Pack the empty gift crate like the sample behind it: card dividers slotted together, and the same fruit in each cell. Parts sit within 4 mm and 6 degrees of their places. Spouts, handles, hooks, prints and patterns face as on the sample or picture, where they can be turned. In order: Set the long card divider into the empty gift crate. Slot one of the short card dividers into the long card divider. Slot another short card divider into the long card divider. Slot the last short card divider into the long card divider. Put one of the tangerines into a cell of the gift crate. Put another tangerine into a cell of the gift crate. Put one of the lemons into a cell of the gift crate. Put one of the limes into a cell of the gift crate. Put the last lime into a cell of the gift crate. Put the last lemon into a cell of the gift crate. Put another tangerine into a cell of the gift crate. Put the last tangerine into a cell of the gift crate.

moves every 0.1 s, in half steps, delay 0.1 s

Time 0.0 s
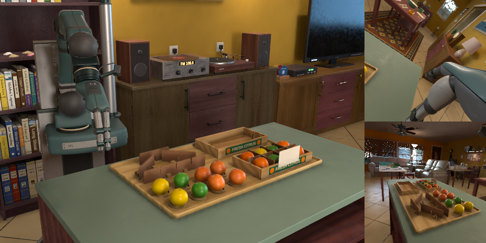C517 R449580471499600500536500407096t515488623i521606624m504606625e405520580

hold
Rm500498500
Ri498500500m500481499
Ri496500500m500456485
Ri495500500m501444462
Rm502457456
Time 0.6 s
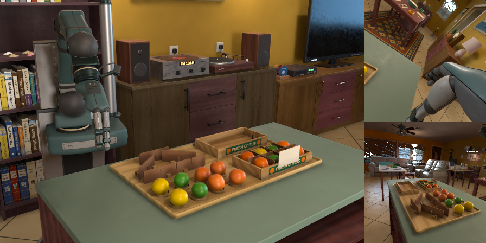C517 R449580471499600500536500407087t515488623i519605624m504574618e405520580

Ri498500500m502481468
hold
Rm501498493
Rt500501500i499499500m500500495
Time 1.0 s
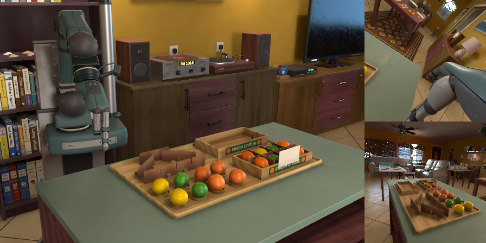C517 R449580471499600500536500407072t515488623i516605624m506544579e405520580

R508504512499500498500t500511501i499489501
R519512531500500496500t500514501
R534520555501502493500t500515501i500485501
R546526571501502488500t500513500i500487500
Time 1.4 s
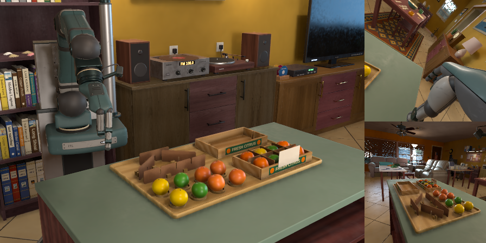C517 R452582475501600500536499407055t515499624i515595625m506544575e405519582

R553532583502502486500t500513500i500487500
R556534589503500488500t500513500i500488500
R557534591505500487500t500502500i500498500
R558534588505500487500t500510499i501490499m500500498
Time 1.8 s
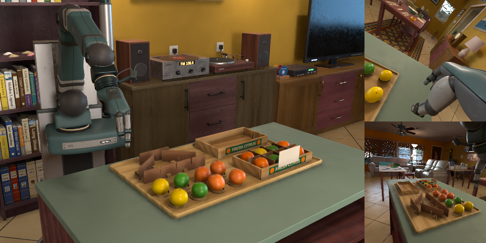C517 R462588492510599501535497406033t515514624i515579625m506544575e404515591

R558534588504498485500t500502500i500496500m500499500
R559534590505498487500t500503500i500496500m500499500
R559534590507496486500t500503500i500496500m500500501
R560534589507496486500t501516497i502484497m500500498
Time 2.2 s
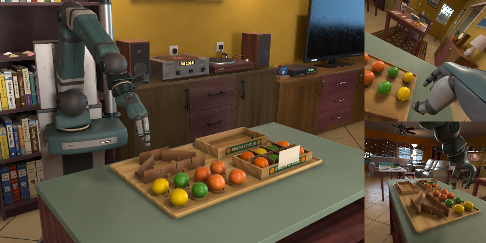C517 R474595510520598504536497407027t515517624i515574625m506543574e402513600

R558538588507496486500t500501500i500499500m500501500
R556542584508496488500i499505501
R542546564507496490500
R526550539
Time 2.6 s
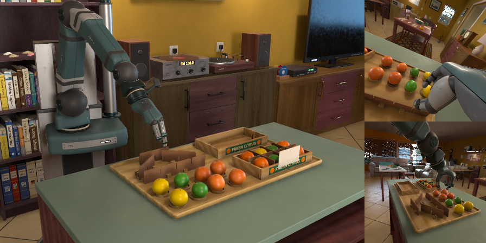C517 R485603527528596509538498408022t515521624i515572625m506544574e403512604

R513538518501498497500t500499500i500501500
hold
hold
hold
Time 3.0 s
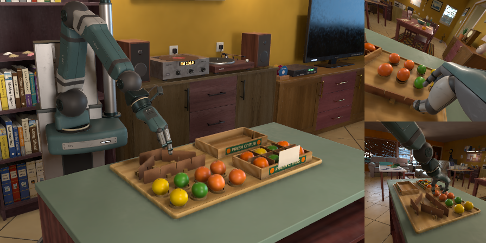C517 R487609530530595510539498408025t515519624i515574626m506544574e405513602

R500502500t500501500i500498500
R502516499t500505500i500494500
R504530500502502499500
R506542499i500494500
R505544498t500503500i500494500
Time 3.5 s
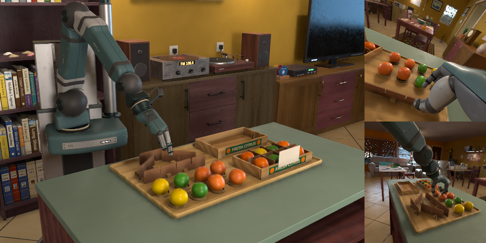C517 R488612530530595511539498408019t515523624i515570626m506544574e406513601

R504540498499500498500t500503500i500494500
R502534499t500503500i500494500
R500530500t500504500i500494500
R498528501t500504500i501494500
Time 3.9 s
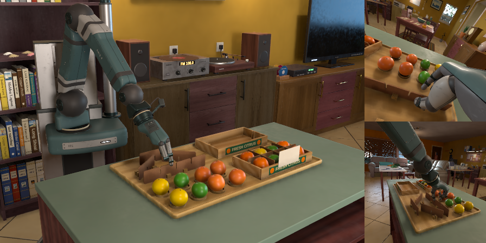C517 R489620530531595511538498408013t515526624i515563626m506544574e411515597

Rt500504500i501494500
R498506501t500504500i501494500
Rt500504500i501494499
Rt499504500i500494499
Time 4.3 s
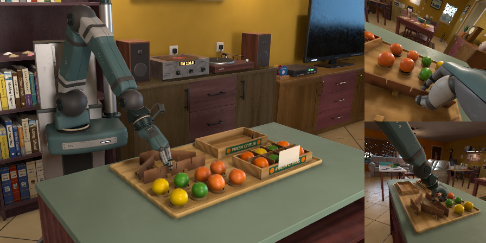C517 R488624530531595511538498408005t516531624i516556626m506544574e412516595

Rt499504500
Rt500504500i499500500
R500500500t500505500i500501500
Rt500505500
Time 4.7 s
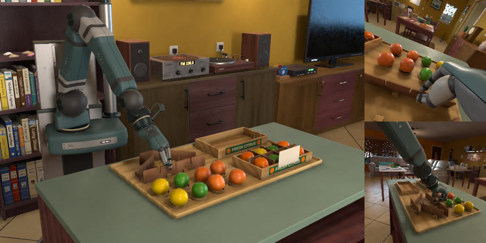C517 R488624530531595510538498408000t515535624i516553626m506544574e412516595

Rt500505500
R500490500t500502499i500496499
R499474498i501493498m500500498
R502452495t500502499i501492498m500500497
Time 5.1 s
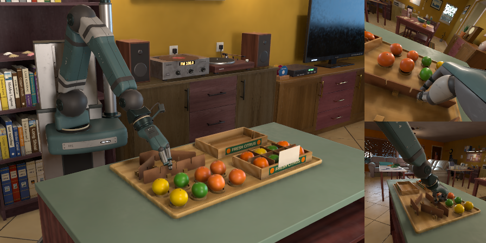C517 R488623530531595511538498408000t515539625i516554626m506544574e412516595

R505434491t501504499m500500497
R508430490t501505499i501496499m500500497
R508438490m500500497
R507460490
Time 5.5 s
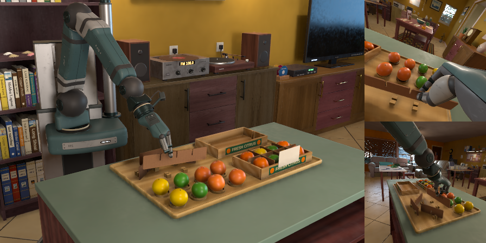C517 R489612529531595510538498408000t515537625i517551626m506544571e408514600

R503480497
hold
hold
R500502500
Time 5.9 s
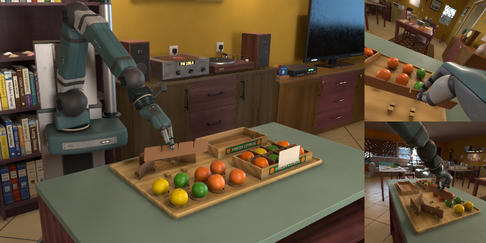C517 R490606528530595510538498408000t515538625i517552626m506544569e406513601

hold
hold
R499502498
hold
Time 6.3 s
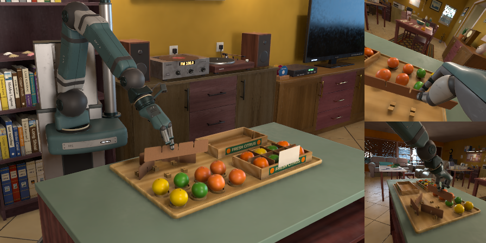C517 R490606528531595510538498408000t515538625i517552626m506544569e406513601

R500500500502502499500
hold
R500500500500500500500
R503500503
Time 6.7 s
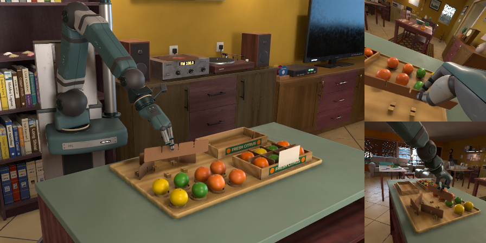C517 R490607527531594511537498407000t515538625i517552626m506544569e406513601

R517498519504498500500
R533496540509496500500
R554496561513494500500
R571494578518494501500
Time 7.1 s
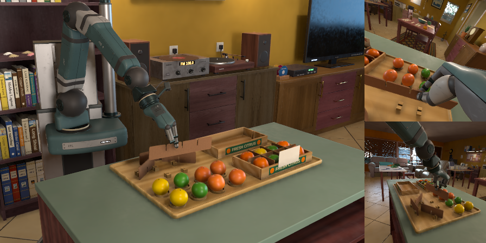C517 R495606533530594515539502408000t515538625i517552626m506544569e407513601

R577494588521494502500
R581494591519494502500
R581496591519494502500
R582498592517494503500
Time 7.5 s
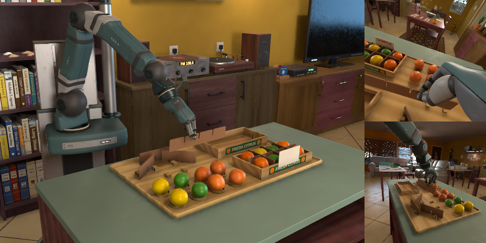C517 R510605550528592528543514411000t515538625i517552626m506544569e412514602

R580500593518494505500
R580502593516496506500
R582504592517498508500
R582506592515498509500
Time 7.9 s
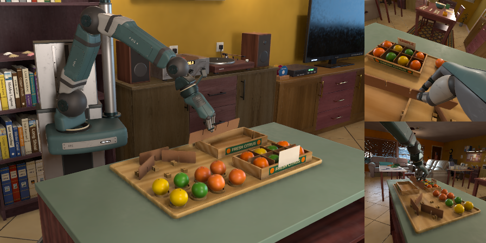C517 R525605568523589540545527415000t515538625i517552626m506544569e421517603

R579508591515498509500
R575512587512500508500
R554524565509500505500
R532536541505500502500
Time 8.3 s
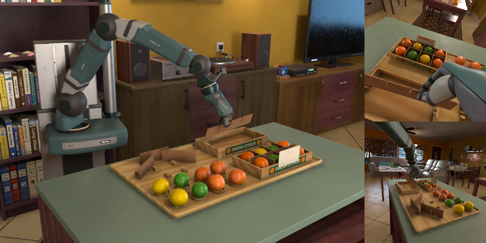C517 R541607586517586548544537418000t515538625i517552626m506544569e434523604

R513528518
hold
hold
hold
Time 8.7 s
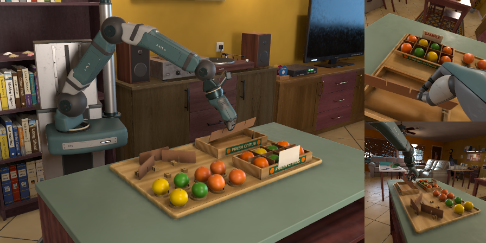C517 R543612590516585550543539419000t515538625i517552626m506544569e438526605

hold
Rt502505499
R500498500
hold
R500498500
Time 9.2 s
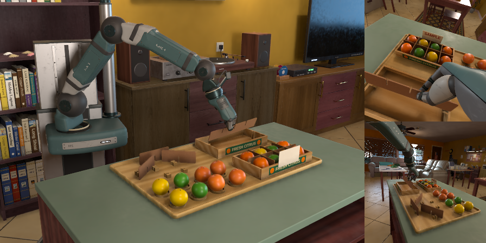C517 R543612590517585550544539419000t516538625i517552626m506544569e438525605

hold
hold
R501506502497494497500
R500512504495490494500
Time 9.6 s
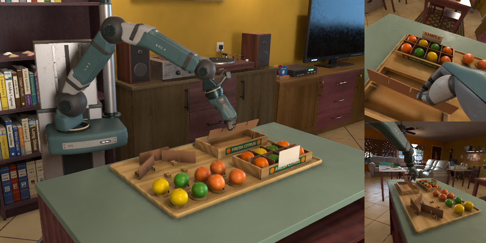C517 R543612590517585549544539419000t516538625i517552626m506544569e438525605

R500516504
R499516503498498496500
R499514498
R497510497
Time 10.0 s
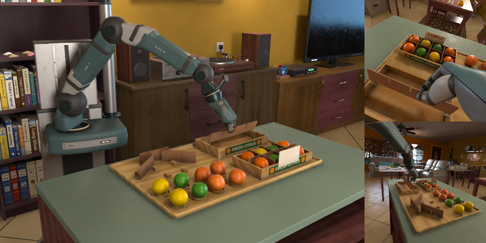C517 R544615590518586548548535420000t516538625i517552626m506544569e438525605

R497510499
R500510500
R499510503
R495508504
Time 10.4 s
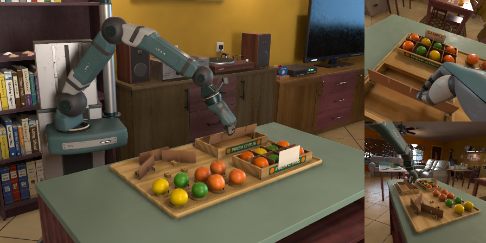C517 R543617590518586548548535420000t516538625i517552626m506544569e439526605

R493506510500498500500
R492508512
R492514510t499505498
R494518507
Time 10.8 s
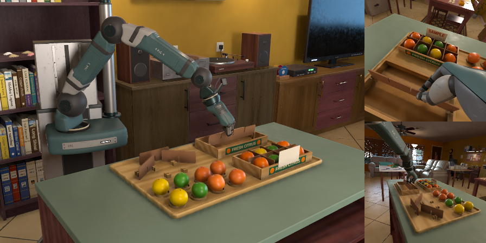C517 R542618592517586548549535420000t516538625i517552626m506544569e438525605

R498520505500498500500
R502520504
R501514502
hold
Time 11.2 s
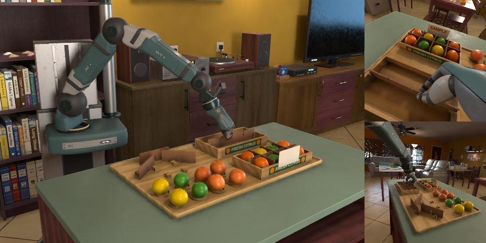C517 R542622593517586548550535421000t515537625i517552626m506544569e439526605

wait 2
Rt501503499i500498499
Rt500501500i500501500
Rt500498500i500502500
Rt500496500i500504500
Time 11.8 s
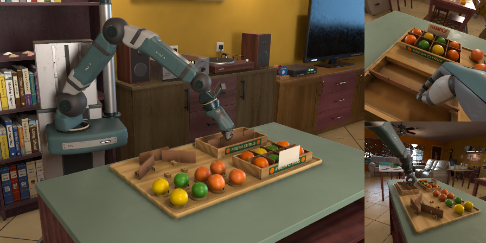C517 R542623593517586548550535421000t515537625i517552626m506544569e440526605

Rt500490500i499514500m500500501
Rt500486500i498517500m500500503
Rt500491500i499513500m500499504
Ri499506500
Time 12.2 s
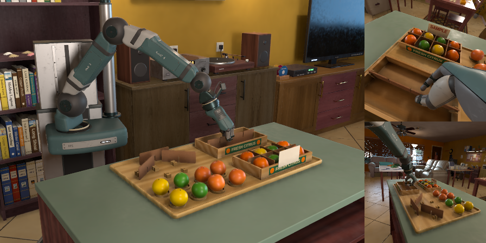C517 R542623593517586548550535421011t515528625i516563626m506544570e440526605

Rm500500502
Rm500500502
hold
Rt500501500
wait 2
R500488500
R500466500
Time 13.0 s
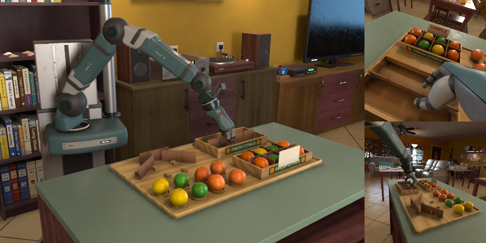C517 R542623593517586548550535421017t515524625i515569626m506543574e440526605

R494440501
R481420502499500498500
R457422506500500496500
R426440512499502492500
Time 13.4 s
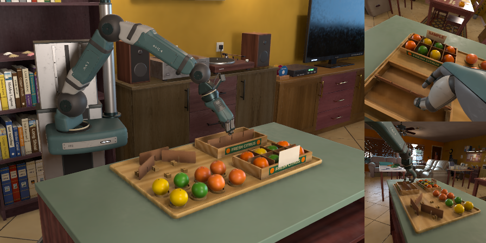C517 R540612593517586548550534420017t515524625i515569626m506543574e434523606

R404458515498502490500
R396466517498500490500
R396468517498500490500
R396468519498502490500
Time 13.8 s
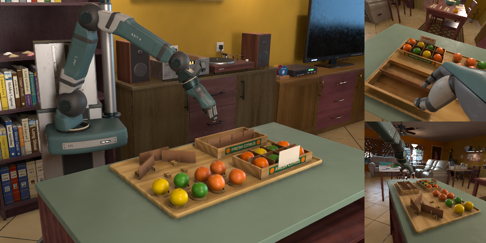C517 R523602595524585547551530419017t515525625i515569626m506543574e414514611

R408472515499502492500
R429478513498500495500
R455488507498500496500
R479494503
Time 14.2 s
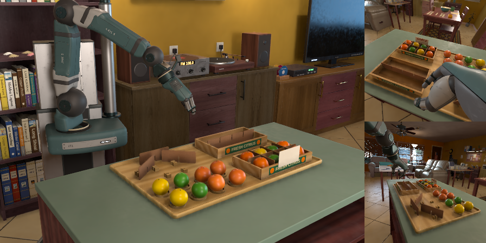C517 R505596598530584545552525418017t515525625i515569626m506543574e393511616

hold
hold
hold
B496500496
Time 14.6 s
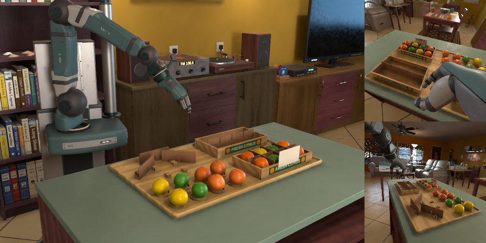C517 R502596599531584545552524418017t515525625i515569626m506543574e389511616

B486500483
B471501464
B457502446
R496498502 B448503436
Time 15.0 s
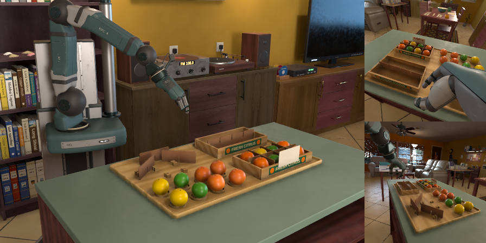C517 R499596598532584543549525416017t515525625i515569626m506543574e387511621

R497500499 B445503434
B448503437
B457502448
B470501464
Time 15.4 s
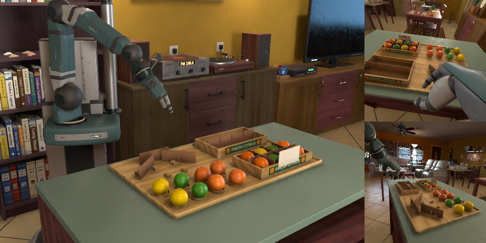C517 R485595599540584536532524409017t515525625i515569626m506543574e379511642

R501500497 B486501483
R502500499 B504500492
B522500492
R501502497 B538500485
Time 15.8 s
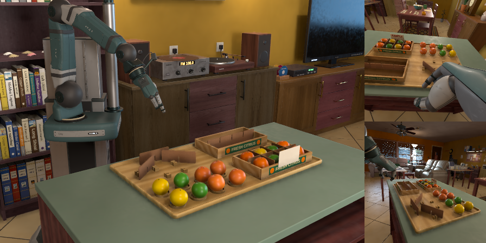C517 R480595599542584533526524406017t515524625i515569626m506543574e377511649

B550500479
B557499474
B561499471
B559499473
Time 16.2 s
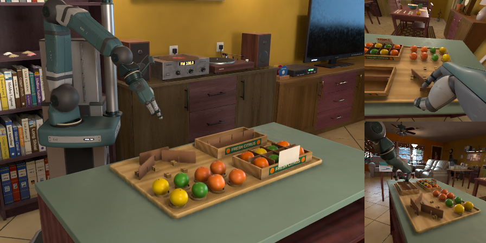C517 R478596576544584532521524405017t515525625i515569626m506543574e378511631

B552499477
B540499481
B526500488
hold
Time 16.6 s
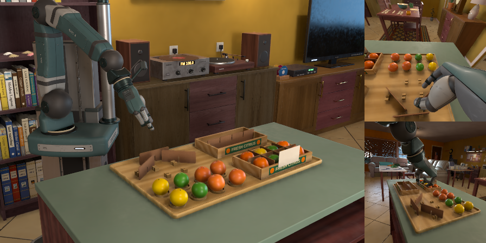C517 R473596547546584529515525404017t515525625i515569626m506543574e377511609

hold
hold
hold
hold
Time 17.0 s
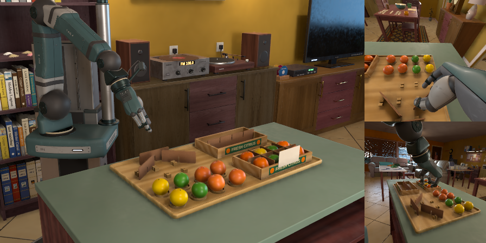C517 R472595544546584528514524404017t515525625i515569626m506543574e376511607

hold
hold
hold
R501506497493488503500t500501500i500499500
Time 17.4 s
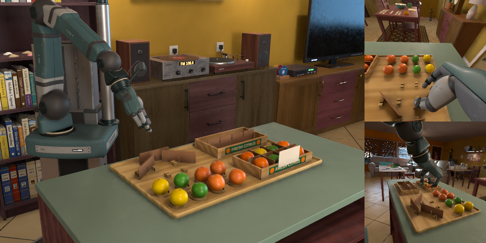C517 R472596544546584528514524404017t515525625i515569626m506543574e377511607

R502512495484476509500
R501514493479468512500
R501514493479468512500
R502514495479470512500
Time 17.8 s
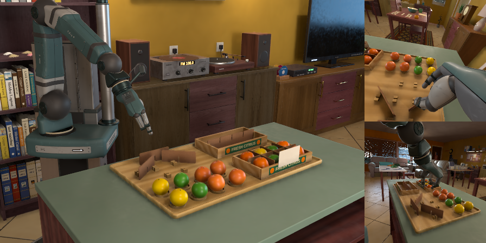C517 R472598543536590526529515406016t515525625i515569626m506543574e378511606

R502514495481470511500
R502514495479470512500
R500514496478470510500
R500514496479470512500
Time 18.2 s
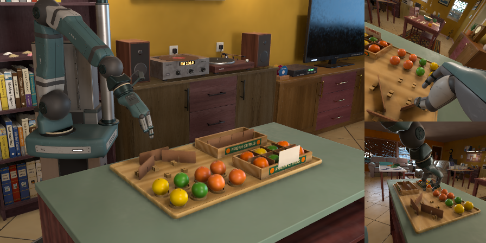C517 R472601542524595519548505412016t515525625i515569626m506543574e380511604

R502514495479470512500
R502514495479470512500
R502516495479470512500
R501516497479470512500
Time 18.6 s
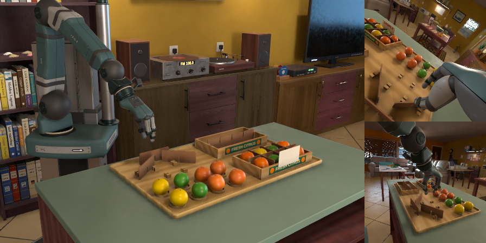C517 R472604540513599508565498424016t515525625i515569626m506543574e382511603

R501516497479470512500
R500518496479470512500
R500520496479470512500
R501524497479470512500
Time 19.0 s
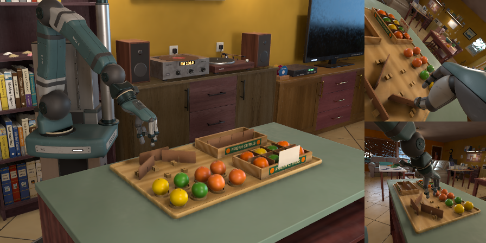C517 R471608539504600495580494441016t515525625i515569626m506543574e384511601

R501528497478472510500
R501538497482476508500
R499540498485482507500
R500528500494490505500
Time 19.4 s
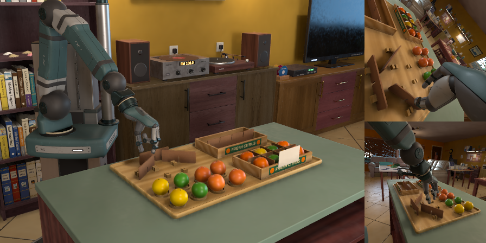C517 R471614538499598482590493458016t515525625i515569626m506543574e387511599

R500510500496496502500
hold
hold
R500514500t500506500i500494500
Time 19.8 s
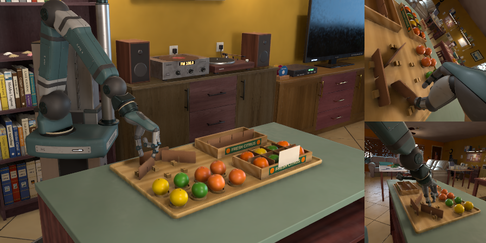C517 R471617537499598479592493461016t515525625i515569626m506543574e389512597

R500526500
R499532498t500506500i500494500
R499528498t499505500i500493500
R498518501t499505500i500494500
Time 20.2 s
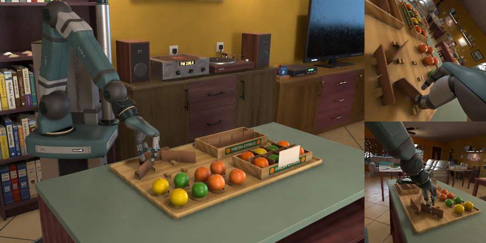C517 R471622537499598479592493461007t516531625i515563626m506543574e391512596

Rt500505500i501493500
Rt500506500i501493500
Rt500506500i501493500
Rt500506500
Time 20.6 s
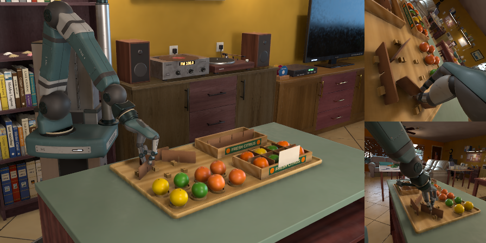C517 R471623537499598479592493461000t515537625i516555626m506543574e393512595

Rt500503499i500496499
R500498500t501506497i501492497m500500499
R500480500t501509496i502488496m500500497
R500458500t501511496i502488496
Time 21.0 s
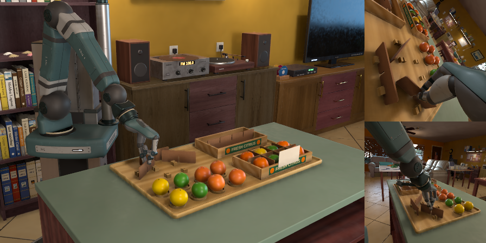C517 R471623537499598479592493461000t515539625i516552626m506543574e393512595

R500432500m500500497
R504420505500498500500m500500497
R527430521496488500500m500500497
R556452541491476500500
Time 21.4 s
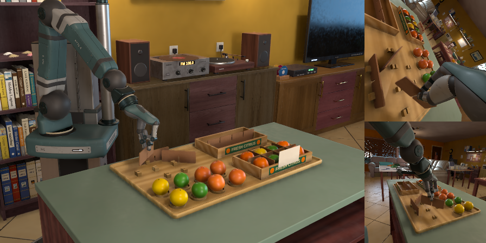C517 R472609538499598479592493462000t515539624i517551626m506543570e386511600

R577474557489468501500m500500497
R587484566488466499500
R590490571488464497500
R592492572488464497500t502511496m500500497
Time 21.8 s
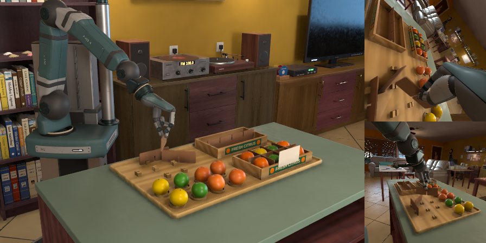C517 R487604549505596471598490484000t515539624i517551626m506543566e387511601

R593492574488466497500
R594492576487466495500
R594494576486468493500m500501498
R593494574486468493500
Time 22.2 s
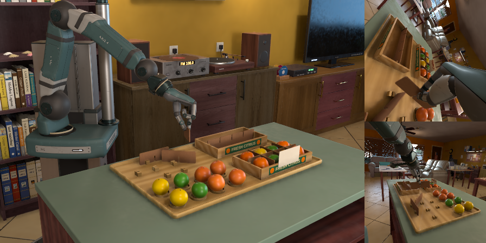C517 R506602562514592464599488508000t515539624i517551626m506543564e395513599

R593496574486470493500
R593498574488472492500
R593500574488472492500
R593500574486474493500
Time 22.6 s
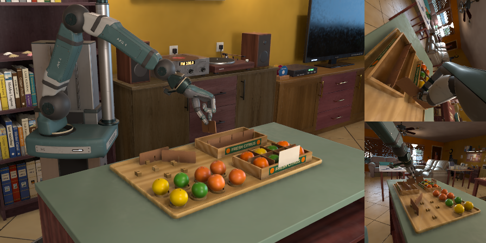C517 R525601576525588460595486529000t515539624i517551626m506544563e407516600

R593500574486474493500
R593502574487476491500
R590502573487476491500
R587504570487478491500
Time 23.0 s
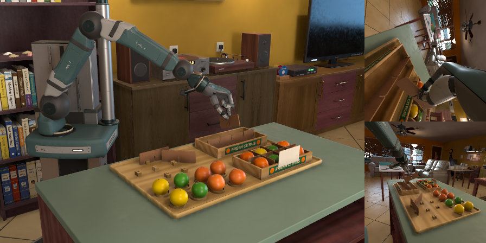C517 R542601588535583457588486545000t515539624i517551626m506544563e419521602

R573502559490482492500
R556502545493488494500
R529500526496494495500
hold
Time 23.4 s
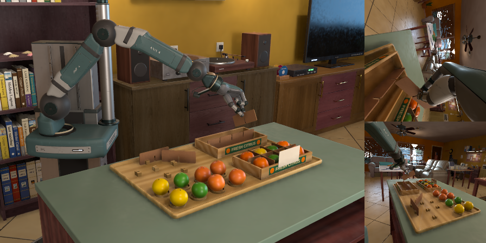C517 R558601600544578456581486557000t515539624i517551626m506544563e430528605

hold
R500500500500500500500
hold
R500500500
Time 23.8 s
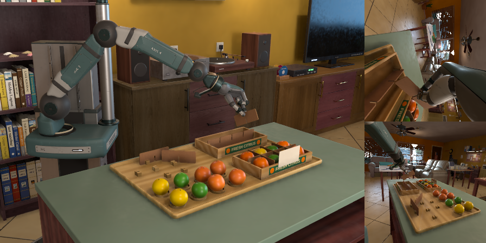C517 R558601601545577456580486558000t515539624i517551626m506544563e431529605

R498502501
R500518500501500497500
R502536495
R510544484499502498500
R517538475500504500500
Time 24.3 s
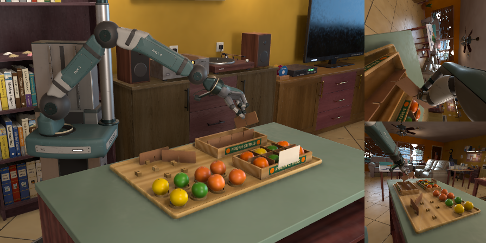C517 R559604601546577456580485557000t515539624i517551626m506544563e432530605

R519530474
R515526480500504500500
R509520487
R507514490
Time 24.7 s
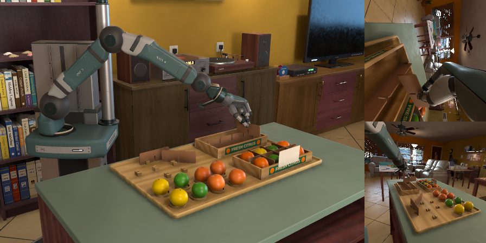C517 R562611596545577455582485555000t515539624i517551626m506544563e437534604

R502502495
R499492498
R494478507503500501500
R493470519
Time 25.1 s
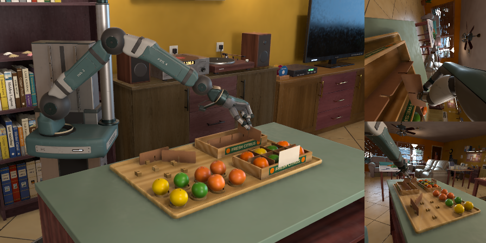C517 R563612595545577455582485555000t515539624i517551626m506544563e438535603

R490478535507498506500
R487496550509498509500
R487504554511498510500
R488506547510500507500
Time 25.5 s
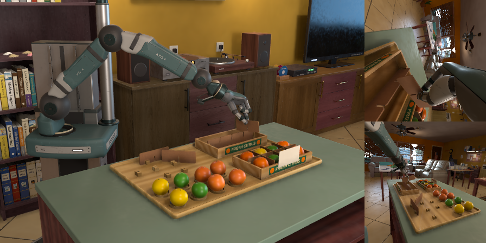C517 R561608600543580457582485555000t515539624i517551626m506544563e435533605

R494502529506500504500
R497502512
hold
hold
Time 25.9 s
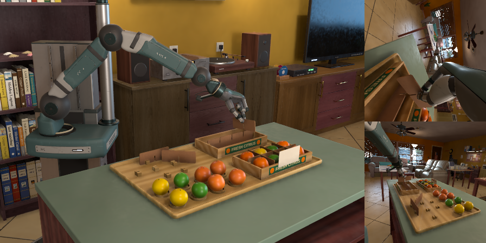C517 R559610608539584462583486554000t515539624i517551626m506544563e435532607

R500502500501500506500
R502506499502502510500
R502510499
R500514500
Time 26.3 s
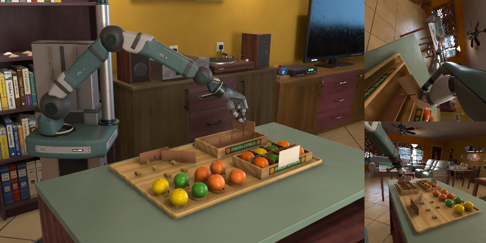C517 R559611608535586462584489553000t515539624i517551626m506544563e436533607

R498514501
R498514501
R498514501
R497514503
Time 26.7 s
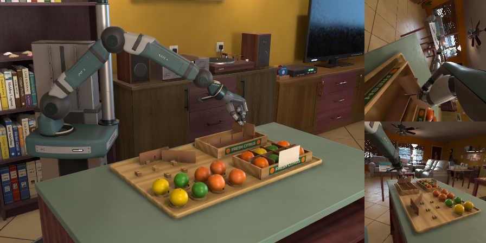C517 R559613608535586463584489553000t515539624i517551626m506544563e437534607

R497514503
R498514501
R501518497
R502522495
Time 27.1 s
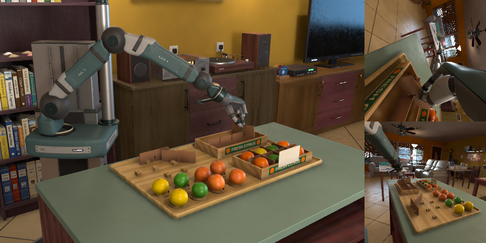C517 R559616609536586463584489554000t515539624i517551626m506544563e437535607

R501520497
R499514498
R499504498t504511496i502491496m500501500
R501498497
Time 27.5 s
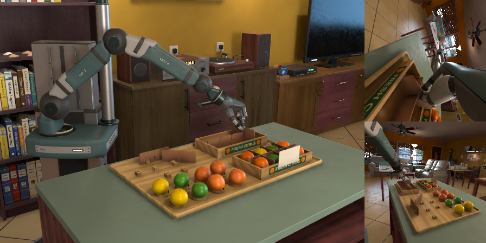C517 R559618608536586462584489553000t514539624i517552626m506544563e439536607

R502496499
hold
R500498500
hold
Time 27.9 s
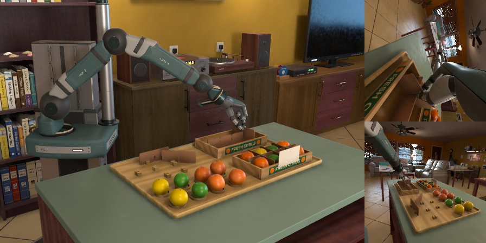C517 R559618608535586462584489553000t516540624i517553626m506545563e439536607

Rt502508498i501492498
R500498500t500503499i500497499
R500494500t500499500i500501500
R500482500t500497500i500503500
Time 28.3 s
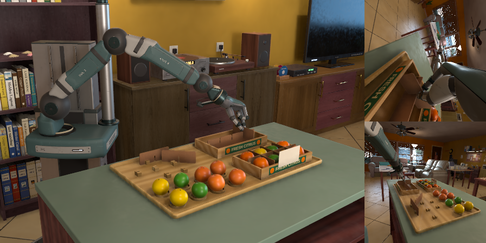C517 R559618608535586462584489553000t516539624i517552626m506545563e439536607

R499470498501500502500t500496499i499510501
R497466497501502513500t500490499i498513498m500499505
R495470494499502522500t500489500i498517498m500498507
R494482492499500531500t500494501i499509498m500498507
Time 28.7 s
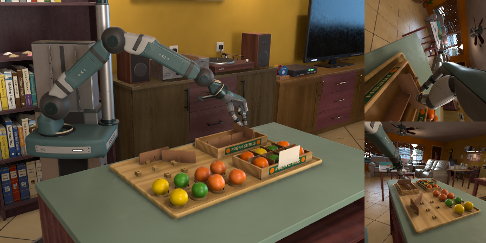C517 R559612608530588463585493553005t515532624i516559626m506545565e437535607

R493492490499502536500i499504500m500501504
R491498489500502539500m500501504
R491498491499502536500m500500502
R495498494499500522500m500500502
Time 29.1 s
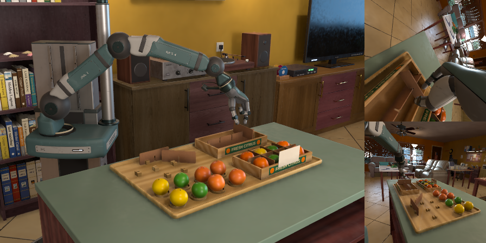C517 R556611605507592462584515552013t516528625i515566625m506544571e442539606

R497498497500500509500m500500502
hold
hold
R503510501
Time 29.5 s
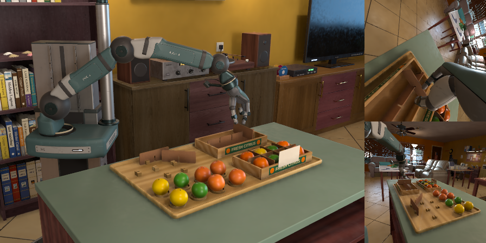C517 R555610605501592462583521552012t516528625i515566625m507544574e445543606

R505518502
R503524503
R498526501
R497528499
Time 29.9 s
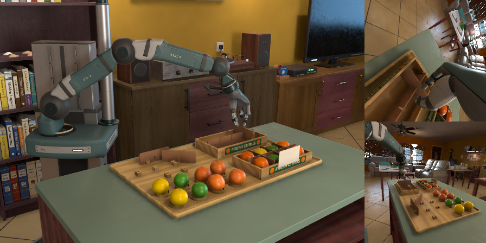C517 R556614605501592462583521552012t516528625i515565625m507544574e446544606

R497528499
R499522498i500501501
hold
R499500498i500503501
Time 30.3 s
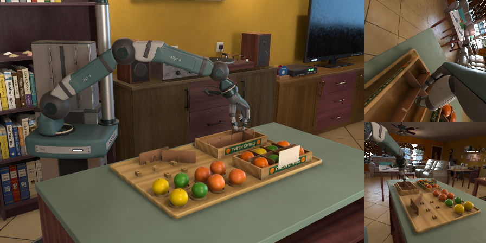C517 R556618605502592462583520552011t516528625i515563625m507544574e446545606

R499488498
R499470498i500504501
R499454498i500502500
R497464499i500499500
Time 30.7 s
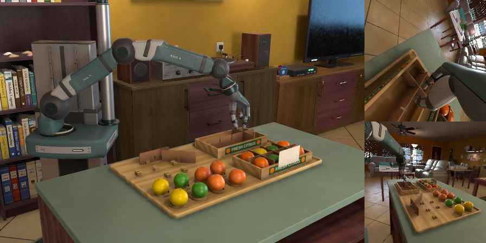C517 R556614605501592462583520552013t516528625i515566626m507544574e446544606

hold
hold
hold
R497476497500502500500t500498500i500503500
R489458494504506500500
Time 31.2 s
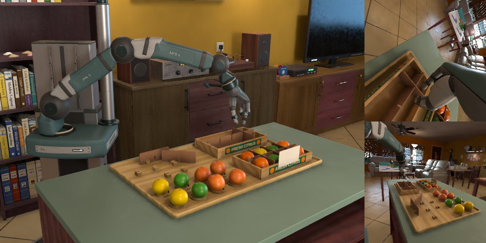C517 R556611605501592462583521552012t516528625i515565626m507544574e445543606

R468464482508518499500
R448486469514528496500
R439498462516534493500
R436502461516534493500
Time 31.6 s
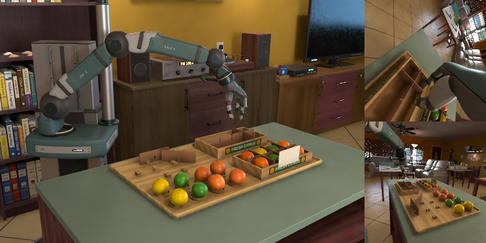C517 R550605602498594466589517543015t515526625i516568626m507544574e439536605

R437504463517534494500
R439504462517534494500
R439504462517534494500
R438504460517534494500
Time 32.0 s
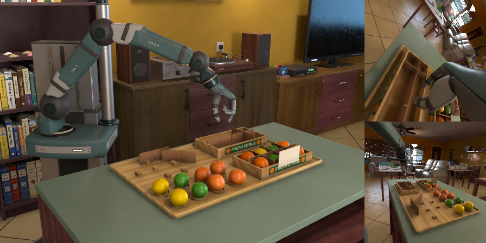C517 R537606595497598479597508522016t515526625i516568626m507544574e427526602

R439504462517534494500
R439504462516534493500
R439504462516534493500
R439504462516534493500
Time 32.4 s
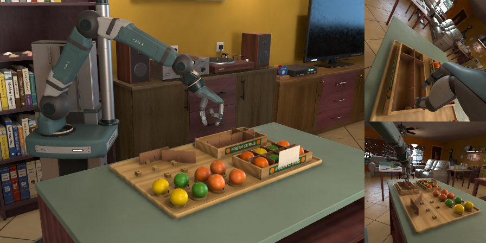C517 R525607588498600491600502498016t515526625i516568626m507544574e416520600

R441504461516534493500
R441504461516532493500
R439504462516532493500
R440506464516534493500
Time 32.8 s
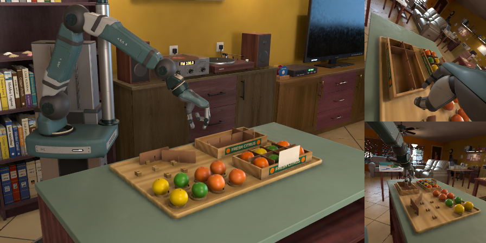C517 R513608581503600503597497474016t515526625i516568626m507544574e405515600

R440504464516534491500
R440504464516534491500
R440504464516534491500
R441506463516534491500
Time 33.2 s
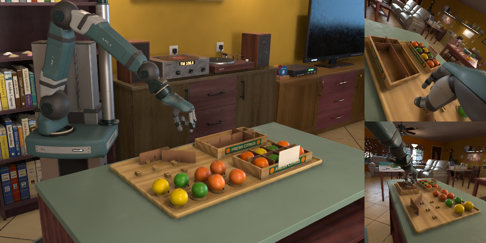C517 R501609575512598513588496452016t515526625i516568626m507544574e396512600

R441506463516532491500
R440506466515532489500
R440504466515534489500
R442506465515534489500
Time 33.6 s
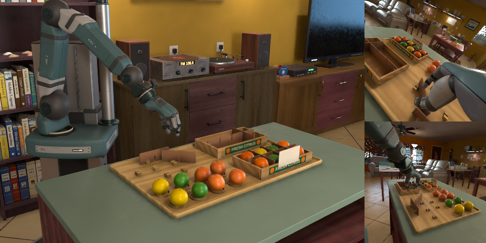C517 R490610568523595519573496432016t515526625i516568626m507544574e387511602

R442510465515534489500
R444516468513532490500
R456530476509524491500
R470540483506516495500
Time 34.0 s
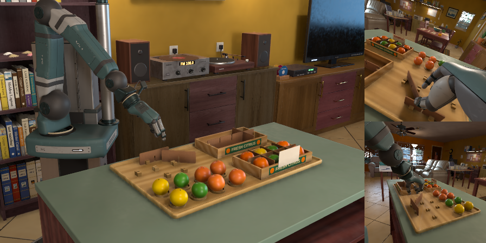C517 R479611562536591522555499417016t515526625i516568626m507544574e380511604

R486532489
R493514494500502500500
hold
hold
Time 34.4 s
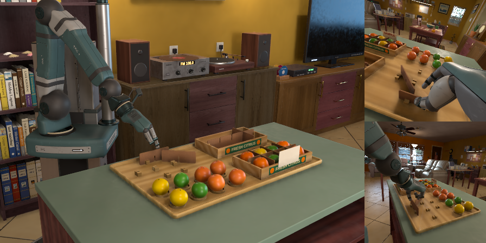C517 R475617560540589522549500413016t515526625i516568626m507544574e382511603

R502512499500500500500t500507500i500494500
R502526499
R502532499i500494500
R500528500t499506500i500493500
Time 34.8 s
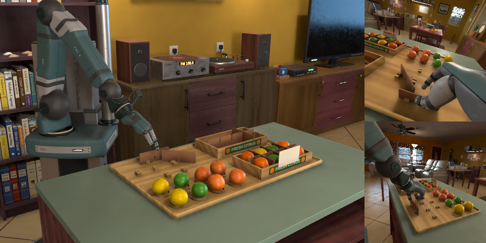C517 R475620560540589522549500413009t515530625i516564626m507544574e384511602

R498518501t500505500i501494500
Rt500505500i501493500
Rt500506500i501493500
Rt500506499i501493499
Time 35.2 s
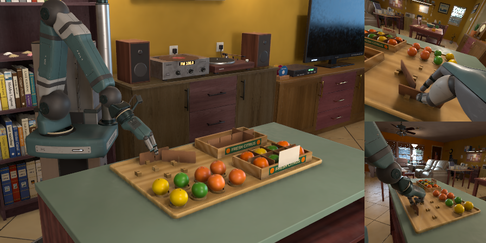C517 R475623560540589522549500413000t515536625i516557626m506544574e388511600

Rt500506499i500495499
Rt500505498i500494498
Rt501508497i502491497m500499497
R500490500t501511496i502487495m500500497
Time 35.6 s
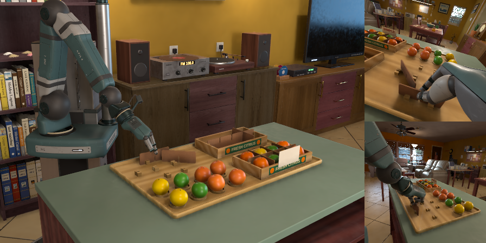C517 R475623560540589522549500413000t515539625i516554626m506544574e388511600

R500470500501502497500i502489496m500500497
R497444503m500500497
R492424510500498500500i502489496m500500497
R498424519496492502500m500500497
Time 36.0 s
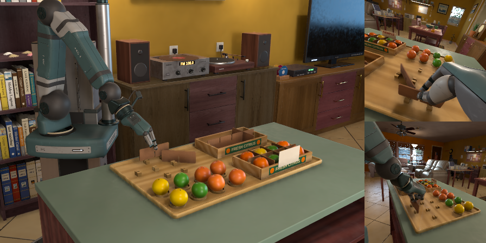C517 R475618560541588522548499412000t515540624i517552626m507544570e383511603

R515438524488482503500
R532460527485472505500m500500497
R539476528480468505500
R542486529479468503500
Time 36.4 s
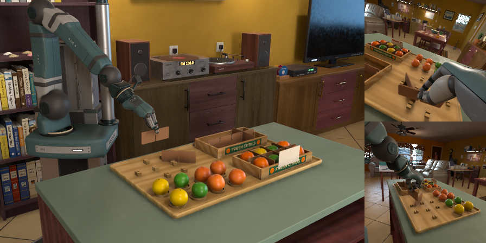C517 R477605564537591520558495419000t515540624i517552626m507544567e373511608

R542488529479468503500m500500497
R544488528479470503500
R542488529477468504500
R543488531477468502500
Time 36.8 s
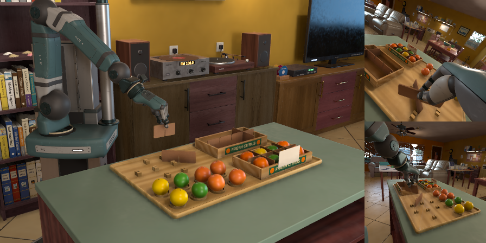C517 R485603569530594514574486435000t515540624i517552626m507544564e377511606

R543490531478470501500
R543490531478470501500
R543492531477470502500
R543492531476470500500
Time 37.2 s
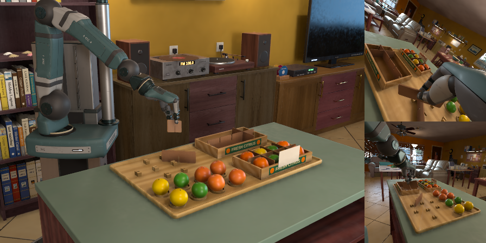C517 R493600574527596504587478456000t515540624i517552626m507544563e381511605

R543492531476470500500
R543492531476472500500
R543494531475472498500
R543494531475472498500
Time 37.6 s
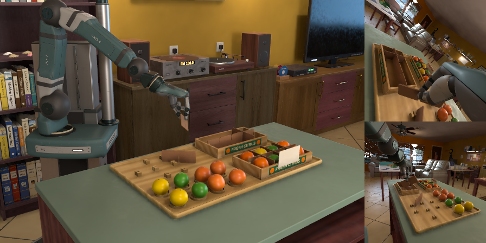C517 R502599580526596493594473479000t515540624i517552626m507544563e387511603

R541496532475472498500
R544496533475472498500
R544498533475472498500
R544498533474472496500
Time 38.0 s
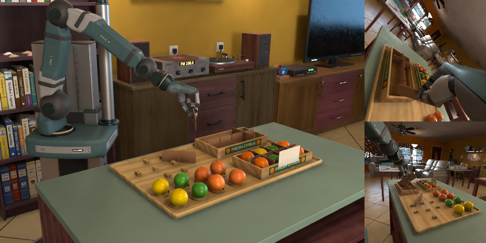C517 R511598585529594481596471503000t515540624i517552626m507544563e393512603

R543500531474474496500
R543500531472474497500t502512496m500501500
R544500533472474495500
R542502534472474495500
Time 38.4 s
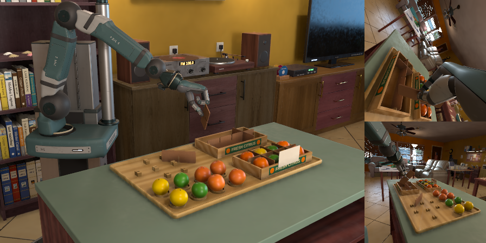C517 R519598590535589471593471523000t515540624i517552626m507544563e400513603

R542504534472476495500
R544504533472476495500
R544504533471476494500
R543504531473476493500
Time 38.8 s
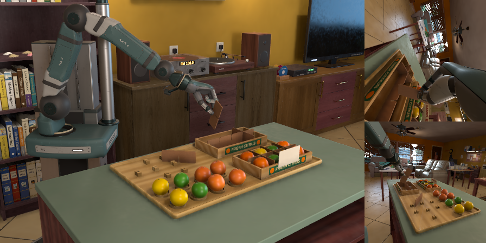C517 R529598597544580459585477548000t515540624i517552626m507545563e407515604

R540504530473478495500
R530502523480484496500
hold
hold
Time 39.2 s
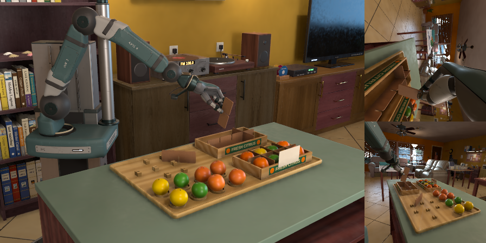C517 R538598602554570453576484563000t515540624i517552626m507545563e413518606

R499500503
hold
R498512501499498498500
R496534502497498499500
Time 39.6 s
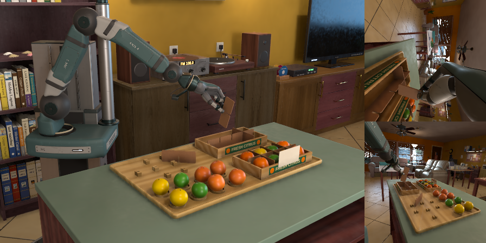C517 R538598603554569453575484564000t515540624i517552626m507545563e414518606

R504544494497500499500
R516536477497502499500
R526518462500506500500
R532506455500508500500
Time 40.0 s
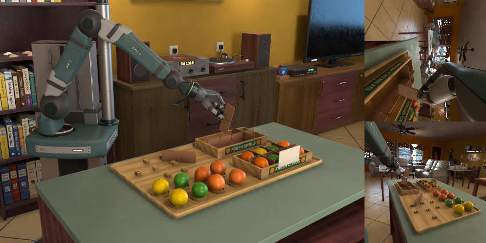C517 R539605601555568452575485564000t515540624i517552626m507545563e418520605

R534506454500508500500
R534514454500508500500
R529524458500506500500
R523528468499504498500
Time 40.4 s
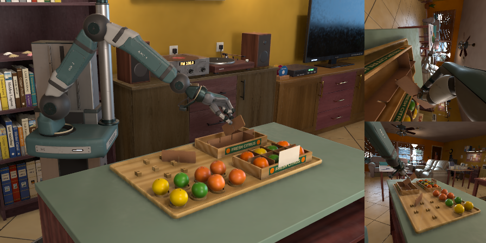C517 R546607592552568449579485560000t515540624i517552626m507545563e424524603

R517524475499504498500
R511520482
R507512490
R501502497
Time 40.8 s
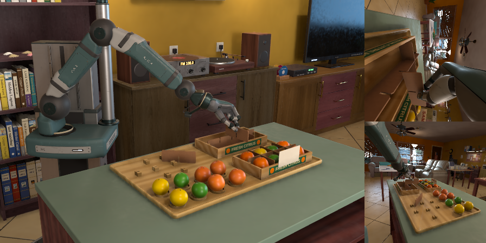C517 R550612586551568447580485557000t515540624i517552626m507545563e429528601

R497486503500500500500
R495470509501500502500
R491468524504498505500
R487484543510498508500
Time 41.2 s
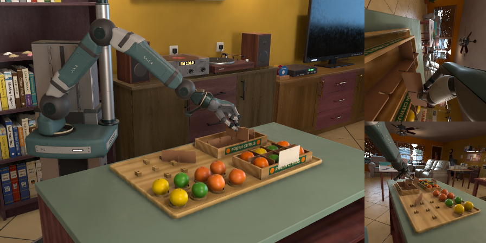C517 R550610587550569447580485557000t515540624i517552626m507545563e428527601

R485502555514498511500
R487508554514500511500
R491506539510500508500
R496502520
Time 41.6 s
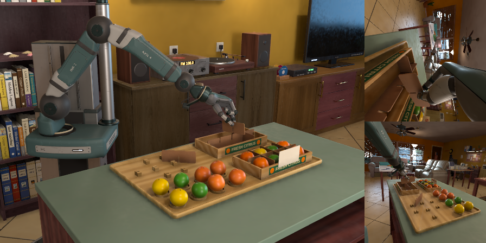C517 R547609596546576454581486557000t515540624i517552626m507545563e425525604

R499500507
hold
hold
R500504500
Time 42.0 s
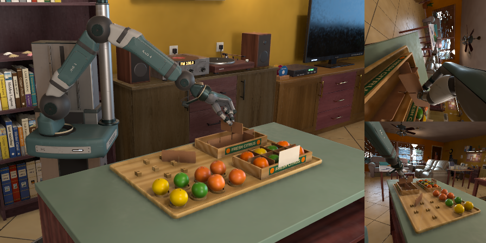C517 R546609599545578455581486557000t515540624i517552626m507545563e425525605

R501510497501500502500
R501514497
R501514497
R500514500
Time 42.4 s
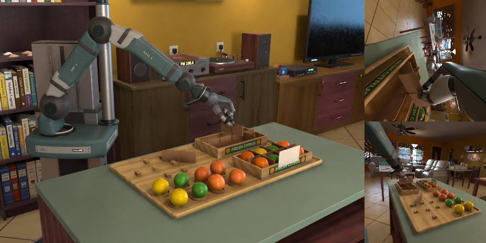C517 R547611599544578455581486556000t515540624i517552626m507545563e426525605

R500514500
R499514503
R497514503
R496514502t504511496
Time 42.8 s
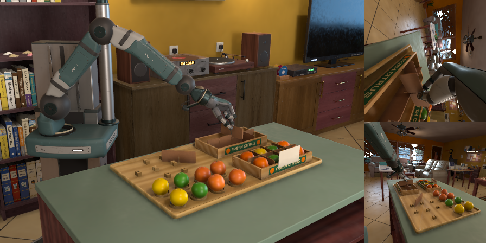C517 R546614599544578456581486556000t515540624i517552626m507545563e428526605

R498514501
R501516497
R503520497
R503518497
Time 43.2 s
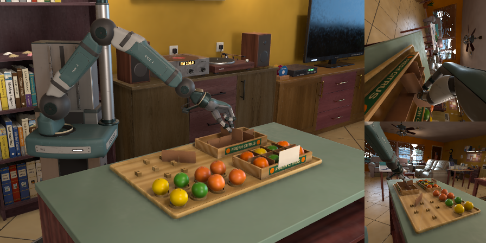C517 R546617599544578455581486556000t515540624i517552626m507545563e429527605

R499512498500500500500
R499502498
R501494497
hold
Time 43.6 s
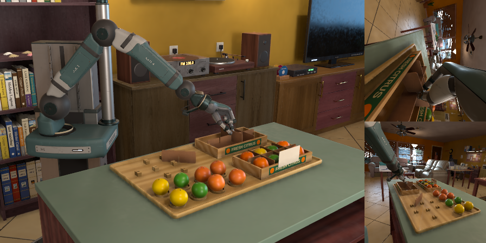C517 R546619598544578455582487556000t515540624i517553626m507545563e430528604

hold
hold
R500492500t502508497i501492497
R500482500t500503499i500497499
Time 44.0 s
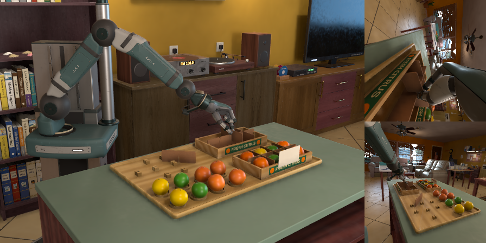C517 R547618598544578455582487556000t516540624i517552626m507545563e429528604

R497470499500500504500t500499500i500501500
R497464499501500511500t500497500i500503500
R496472495500500520500t501495500i500505500
R495486494502502528500t500488500i498514500m500498503
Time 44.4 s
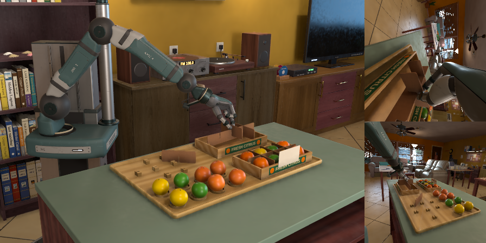C517 R546612598540580455582490556000t515537624i516554626m507545563e427526604

R494494492502502532500t500491500i499511500m500498505
R495496494502502534500m500499507
R493498494501502535500t500499500i500501500
R494498492502500532500m500500503
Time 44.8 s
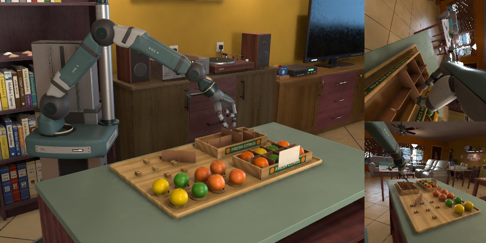C517 R544611597520587456583509555012t515528624i515566626m507543569e429528604

R495500494500500520500m500500502
Rm500500502
R498500501m500500502
Rm500500502
R500500500m500500502
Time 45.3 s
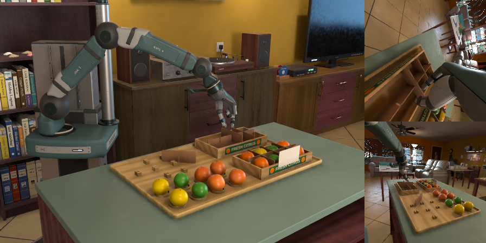C517 R543611596510589456581518555011t515528624i515565626m507543572e433530604

R500508500
R500516500
R500524500501500502500
R500524500
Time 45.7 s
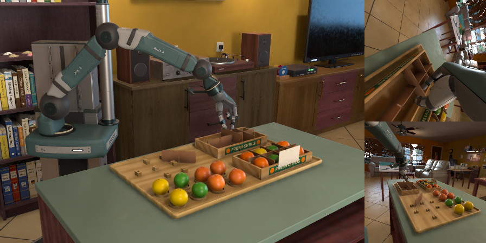C517 R543613596510589456581518555011t515528624i515565626m507543574e433531604

R500524500
R500524500i500501500
R500520500
hold
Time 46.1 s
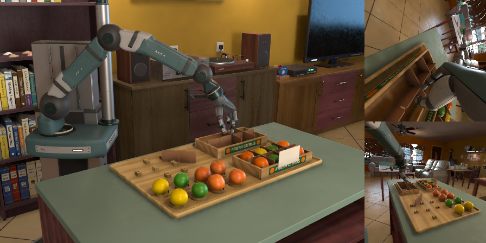C517 R543617596510589456581518555010t515528624i515564625m507543574e435532604

R497500499i500502500
R497488499i500503500
R500468500
R500454500i500501500
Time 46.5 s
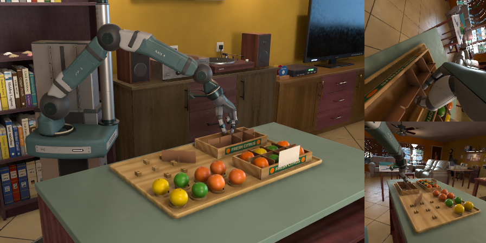C517 R543616596509589456581519555011t515528624i515566625m507543574e434532604

R500466500i500499500
hold
hold
hold
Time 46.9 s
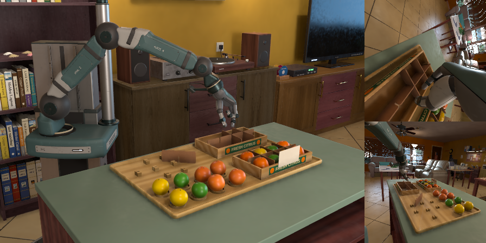C517 R543611596509589456581519555011t515528624i515565625m507543574e433530604

R497478497t500497500i500503500
R492460493497498503500
R473464479495494513500
R456484465492490526500
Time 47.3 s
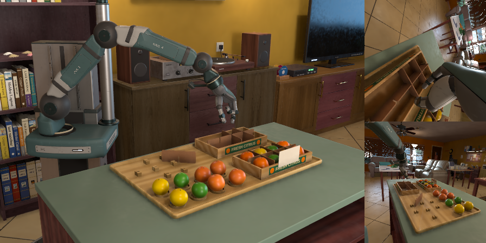C517 R542606595508589455580521556015t515526624i515568625m507543574e432529604

R446498454491488533500
R443502451493488534500
R442506450493488534500
R442504450495486533500
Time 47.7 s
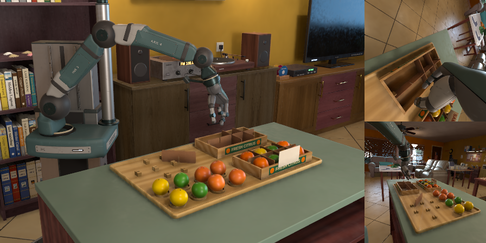C517 R531605586493587450569540560015t515525624i515568625m507543574e431529601

R440506450498486534500
R440506450501486535500
R439504449502486534500
R441504448504486533500
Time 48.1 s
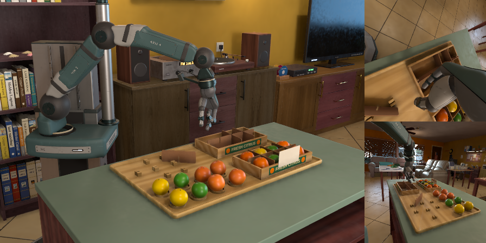C517 R518606576479582448551555566015t515525624i515568625m507543574e431530597

R439506449507488534500
R439508449509488533500
R439512449510488533500
R443518451512488532500
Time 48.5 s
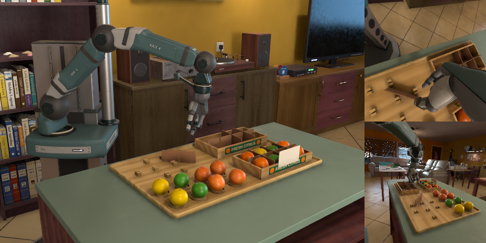C517 R507607567467579448534561571015t515525624i515568625m507543574e433532592

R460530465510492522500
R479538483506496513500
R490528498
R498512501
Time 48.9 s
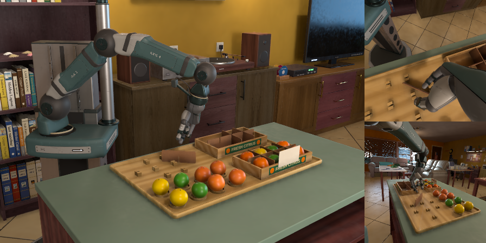C517 R498613559457576451519561577015t515525624i515568625m507543574e435535588

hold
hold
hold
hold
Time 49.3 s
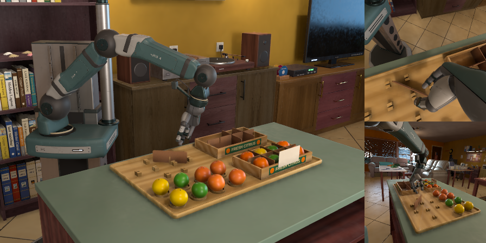C517 R498614560457576451519561577015t515525624i515568625m507543574e436536587

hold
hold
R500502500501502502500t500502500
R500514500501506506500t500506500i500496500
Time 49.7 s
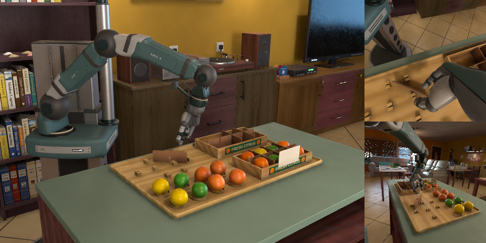C517 R498614560457576451519561577015t515525624i515568625m507543574e436536587

R502526499501508511500
R502532499502506510500t500505500i500496500
R500534500t500504500i500496500
R500532500t500504500i500496500
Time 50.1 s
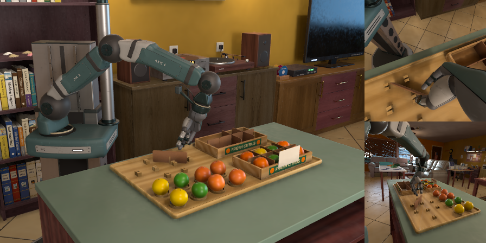C517 R498619560450573454518561577008t515531624i516564625m507543574e439540586

R500530500t500504500i500495500
R500520500t499505500i500495500
Rt499500500i500495500
Rt499502499i500495500
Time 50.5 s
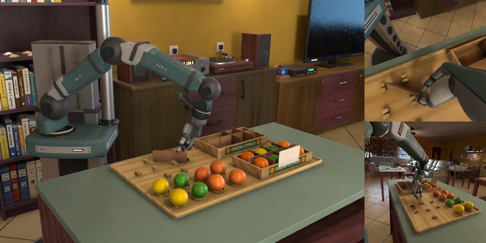C517 R498623560450573454518561577005t516532626i516559626m507543574e441541586

R498504496500500500500i501495500
R498504496i501495500
Rt499505499i500498500
Rt500509498i501496498m500501499
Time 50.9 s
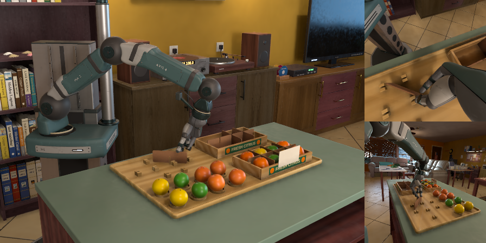C517 R498624560450573454518561577003t516530625i517553626m507543574e441542586

Rt500513496i501493496m500500497
Rt500514496i501493496
R499492498i501494497m500500497
R499472498i501494498m500500497
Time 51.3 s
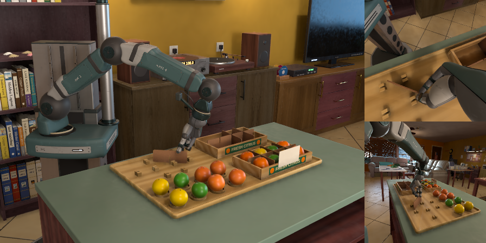C517 R498624560450573454518561577000t516536624i517550624m507543571e441542586

R499448498t500507498i501493498m500500497
R498424501m500500497
R503420507497500493500
R511434519494500481500i502491496m500500497
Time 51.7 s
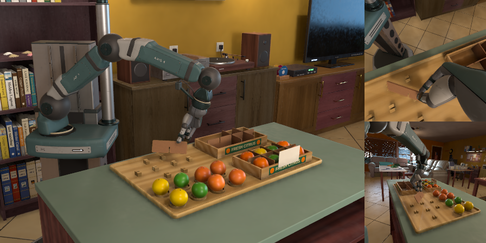C517 R498612559451573453519561577000t516538623i517551625m507543568e439539586

R516454530489502470500
R519472533489502466500m500500497
R519482533490502463500
R521486532490502463500
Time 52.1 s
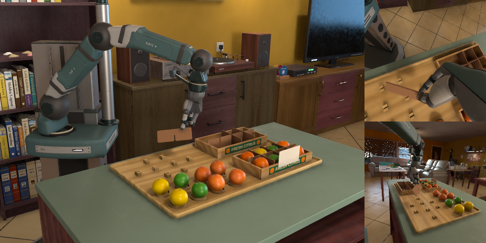C517 R502604565466578448532561572000t516537623i518550624m507543565e430530591

R519486533492502462500t501507498i501492497m500501499
R519488533492502462500
R519490533493502461500
R520492535495502460500
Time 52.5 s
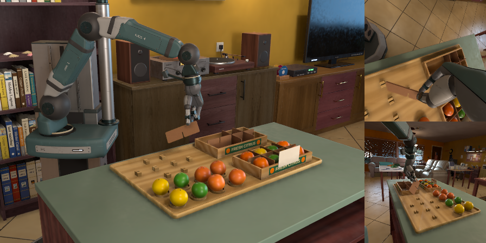C517 R507602571486582444549555568000t516537624i518551624m507544563e420522596

R520492535496502462500
R520494535498502461500
R520494535498502461500
R520496535498500461500
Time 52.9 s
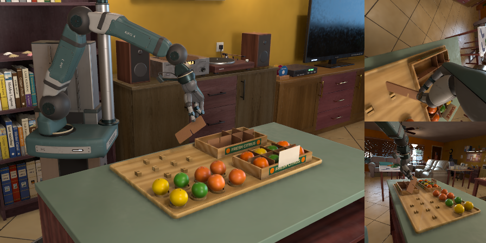C517 R512600578507581442563541566000t516537624i518551624m507544563e410517600

R520496535500500461500
R520498535502500462500
R519498533502500462500
R520498535502500462500
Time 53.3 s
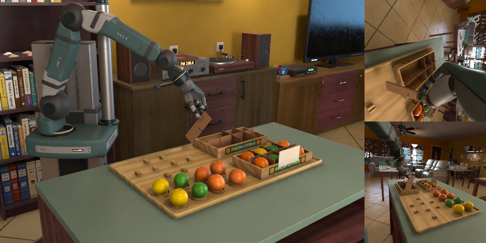C517 R517599584528576442572523565000t516537624i518551624m507544563e404515603

R520498535504500461500
R519500533504500461500
R519502533504498461500
R519504533507498462500
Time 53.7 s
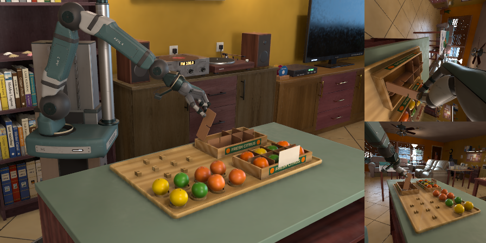C517 R521599590546569444575504565000t516537624i518551624m507544563e401514604

R517504527506498469500
R509502516503498483500
hold
hold
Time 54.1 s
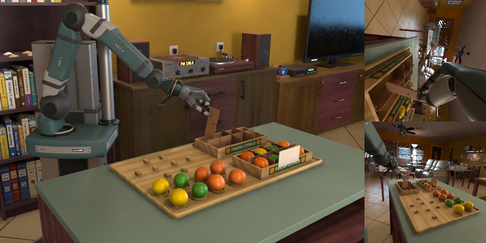C517 R525599595560560446574486566000t516537624i518551624m507544563e404515605

hold
R503516501509504509500
R505530498515508519500
R515530484514510522500
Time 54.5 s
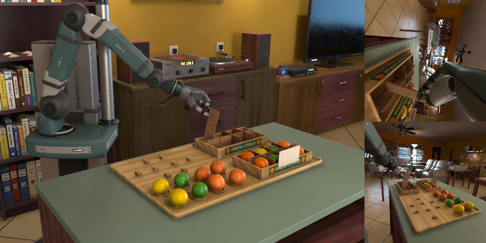C517 R525601595556564448575486564000t516537624i518551624m507544563e404515605

R523522470509510516500
R531516457506510508500t504506499i501491496m500501499
R534508454502510504500
R535508451501508502500
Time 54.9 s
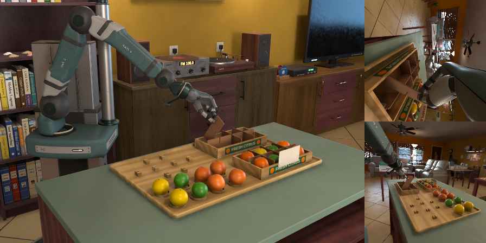C517 R530605589546572448581490558000t515537624i517550624m507545563e410517603

R533514452500508500500
R530524455500506500500
R525526464499506498500t502509497i501493497
R519526474
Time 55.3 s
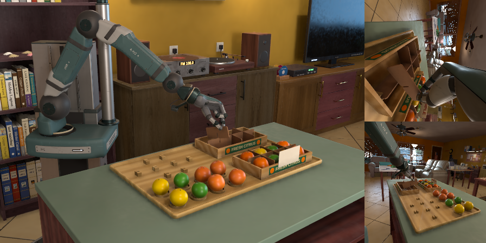C517 R536608580543572446584490553000t516536624i517549624m507545562e418520601

R511522482500502500500
R507510490
R501498497
R495478504
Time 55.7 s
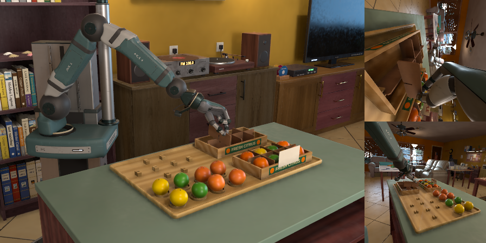C517 R539612577542572445585490552000t516537624i517550624m507545562e422523599

R492466512
R488474532507498506500
R486492550514500511500
R487504559515500513500
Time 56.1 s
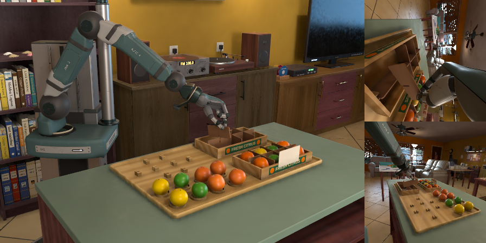C517 R537607581541575447585491552000t516536624i517550624m507545562e419521600

R488508551514500511500
R493504534508500507500
hold
R500500504501500502500
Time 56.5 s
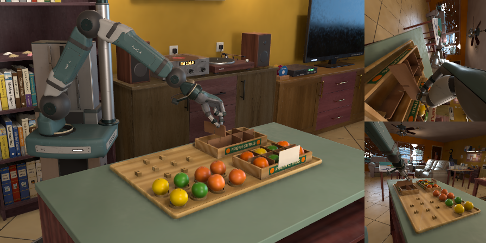C517 R535608590536581453585492552000t516536624i517550624m507545562e417520602

hold
hold
R490500498496496495500
R480502494490494492500
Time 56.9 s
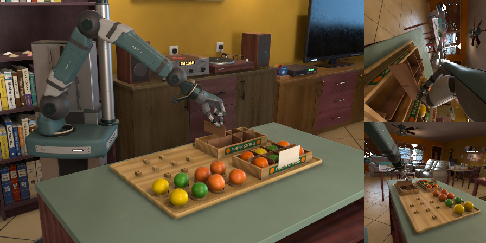C517 R535609590535581453585493552000t516537624i517550624m507545562e418520603

R473504495489492490500
R478508495490494492500
R488510497494496496500
R495512498
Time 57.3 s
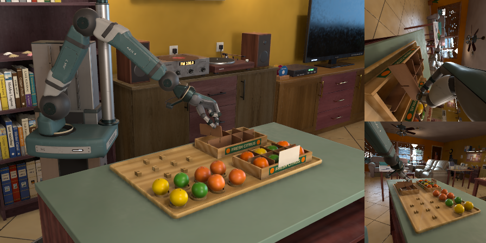C517 R530610589542575449582492556000t516536624i517550624m507545562e414519603

hold
hold
hold
Rt502507498i501495498
Rt500502499i500498499
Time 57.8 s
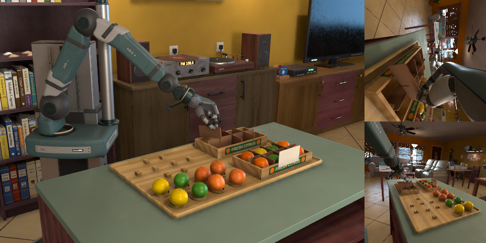C517 R530611589542575449582492556000t516536624i517550624m507545562e415519603

Rt500499500i500501500
Rt500497500i500503500
Rt500497500i499504500
hold
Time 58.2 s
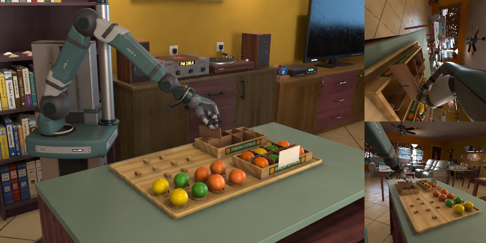C517 R530611589542575449582492556000t516535624i517551624m507545562e415519603

Rt500499500i499505501m500500502
Ri499505501m500497504
Ri499505501m500498508
Ri499504501m500499504
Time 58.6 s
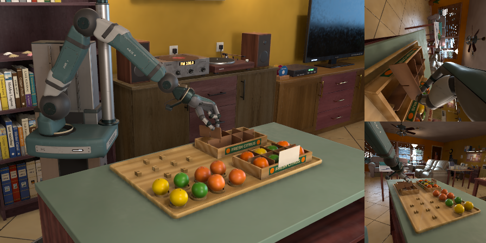C517 R530611589542575449582492556003t516533624i516556624m507545564e415519603

Rm500500503
Rm499500502
R498500501499500498500i500501500
R495506504498498496500t499500500m500500502
R491510509495496494500m500500502
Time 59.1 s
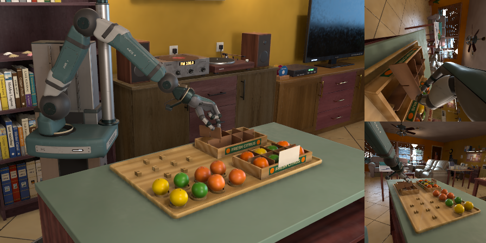C517 R530611589543575449582492557004t516533624i516560625m506543570e415519603

R485512516493494490500m500500502
R480508520492492486500m500500502
R479508523492492486500m500500502
R480506520493492485500
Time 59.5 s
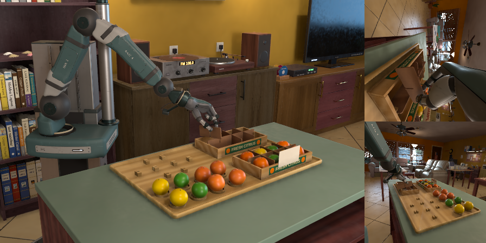C517 R528613592550569448579489560005t515532624i516561625m506543573e414518603

R488504512496496491500m500501501
R495502504498498496500
hold
hold
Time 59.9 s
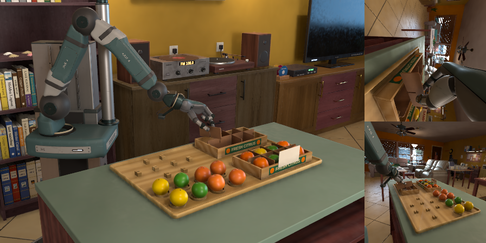C517 R525613594556564447576486563005t515532624i516561625m506544574e413518604

Rt500505500i500495500
hold
Ri500495500
Rt500504500i501495500
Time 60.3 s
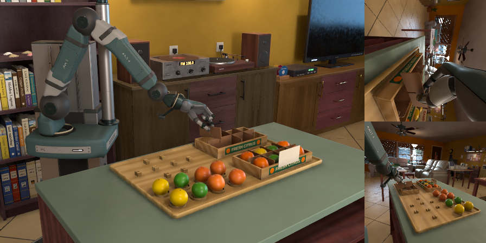C517 R525613594556564447576486563000t515536624i516557626m506544574e413518604

Rt500504500i501495500
Rt500504500i501495500
Rt500501499i500498499
Rt501504498i501494497m500500499
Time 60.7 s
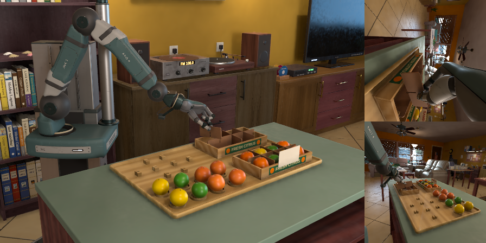C517 R525613594556564447576486563000t515539625i517554626m506544574e413518604

Rt501509497i501491497m500500497
Rt501513496i501492497
Ri501494497m500500497
Rt501512496i501494497m500500497
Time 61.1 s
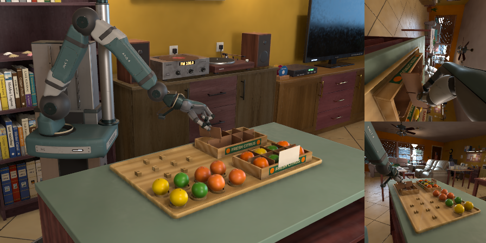C517 R525613594556564447576486563000t515538625i517550625m506544571e413518604

Ri501494497m500500497
hold
Rt502511496i501494497m500500497
hold
R500498500
R502486499m500500497
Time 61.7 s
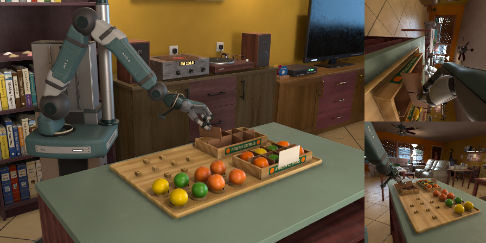C517 R525613594556564447576486563000t515537624i517550625m507544566e413518604

R507476497501502502500
R524480489504504505500
R540492482507508506500m500501498
R543500478510508507500
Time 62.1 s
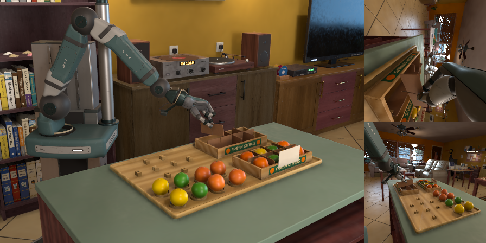C517 R528610593553566448578486562000t515537624i517550625m507544564e412518604

R536500482507508506500
R519498489503504503500
hold
hold
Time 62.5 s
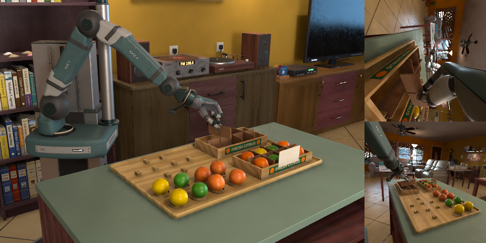C517 R534610590549570448580486558000t515537624i517550625m507545563e417520603

R500498500
R500500500502500499500
R502502499504502500500
R502506499507504501500
R502510499507504501500
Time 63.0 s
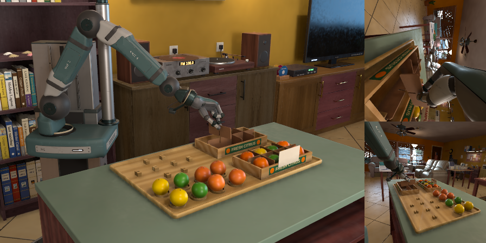C517 R535611590549571449581485557000t515537624i517550625m507545563e418520603

R500514500
R500516500
R501516502
R499512503t502513496i501496498
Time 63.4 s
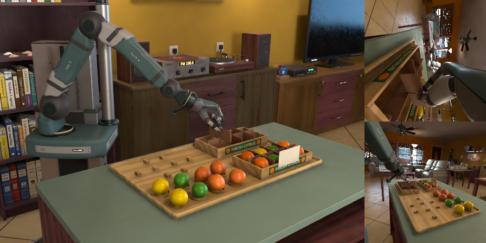C517 R535613590548572450582484555000t515537624i517550625m507545563e419521602

R498508505
R497508503
R499512503
R502518499
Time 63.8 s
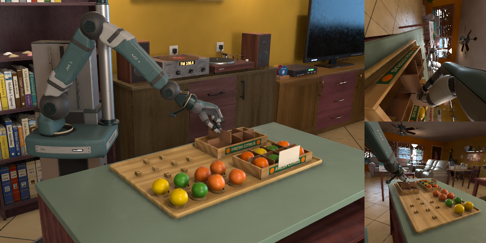C517 R534615590548573451582484555000t515538624i517550625m507545563e420522603

R503524497
R503522497
R500514500
R500502500
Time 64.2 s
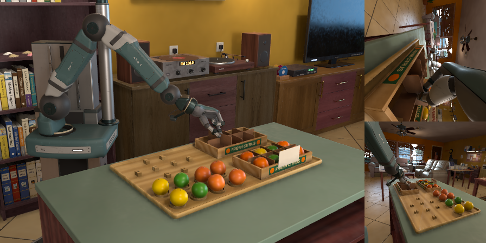C517 R535619590548573450582484555000t515538624i517550625m507545563e422523602

R499494498
R501494497
hold
hold
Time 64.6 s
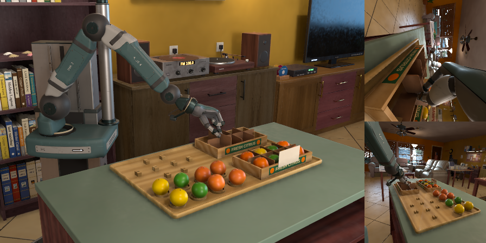C517 R535618590548573450582484555000t515538624i517550625m507545563e422523602

R500498500
R500496500t502509497i500496498
R500492500t501503499i500499500
R500484500t500499500i500501500
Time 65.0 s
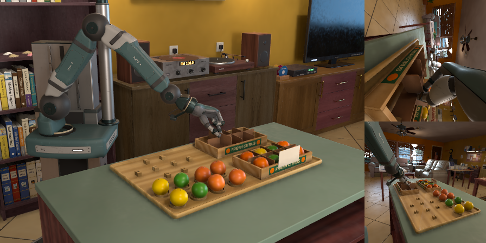C517 R535618590548573450582484555000t515537624i517550625m507545563e422523602

R499470498500500504500t500497500i500503501
R497462497501500511500t500495500i499505501
R494470496501502522500t501486499i498520501m500499505
R492486493503502530500t500488499i498515499m500499506
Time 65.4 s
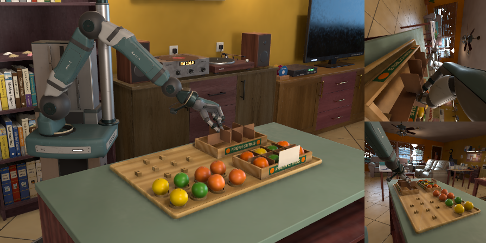C517 R534612590544575450583488555001t515533624i517553626m507545563e419521602

R492496493503502536500t500496500i499512499m500500506
R492498493503502536500t500502500i500503499m500500502
R492498493503502536500m500500502
R492498493504502533500i500499500m500500502
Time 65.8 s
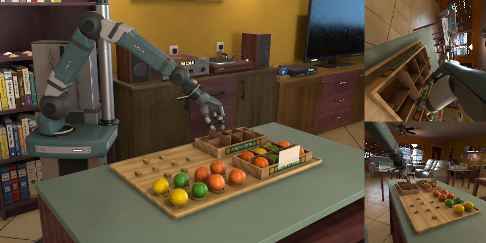C517 R532611588524584452584507554014t515526624i515567626m507544569e419521602

R495498494503502521500t500501500
Rm500500502
R497500499m500500502
Ri500499500m500500502
Rm500500502
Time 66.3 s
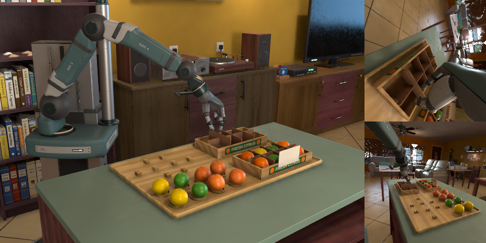C517 R531611587513587453583517553013t515528624i515566626m507544572e422523601

R500508500
R499518498m500500502
R499524498
R499524498
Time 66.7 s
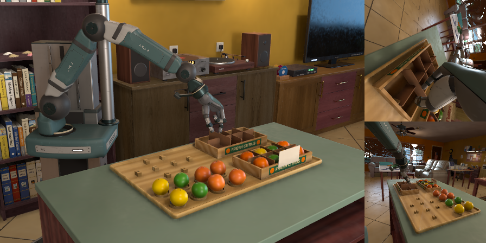C517 R531614587513587453583517553012t515528624i516565626m507544574e422523601

R498524501
R500526500499498503500
R500520500
R500512500i499501500
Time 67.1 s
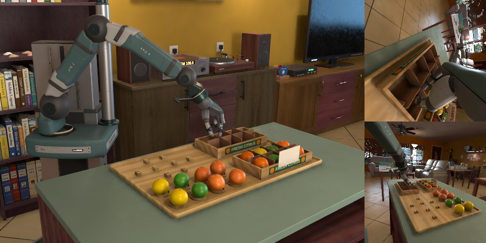C517 R531618587513587452583517554011t515528624i515564625m507544574e424524601

R497500499i499502500
R497488499i500503500
R499468498500500500500
R500454500i500501500
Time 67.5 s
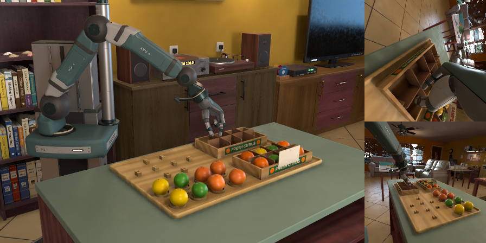C517 R531616587513587452582518554012t515528624i515565625m507544574e424524601

R500466500
Ri500499500
hold
hold
R498498477506512499500t500487500i500513500
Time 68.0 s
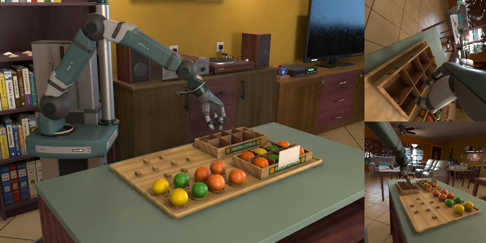C517 R531611587513587452582517554012t515528624i515565625m507544574e422523601

R499496454512526501500
R500496438516534501500
R501496436517534499500
R501496434517536499500
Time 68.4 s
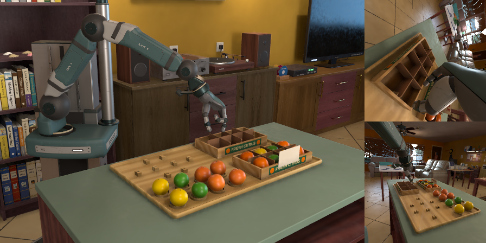C517 R531610580506590457589514543030t515516624i515577625m507544574e423523599

R499496430517536499500
R499496430517536499500
R500494432516536497500
R499494430516536497500
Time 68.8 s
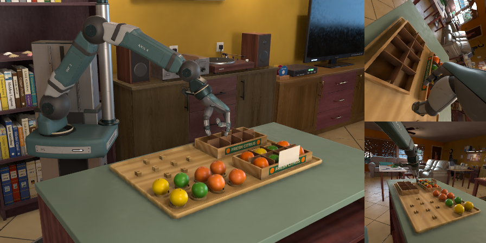C517 R530610567497595468597510520032t515515624i515578625m507544574e424525594

R499498430514536498500
R499496430514534498500
R497496431516536497500
R496496429515536495500
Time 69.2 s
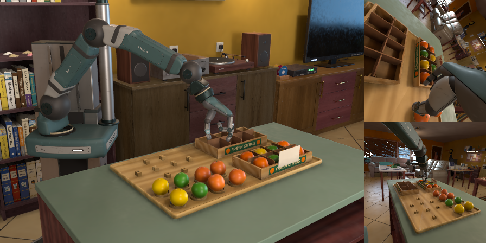C517 R530609554492598480600507496032t515515624i515578625m507544574e426527589

R496498429515536495500
R496502429515536495500
R496508434514534496500
R496526449510526498500
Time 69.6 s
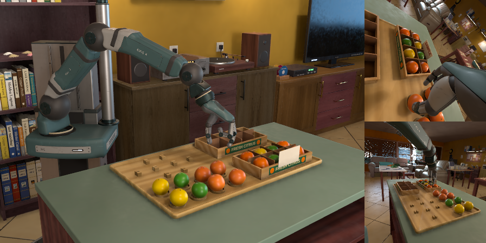C517 R530609541491599494595507471032t515515624i515578625m507544574e428530583

R497540469505516498500
R497532484
R498514495
R497502499500500500500
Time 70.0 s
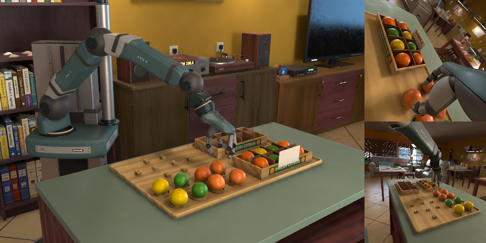C517 R529615534492600500591507459032t515515624i515578625m507544574e430534580

hold
R500502500t500502500i500499500
R500516500t500501500
R500532500501498502500
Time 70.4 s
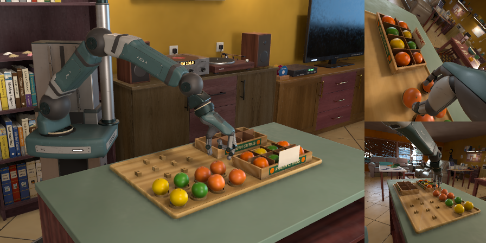C517 R529615533492600500591507459031t515515624i515578625m507544574e430534579

R499542498
R500538500
R498524501
hold
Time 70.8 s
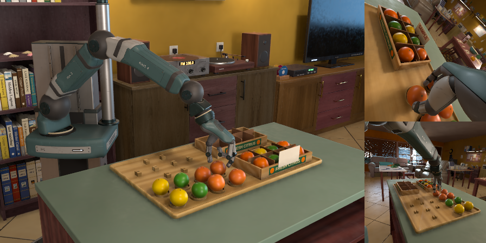C517 R529623533491600501591508459030t515516624i515578625m507544574e432536578

hold
hold
R500500500500500500500t500505500i500496500
hold
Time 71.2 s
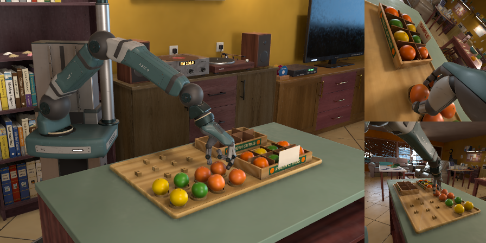C517 R529624533491600500591508459030t515516624i515578625m507544574e432536578

Ri500496500
Rt500502500i500498500
Rt501506499i501493499m500499498
Rt501510498i501489498m500500497
Rt500511498i501489498
Rt500509499m500500497
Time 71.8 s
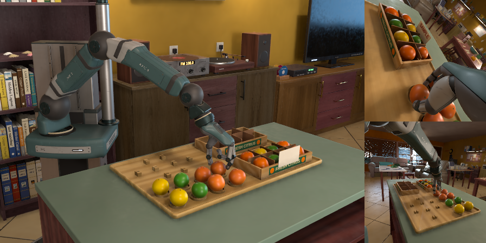C517 R529624533491600500591508459026t515519624i515575625m507544573e433536578

R500496500t500505500i501494500m500500497
R500476500m500500497
R500448500m500500497
R498422501t500508499i500493499
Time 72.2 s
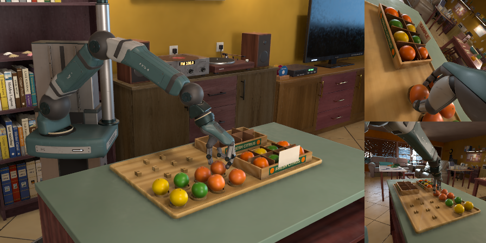C517 R529622533491600501591508459025t515519624i516574625m507544569e432536578

R503410507
R519424533502496499500
R538450564504494498500
R551478587505492498500
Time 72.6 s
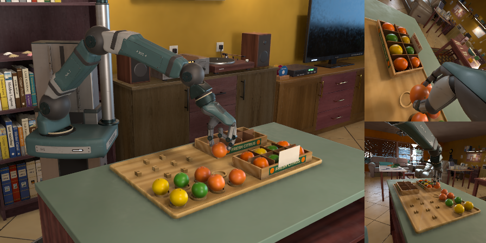C517 R531606536492600501591508460025t515519624i515574625m507544567e429532581

R555492596505492498500
R556498600505492496500
R557500601505492498500
R557500601505492498500
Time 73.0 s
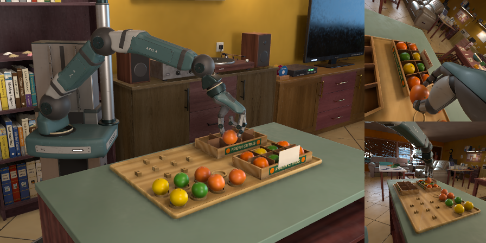C517 R541603554494600504594507466025t515519624i515574625m507544567e434534587

R558500599505492498500
R556500600505492498500
R557500601507494497500
R557500601507494497500
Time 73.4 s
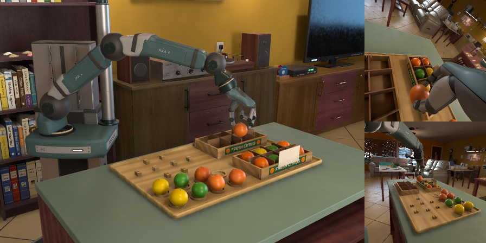C517 R553603574494600507596508472025t515519624i515574625m507544567e441540593

R558500599505494498500
R558502599505494498500
R554506594505494498500
R539518570
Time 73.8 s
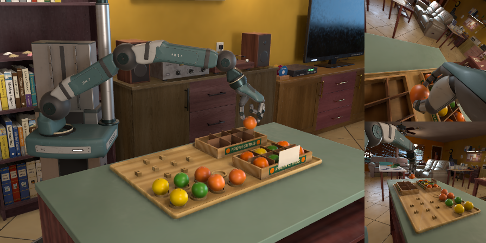C517 R565604594495599512597507476025t515519624i515574625m507544567e450550599

R522530543504498498500
R509524520
hold
hold
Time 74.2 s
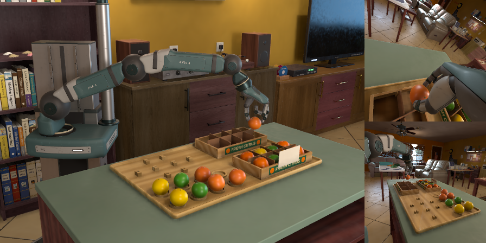C517 R570608604496599514597507478025t515519624i515574625m507544567e455559603

hold
R500516500
R500534500
R498548501
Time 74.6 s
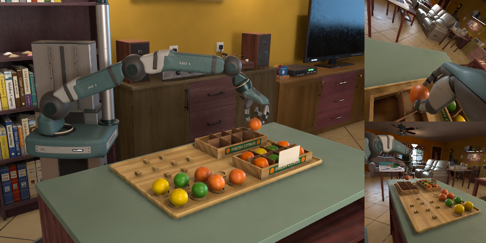C517 R571610605496599514597507478025t515519624i515574625m507544567e455559603

R500546500
R500544500
R499540498
R497526499
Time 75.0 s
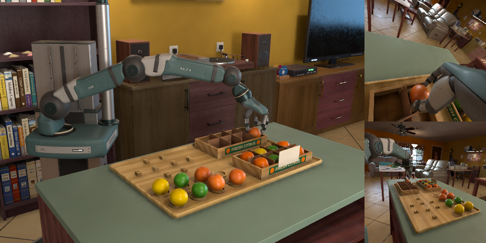C517 R571620605496599514597507478025t515519624i515574625m507544567e455560603

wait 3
Rt501506499i501494499
Rt500502500i500498500
Rt500499500i500501500
Rt500498500i500502500
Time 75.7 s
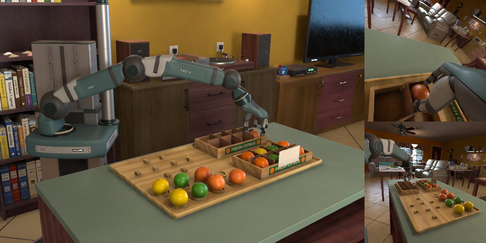C517 R570622605496599514597507478026t515519625i515575626m507544567e455560603

R500500500
hold
R500496500
R500474500
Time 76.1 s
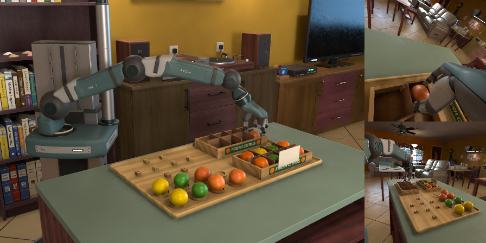C517 R570622605496599514597507478028t515517625i515575625m507544567e455560603

R498448495m500500501
R490432474502506499500t500501500m500500504
R480434447503514497500m500500505
R469456417505522496500m500500505
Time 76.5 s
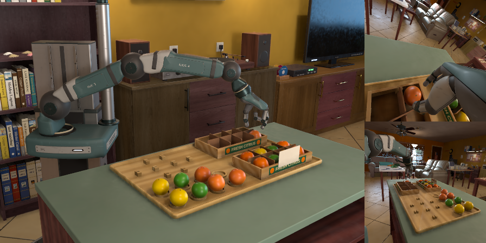C517 R569612601497599515597507476028t515517624i515576625m507544570e454557602

R460482397506526495500
R457498386506528495500
R458500383506530493500m499500501
R456500384507530492500
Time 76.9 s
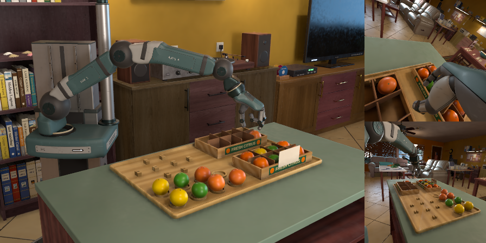C517 R562608581504598519591504459027t515518625i515576625m507544573e446546595

R456502384506530493500
R456500384506530493500
R457500381506530493500
R455500382506530493500
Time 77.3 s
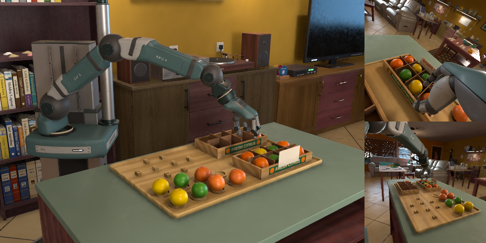C517 R554608558514597522580502440027t515518625i515576625m506544574e439539588

R455502382506530493500
R456502384505530491500
R456502384505530491500
R457506386505528491500
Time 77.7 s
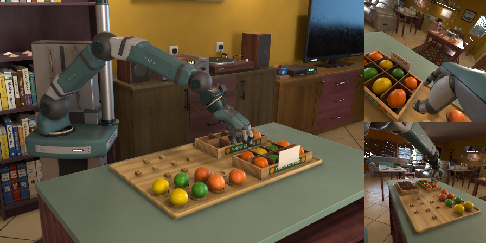C517 R546609535524595522566501425027t515518625i515576625m506544574e435537580

R459510391503526492500
R471530423502518495500
R485542458501510497500
R495534485
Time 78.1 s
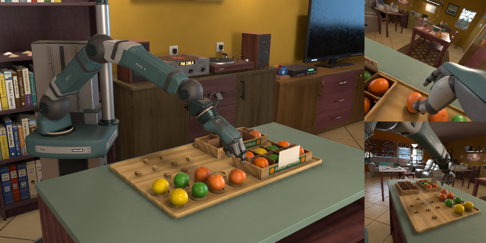C517 R539612517532593520554500416027t515518625i515576625m506544574e432538573

R498514495
hold
hold
R503516503t500499500i500501500
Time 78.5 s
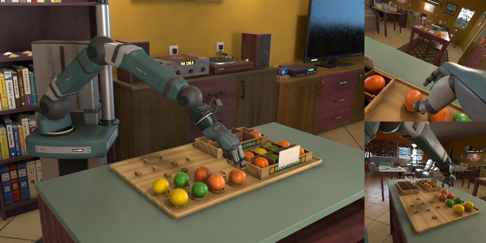C517 R539615516532593520553500415027t515518625i515576625m506544574e433540572

R506532504500498500500
R509542505
R506538504
R503524503
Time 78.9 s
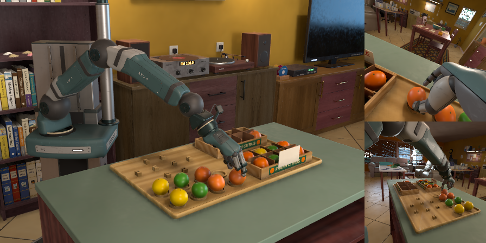C517 R540622516532593520554500416028t515517624i515577625m506544574e435542571

hold
hold
Rt501500500
Ri500495500
Rt500501500
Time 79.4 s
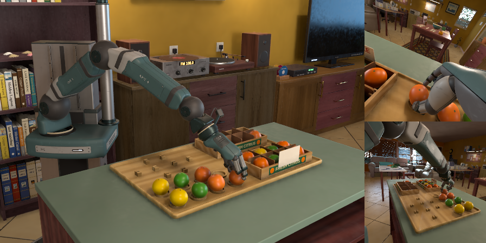C517 R541624517532593520554500416029t515516625i515577625m506544574e436543571

Rt500501500i500495500
Ri500495500
Rt500504499i500497499
Rt501509499i501493499m500500498
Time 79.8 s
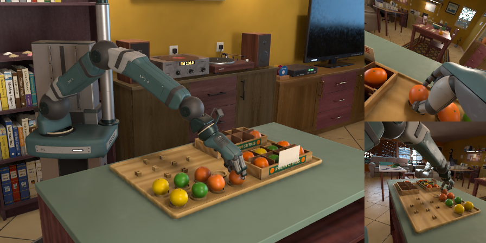C517 R541624517532593520554500416027t515516625i515573626m506544574e436543571

Rt501514498i501489498m501500497
Ri501489498
Rt501513498i501488497m500500497
Ri501488497m500500497
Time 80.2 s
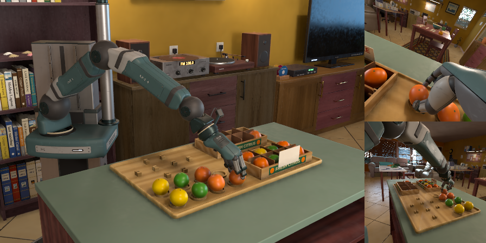C517 R541624517532593520554500416024t515519624i515572625m507544571e436543571

R500496500m500500497
R500472500t501513498i501489498m500500497
R498444501
R500416504m500500497
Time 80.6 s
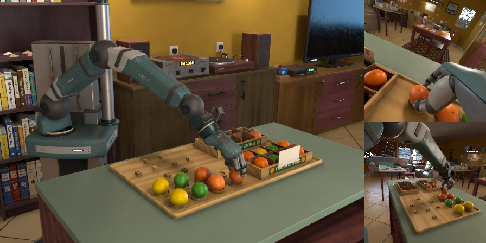C517 R541621517532593520554500416024t515519624i515571625m506544567e435543571

R502406514498496501500
R511426548496488502500m500500497
R517458587495482502500
R525484612495476502500
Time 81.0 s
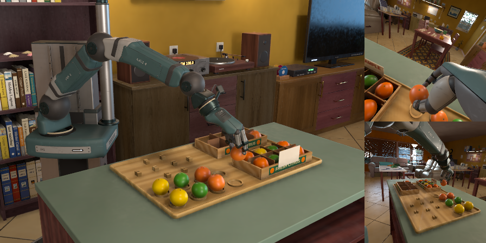C517 R542605523530593520558499418024t515519624i515571625m506544564e432537575

R525494618495474502500m500501499
R526500620495474502500
R527500622495474502500
R527500622495474502500
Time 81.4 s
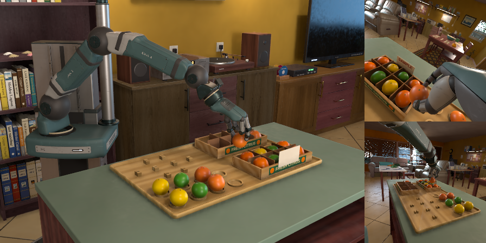C517 R547604546525594521572497430024t515519624i515571625m506545563e431533583

R525498623495474502500
R525498623495472502500
R525500623495472502500
R527500622494472501500
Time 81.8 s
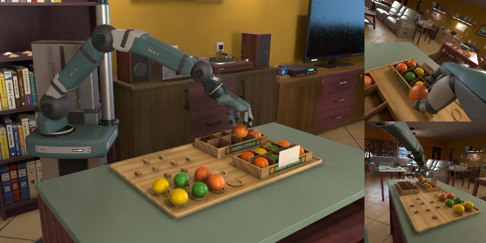C517 R551604570519596521584495445024t515519624i515571625m506545563e432532591

R527500622494474501500
R526498624494474501500
R526500624494474501500
R525498623494474501500
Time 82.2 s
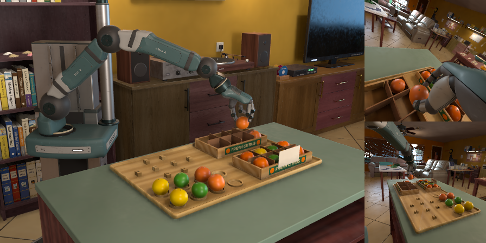C517 R557604594515597520593494463024t515519624i515571625m506545563e435533599

R522504615496476500500
R518518588497482499500
R510532557497488499500
R505526526
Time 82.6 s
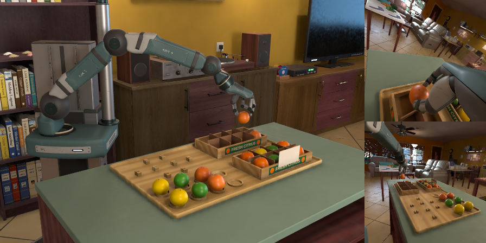C517 R561606614511598518597493477024t515519624i515571625m506545563e439537606

hold
hold
hold
R502514504495494509500
R503532507492490517500
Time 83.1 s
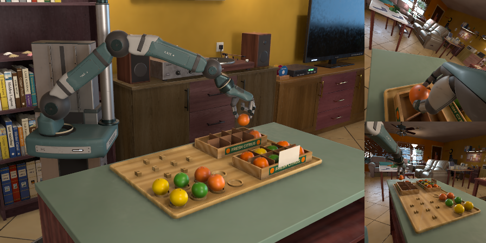C517 R561609616511598518597493479024t515519624i515571625m506545563e441538607

R505544506493490514500
R501544502
R497542499
R498540501
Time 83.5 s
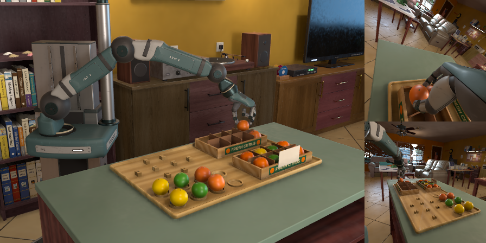C517 R561616617502599514599500484024t515519624i515571625m506545563e445543608

R500526500
R500508500
hold
hold
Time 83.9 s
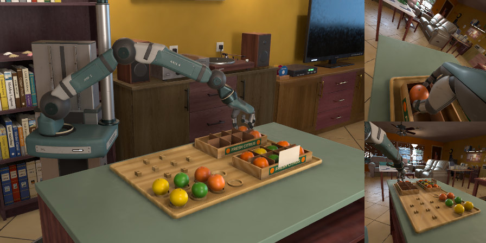C517 R561622617503599515599500484024t515519624i515571625m506545563e446545608

Rt500509498i501491498
Rt500503500i501497500
Rt500499500i500501500
Rt500498500i500502500
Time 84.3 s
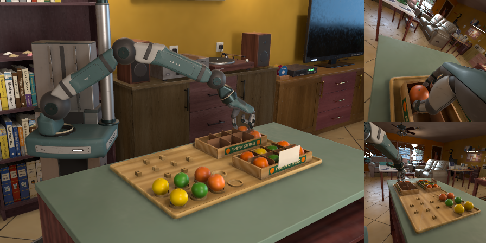C517 R561622617503599515599500484025t515518624i515572625m506545563e446545608

hold
hold
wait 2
R500496500
R500474500
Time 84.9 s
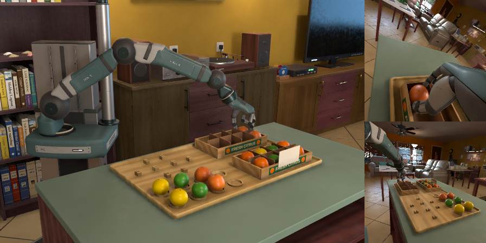C517 R561622617503599515599500484028t515517624i515573625m506545563e446545608

R497448497
R484434479500504500500t500502500i500501500m500499505
R468438453500506500500m500500506
R452460428500510500500m500500507
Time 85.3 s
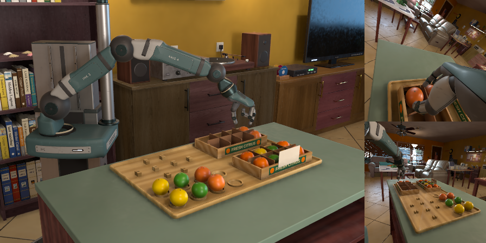C517 R560613616503599515599500483027t515517624i515573625m506544564e444541607

R440484411498514501500m500500506
R436498402498516501500m500499505
R435500400498516501500
R435500400499516503500m500500502
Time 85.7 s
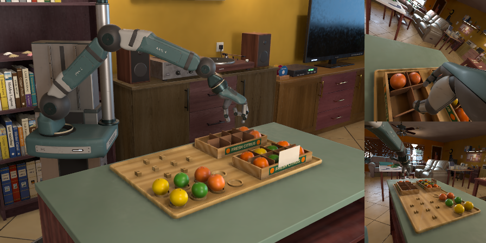C517 R551608602504599514597499476026t515518624i515574625m506544571e434531602

R434500398499516503500
R434500398498518501500
R434500398498518501500
R434500398498518501500
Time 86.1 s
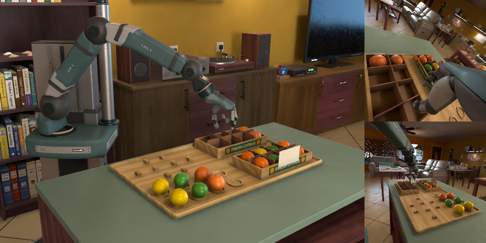C517 R536608580506599513593499463026t515518624i515574625m506544574e424525596

R433502396499518503500
R433500396499520503500
R434500398498520501500
R434500398498520501500
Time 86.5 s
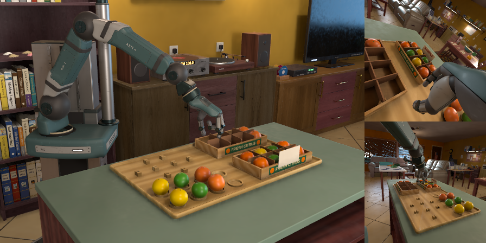C517 R523608559506599511587500451026t515518624i515574625m506544574e416521592

R431500397498520501500
R431500397499522503500
R431502397499522503500
R433500396498522501500
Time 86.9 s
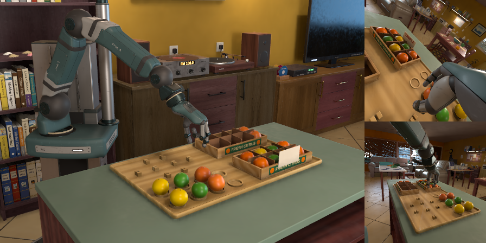C517 R510609540508599509579500439026t515518624i515574625m506544574e411519588

R433500396498522501500
R431500397498522501500
R431502397499520503500
R432506399499520503500
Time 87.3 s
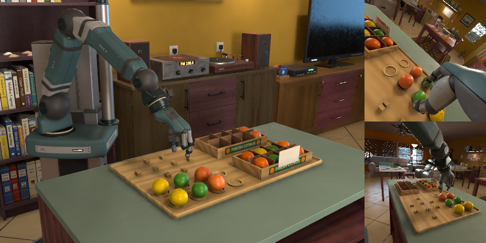C517 R497609519509599508568500427026t515518624i515574625m506544574e407519583

R437512406498520501500
R455530435498514501500
R475542465
R490532487
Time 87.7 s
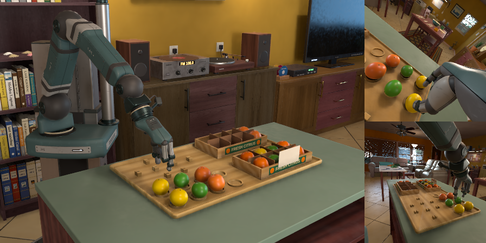C517 R485612502509599506559500419026t515518624i515574625m506544574e406520577

hold
R497500497
hold
hold
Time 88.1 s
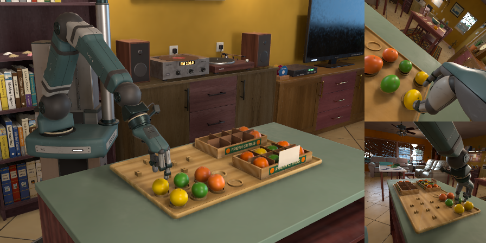C517 R484616500508599506558500419026t515518624i515574625m506544574e407522575

hold
R499514498512510501500t500498500i500503500
R498530496520516504500
R499542498517514503500
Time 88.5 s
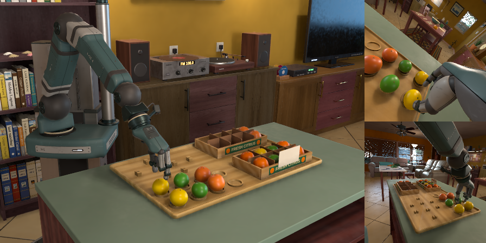C517 R484616500508599508557502418026t515518624i515575625m506544574e407522574

R500540500
R501526502
R500510500
hold
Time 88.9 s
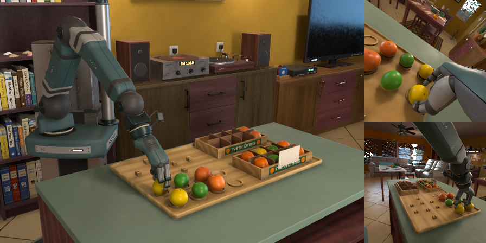C517 R484624500507599515551509415029t515517624i515577625m506544574e410525571

hold
hold
Rt500506500i500495500
R500500500
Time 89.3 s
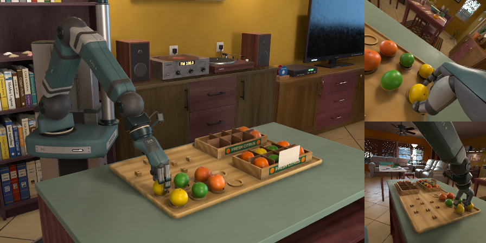C517 R484624500507599515551509415029t515517624i515577625m506544574e410525571

Rt500501500i500495500
Rt501503499
Rt501508499i501492499m500500497
Rt501514498i501489498
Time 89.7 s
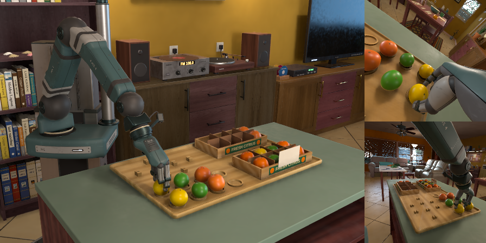C517 R484624500507599515551509415027t515518624i515575626m506544574e410525571

Rt501512498m500500497
Rm500500497
R500488500t500507499i501493499m500500497
R500462500m500500497
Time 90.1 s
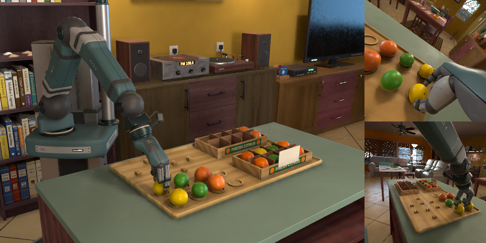C517 R484624500507599515551509415024t515520624i515574625m506544570e410525571

R500432500i501493499
R501410502t500505499i500495499
R515414519500494500500t500505499i500496499m500500499
R537440547498488501500t500500501i499499501m500500507
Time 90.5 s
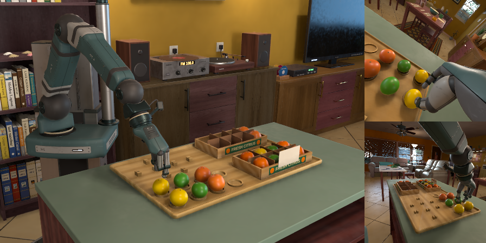C517 R484612500507599515551509415014t515527623i516567624m506544568e407522574

R533472544500488500500t500500501
Rt500500501i500499501
Rt500503500i500496500
R500500500500500500500t500503500i500495500
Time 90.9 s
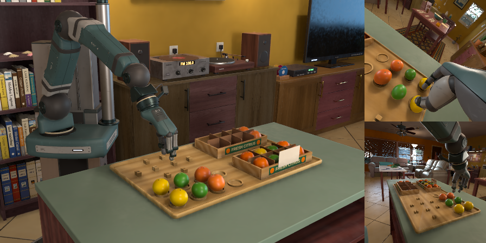C517 R489604507506599515557509418012t515528624i515566625m507543574e406520578

Rt500503500i500496500
Rt500503500i501495500
Ri501495500
Rt500503500i501495500
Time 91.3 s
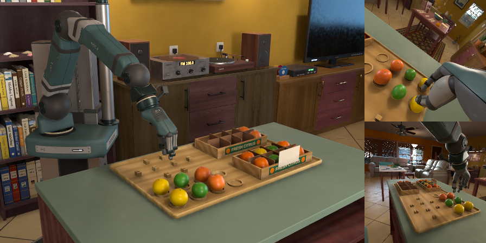C517 R489604507506599515557509418006t515532624i516561625m507544574e406520578

Rt499498500i500495500
Ri500495500
Rt500497500i501495500
Rt500502500i500498499
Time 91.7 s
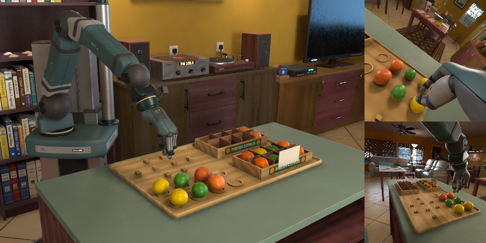C517 R489604507506599515557509418003t515532624i516555626m507544574e406520578

Rt501508499i501494498m500500498
Rt500504501i500498500m499500500
Rt500503501
Rt500503501m500500501
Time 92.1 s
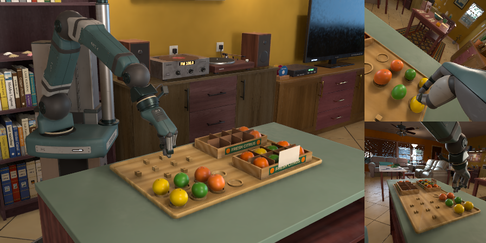C517 R489604507506599515557509418000t515536624i517550625m506544573e406520578

R497502497t500494500i499510501
R488508488495500498500t500482500i499524501
R478520477490498498500t500479500i499524501
R473536470488498497500i499520499
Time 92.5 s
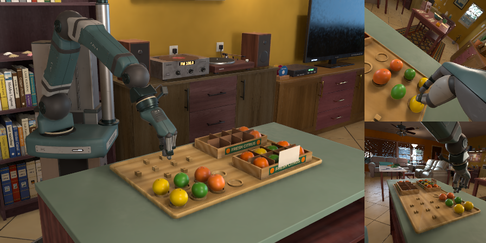C517 R488605506506599514557508418006t515531625i516559626m506544574e406520578

R476548471488498497500
R485548482
R492538493
R497522497
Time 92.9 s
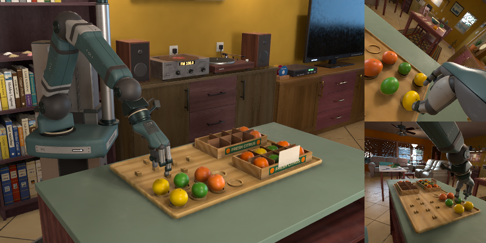C517 R484613501508599506558500418031t515516625i515578625m506544574e406521576

hold
hold
R501504497509502505500t500501500i500499500
R505512496518504511500
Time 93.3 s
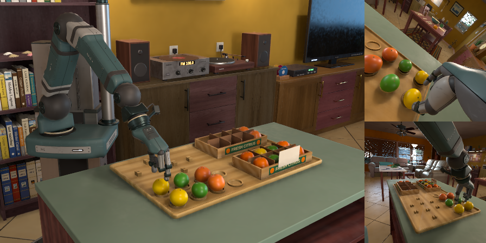C517 R484616500508599506558500418032t515515625i515579625m506544574e407522575

R506524495522506514500
R505530496519504513500
R502532499510502508500
R501530502
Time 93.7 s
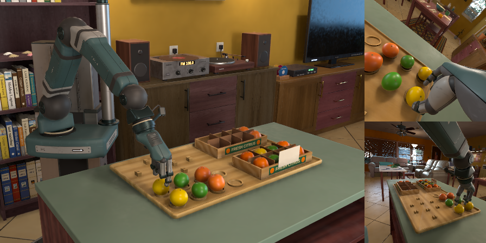C517 R484620500500598519554516417030t515516625i515578625m506544574e411526570

R499518503
hold
hold
R500500500
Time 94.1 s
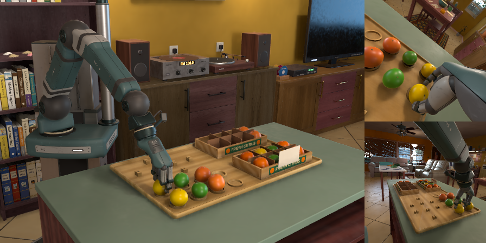C517 R484624500499598520554518418030t515516625i515578625m506544574e413527569

hold
Rt500505500i500495500
hold
Rt500505500i500495500
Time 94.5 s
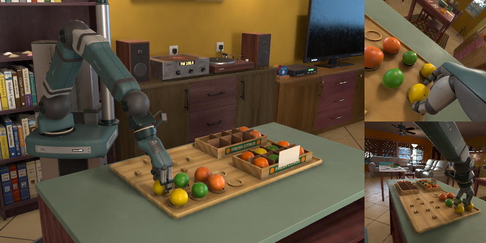C517 R484624500499598520554518418029t515516625i515577625m506544574e413527569

Rt500503499i500497500
Rt500508498i501492499m500500497
Rt500512498i501488498
Rm500500497
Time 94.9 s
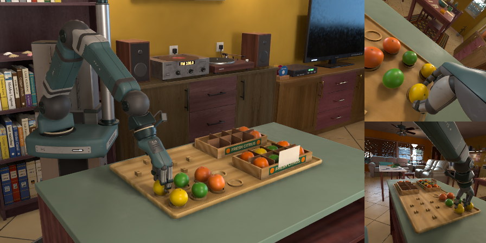C517 R484624500499598520554518418026t515519624i515575626m506544573e413527569

Rt501512498i501487498m500500497
R500488500t501512498m500500497
R500464500m500500497
R500436500m500500497
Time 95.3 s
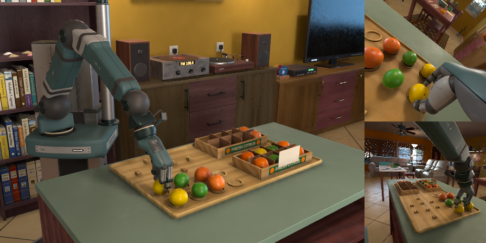C517 R484623500498598520554518418025t515520624i515574625m506544569e413527569

R501412502
R512410517500496500500m500500497
R534432546499490498500
R555460572497482499500m500500497
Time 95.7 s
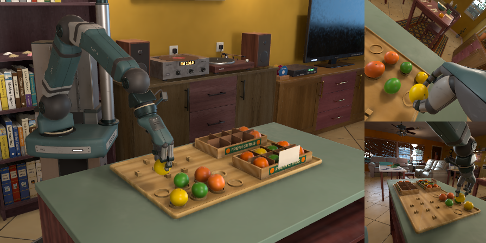C517 R486607502498598520555517419025t515519624i515574625m506544566e409523573

R568482586497478497500
R573496592497476497500
R573500597496476495500m500501499
R573498598498476495500
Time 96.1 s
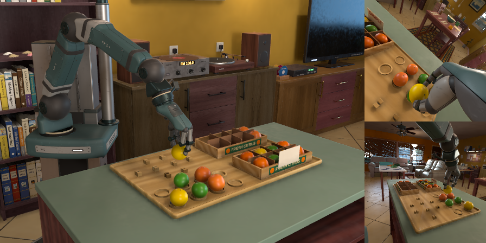C517 R499604519497598517568514428025t515519624i515574625m506544564e411522579

R573498597498478495500
R574500596498478496500
R574500596498476496500
R573498598498476495500
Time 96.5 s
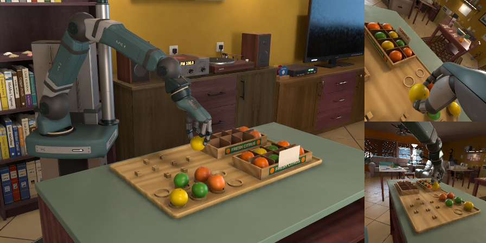C517 R514604538497599515579511440025t515519624i515574625m506545563e415522585

R573498598498478495500
R573498597498478495500
R573500597498478496500
R571500597498480496500
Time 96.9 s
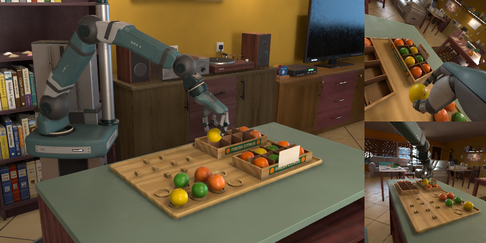C517 R528604557498599512588507453025t515519624i515574625m506545563e421524589

R571498597499480494500
R571498597499480494500
R571500597499482494500
R573500597499482494500
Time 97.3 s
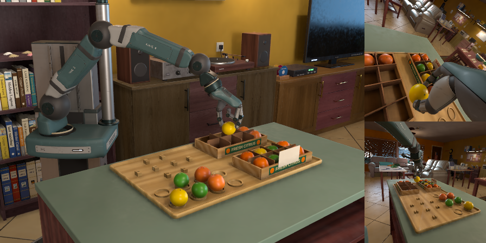C517 R543604576499599511594504466025t515519624i515574625m506545563e429529594

R572500595499482494500
R560508583499484494500
R540524559500490496500
R521528532501494497500
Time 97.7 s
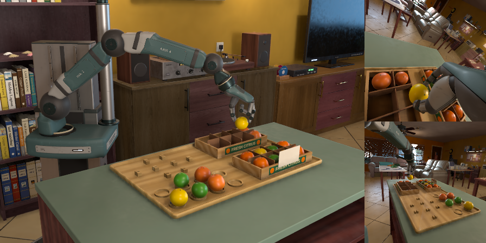C517 R556605593502599510597501477025t515519624i515574625m506545563e439536599

R508518514
R502504505
hold
hold
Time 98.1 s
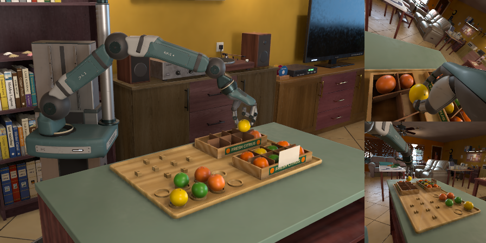C517 R558608596502599510598500478025t515519624i515574625m506545563e442539600

R499516498505506506500
R498534496509512511500
R500546496507510510500
R501544497
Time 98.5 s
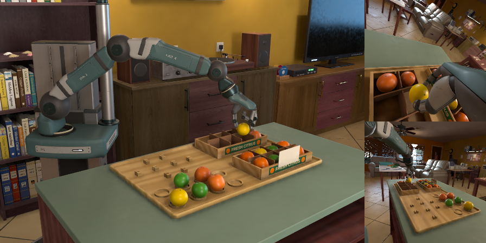C517 R558613596498599514596506473025t515519624i515574625m506545563e443541600

R497542499
R497538499
R500524500
R500508500
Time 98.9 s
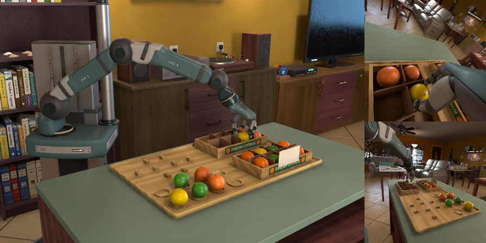C517 R558622595497599514596507473025t515519624i515574625m506545563e445544600

hold
hold
R500500500t500509498i501491498
Rt500503500i500497500
Rt500499500i500501500
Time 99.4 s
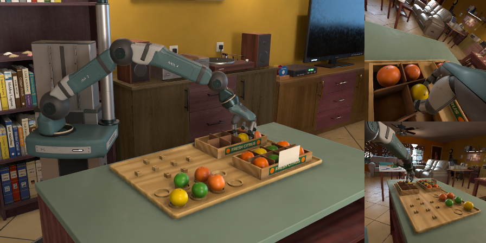C517 R558622596497599514596507473025t515519624i515574625m506545563e446544600

Rt500499500i500502500
hold
hold
Ri500502500
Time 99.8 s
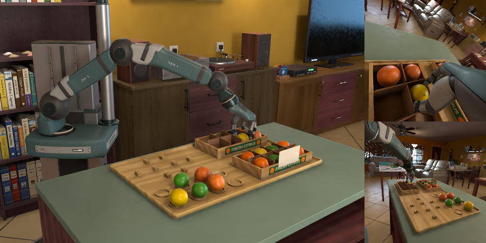C517 R558622596497599514596507473027t514518624i515574625m506545563e446544600

hold
R500496500t501499500
R500474500i499503500
R497448497
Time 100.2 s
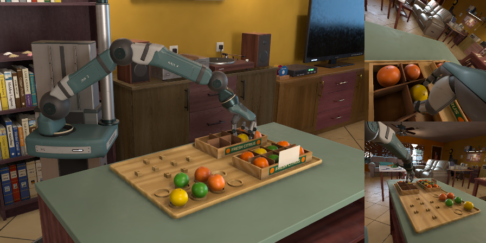C517 R558622596497599514596507473028t514518624i515575625m506545563e446544600

R485432481500504500500t501500500i500501500m500500501
R468436458499508498500t500501500i500499500m500499505
R451458432501512497500i501499500m500500506
R437482414500516496500m500500506
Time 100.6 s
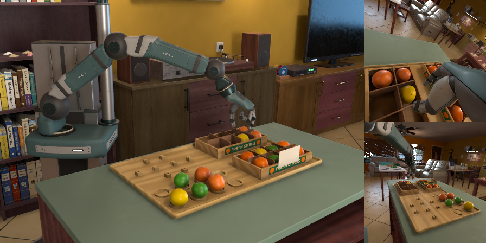C517 R554609590499599514595505470028t515517624i515576625m506544566e441539599

R430498404500518496500m500500506
R429502403498518496500m500499505
R429502403498518496500
R429502403498520496500m500500502
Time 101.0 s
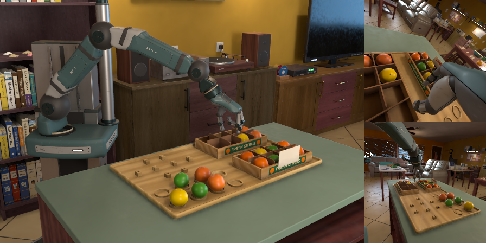C517 R540608571504599514591502458027t515518624i515576625m506544573e430529594

R427500403498520496500
R429500403498520496500
R428502401498522496500
R428502399498522496500
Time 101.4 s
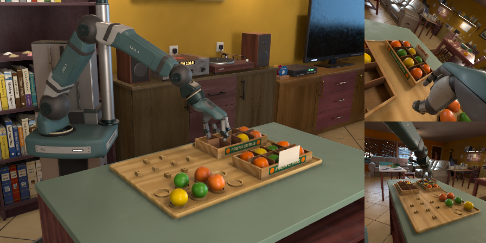C517 R526609552509599512584499446027t515518624i515576625m506544574e421524589

R428500401498522496500
R429500403498522496500
R429502403498522496500
R427502402497522497500
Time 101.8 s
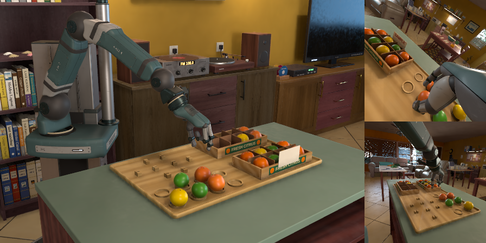C517 R513609533514599509574496433027t515518624i515576625m506544574e414521586

R429506403497522497500
R433512410497520497500
R453530436497514499500
R475542465
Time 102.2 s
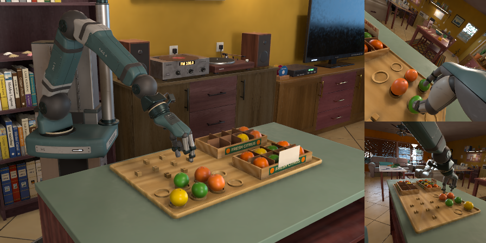C517 R500611515517598505563493423027t515518624i515576625m506544574e409520581

R492534486500502500500
hold
hold
hold
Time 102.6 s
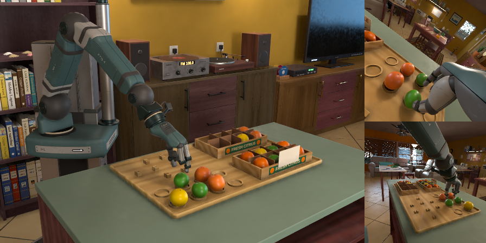C517 R498616512517598505562493422027t515518624i515576625m506544574e410522578

R502516499
R503532501
R504542500
R503540501
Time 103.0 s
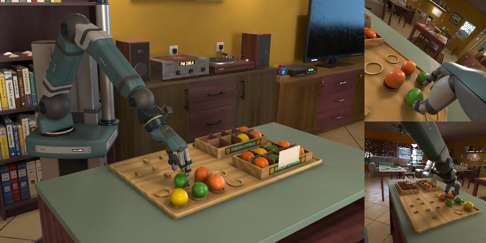C517 R498620512517598505562493422027t515518624i515576625m506544574e411523577

R501526502
hold
hold
hold
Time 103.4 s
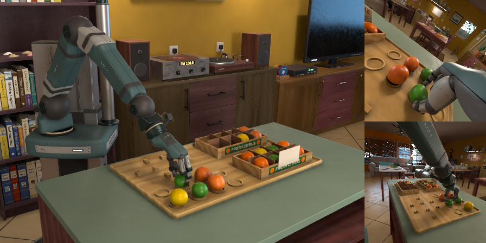C517 R499625512517598505562493422027t515518624i515576625m506544574e414524576

Rt500505500i500495500
hold
Rt500505500i500495500
Rt500502500i500498500
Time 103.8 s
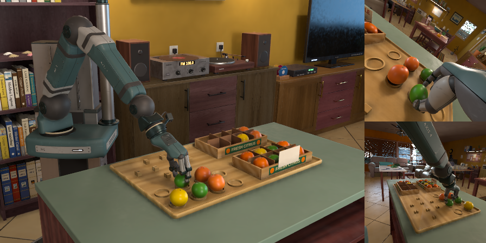C517 R499625512517598505562493422024t515520625i515574626m506544574e414524576

Rt501506499i501493499m500500498
Rt501511498i501489498m500500497
Ri501489498m500500497
Rt500513497i501487497m500500497
R500486500m500500497
R500462500m500500497
R500432500t501512498m500500497
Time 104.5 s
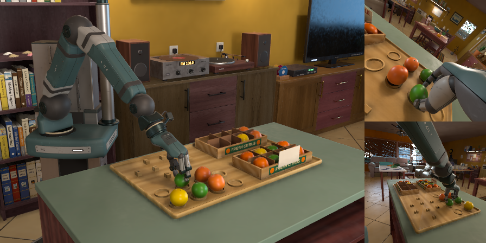C517 R499623512517598505562493422021t515522624i515571625m506544569e413524576

R501410502
R511412519500496500500m500500497
R526434552500488500500
R543462579500482500500m500500497
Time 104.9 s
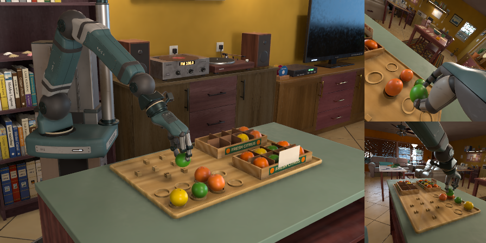C517 R500607515517598505563493423021t515522624i515571625m507544566e408520581

R552484595500480500500
R555496602500478500500
R555500607500478500500m500501499
R556500609500478500500
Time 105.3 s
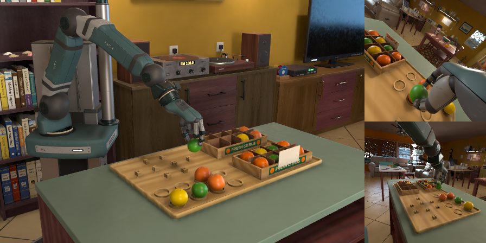C517 R510603533516598507574493433021t515522624i515571625m507544564e408518587

R558500608500478500500
R558500608500478500500
R558500608500478500500
R556500609502478499500
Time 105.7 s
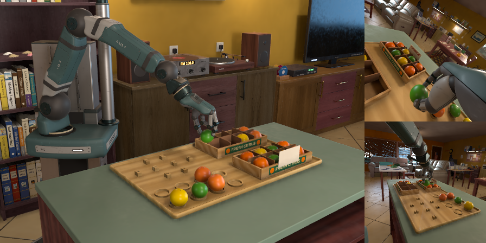C517 R521603554515598510584493446021t515522624i515571625m506545563e411519591

R556500609502478499500
R556498609502478499500
R556500609500480500500
R555500607500480500500
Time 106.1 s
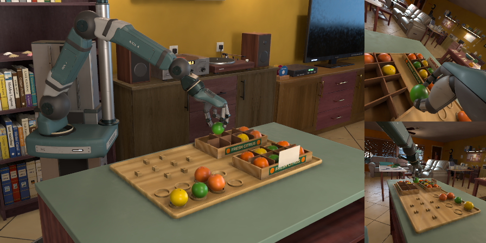C517 R532603576513598512591493459021t515522624i515571625m506545563e417521596

R555500607500480500500
R553500608501480497500
R553500608501482497500
R545510589502486499500
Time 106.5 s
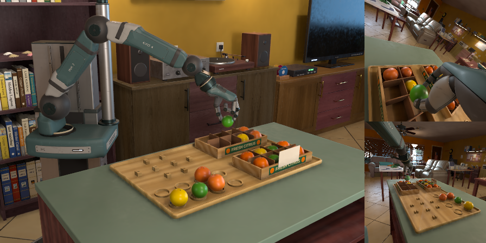C517 R543604597511598514596493472021t515522624i515571625m506545563e425525601

R531526563500490500500
R515530533500494500500
R504516514
R500504504
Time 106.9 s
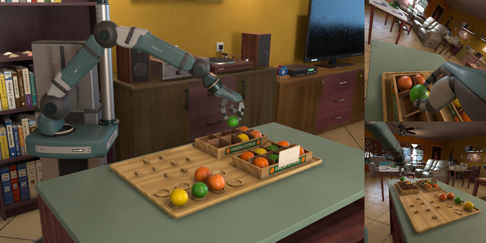C517 R549608608510598514597493479021t515522624i515571625m506545563e431529604

hold
hold
R501516502501500506500
R501532502501500513500
R501544502501500513500
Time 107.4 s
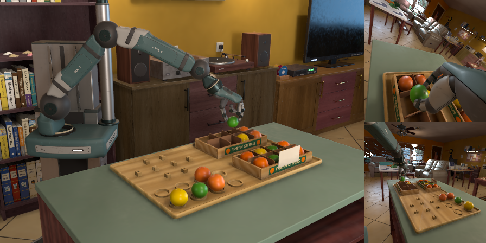C517 R549609608509599515598494479021t515522624i515571625m506545563e432530605

R500542500
R497542499
R500538500
R500524500
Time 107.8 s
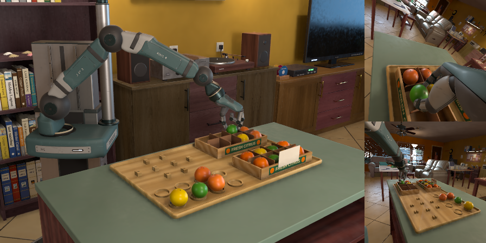C517 R549618608503599515598500478021t515522624i515571625m506545563e436533605

hold
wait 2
Rt501509498i501492498
Rt500503500i500497500
Rt500499500i500501500
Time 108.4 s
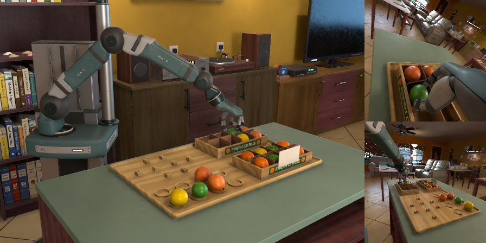C517 R549621608503599515598500478021t515522624i515571625m506545563e437534605

Rt500498500i500502500
Ri500501500
hold
R500496500m500499503
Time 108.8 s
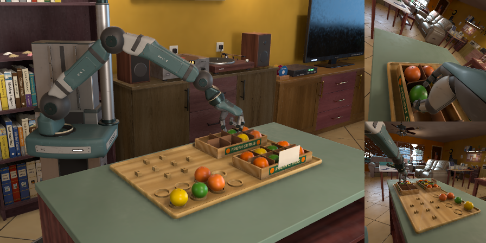C517 R549621608503599515598500478025t515520624i515573625m506545563e437534605

R500478500m500499506
R503456501501500497500
R523446507501500488500m500500506
R547452516502500479500m500500506
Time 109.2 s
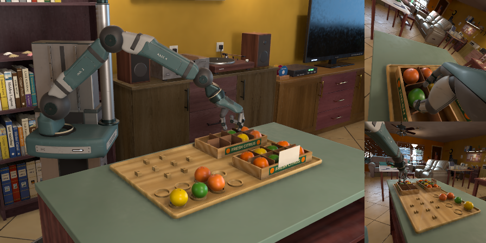C517 R549617608504599515598499478024t515520624i515573625m506544568e436533605

R568470524502498471500
R578484526501498464500
R580494527503498463500
R578502526504500465500
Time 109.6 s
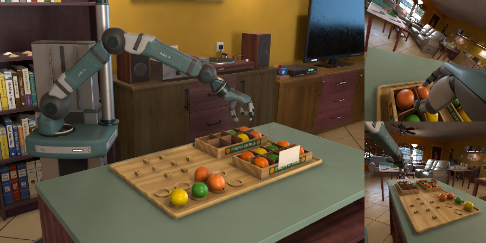C517 R562610612522596516596482479024t515520624i515573625m507544574e439536606

R555522519504500474500
R528542509501500484500
R508544503
R500534500
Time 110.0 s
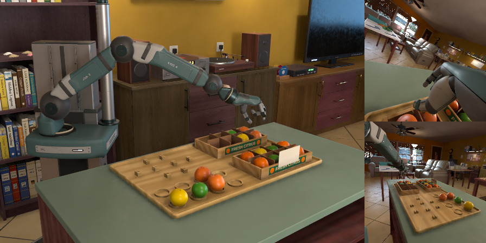C517 R574613616538591518592465479024t515520624i515573625m507544574e445543607

R496516500
R493506499
R493500499
hold
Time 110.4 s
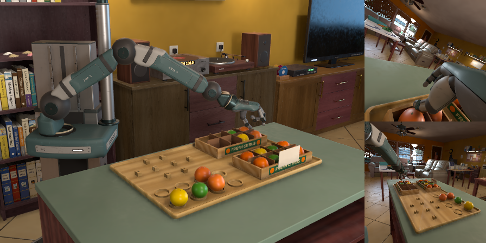C517 R574618616539590518591464479024t515520624i515573625m507544574e446545607

R497496499
R498490501
R498470501
R500454500
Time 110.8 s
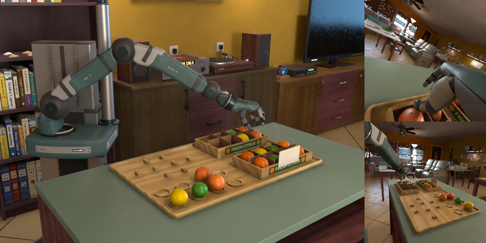C517 R573617616539590518591464479024t515520624i515573625m507544574e446544607

R500462500
hold
hold
hold
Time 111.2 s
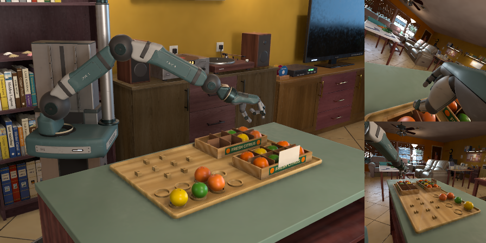C517 R573611616539590518591464479024t515520624i515573625m507544574e444542607

R512498483497502499500
R529496467496502500500
R547494448492502501500
R551498444492502501500
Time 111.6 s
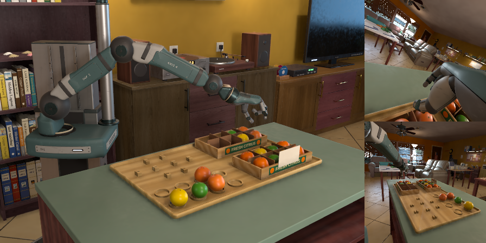C517 R576610613540590517591464479024t515520624i515573625m507544574e446544606

R537516455494502501500
R518538476
R503540492
R498530496500500500500
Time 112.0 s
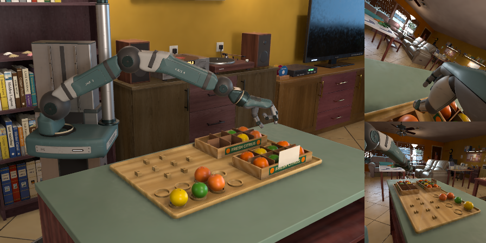C517 R583614605538592512591464479024t515520624i515573625m507544574e451552603

R495516498
R493506499
R493498499
R493498499
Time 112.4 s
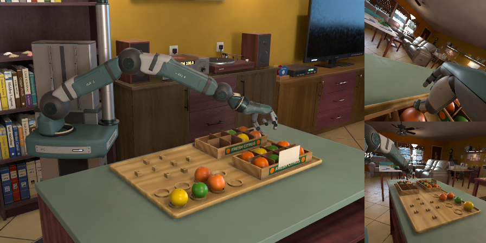C517 R583618604538592512591464479024t515520624i515573625m507544574e452553603

R496496500
R497492499
R500470500
R500454500
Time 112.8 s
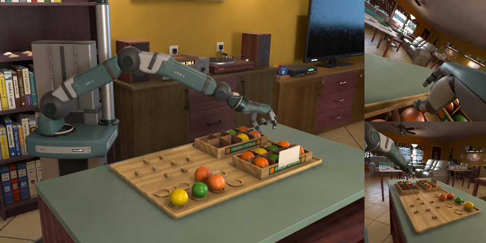C517 R582617604538592512591464479024t515520624i515573625m507544574e451552603

R498462501
hold
R500500500
hold
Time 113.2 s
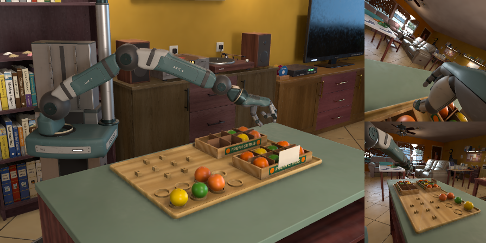C517 R582611604538592512591464479024t515520624i515573625m507544574e450550603

R496498495t500496500i500504500
R483498477500504500500
R468498453501506502500
R452498429499510503500
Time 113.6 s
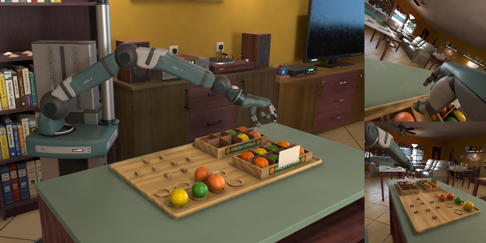C517 R580611601539592511591465478029t515517624i515577625m507544574e449548603

R442498416500512504500
R435498406500514504500
R434498403500516504500
R433498401500516504500
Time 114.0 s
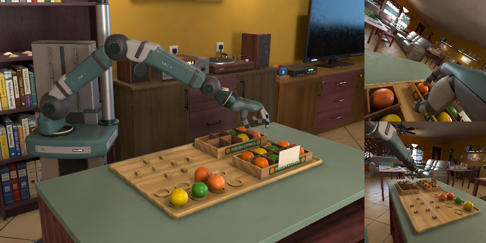C517 R568610584537592508589467470030t514516624i515577625m507544574e442540597

R435498400501516506500
R435498400501516506500
R435498400500516504500
R432498399500518504500
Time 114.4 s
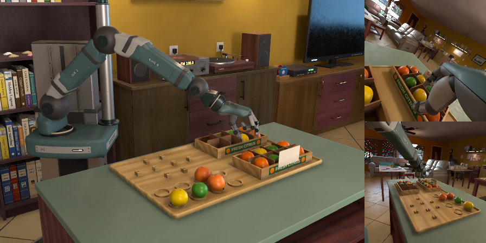C517 R555610564535594504586470459030t514516624i515577625m507544574e434533592

R432498399500518504500
R433500401501518506500
R433500401501518506500
R432498399500518504500
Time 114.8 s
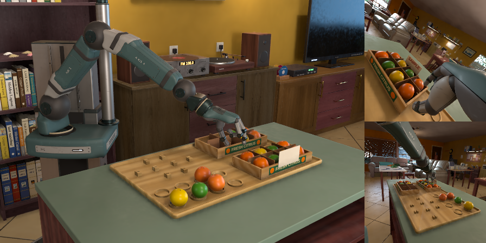C517 R541610545532595500581472449030t514516624i515577625m507544574e427529586

R432498399500520504500
R434498398502520504500
R432498399502520505500
R432498399502520505500
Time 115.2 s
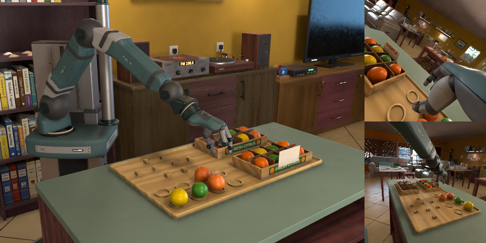C517 R528610524530595497574475438030t514516624i515577625m507544574e422527581

R432498399500520504500
R433504401500518504500
R438512407502518504500
R457528434501512502500
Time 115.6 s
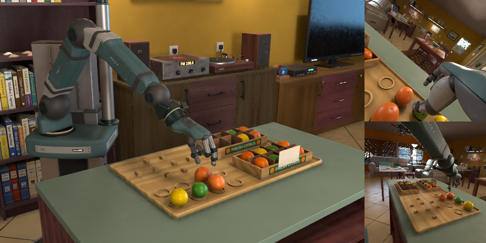C517 R515610505526596494566478428030t514516624i515577625m507544574e418526575

R476542462501506502500
R491532484
hold
hold
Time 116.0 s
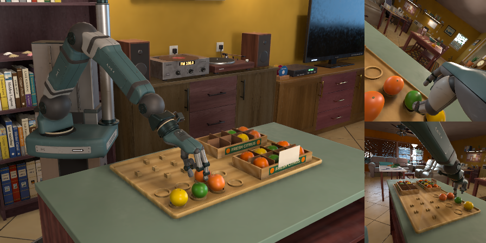C517 R510617498525597494563479425030t514516624i515577625m507544574e418529571

hold
R503516497498498501500t500501500i500499500
R505532496499498503500
R507542497t501501500
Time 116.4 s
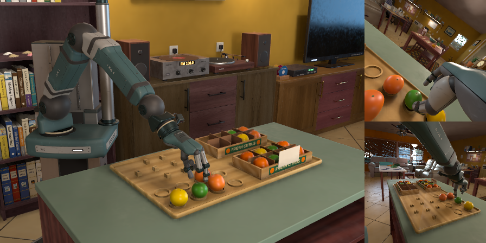C517 R510618498524597493564479426029t514516624i515577625m507544574e419530570

R506538499
R503524501
R500510500
hold
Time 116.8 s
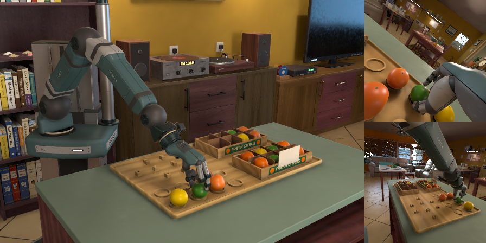C517 R511625497524597494564480426028t515517624i515577625m507544574e421533568

hold
Rt500505500i500495500
hold
Ri501495500
Rt500502500i501497500
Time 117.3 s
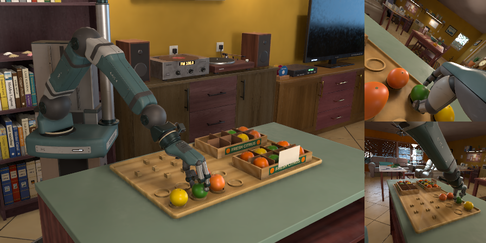C517 R511625497524597494564479426025t515519624i515575626m507544574e422533568

Rt500506499i501493499m500500498
Rt501511498i501489498m500500497
Rt501512498i501489498m500500497
Rt501513498i501487498m500500497
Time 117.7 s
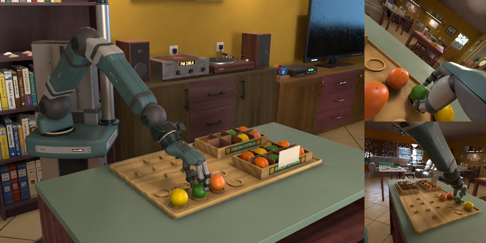C517 R511625497524597494564479426024t515520624i515573625m507544572e421533568

R500486500m500500497
R500462500m500500497
R500432500i501488497m500500497
R499410503
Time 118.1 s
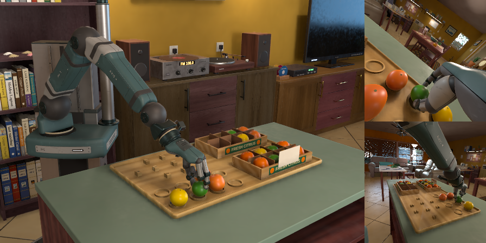C517 R512622497524597494564479426022t515521624i515572626m507544569e421532569

R507412521501496502500m500500497
R520432553502490504500
R533460582502484505500m500500497
R539482601503480507500
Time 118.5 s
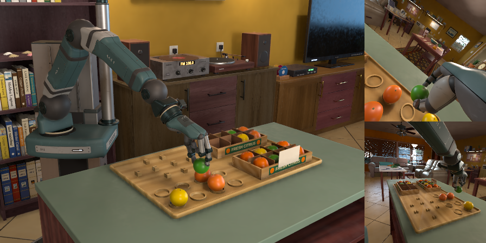C517 R513606502523597495566480428022t515521625i515571625m507544565e416526574

R543496608503478507500
R543502610503478507500m500501499
R546500611503478507500
R544500612503478507500
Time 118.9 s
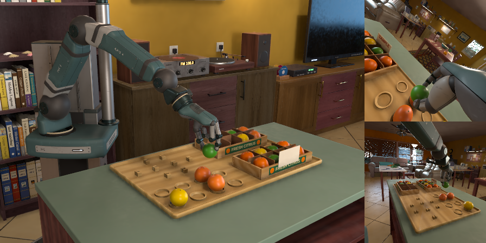C517 R520604520519598499576485436022t515521625i515571625m507544563e417524581

R545498614501478508500
R545498614501478508500
R544500612501478506500
R545500614501478506500
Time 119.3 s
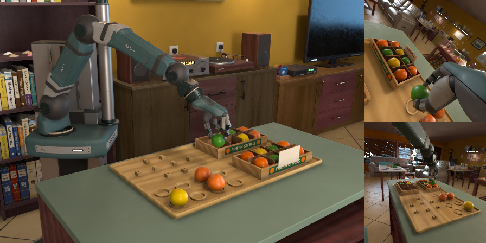C517 R529603545513599503586491451023t515521625i515571625m507545563e420524587

R545500614501478508500
R545498614501478508500
R544500612501478506500
R542500613501478506500
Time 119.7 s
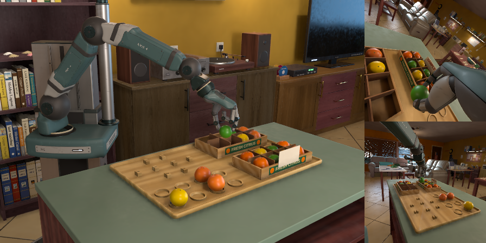C517 R538604567506600505594496465023t515521625i515571625m507545563e425526593

R535510596501482506500
R524528566500488504500
R511530534501494502500
R505516515
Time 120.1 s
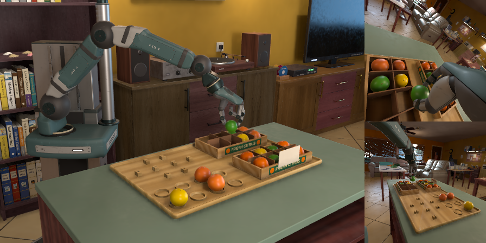C517 R545606585501600506597500477023t515521625i515571625m507545563e431529598

hold
hold
hold
R500514500504504498500
R499528498507510497500
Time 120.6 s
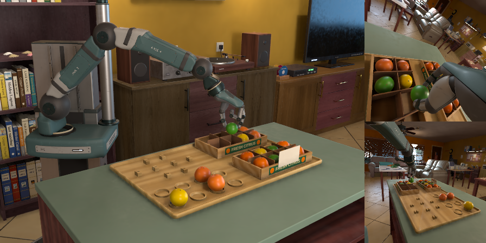C517 R546608587501600506598500478023t515521625i515571625m507545563e432530598

R499536498
R499534498
R500536500
R500538500
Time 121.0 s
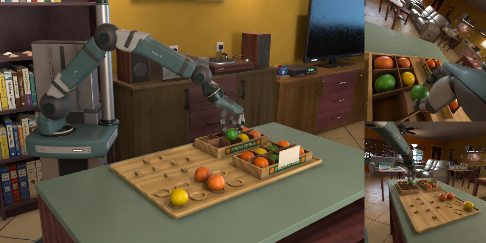C517 R546615587503600509596500474023t515521625i515571625m507545563e433531598

R500536500
R499530498
R499518498
hold
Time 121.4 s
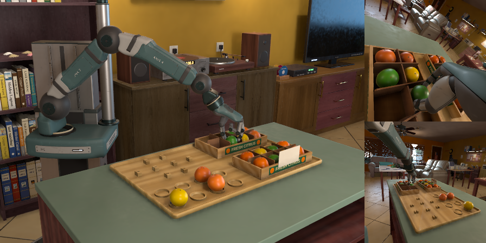C517 R546622587503600509596500474023t515521625i515571625m507545563e436534597

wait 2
Rt501510498i501491498
Rt500504499i500497499
Rt500499500i500501500
Rt500498500i500502500
hold
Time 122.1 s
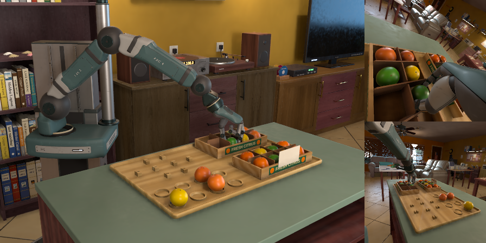C517 R546623587503600509596500474024t515520624i515572625m507545563e436534597

Ri500501500
R498496501
R498476501
R499452498500502500500t501499500
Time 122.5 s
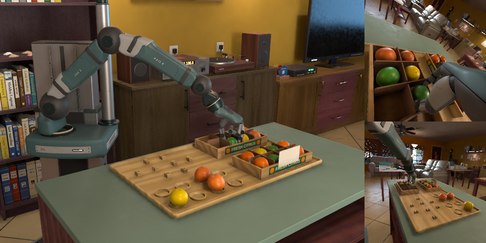C517 R546623587503600509596500474025t515519624i515573625m507545563e436534597

R492432482500504500500t501499500
R480426461500508500500t501500500m500499504
R465448433500512500500t500501500m500499506
R455478411499518498500m500500506
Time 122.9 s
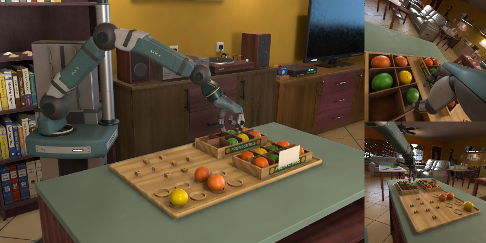C517 R544611584503600509596500471026t516518624i515574625m507545564e431530597

R450498395499520498500t499501500m500500506
R448502392499522498500m500500505
R448500392499522498500m500499504
R448500392499522498500
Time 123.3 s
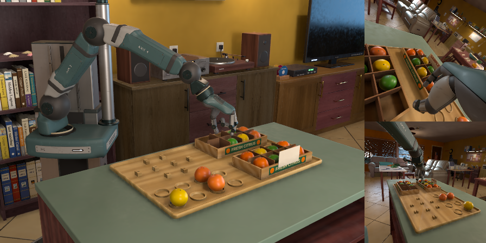C517 R535608564506599509591498459025t515519624i515574625m507544571e425526592

R447500392499520498500
R447502392499520498500m500500501
R446500391499522498500
R446500391499522498500
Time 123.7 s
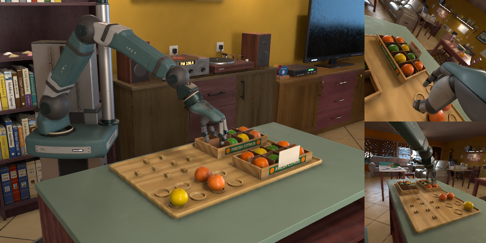C517 R525608543509599507584497446024t515520624i515574625m507543574e420524586

R447500392499522498500
R447502392499520498500
R446502391497520499500
R446500391497520499500
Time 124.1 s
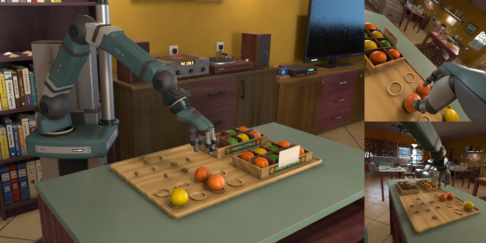C517 R514609522511599506574495433024t515520624i515574625m507543574e417524580

R447500392499520498500
R447500392499520498500
R447506394499520498500
R450510400497518497500
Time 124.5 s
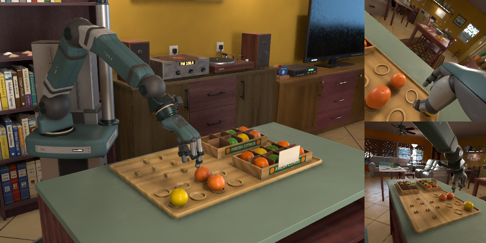C517 R504609500513599503564494423024t515520624i515574625m507543574e415526573

R462528427497512499500
R479542459497506499500
R493534484
R496516495500502500500
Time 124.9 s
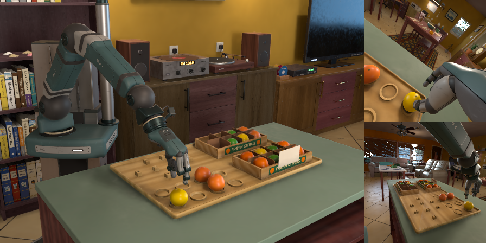C517 R497614485514599501557493418024t515520624i515574625m507543574e415530566

hold
hold
R499504503488492497500t500497500i500503500
R498510510473484495500
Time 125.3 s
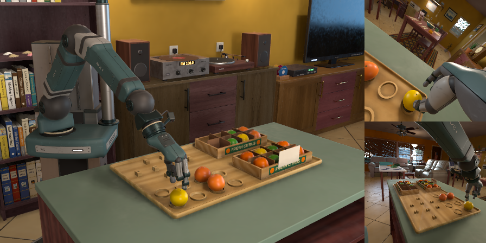C517 R497616485514599501556493418024t515520624i515574625m507543574e415531565

R497518512467482495500
R497524512469484494500
R501532506479490497500
R501536502
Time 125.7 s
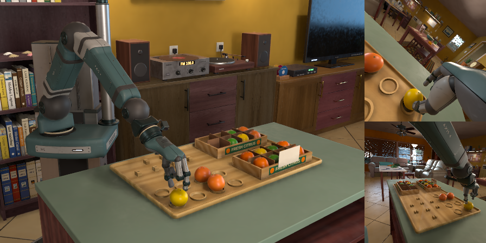C517 R497619486519597484564475427028t515517624i515577625m507543574e414529567

R502526499
R502510499500500500500
hold
hold
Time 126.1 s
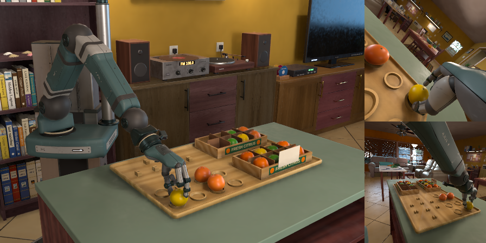C517 R497624486520596480566472430030t515516624i515577625m507543574e415530566

hold
hold
Ri500495500
hold
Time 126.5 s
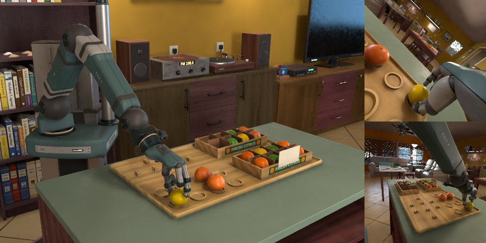C517 R497624486520596480566472430030t515515624i515577625m507543574e416530566

Ri500495500
Ri500495500
Ri501500500
Rt501506499i501496499m500500499
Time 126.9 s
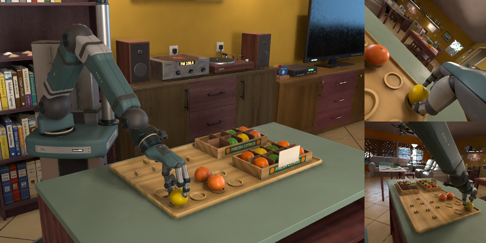C517 R497624486520596480566472430028t515515624i515572625m507543574e416530566

Rt501511499i501492499m500500497
Rt501514498i501489498
Rm500500497
Rt501513498i501488497m500500497
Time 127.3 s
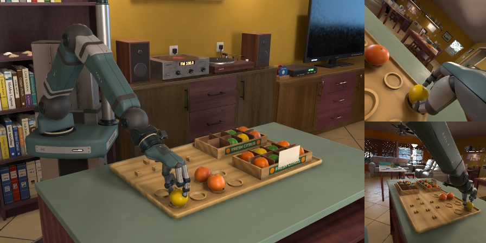C517 R497624486520596480566472430025t515517624i515571625m507543572e416530566

R500488500m500500497
R500462500m500500497
R500432500t501513498m500500497
R500408504
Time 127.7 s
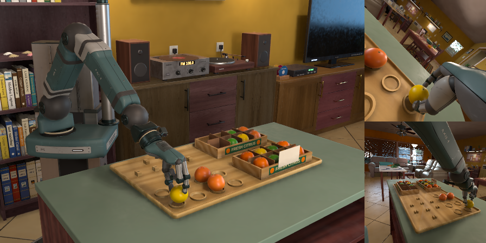C517 R497619486520596480566472430025t515517624i515570625m507543568e415529567

R506414523500496500500m500500497
R519436557503492501500
R531466587505488502500
R536486602507486501500i502489498m500501498
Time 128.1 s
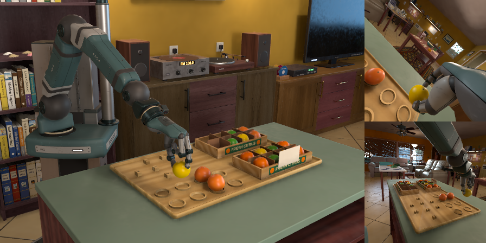C517 R499604493520596482568473432025t515517624i515570625m507543565e410523574

R538496608507484501500
R542500611507484501500
R542500613508482503500
R540500612508482503500
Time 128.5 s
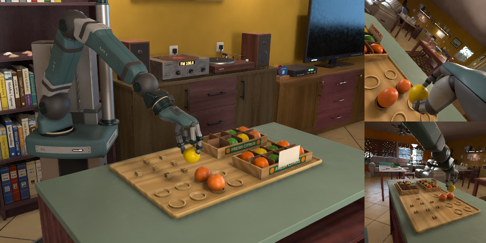C517 R507604515521597488576477439025t515518624i516570625m507544563e409520582

R540498612508482503500
R540498612508482503500
R542500613506482504500
R541500613506482504500
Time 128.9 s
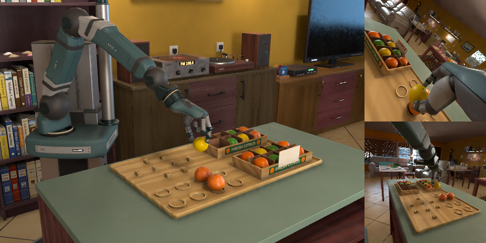C517 R515604537519598495583481448025t515518624i516570625m507544563e409518588

R541498613506482504500
R541498613506482504500
R541498613506482504500
R541498613506482504500
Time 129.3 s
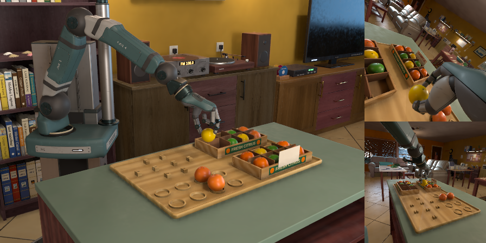C517 R523604560516599502590486459025t515518624i516570625m507544563e411518593

R541498613506482504500
R541500613504482505500
R542500613504482505500
R540500612504482505500
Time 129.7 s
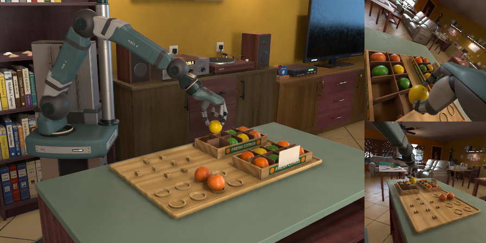C517 R530604582513599507595490470025t515518624i516570625m507544563e415519598

R533510597503486503500
R521526565503490501500
R509530535
R505518515
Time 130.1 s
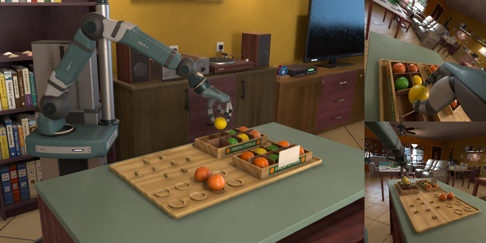C517 R536607598510599510597493479025t515518624i516570625m507544563e421522602

hold
hold
hold
R498512501506506508500
R497528499510510513500
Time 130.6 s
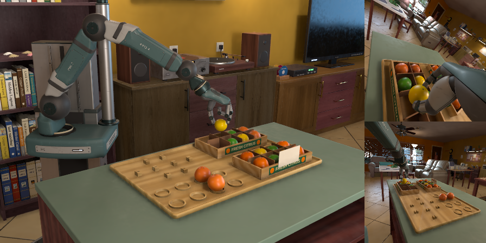C517 R537609599510599510597492479025t515518624i516570625m507544563e422523602

R499540498507508510500
R499540498
R498538501
R498536501
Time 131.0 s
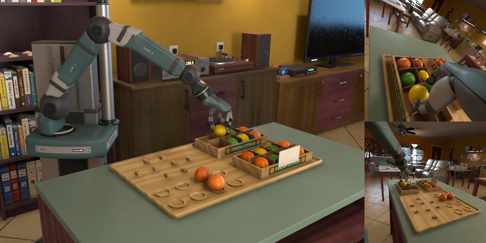C517 R536616599504599514597500474025t515518624i516570625m507544563e426525602

R500522500
hold
hold
hold
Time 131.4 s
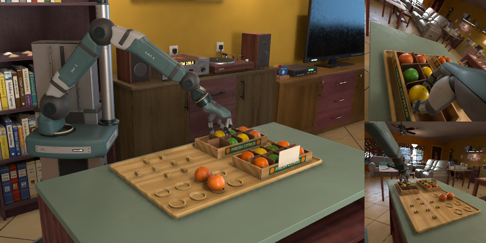C517 R536621599504599514597500474025t515518624i516570625m507544563e428527602

Rt501506499i501494499
Rt499500500i500499500
Rt500498500i500502500
hold
R500488500t500501500i500504500m500499502
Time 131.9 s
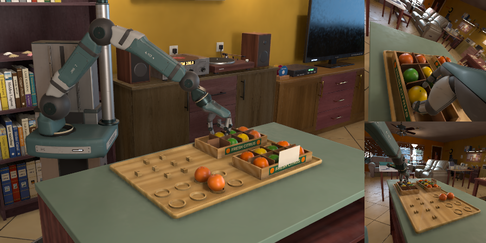C517 R536621599504599514597500474026t515517624i516571625m507544563e428527602

R500466500t500502500m500499506
R505452491499500507500
R514450474498498519500m500500506
R525464458495496528500m500500506
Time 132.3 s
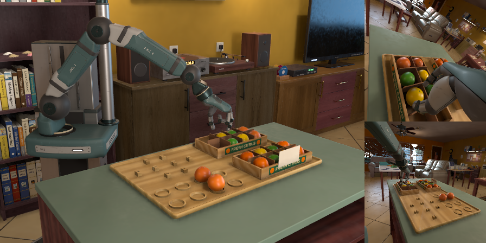C517 R537614598501599514597502474026t515518624i516575625m507543568e427526602

R528480450495494533500
R528492446496494535500
R528498446499494536500
R523512454500494529500
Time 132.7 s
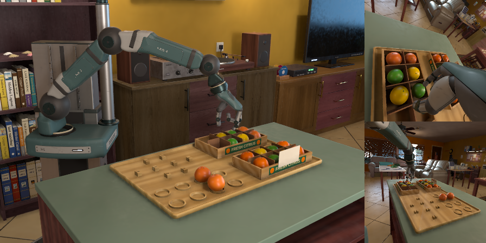C517 R542610588478597510594524477026t515518624i516575625m507543574e437534598

R513532470499496518500
R503542488500498509500
R498536496
R498524501
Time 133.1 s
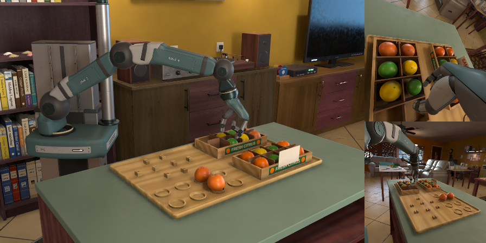C517 R543616583466593510591536480026t515518624i516575625m507543574e447547594

R497510503
R498502505500498500500
R496498506
hold
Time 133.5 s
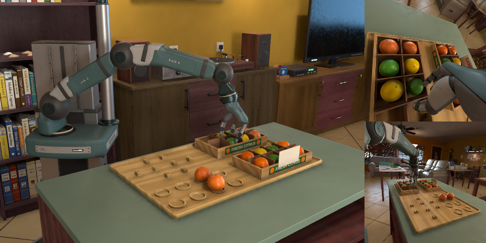C517 R543618584465593509591536480026t515518624i516575625m507543574e447547595

R496494502
R498482501
R500460500
R500456500
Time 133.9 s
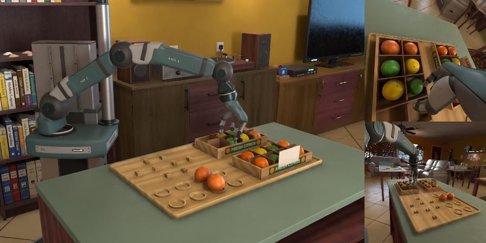C517 R543616584465593509591536480026t515518624i516575625m507543574e446546595

R498474501
hold
R500500500
hold
R496498511
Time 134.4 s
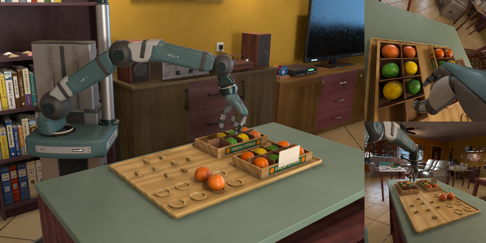C517 R543611584465593509591536480026t515518624i516575625m507543574e446545595

R490494531502500499500
R482490557504502498500
R476488577504502498500
R477502570
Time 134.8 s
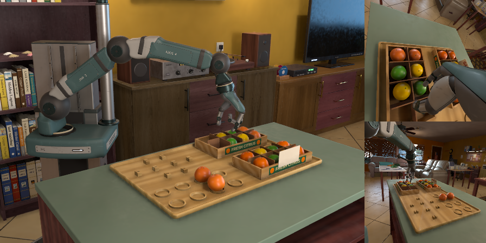C517 R540610592466593511591535480026t515518624i516575625m507543574e444542597

R485526544502500499500
R493540519
R496538506
R496524502
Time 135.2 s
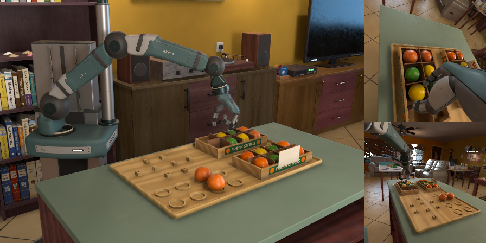C517 R538615600467593512592535481026t515518624i516575625m507543574e441538601

R496510500
R496502500
R494498501
R494498501
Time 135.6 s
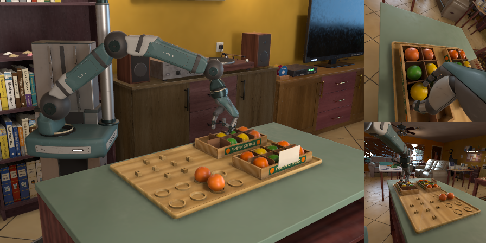C517 R537617600467593512592535481026t515518624i516575625m507543574e441538601

R496496502i499500500
R498482501
R500460500
R500456500
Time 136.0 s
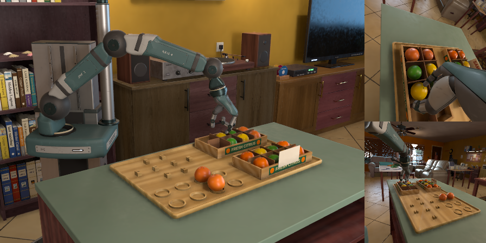C517 R536615600467593512592535481026t515518624i515575625m507543574e440537601

R500474500
hold
hold
R490500474500506496500t500496500i500504500
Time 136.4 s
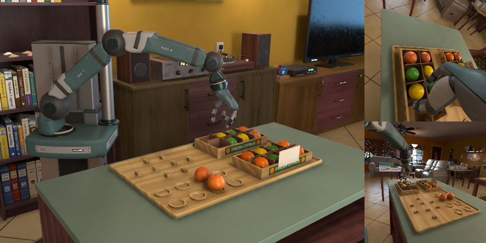C517 R536610600467593512592535481026t515518624i515575625m507543574e439536602

R481498445499510489500
R471496412499516483500
R466496397498520481500
R464496387497522479500
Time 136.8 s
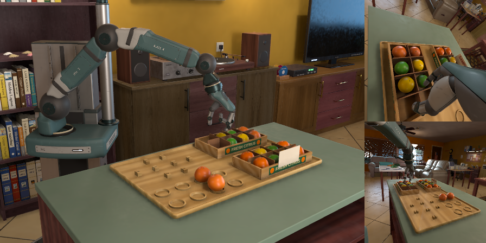C517 R533610588476596514592528473031t515515624i515579625m507543574e434532598

R464496382495522478500
R463496381495522478500
R463496381493522479500
R461496381493522479500
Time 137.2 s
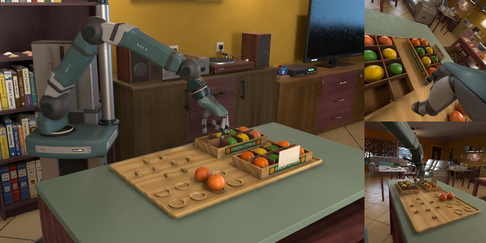C517 R526609565492599513590513457032t515515624i515579625m507543574e424525592

R461496381493524479500
R460498380491524480500
R461498381489522481500
R462502383489520481500
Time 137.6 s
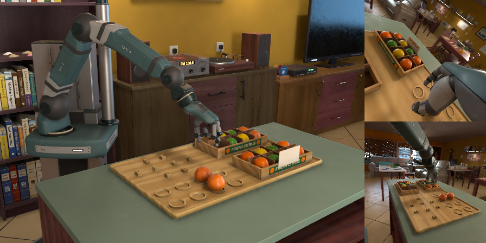C517 R520609541509599508582497443032t515515624i515579625m507543574e417522587

R466510392490520483500
R475530421492514488500
R486544456495508494500
R494534483
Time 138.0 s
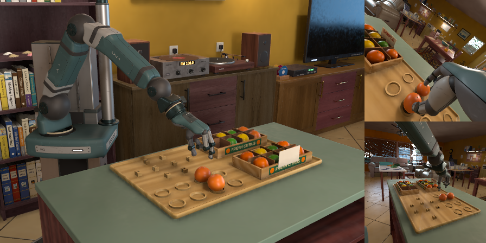C517 R514613523519598501574486434032t515515624i515579625m507543574e415523582

hold
R499500498
hold
R500502500t500501500i500499500
R504516500501496508500
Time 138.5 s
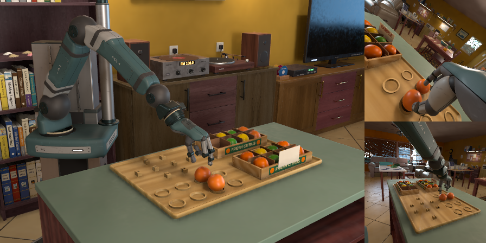C517 R514616521520598500573485434032t515515624i515579625m507543574e417524580

R506532499503492516500
R508542499502492514500
R504538500
R501524502
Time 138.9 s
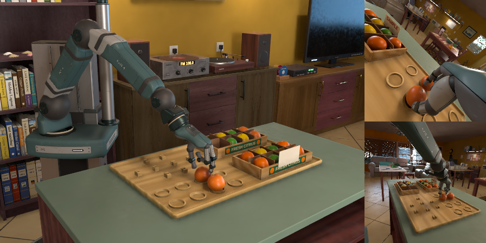C517 R515622521512599502577492437031t515515624i515578625m507543574e420527578

hold
hold
hold
Rt500505500i500495500
hold
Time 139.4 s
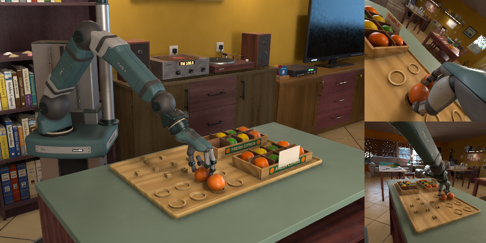C517 R515624521512599502577492437030t515515624i515578625m507543574e422528577

Ri500495500
Rt500503500i501497500
Rt500507499i501492499m500500498
Rt501512498i502488498m500500497
Rm500500497
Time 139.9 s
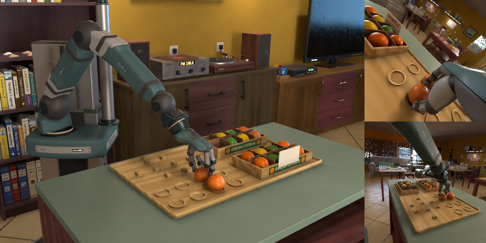C517 R515624521512599502577492437027t515518625i515575626m507543573e421528577

Rm500500497
R499488498t500507499i500493499m500500497
R500464500m500500497
R500434500
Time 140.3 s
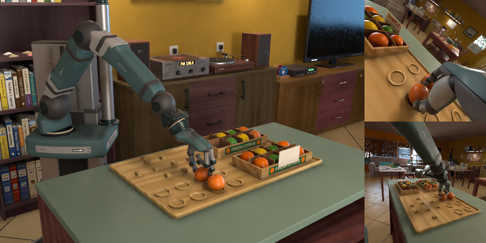C517 R515624521512599502577492437025t515519624i515574625m507543569e421528577

R501410502
R505414522501496502500
R519434555499488503500
R528464586498480505500
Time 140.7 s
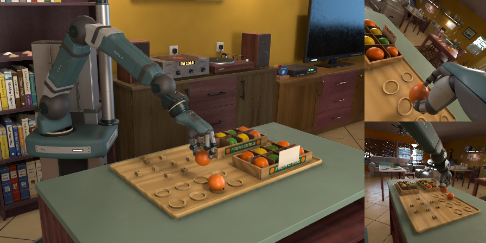C517 R516608523512599502578492438025t515519624i515574625m507543568e416524581

R534484603498476505500
R536496609499476507500
R538500612499474507500
R538500612499474507500
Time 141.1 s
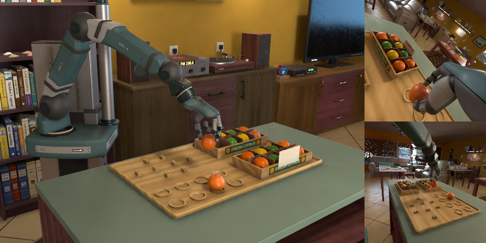C517 R521604541508600502587494451025t515519624i515574625m507543568e416522587

R537500615498474505500
R539500614500474504500
R538500612500476504500
R531510596500478504500
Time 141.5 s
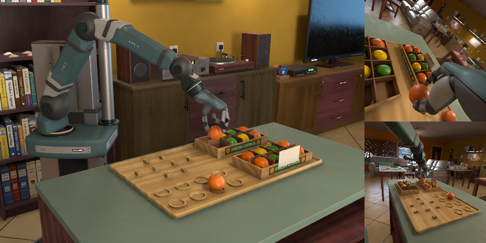C517 R529604564503600502595498467025t515519624i515574625m507543568e419522593

R519526566499486503500
R510530537501492502500
R505518515
hold
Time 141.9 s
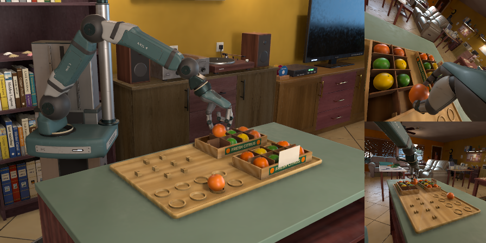C517 R533608577500600501598500478025t515519624i515574625m507543568e423524596

hold
hold
R500516500
R499534498
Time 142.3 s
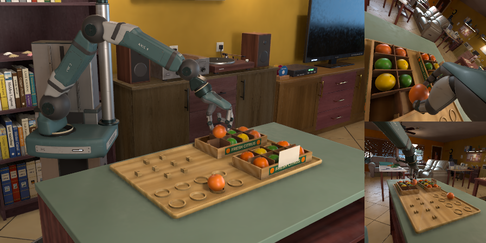C517 R533608578500600501598500478025t515519624i515574625m507543568e423524596

R499546498500500500500
R499544498
R498542501
R500536500
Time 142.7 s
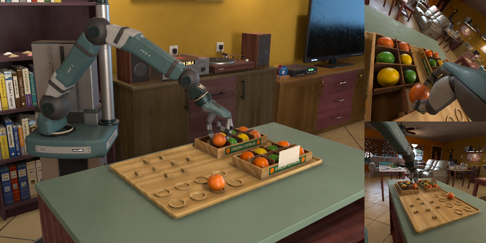C517 R533617578500600501598500478025t515519624i515574625m507543568e426526596

R500524500
hold
hold
hold
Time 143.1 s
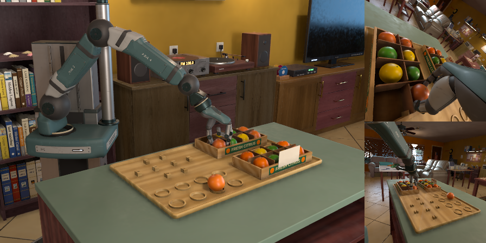C517 R533622578500600501598500478025t515519624i515574625m507543568e428527595

Rt500503500i500496500
Rt500501500i500499500
Rt500498500i500502500
hold
R500484500
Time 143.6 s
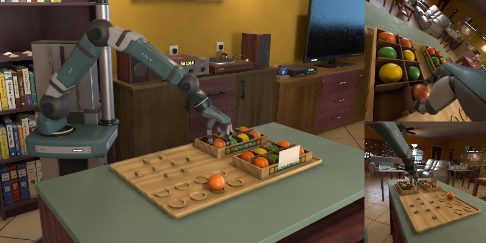C517 R533621578500600501598500478027t515518624i514576626m507543568e428527595

R500460500m500500502
R497440484500502500500m500500504
R494436457497506499500m500500505
R490448425497510499500m499500504
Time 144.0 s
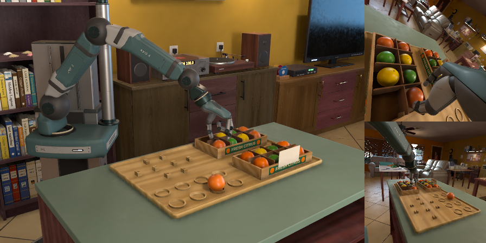C517 R533615577500600501597500478028t515517624i515577626m507543569e425526596

R487474400496512500500
R485492386496514500500m500500502
R485502380496514500500
R485500380496514500500
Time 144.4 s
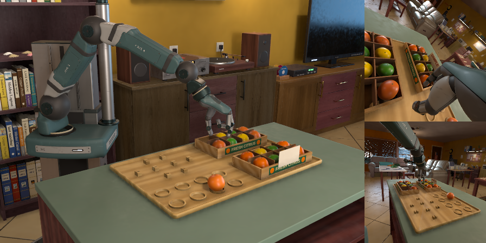C517 R531608559501600499595499470028t515517624i515577626m506543573e423525591

R484500378494514501500
R483500376494514501500
R483500376495512502500
R485502380495512502500
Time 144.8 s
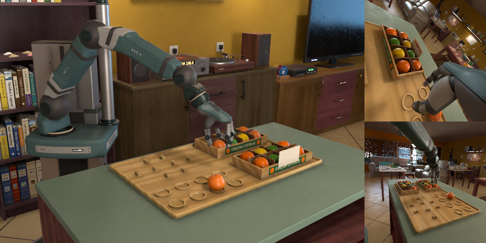C517 R528608535500600495592498461028t515517624i515577626m507543574e425528582

R484506382496512500500
R487520403496510500500
R490538439
R494540472497502499500
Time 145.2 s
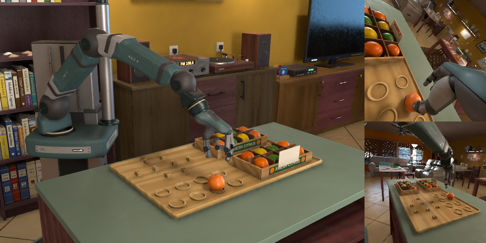C517 R526610512499600493588498453028t515517624i515577626m507543574e428535573

R498522490
hold
R497500499500500500500
hold
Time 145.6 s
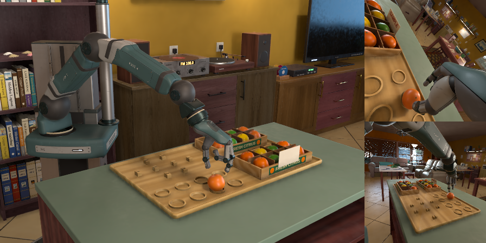C517 R525615509499600491588497453028t515517624i515577626m507543574e429537571

hold
R500516500t500499500i500501500
R502534499501498502500
R502544499
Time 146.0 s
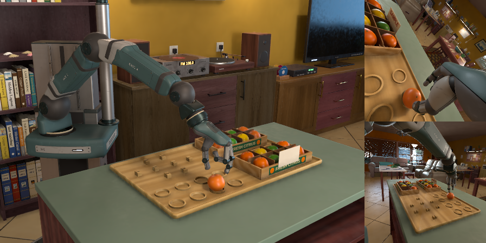C517 R525617509499600492588497453029t515517624i515577626m507543574e429537571

R499542498
R497526499500500500500
hold
hold
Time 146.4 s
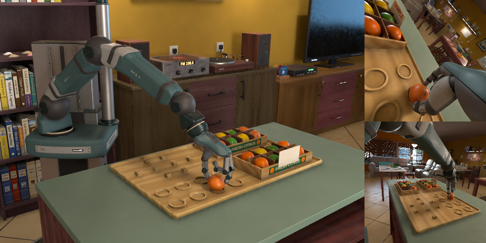C517 R525624508497600492588498453030t515516624i515578626m507543574e431540569

hold
Rt500505500i500494500
hold
Rt500505500i500494500
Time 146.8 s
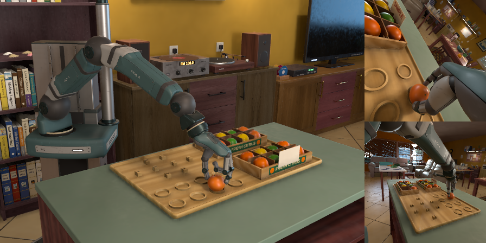C517 R525624508497600492588498453027t515517624i515576626m507543574e431540569

Rt500503499i501496499
Rt501506499i502493499m500500498
Ri501493499m500500497
Rt501508499m500500497
Rm500500497
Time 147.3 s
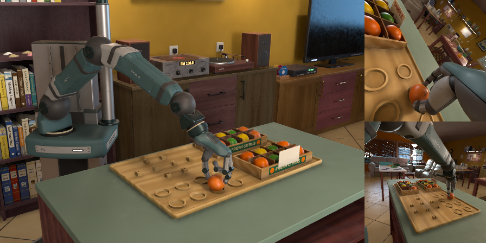C517 R525624508497600492588498453026t515518624i515574626m507543573e431540569

R500486500i501493499m500500497
R500462500
R501434502
R499414503
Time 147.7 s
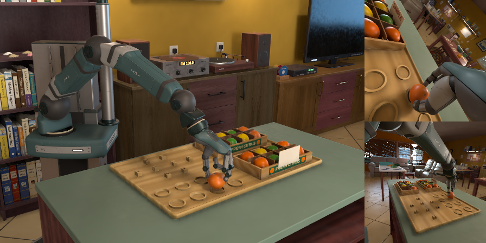C517 R525621508497600492588498453025t515519624i515574626m507543569e430539570

R499416522500498500500
R498436558501496497500
R498464591503494497500
R498484606505492496500
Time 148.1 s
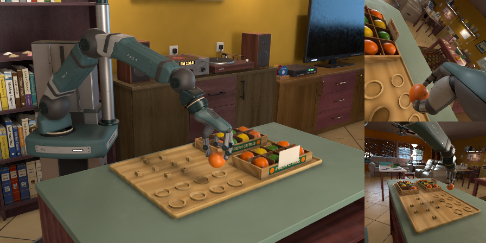C517 R525607511498600492589498454025t515519624i515574626m507543569e426533574

R498496611505492496500
R499500615505490496500
R498500617505490496500
R498500617505490498500
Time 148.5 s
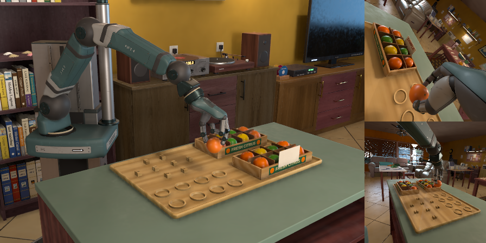C517 R525603535502600495591496460025t515519624i515574626m507543569e420525584

R498500617507490497500
R500500616507488497500
R500500616505488498500
R500500616505486498500
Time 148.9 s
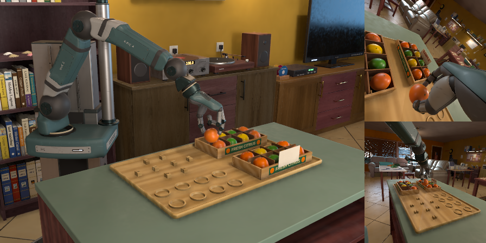C517 R524604558505600499594495466025t515519624i515574626m507543569e415520592

R498500617507488497500
R498500617507488497500
R498510597505488498500
R500526568504492498500
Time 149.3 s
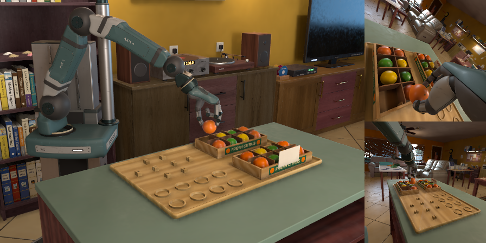C517 R524604581507600503597494475025t515519624i515574626m507543569e412518599

R501530537502496499500
R501520517
hold
hold
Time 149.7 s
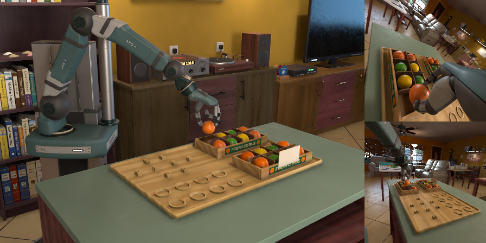C517 R524608591508600505597493479025t515519624i515574626m507543569e413518601

hold
hold
R497516499
R496534500
R498544501
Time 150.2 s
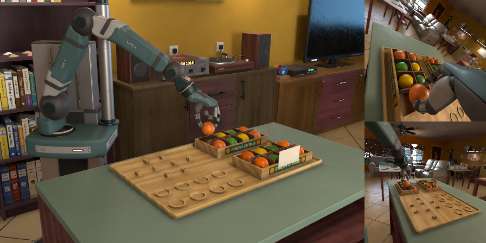C517 R524610591508600505597493479025t515519624i515574626m507543569e413518601

R498544501
R500542500
R500538500
R500526500
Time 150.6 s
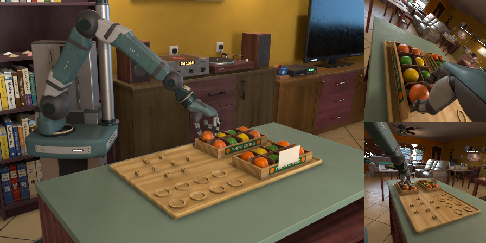C517 R524619591508600505597493479025t515519624i515574626m507543569e417520600

hold
hold
hold
Rt501504500i500497500
Rt500499500i500499500
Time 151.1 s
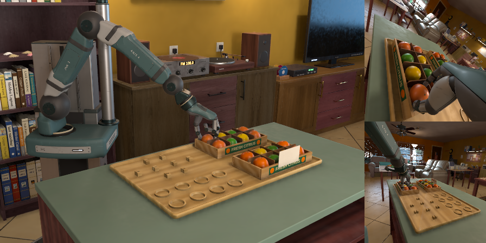C517 R524622591508600505597493479025t515519624i515574626m507543569e419521600

Rt500498500i500502500
hold
hold
hold
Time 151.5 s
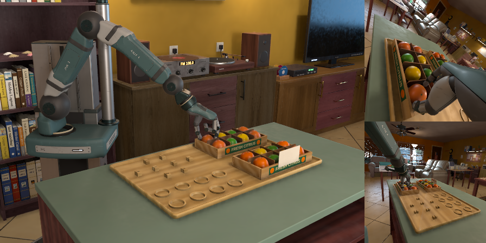C517 R524621591508600505597493479027t515517624i515575626m507543569e419521600

hold
hold
R500486500t500499500
R500464500
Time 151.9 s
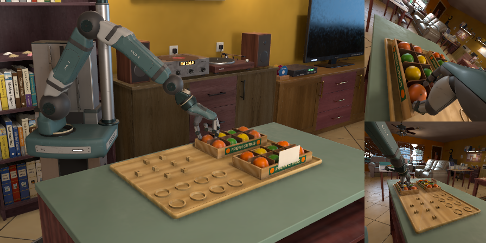C517 R524621591508600505597493479027t515517624i515576626m507543569e419521600

R506446504502500505500t500501500i500501500m500500501
R521444512505500520500t500501500m500500503
R537458518507500530500m500500504
R545476521508498536500m500500504
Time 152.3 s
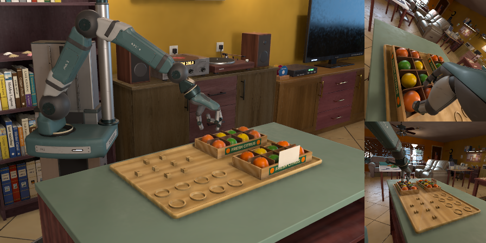C517 R526611592500600507598502479028t515517624i515576626m507543571e417520601

R544488524506498537500
R542494525506498537500
R536508521505500531500
R525528515504500523500
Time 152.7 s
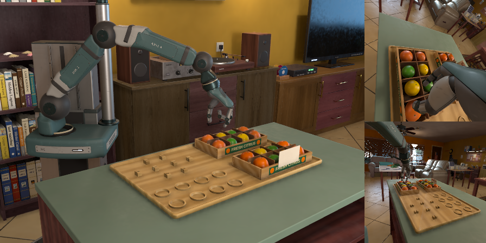C517 R534609597474596511594528480028t515518624i515577626m507543574e431529601

R511540510501500513500
R502538505
R496524502
R494510501500500500500
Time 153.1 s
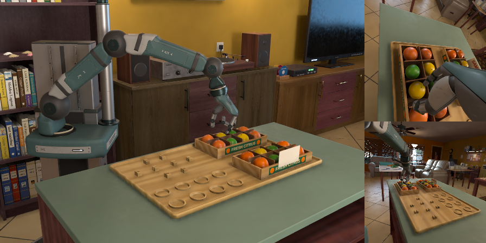C517 R536616599466593512591535480028t515518624i515577626m507543574e440537601

R495502502
R495500502
R496498502i500499500
R497496499
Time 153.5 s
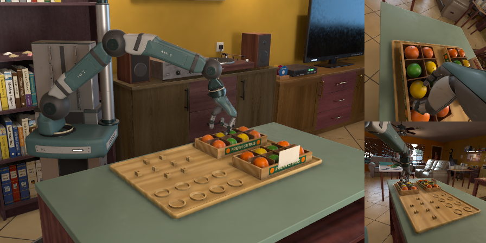C517 R535617599466593512591535480028t515518624i515577626m507543574e439537601

R498482501
R498460501
R498454501
hold
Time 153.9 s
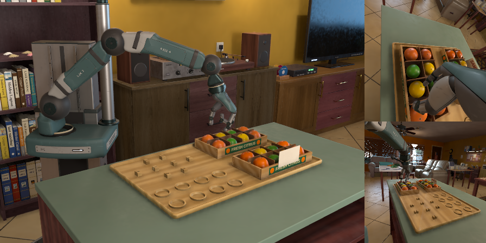C517 R535612599467593512591535480027t515518624i515576626m507543574e438536601

hold
R500500500
hold
R487498500
R464498499
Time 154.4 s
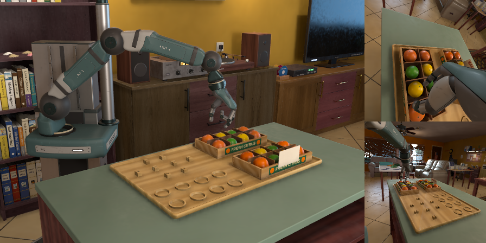C517 R535610599466593512591535480027t515518624i515576626m507543574e438535601

R436496499
R410496499
R415508501
R443530500
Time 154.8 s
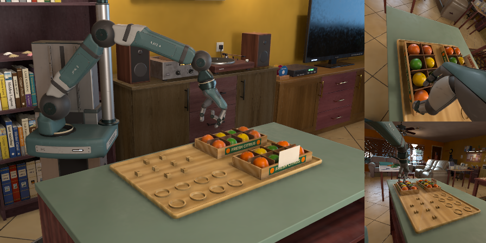C517 R523609599467594512592535480027t515518624i515576626m507543574e428527602

R475544498
R494542496
R499526498
R501512497
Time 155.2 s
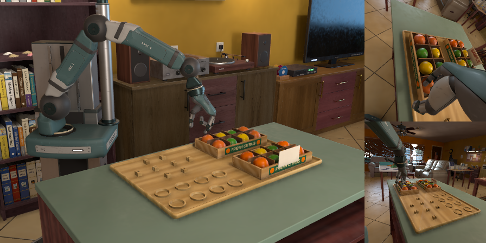C517 R515616599467593512591535480027t515518624i515576626m507543574e424524602

R502502495500500500500
R503498492
R502498495
R501496497
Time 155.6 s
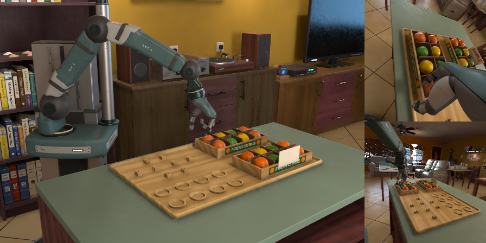C517 R516618598466593512591535480027t515518624i515576626m507543574e425525601

R500482500
R500458500
R498456501
R498474501
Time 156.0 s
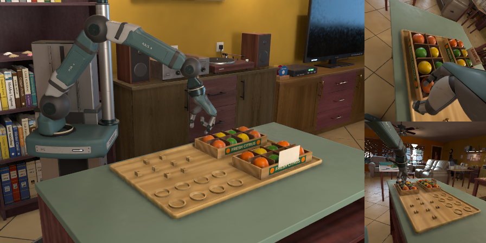C517 R516614598466593512591535480027t515518624i515576626m507543574e424524601

R500494500
hold
hold
R520498504
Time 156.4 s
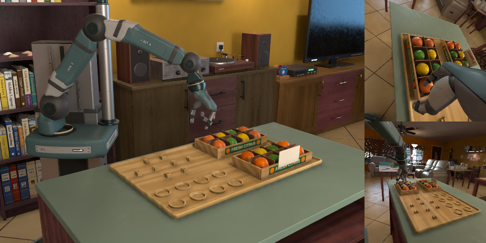C517 R516611598466593512591535480027t515518624i515576626m507543574e423523601

R545496506
R571496512
R588496515
R599494519502500499500
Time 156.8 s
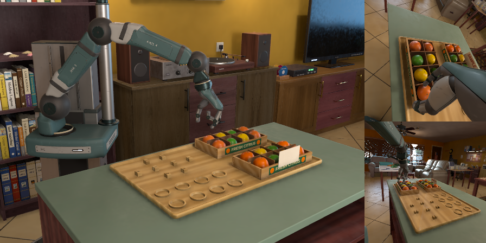C517 R524610599466593512591536480027t515518624i515576626m507543574e429528601

R600494518
R598496517
R591502516
R560522510
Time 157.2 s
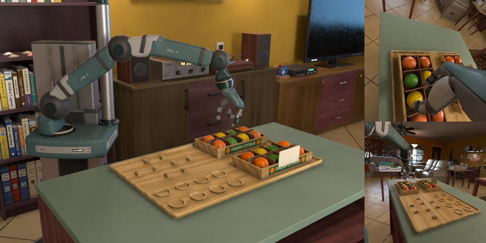C517 R544609602466593513591536481027t515518624i515576626m507543574e446544602

R526538504
R506536499
R502526499
R501514497
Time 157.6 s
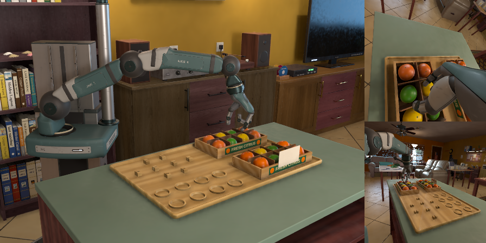C517 R552615604466593513591536481027t515518624i515576626m507543574e453556602

R498504496
R499500494
R500500496500502500500
R501496497
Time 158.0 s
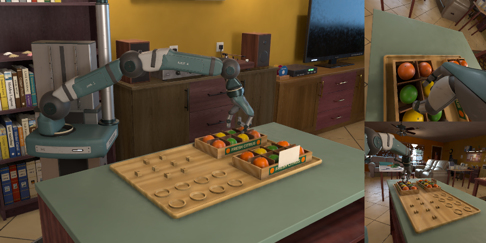C517 R552617603466593513591536481027t515518624i515575626m507543574e453556602

R499490498i500501499
R499470498
R498454501i500501500
R498462501
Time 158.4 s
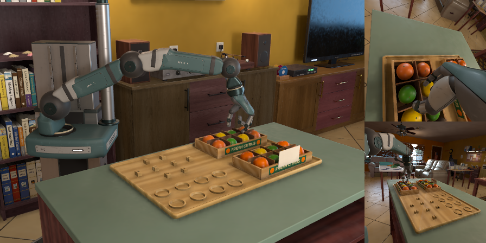C517 R552615602466593513591536480027t515518624i515576625m507543574e453556602

hold
R500500500500500500500
hold
R496498502
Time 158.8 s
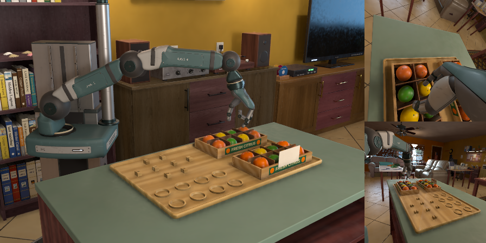C517 R552610603467593513591535480028t515518624i515577625m507543574e453556602

R478492501500500496500
R456486500500500491500
R428476500499500487500
R410472501500500485500
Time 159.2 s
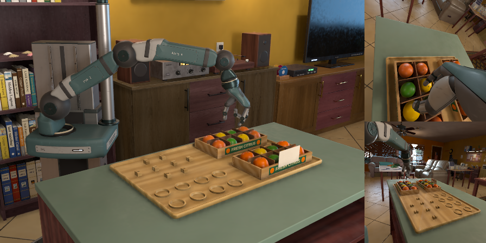C517 R546608603470595513593532480028t515518624i515577625m507543574e448547602

R400470502499500483500
R395472502499500483500
R395472502499500483500
R397472501499502483500
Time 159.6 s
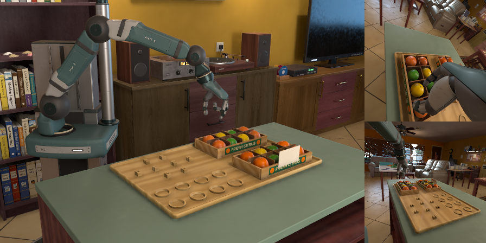C517 R527602603483598513596519480028t515518624i515577625m507543574e425525603

R400474502499502483500
R404476502500500485500
R422480503499500489500
R442484502499500492500
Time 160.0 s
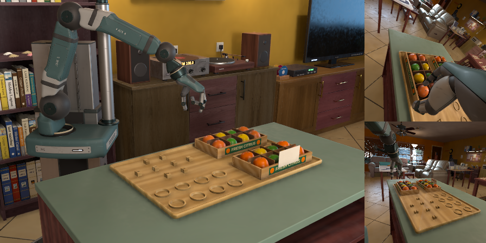C517 R508597603496599512597507479028t515518624i515577625m507543574e401514604

R470492501
R488498499500500500500
hold
hold
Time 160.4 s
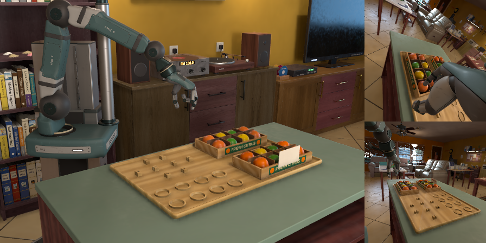C517 R502596603499599512598504479028t515518624i515577625m507543574e391512605

hold
hold
hold
hold
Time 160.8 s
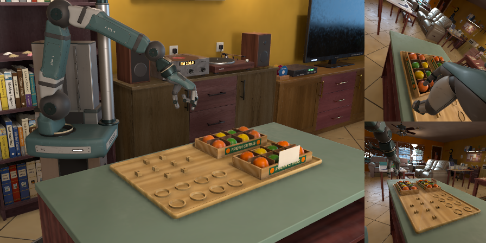C517 R502596603498599512598504479028t515518624i515577625m507543574e391512605

hold
hold
hold
hold
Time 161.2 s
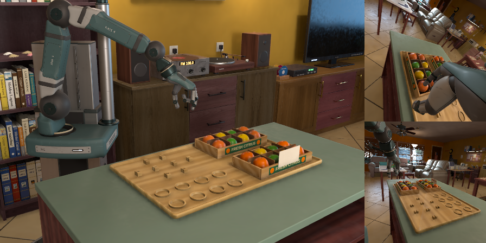C517 R502596603498599512598504479028t515518624i515577625m507543574e391512605

done
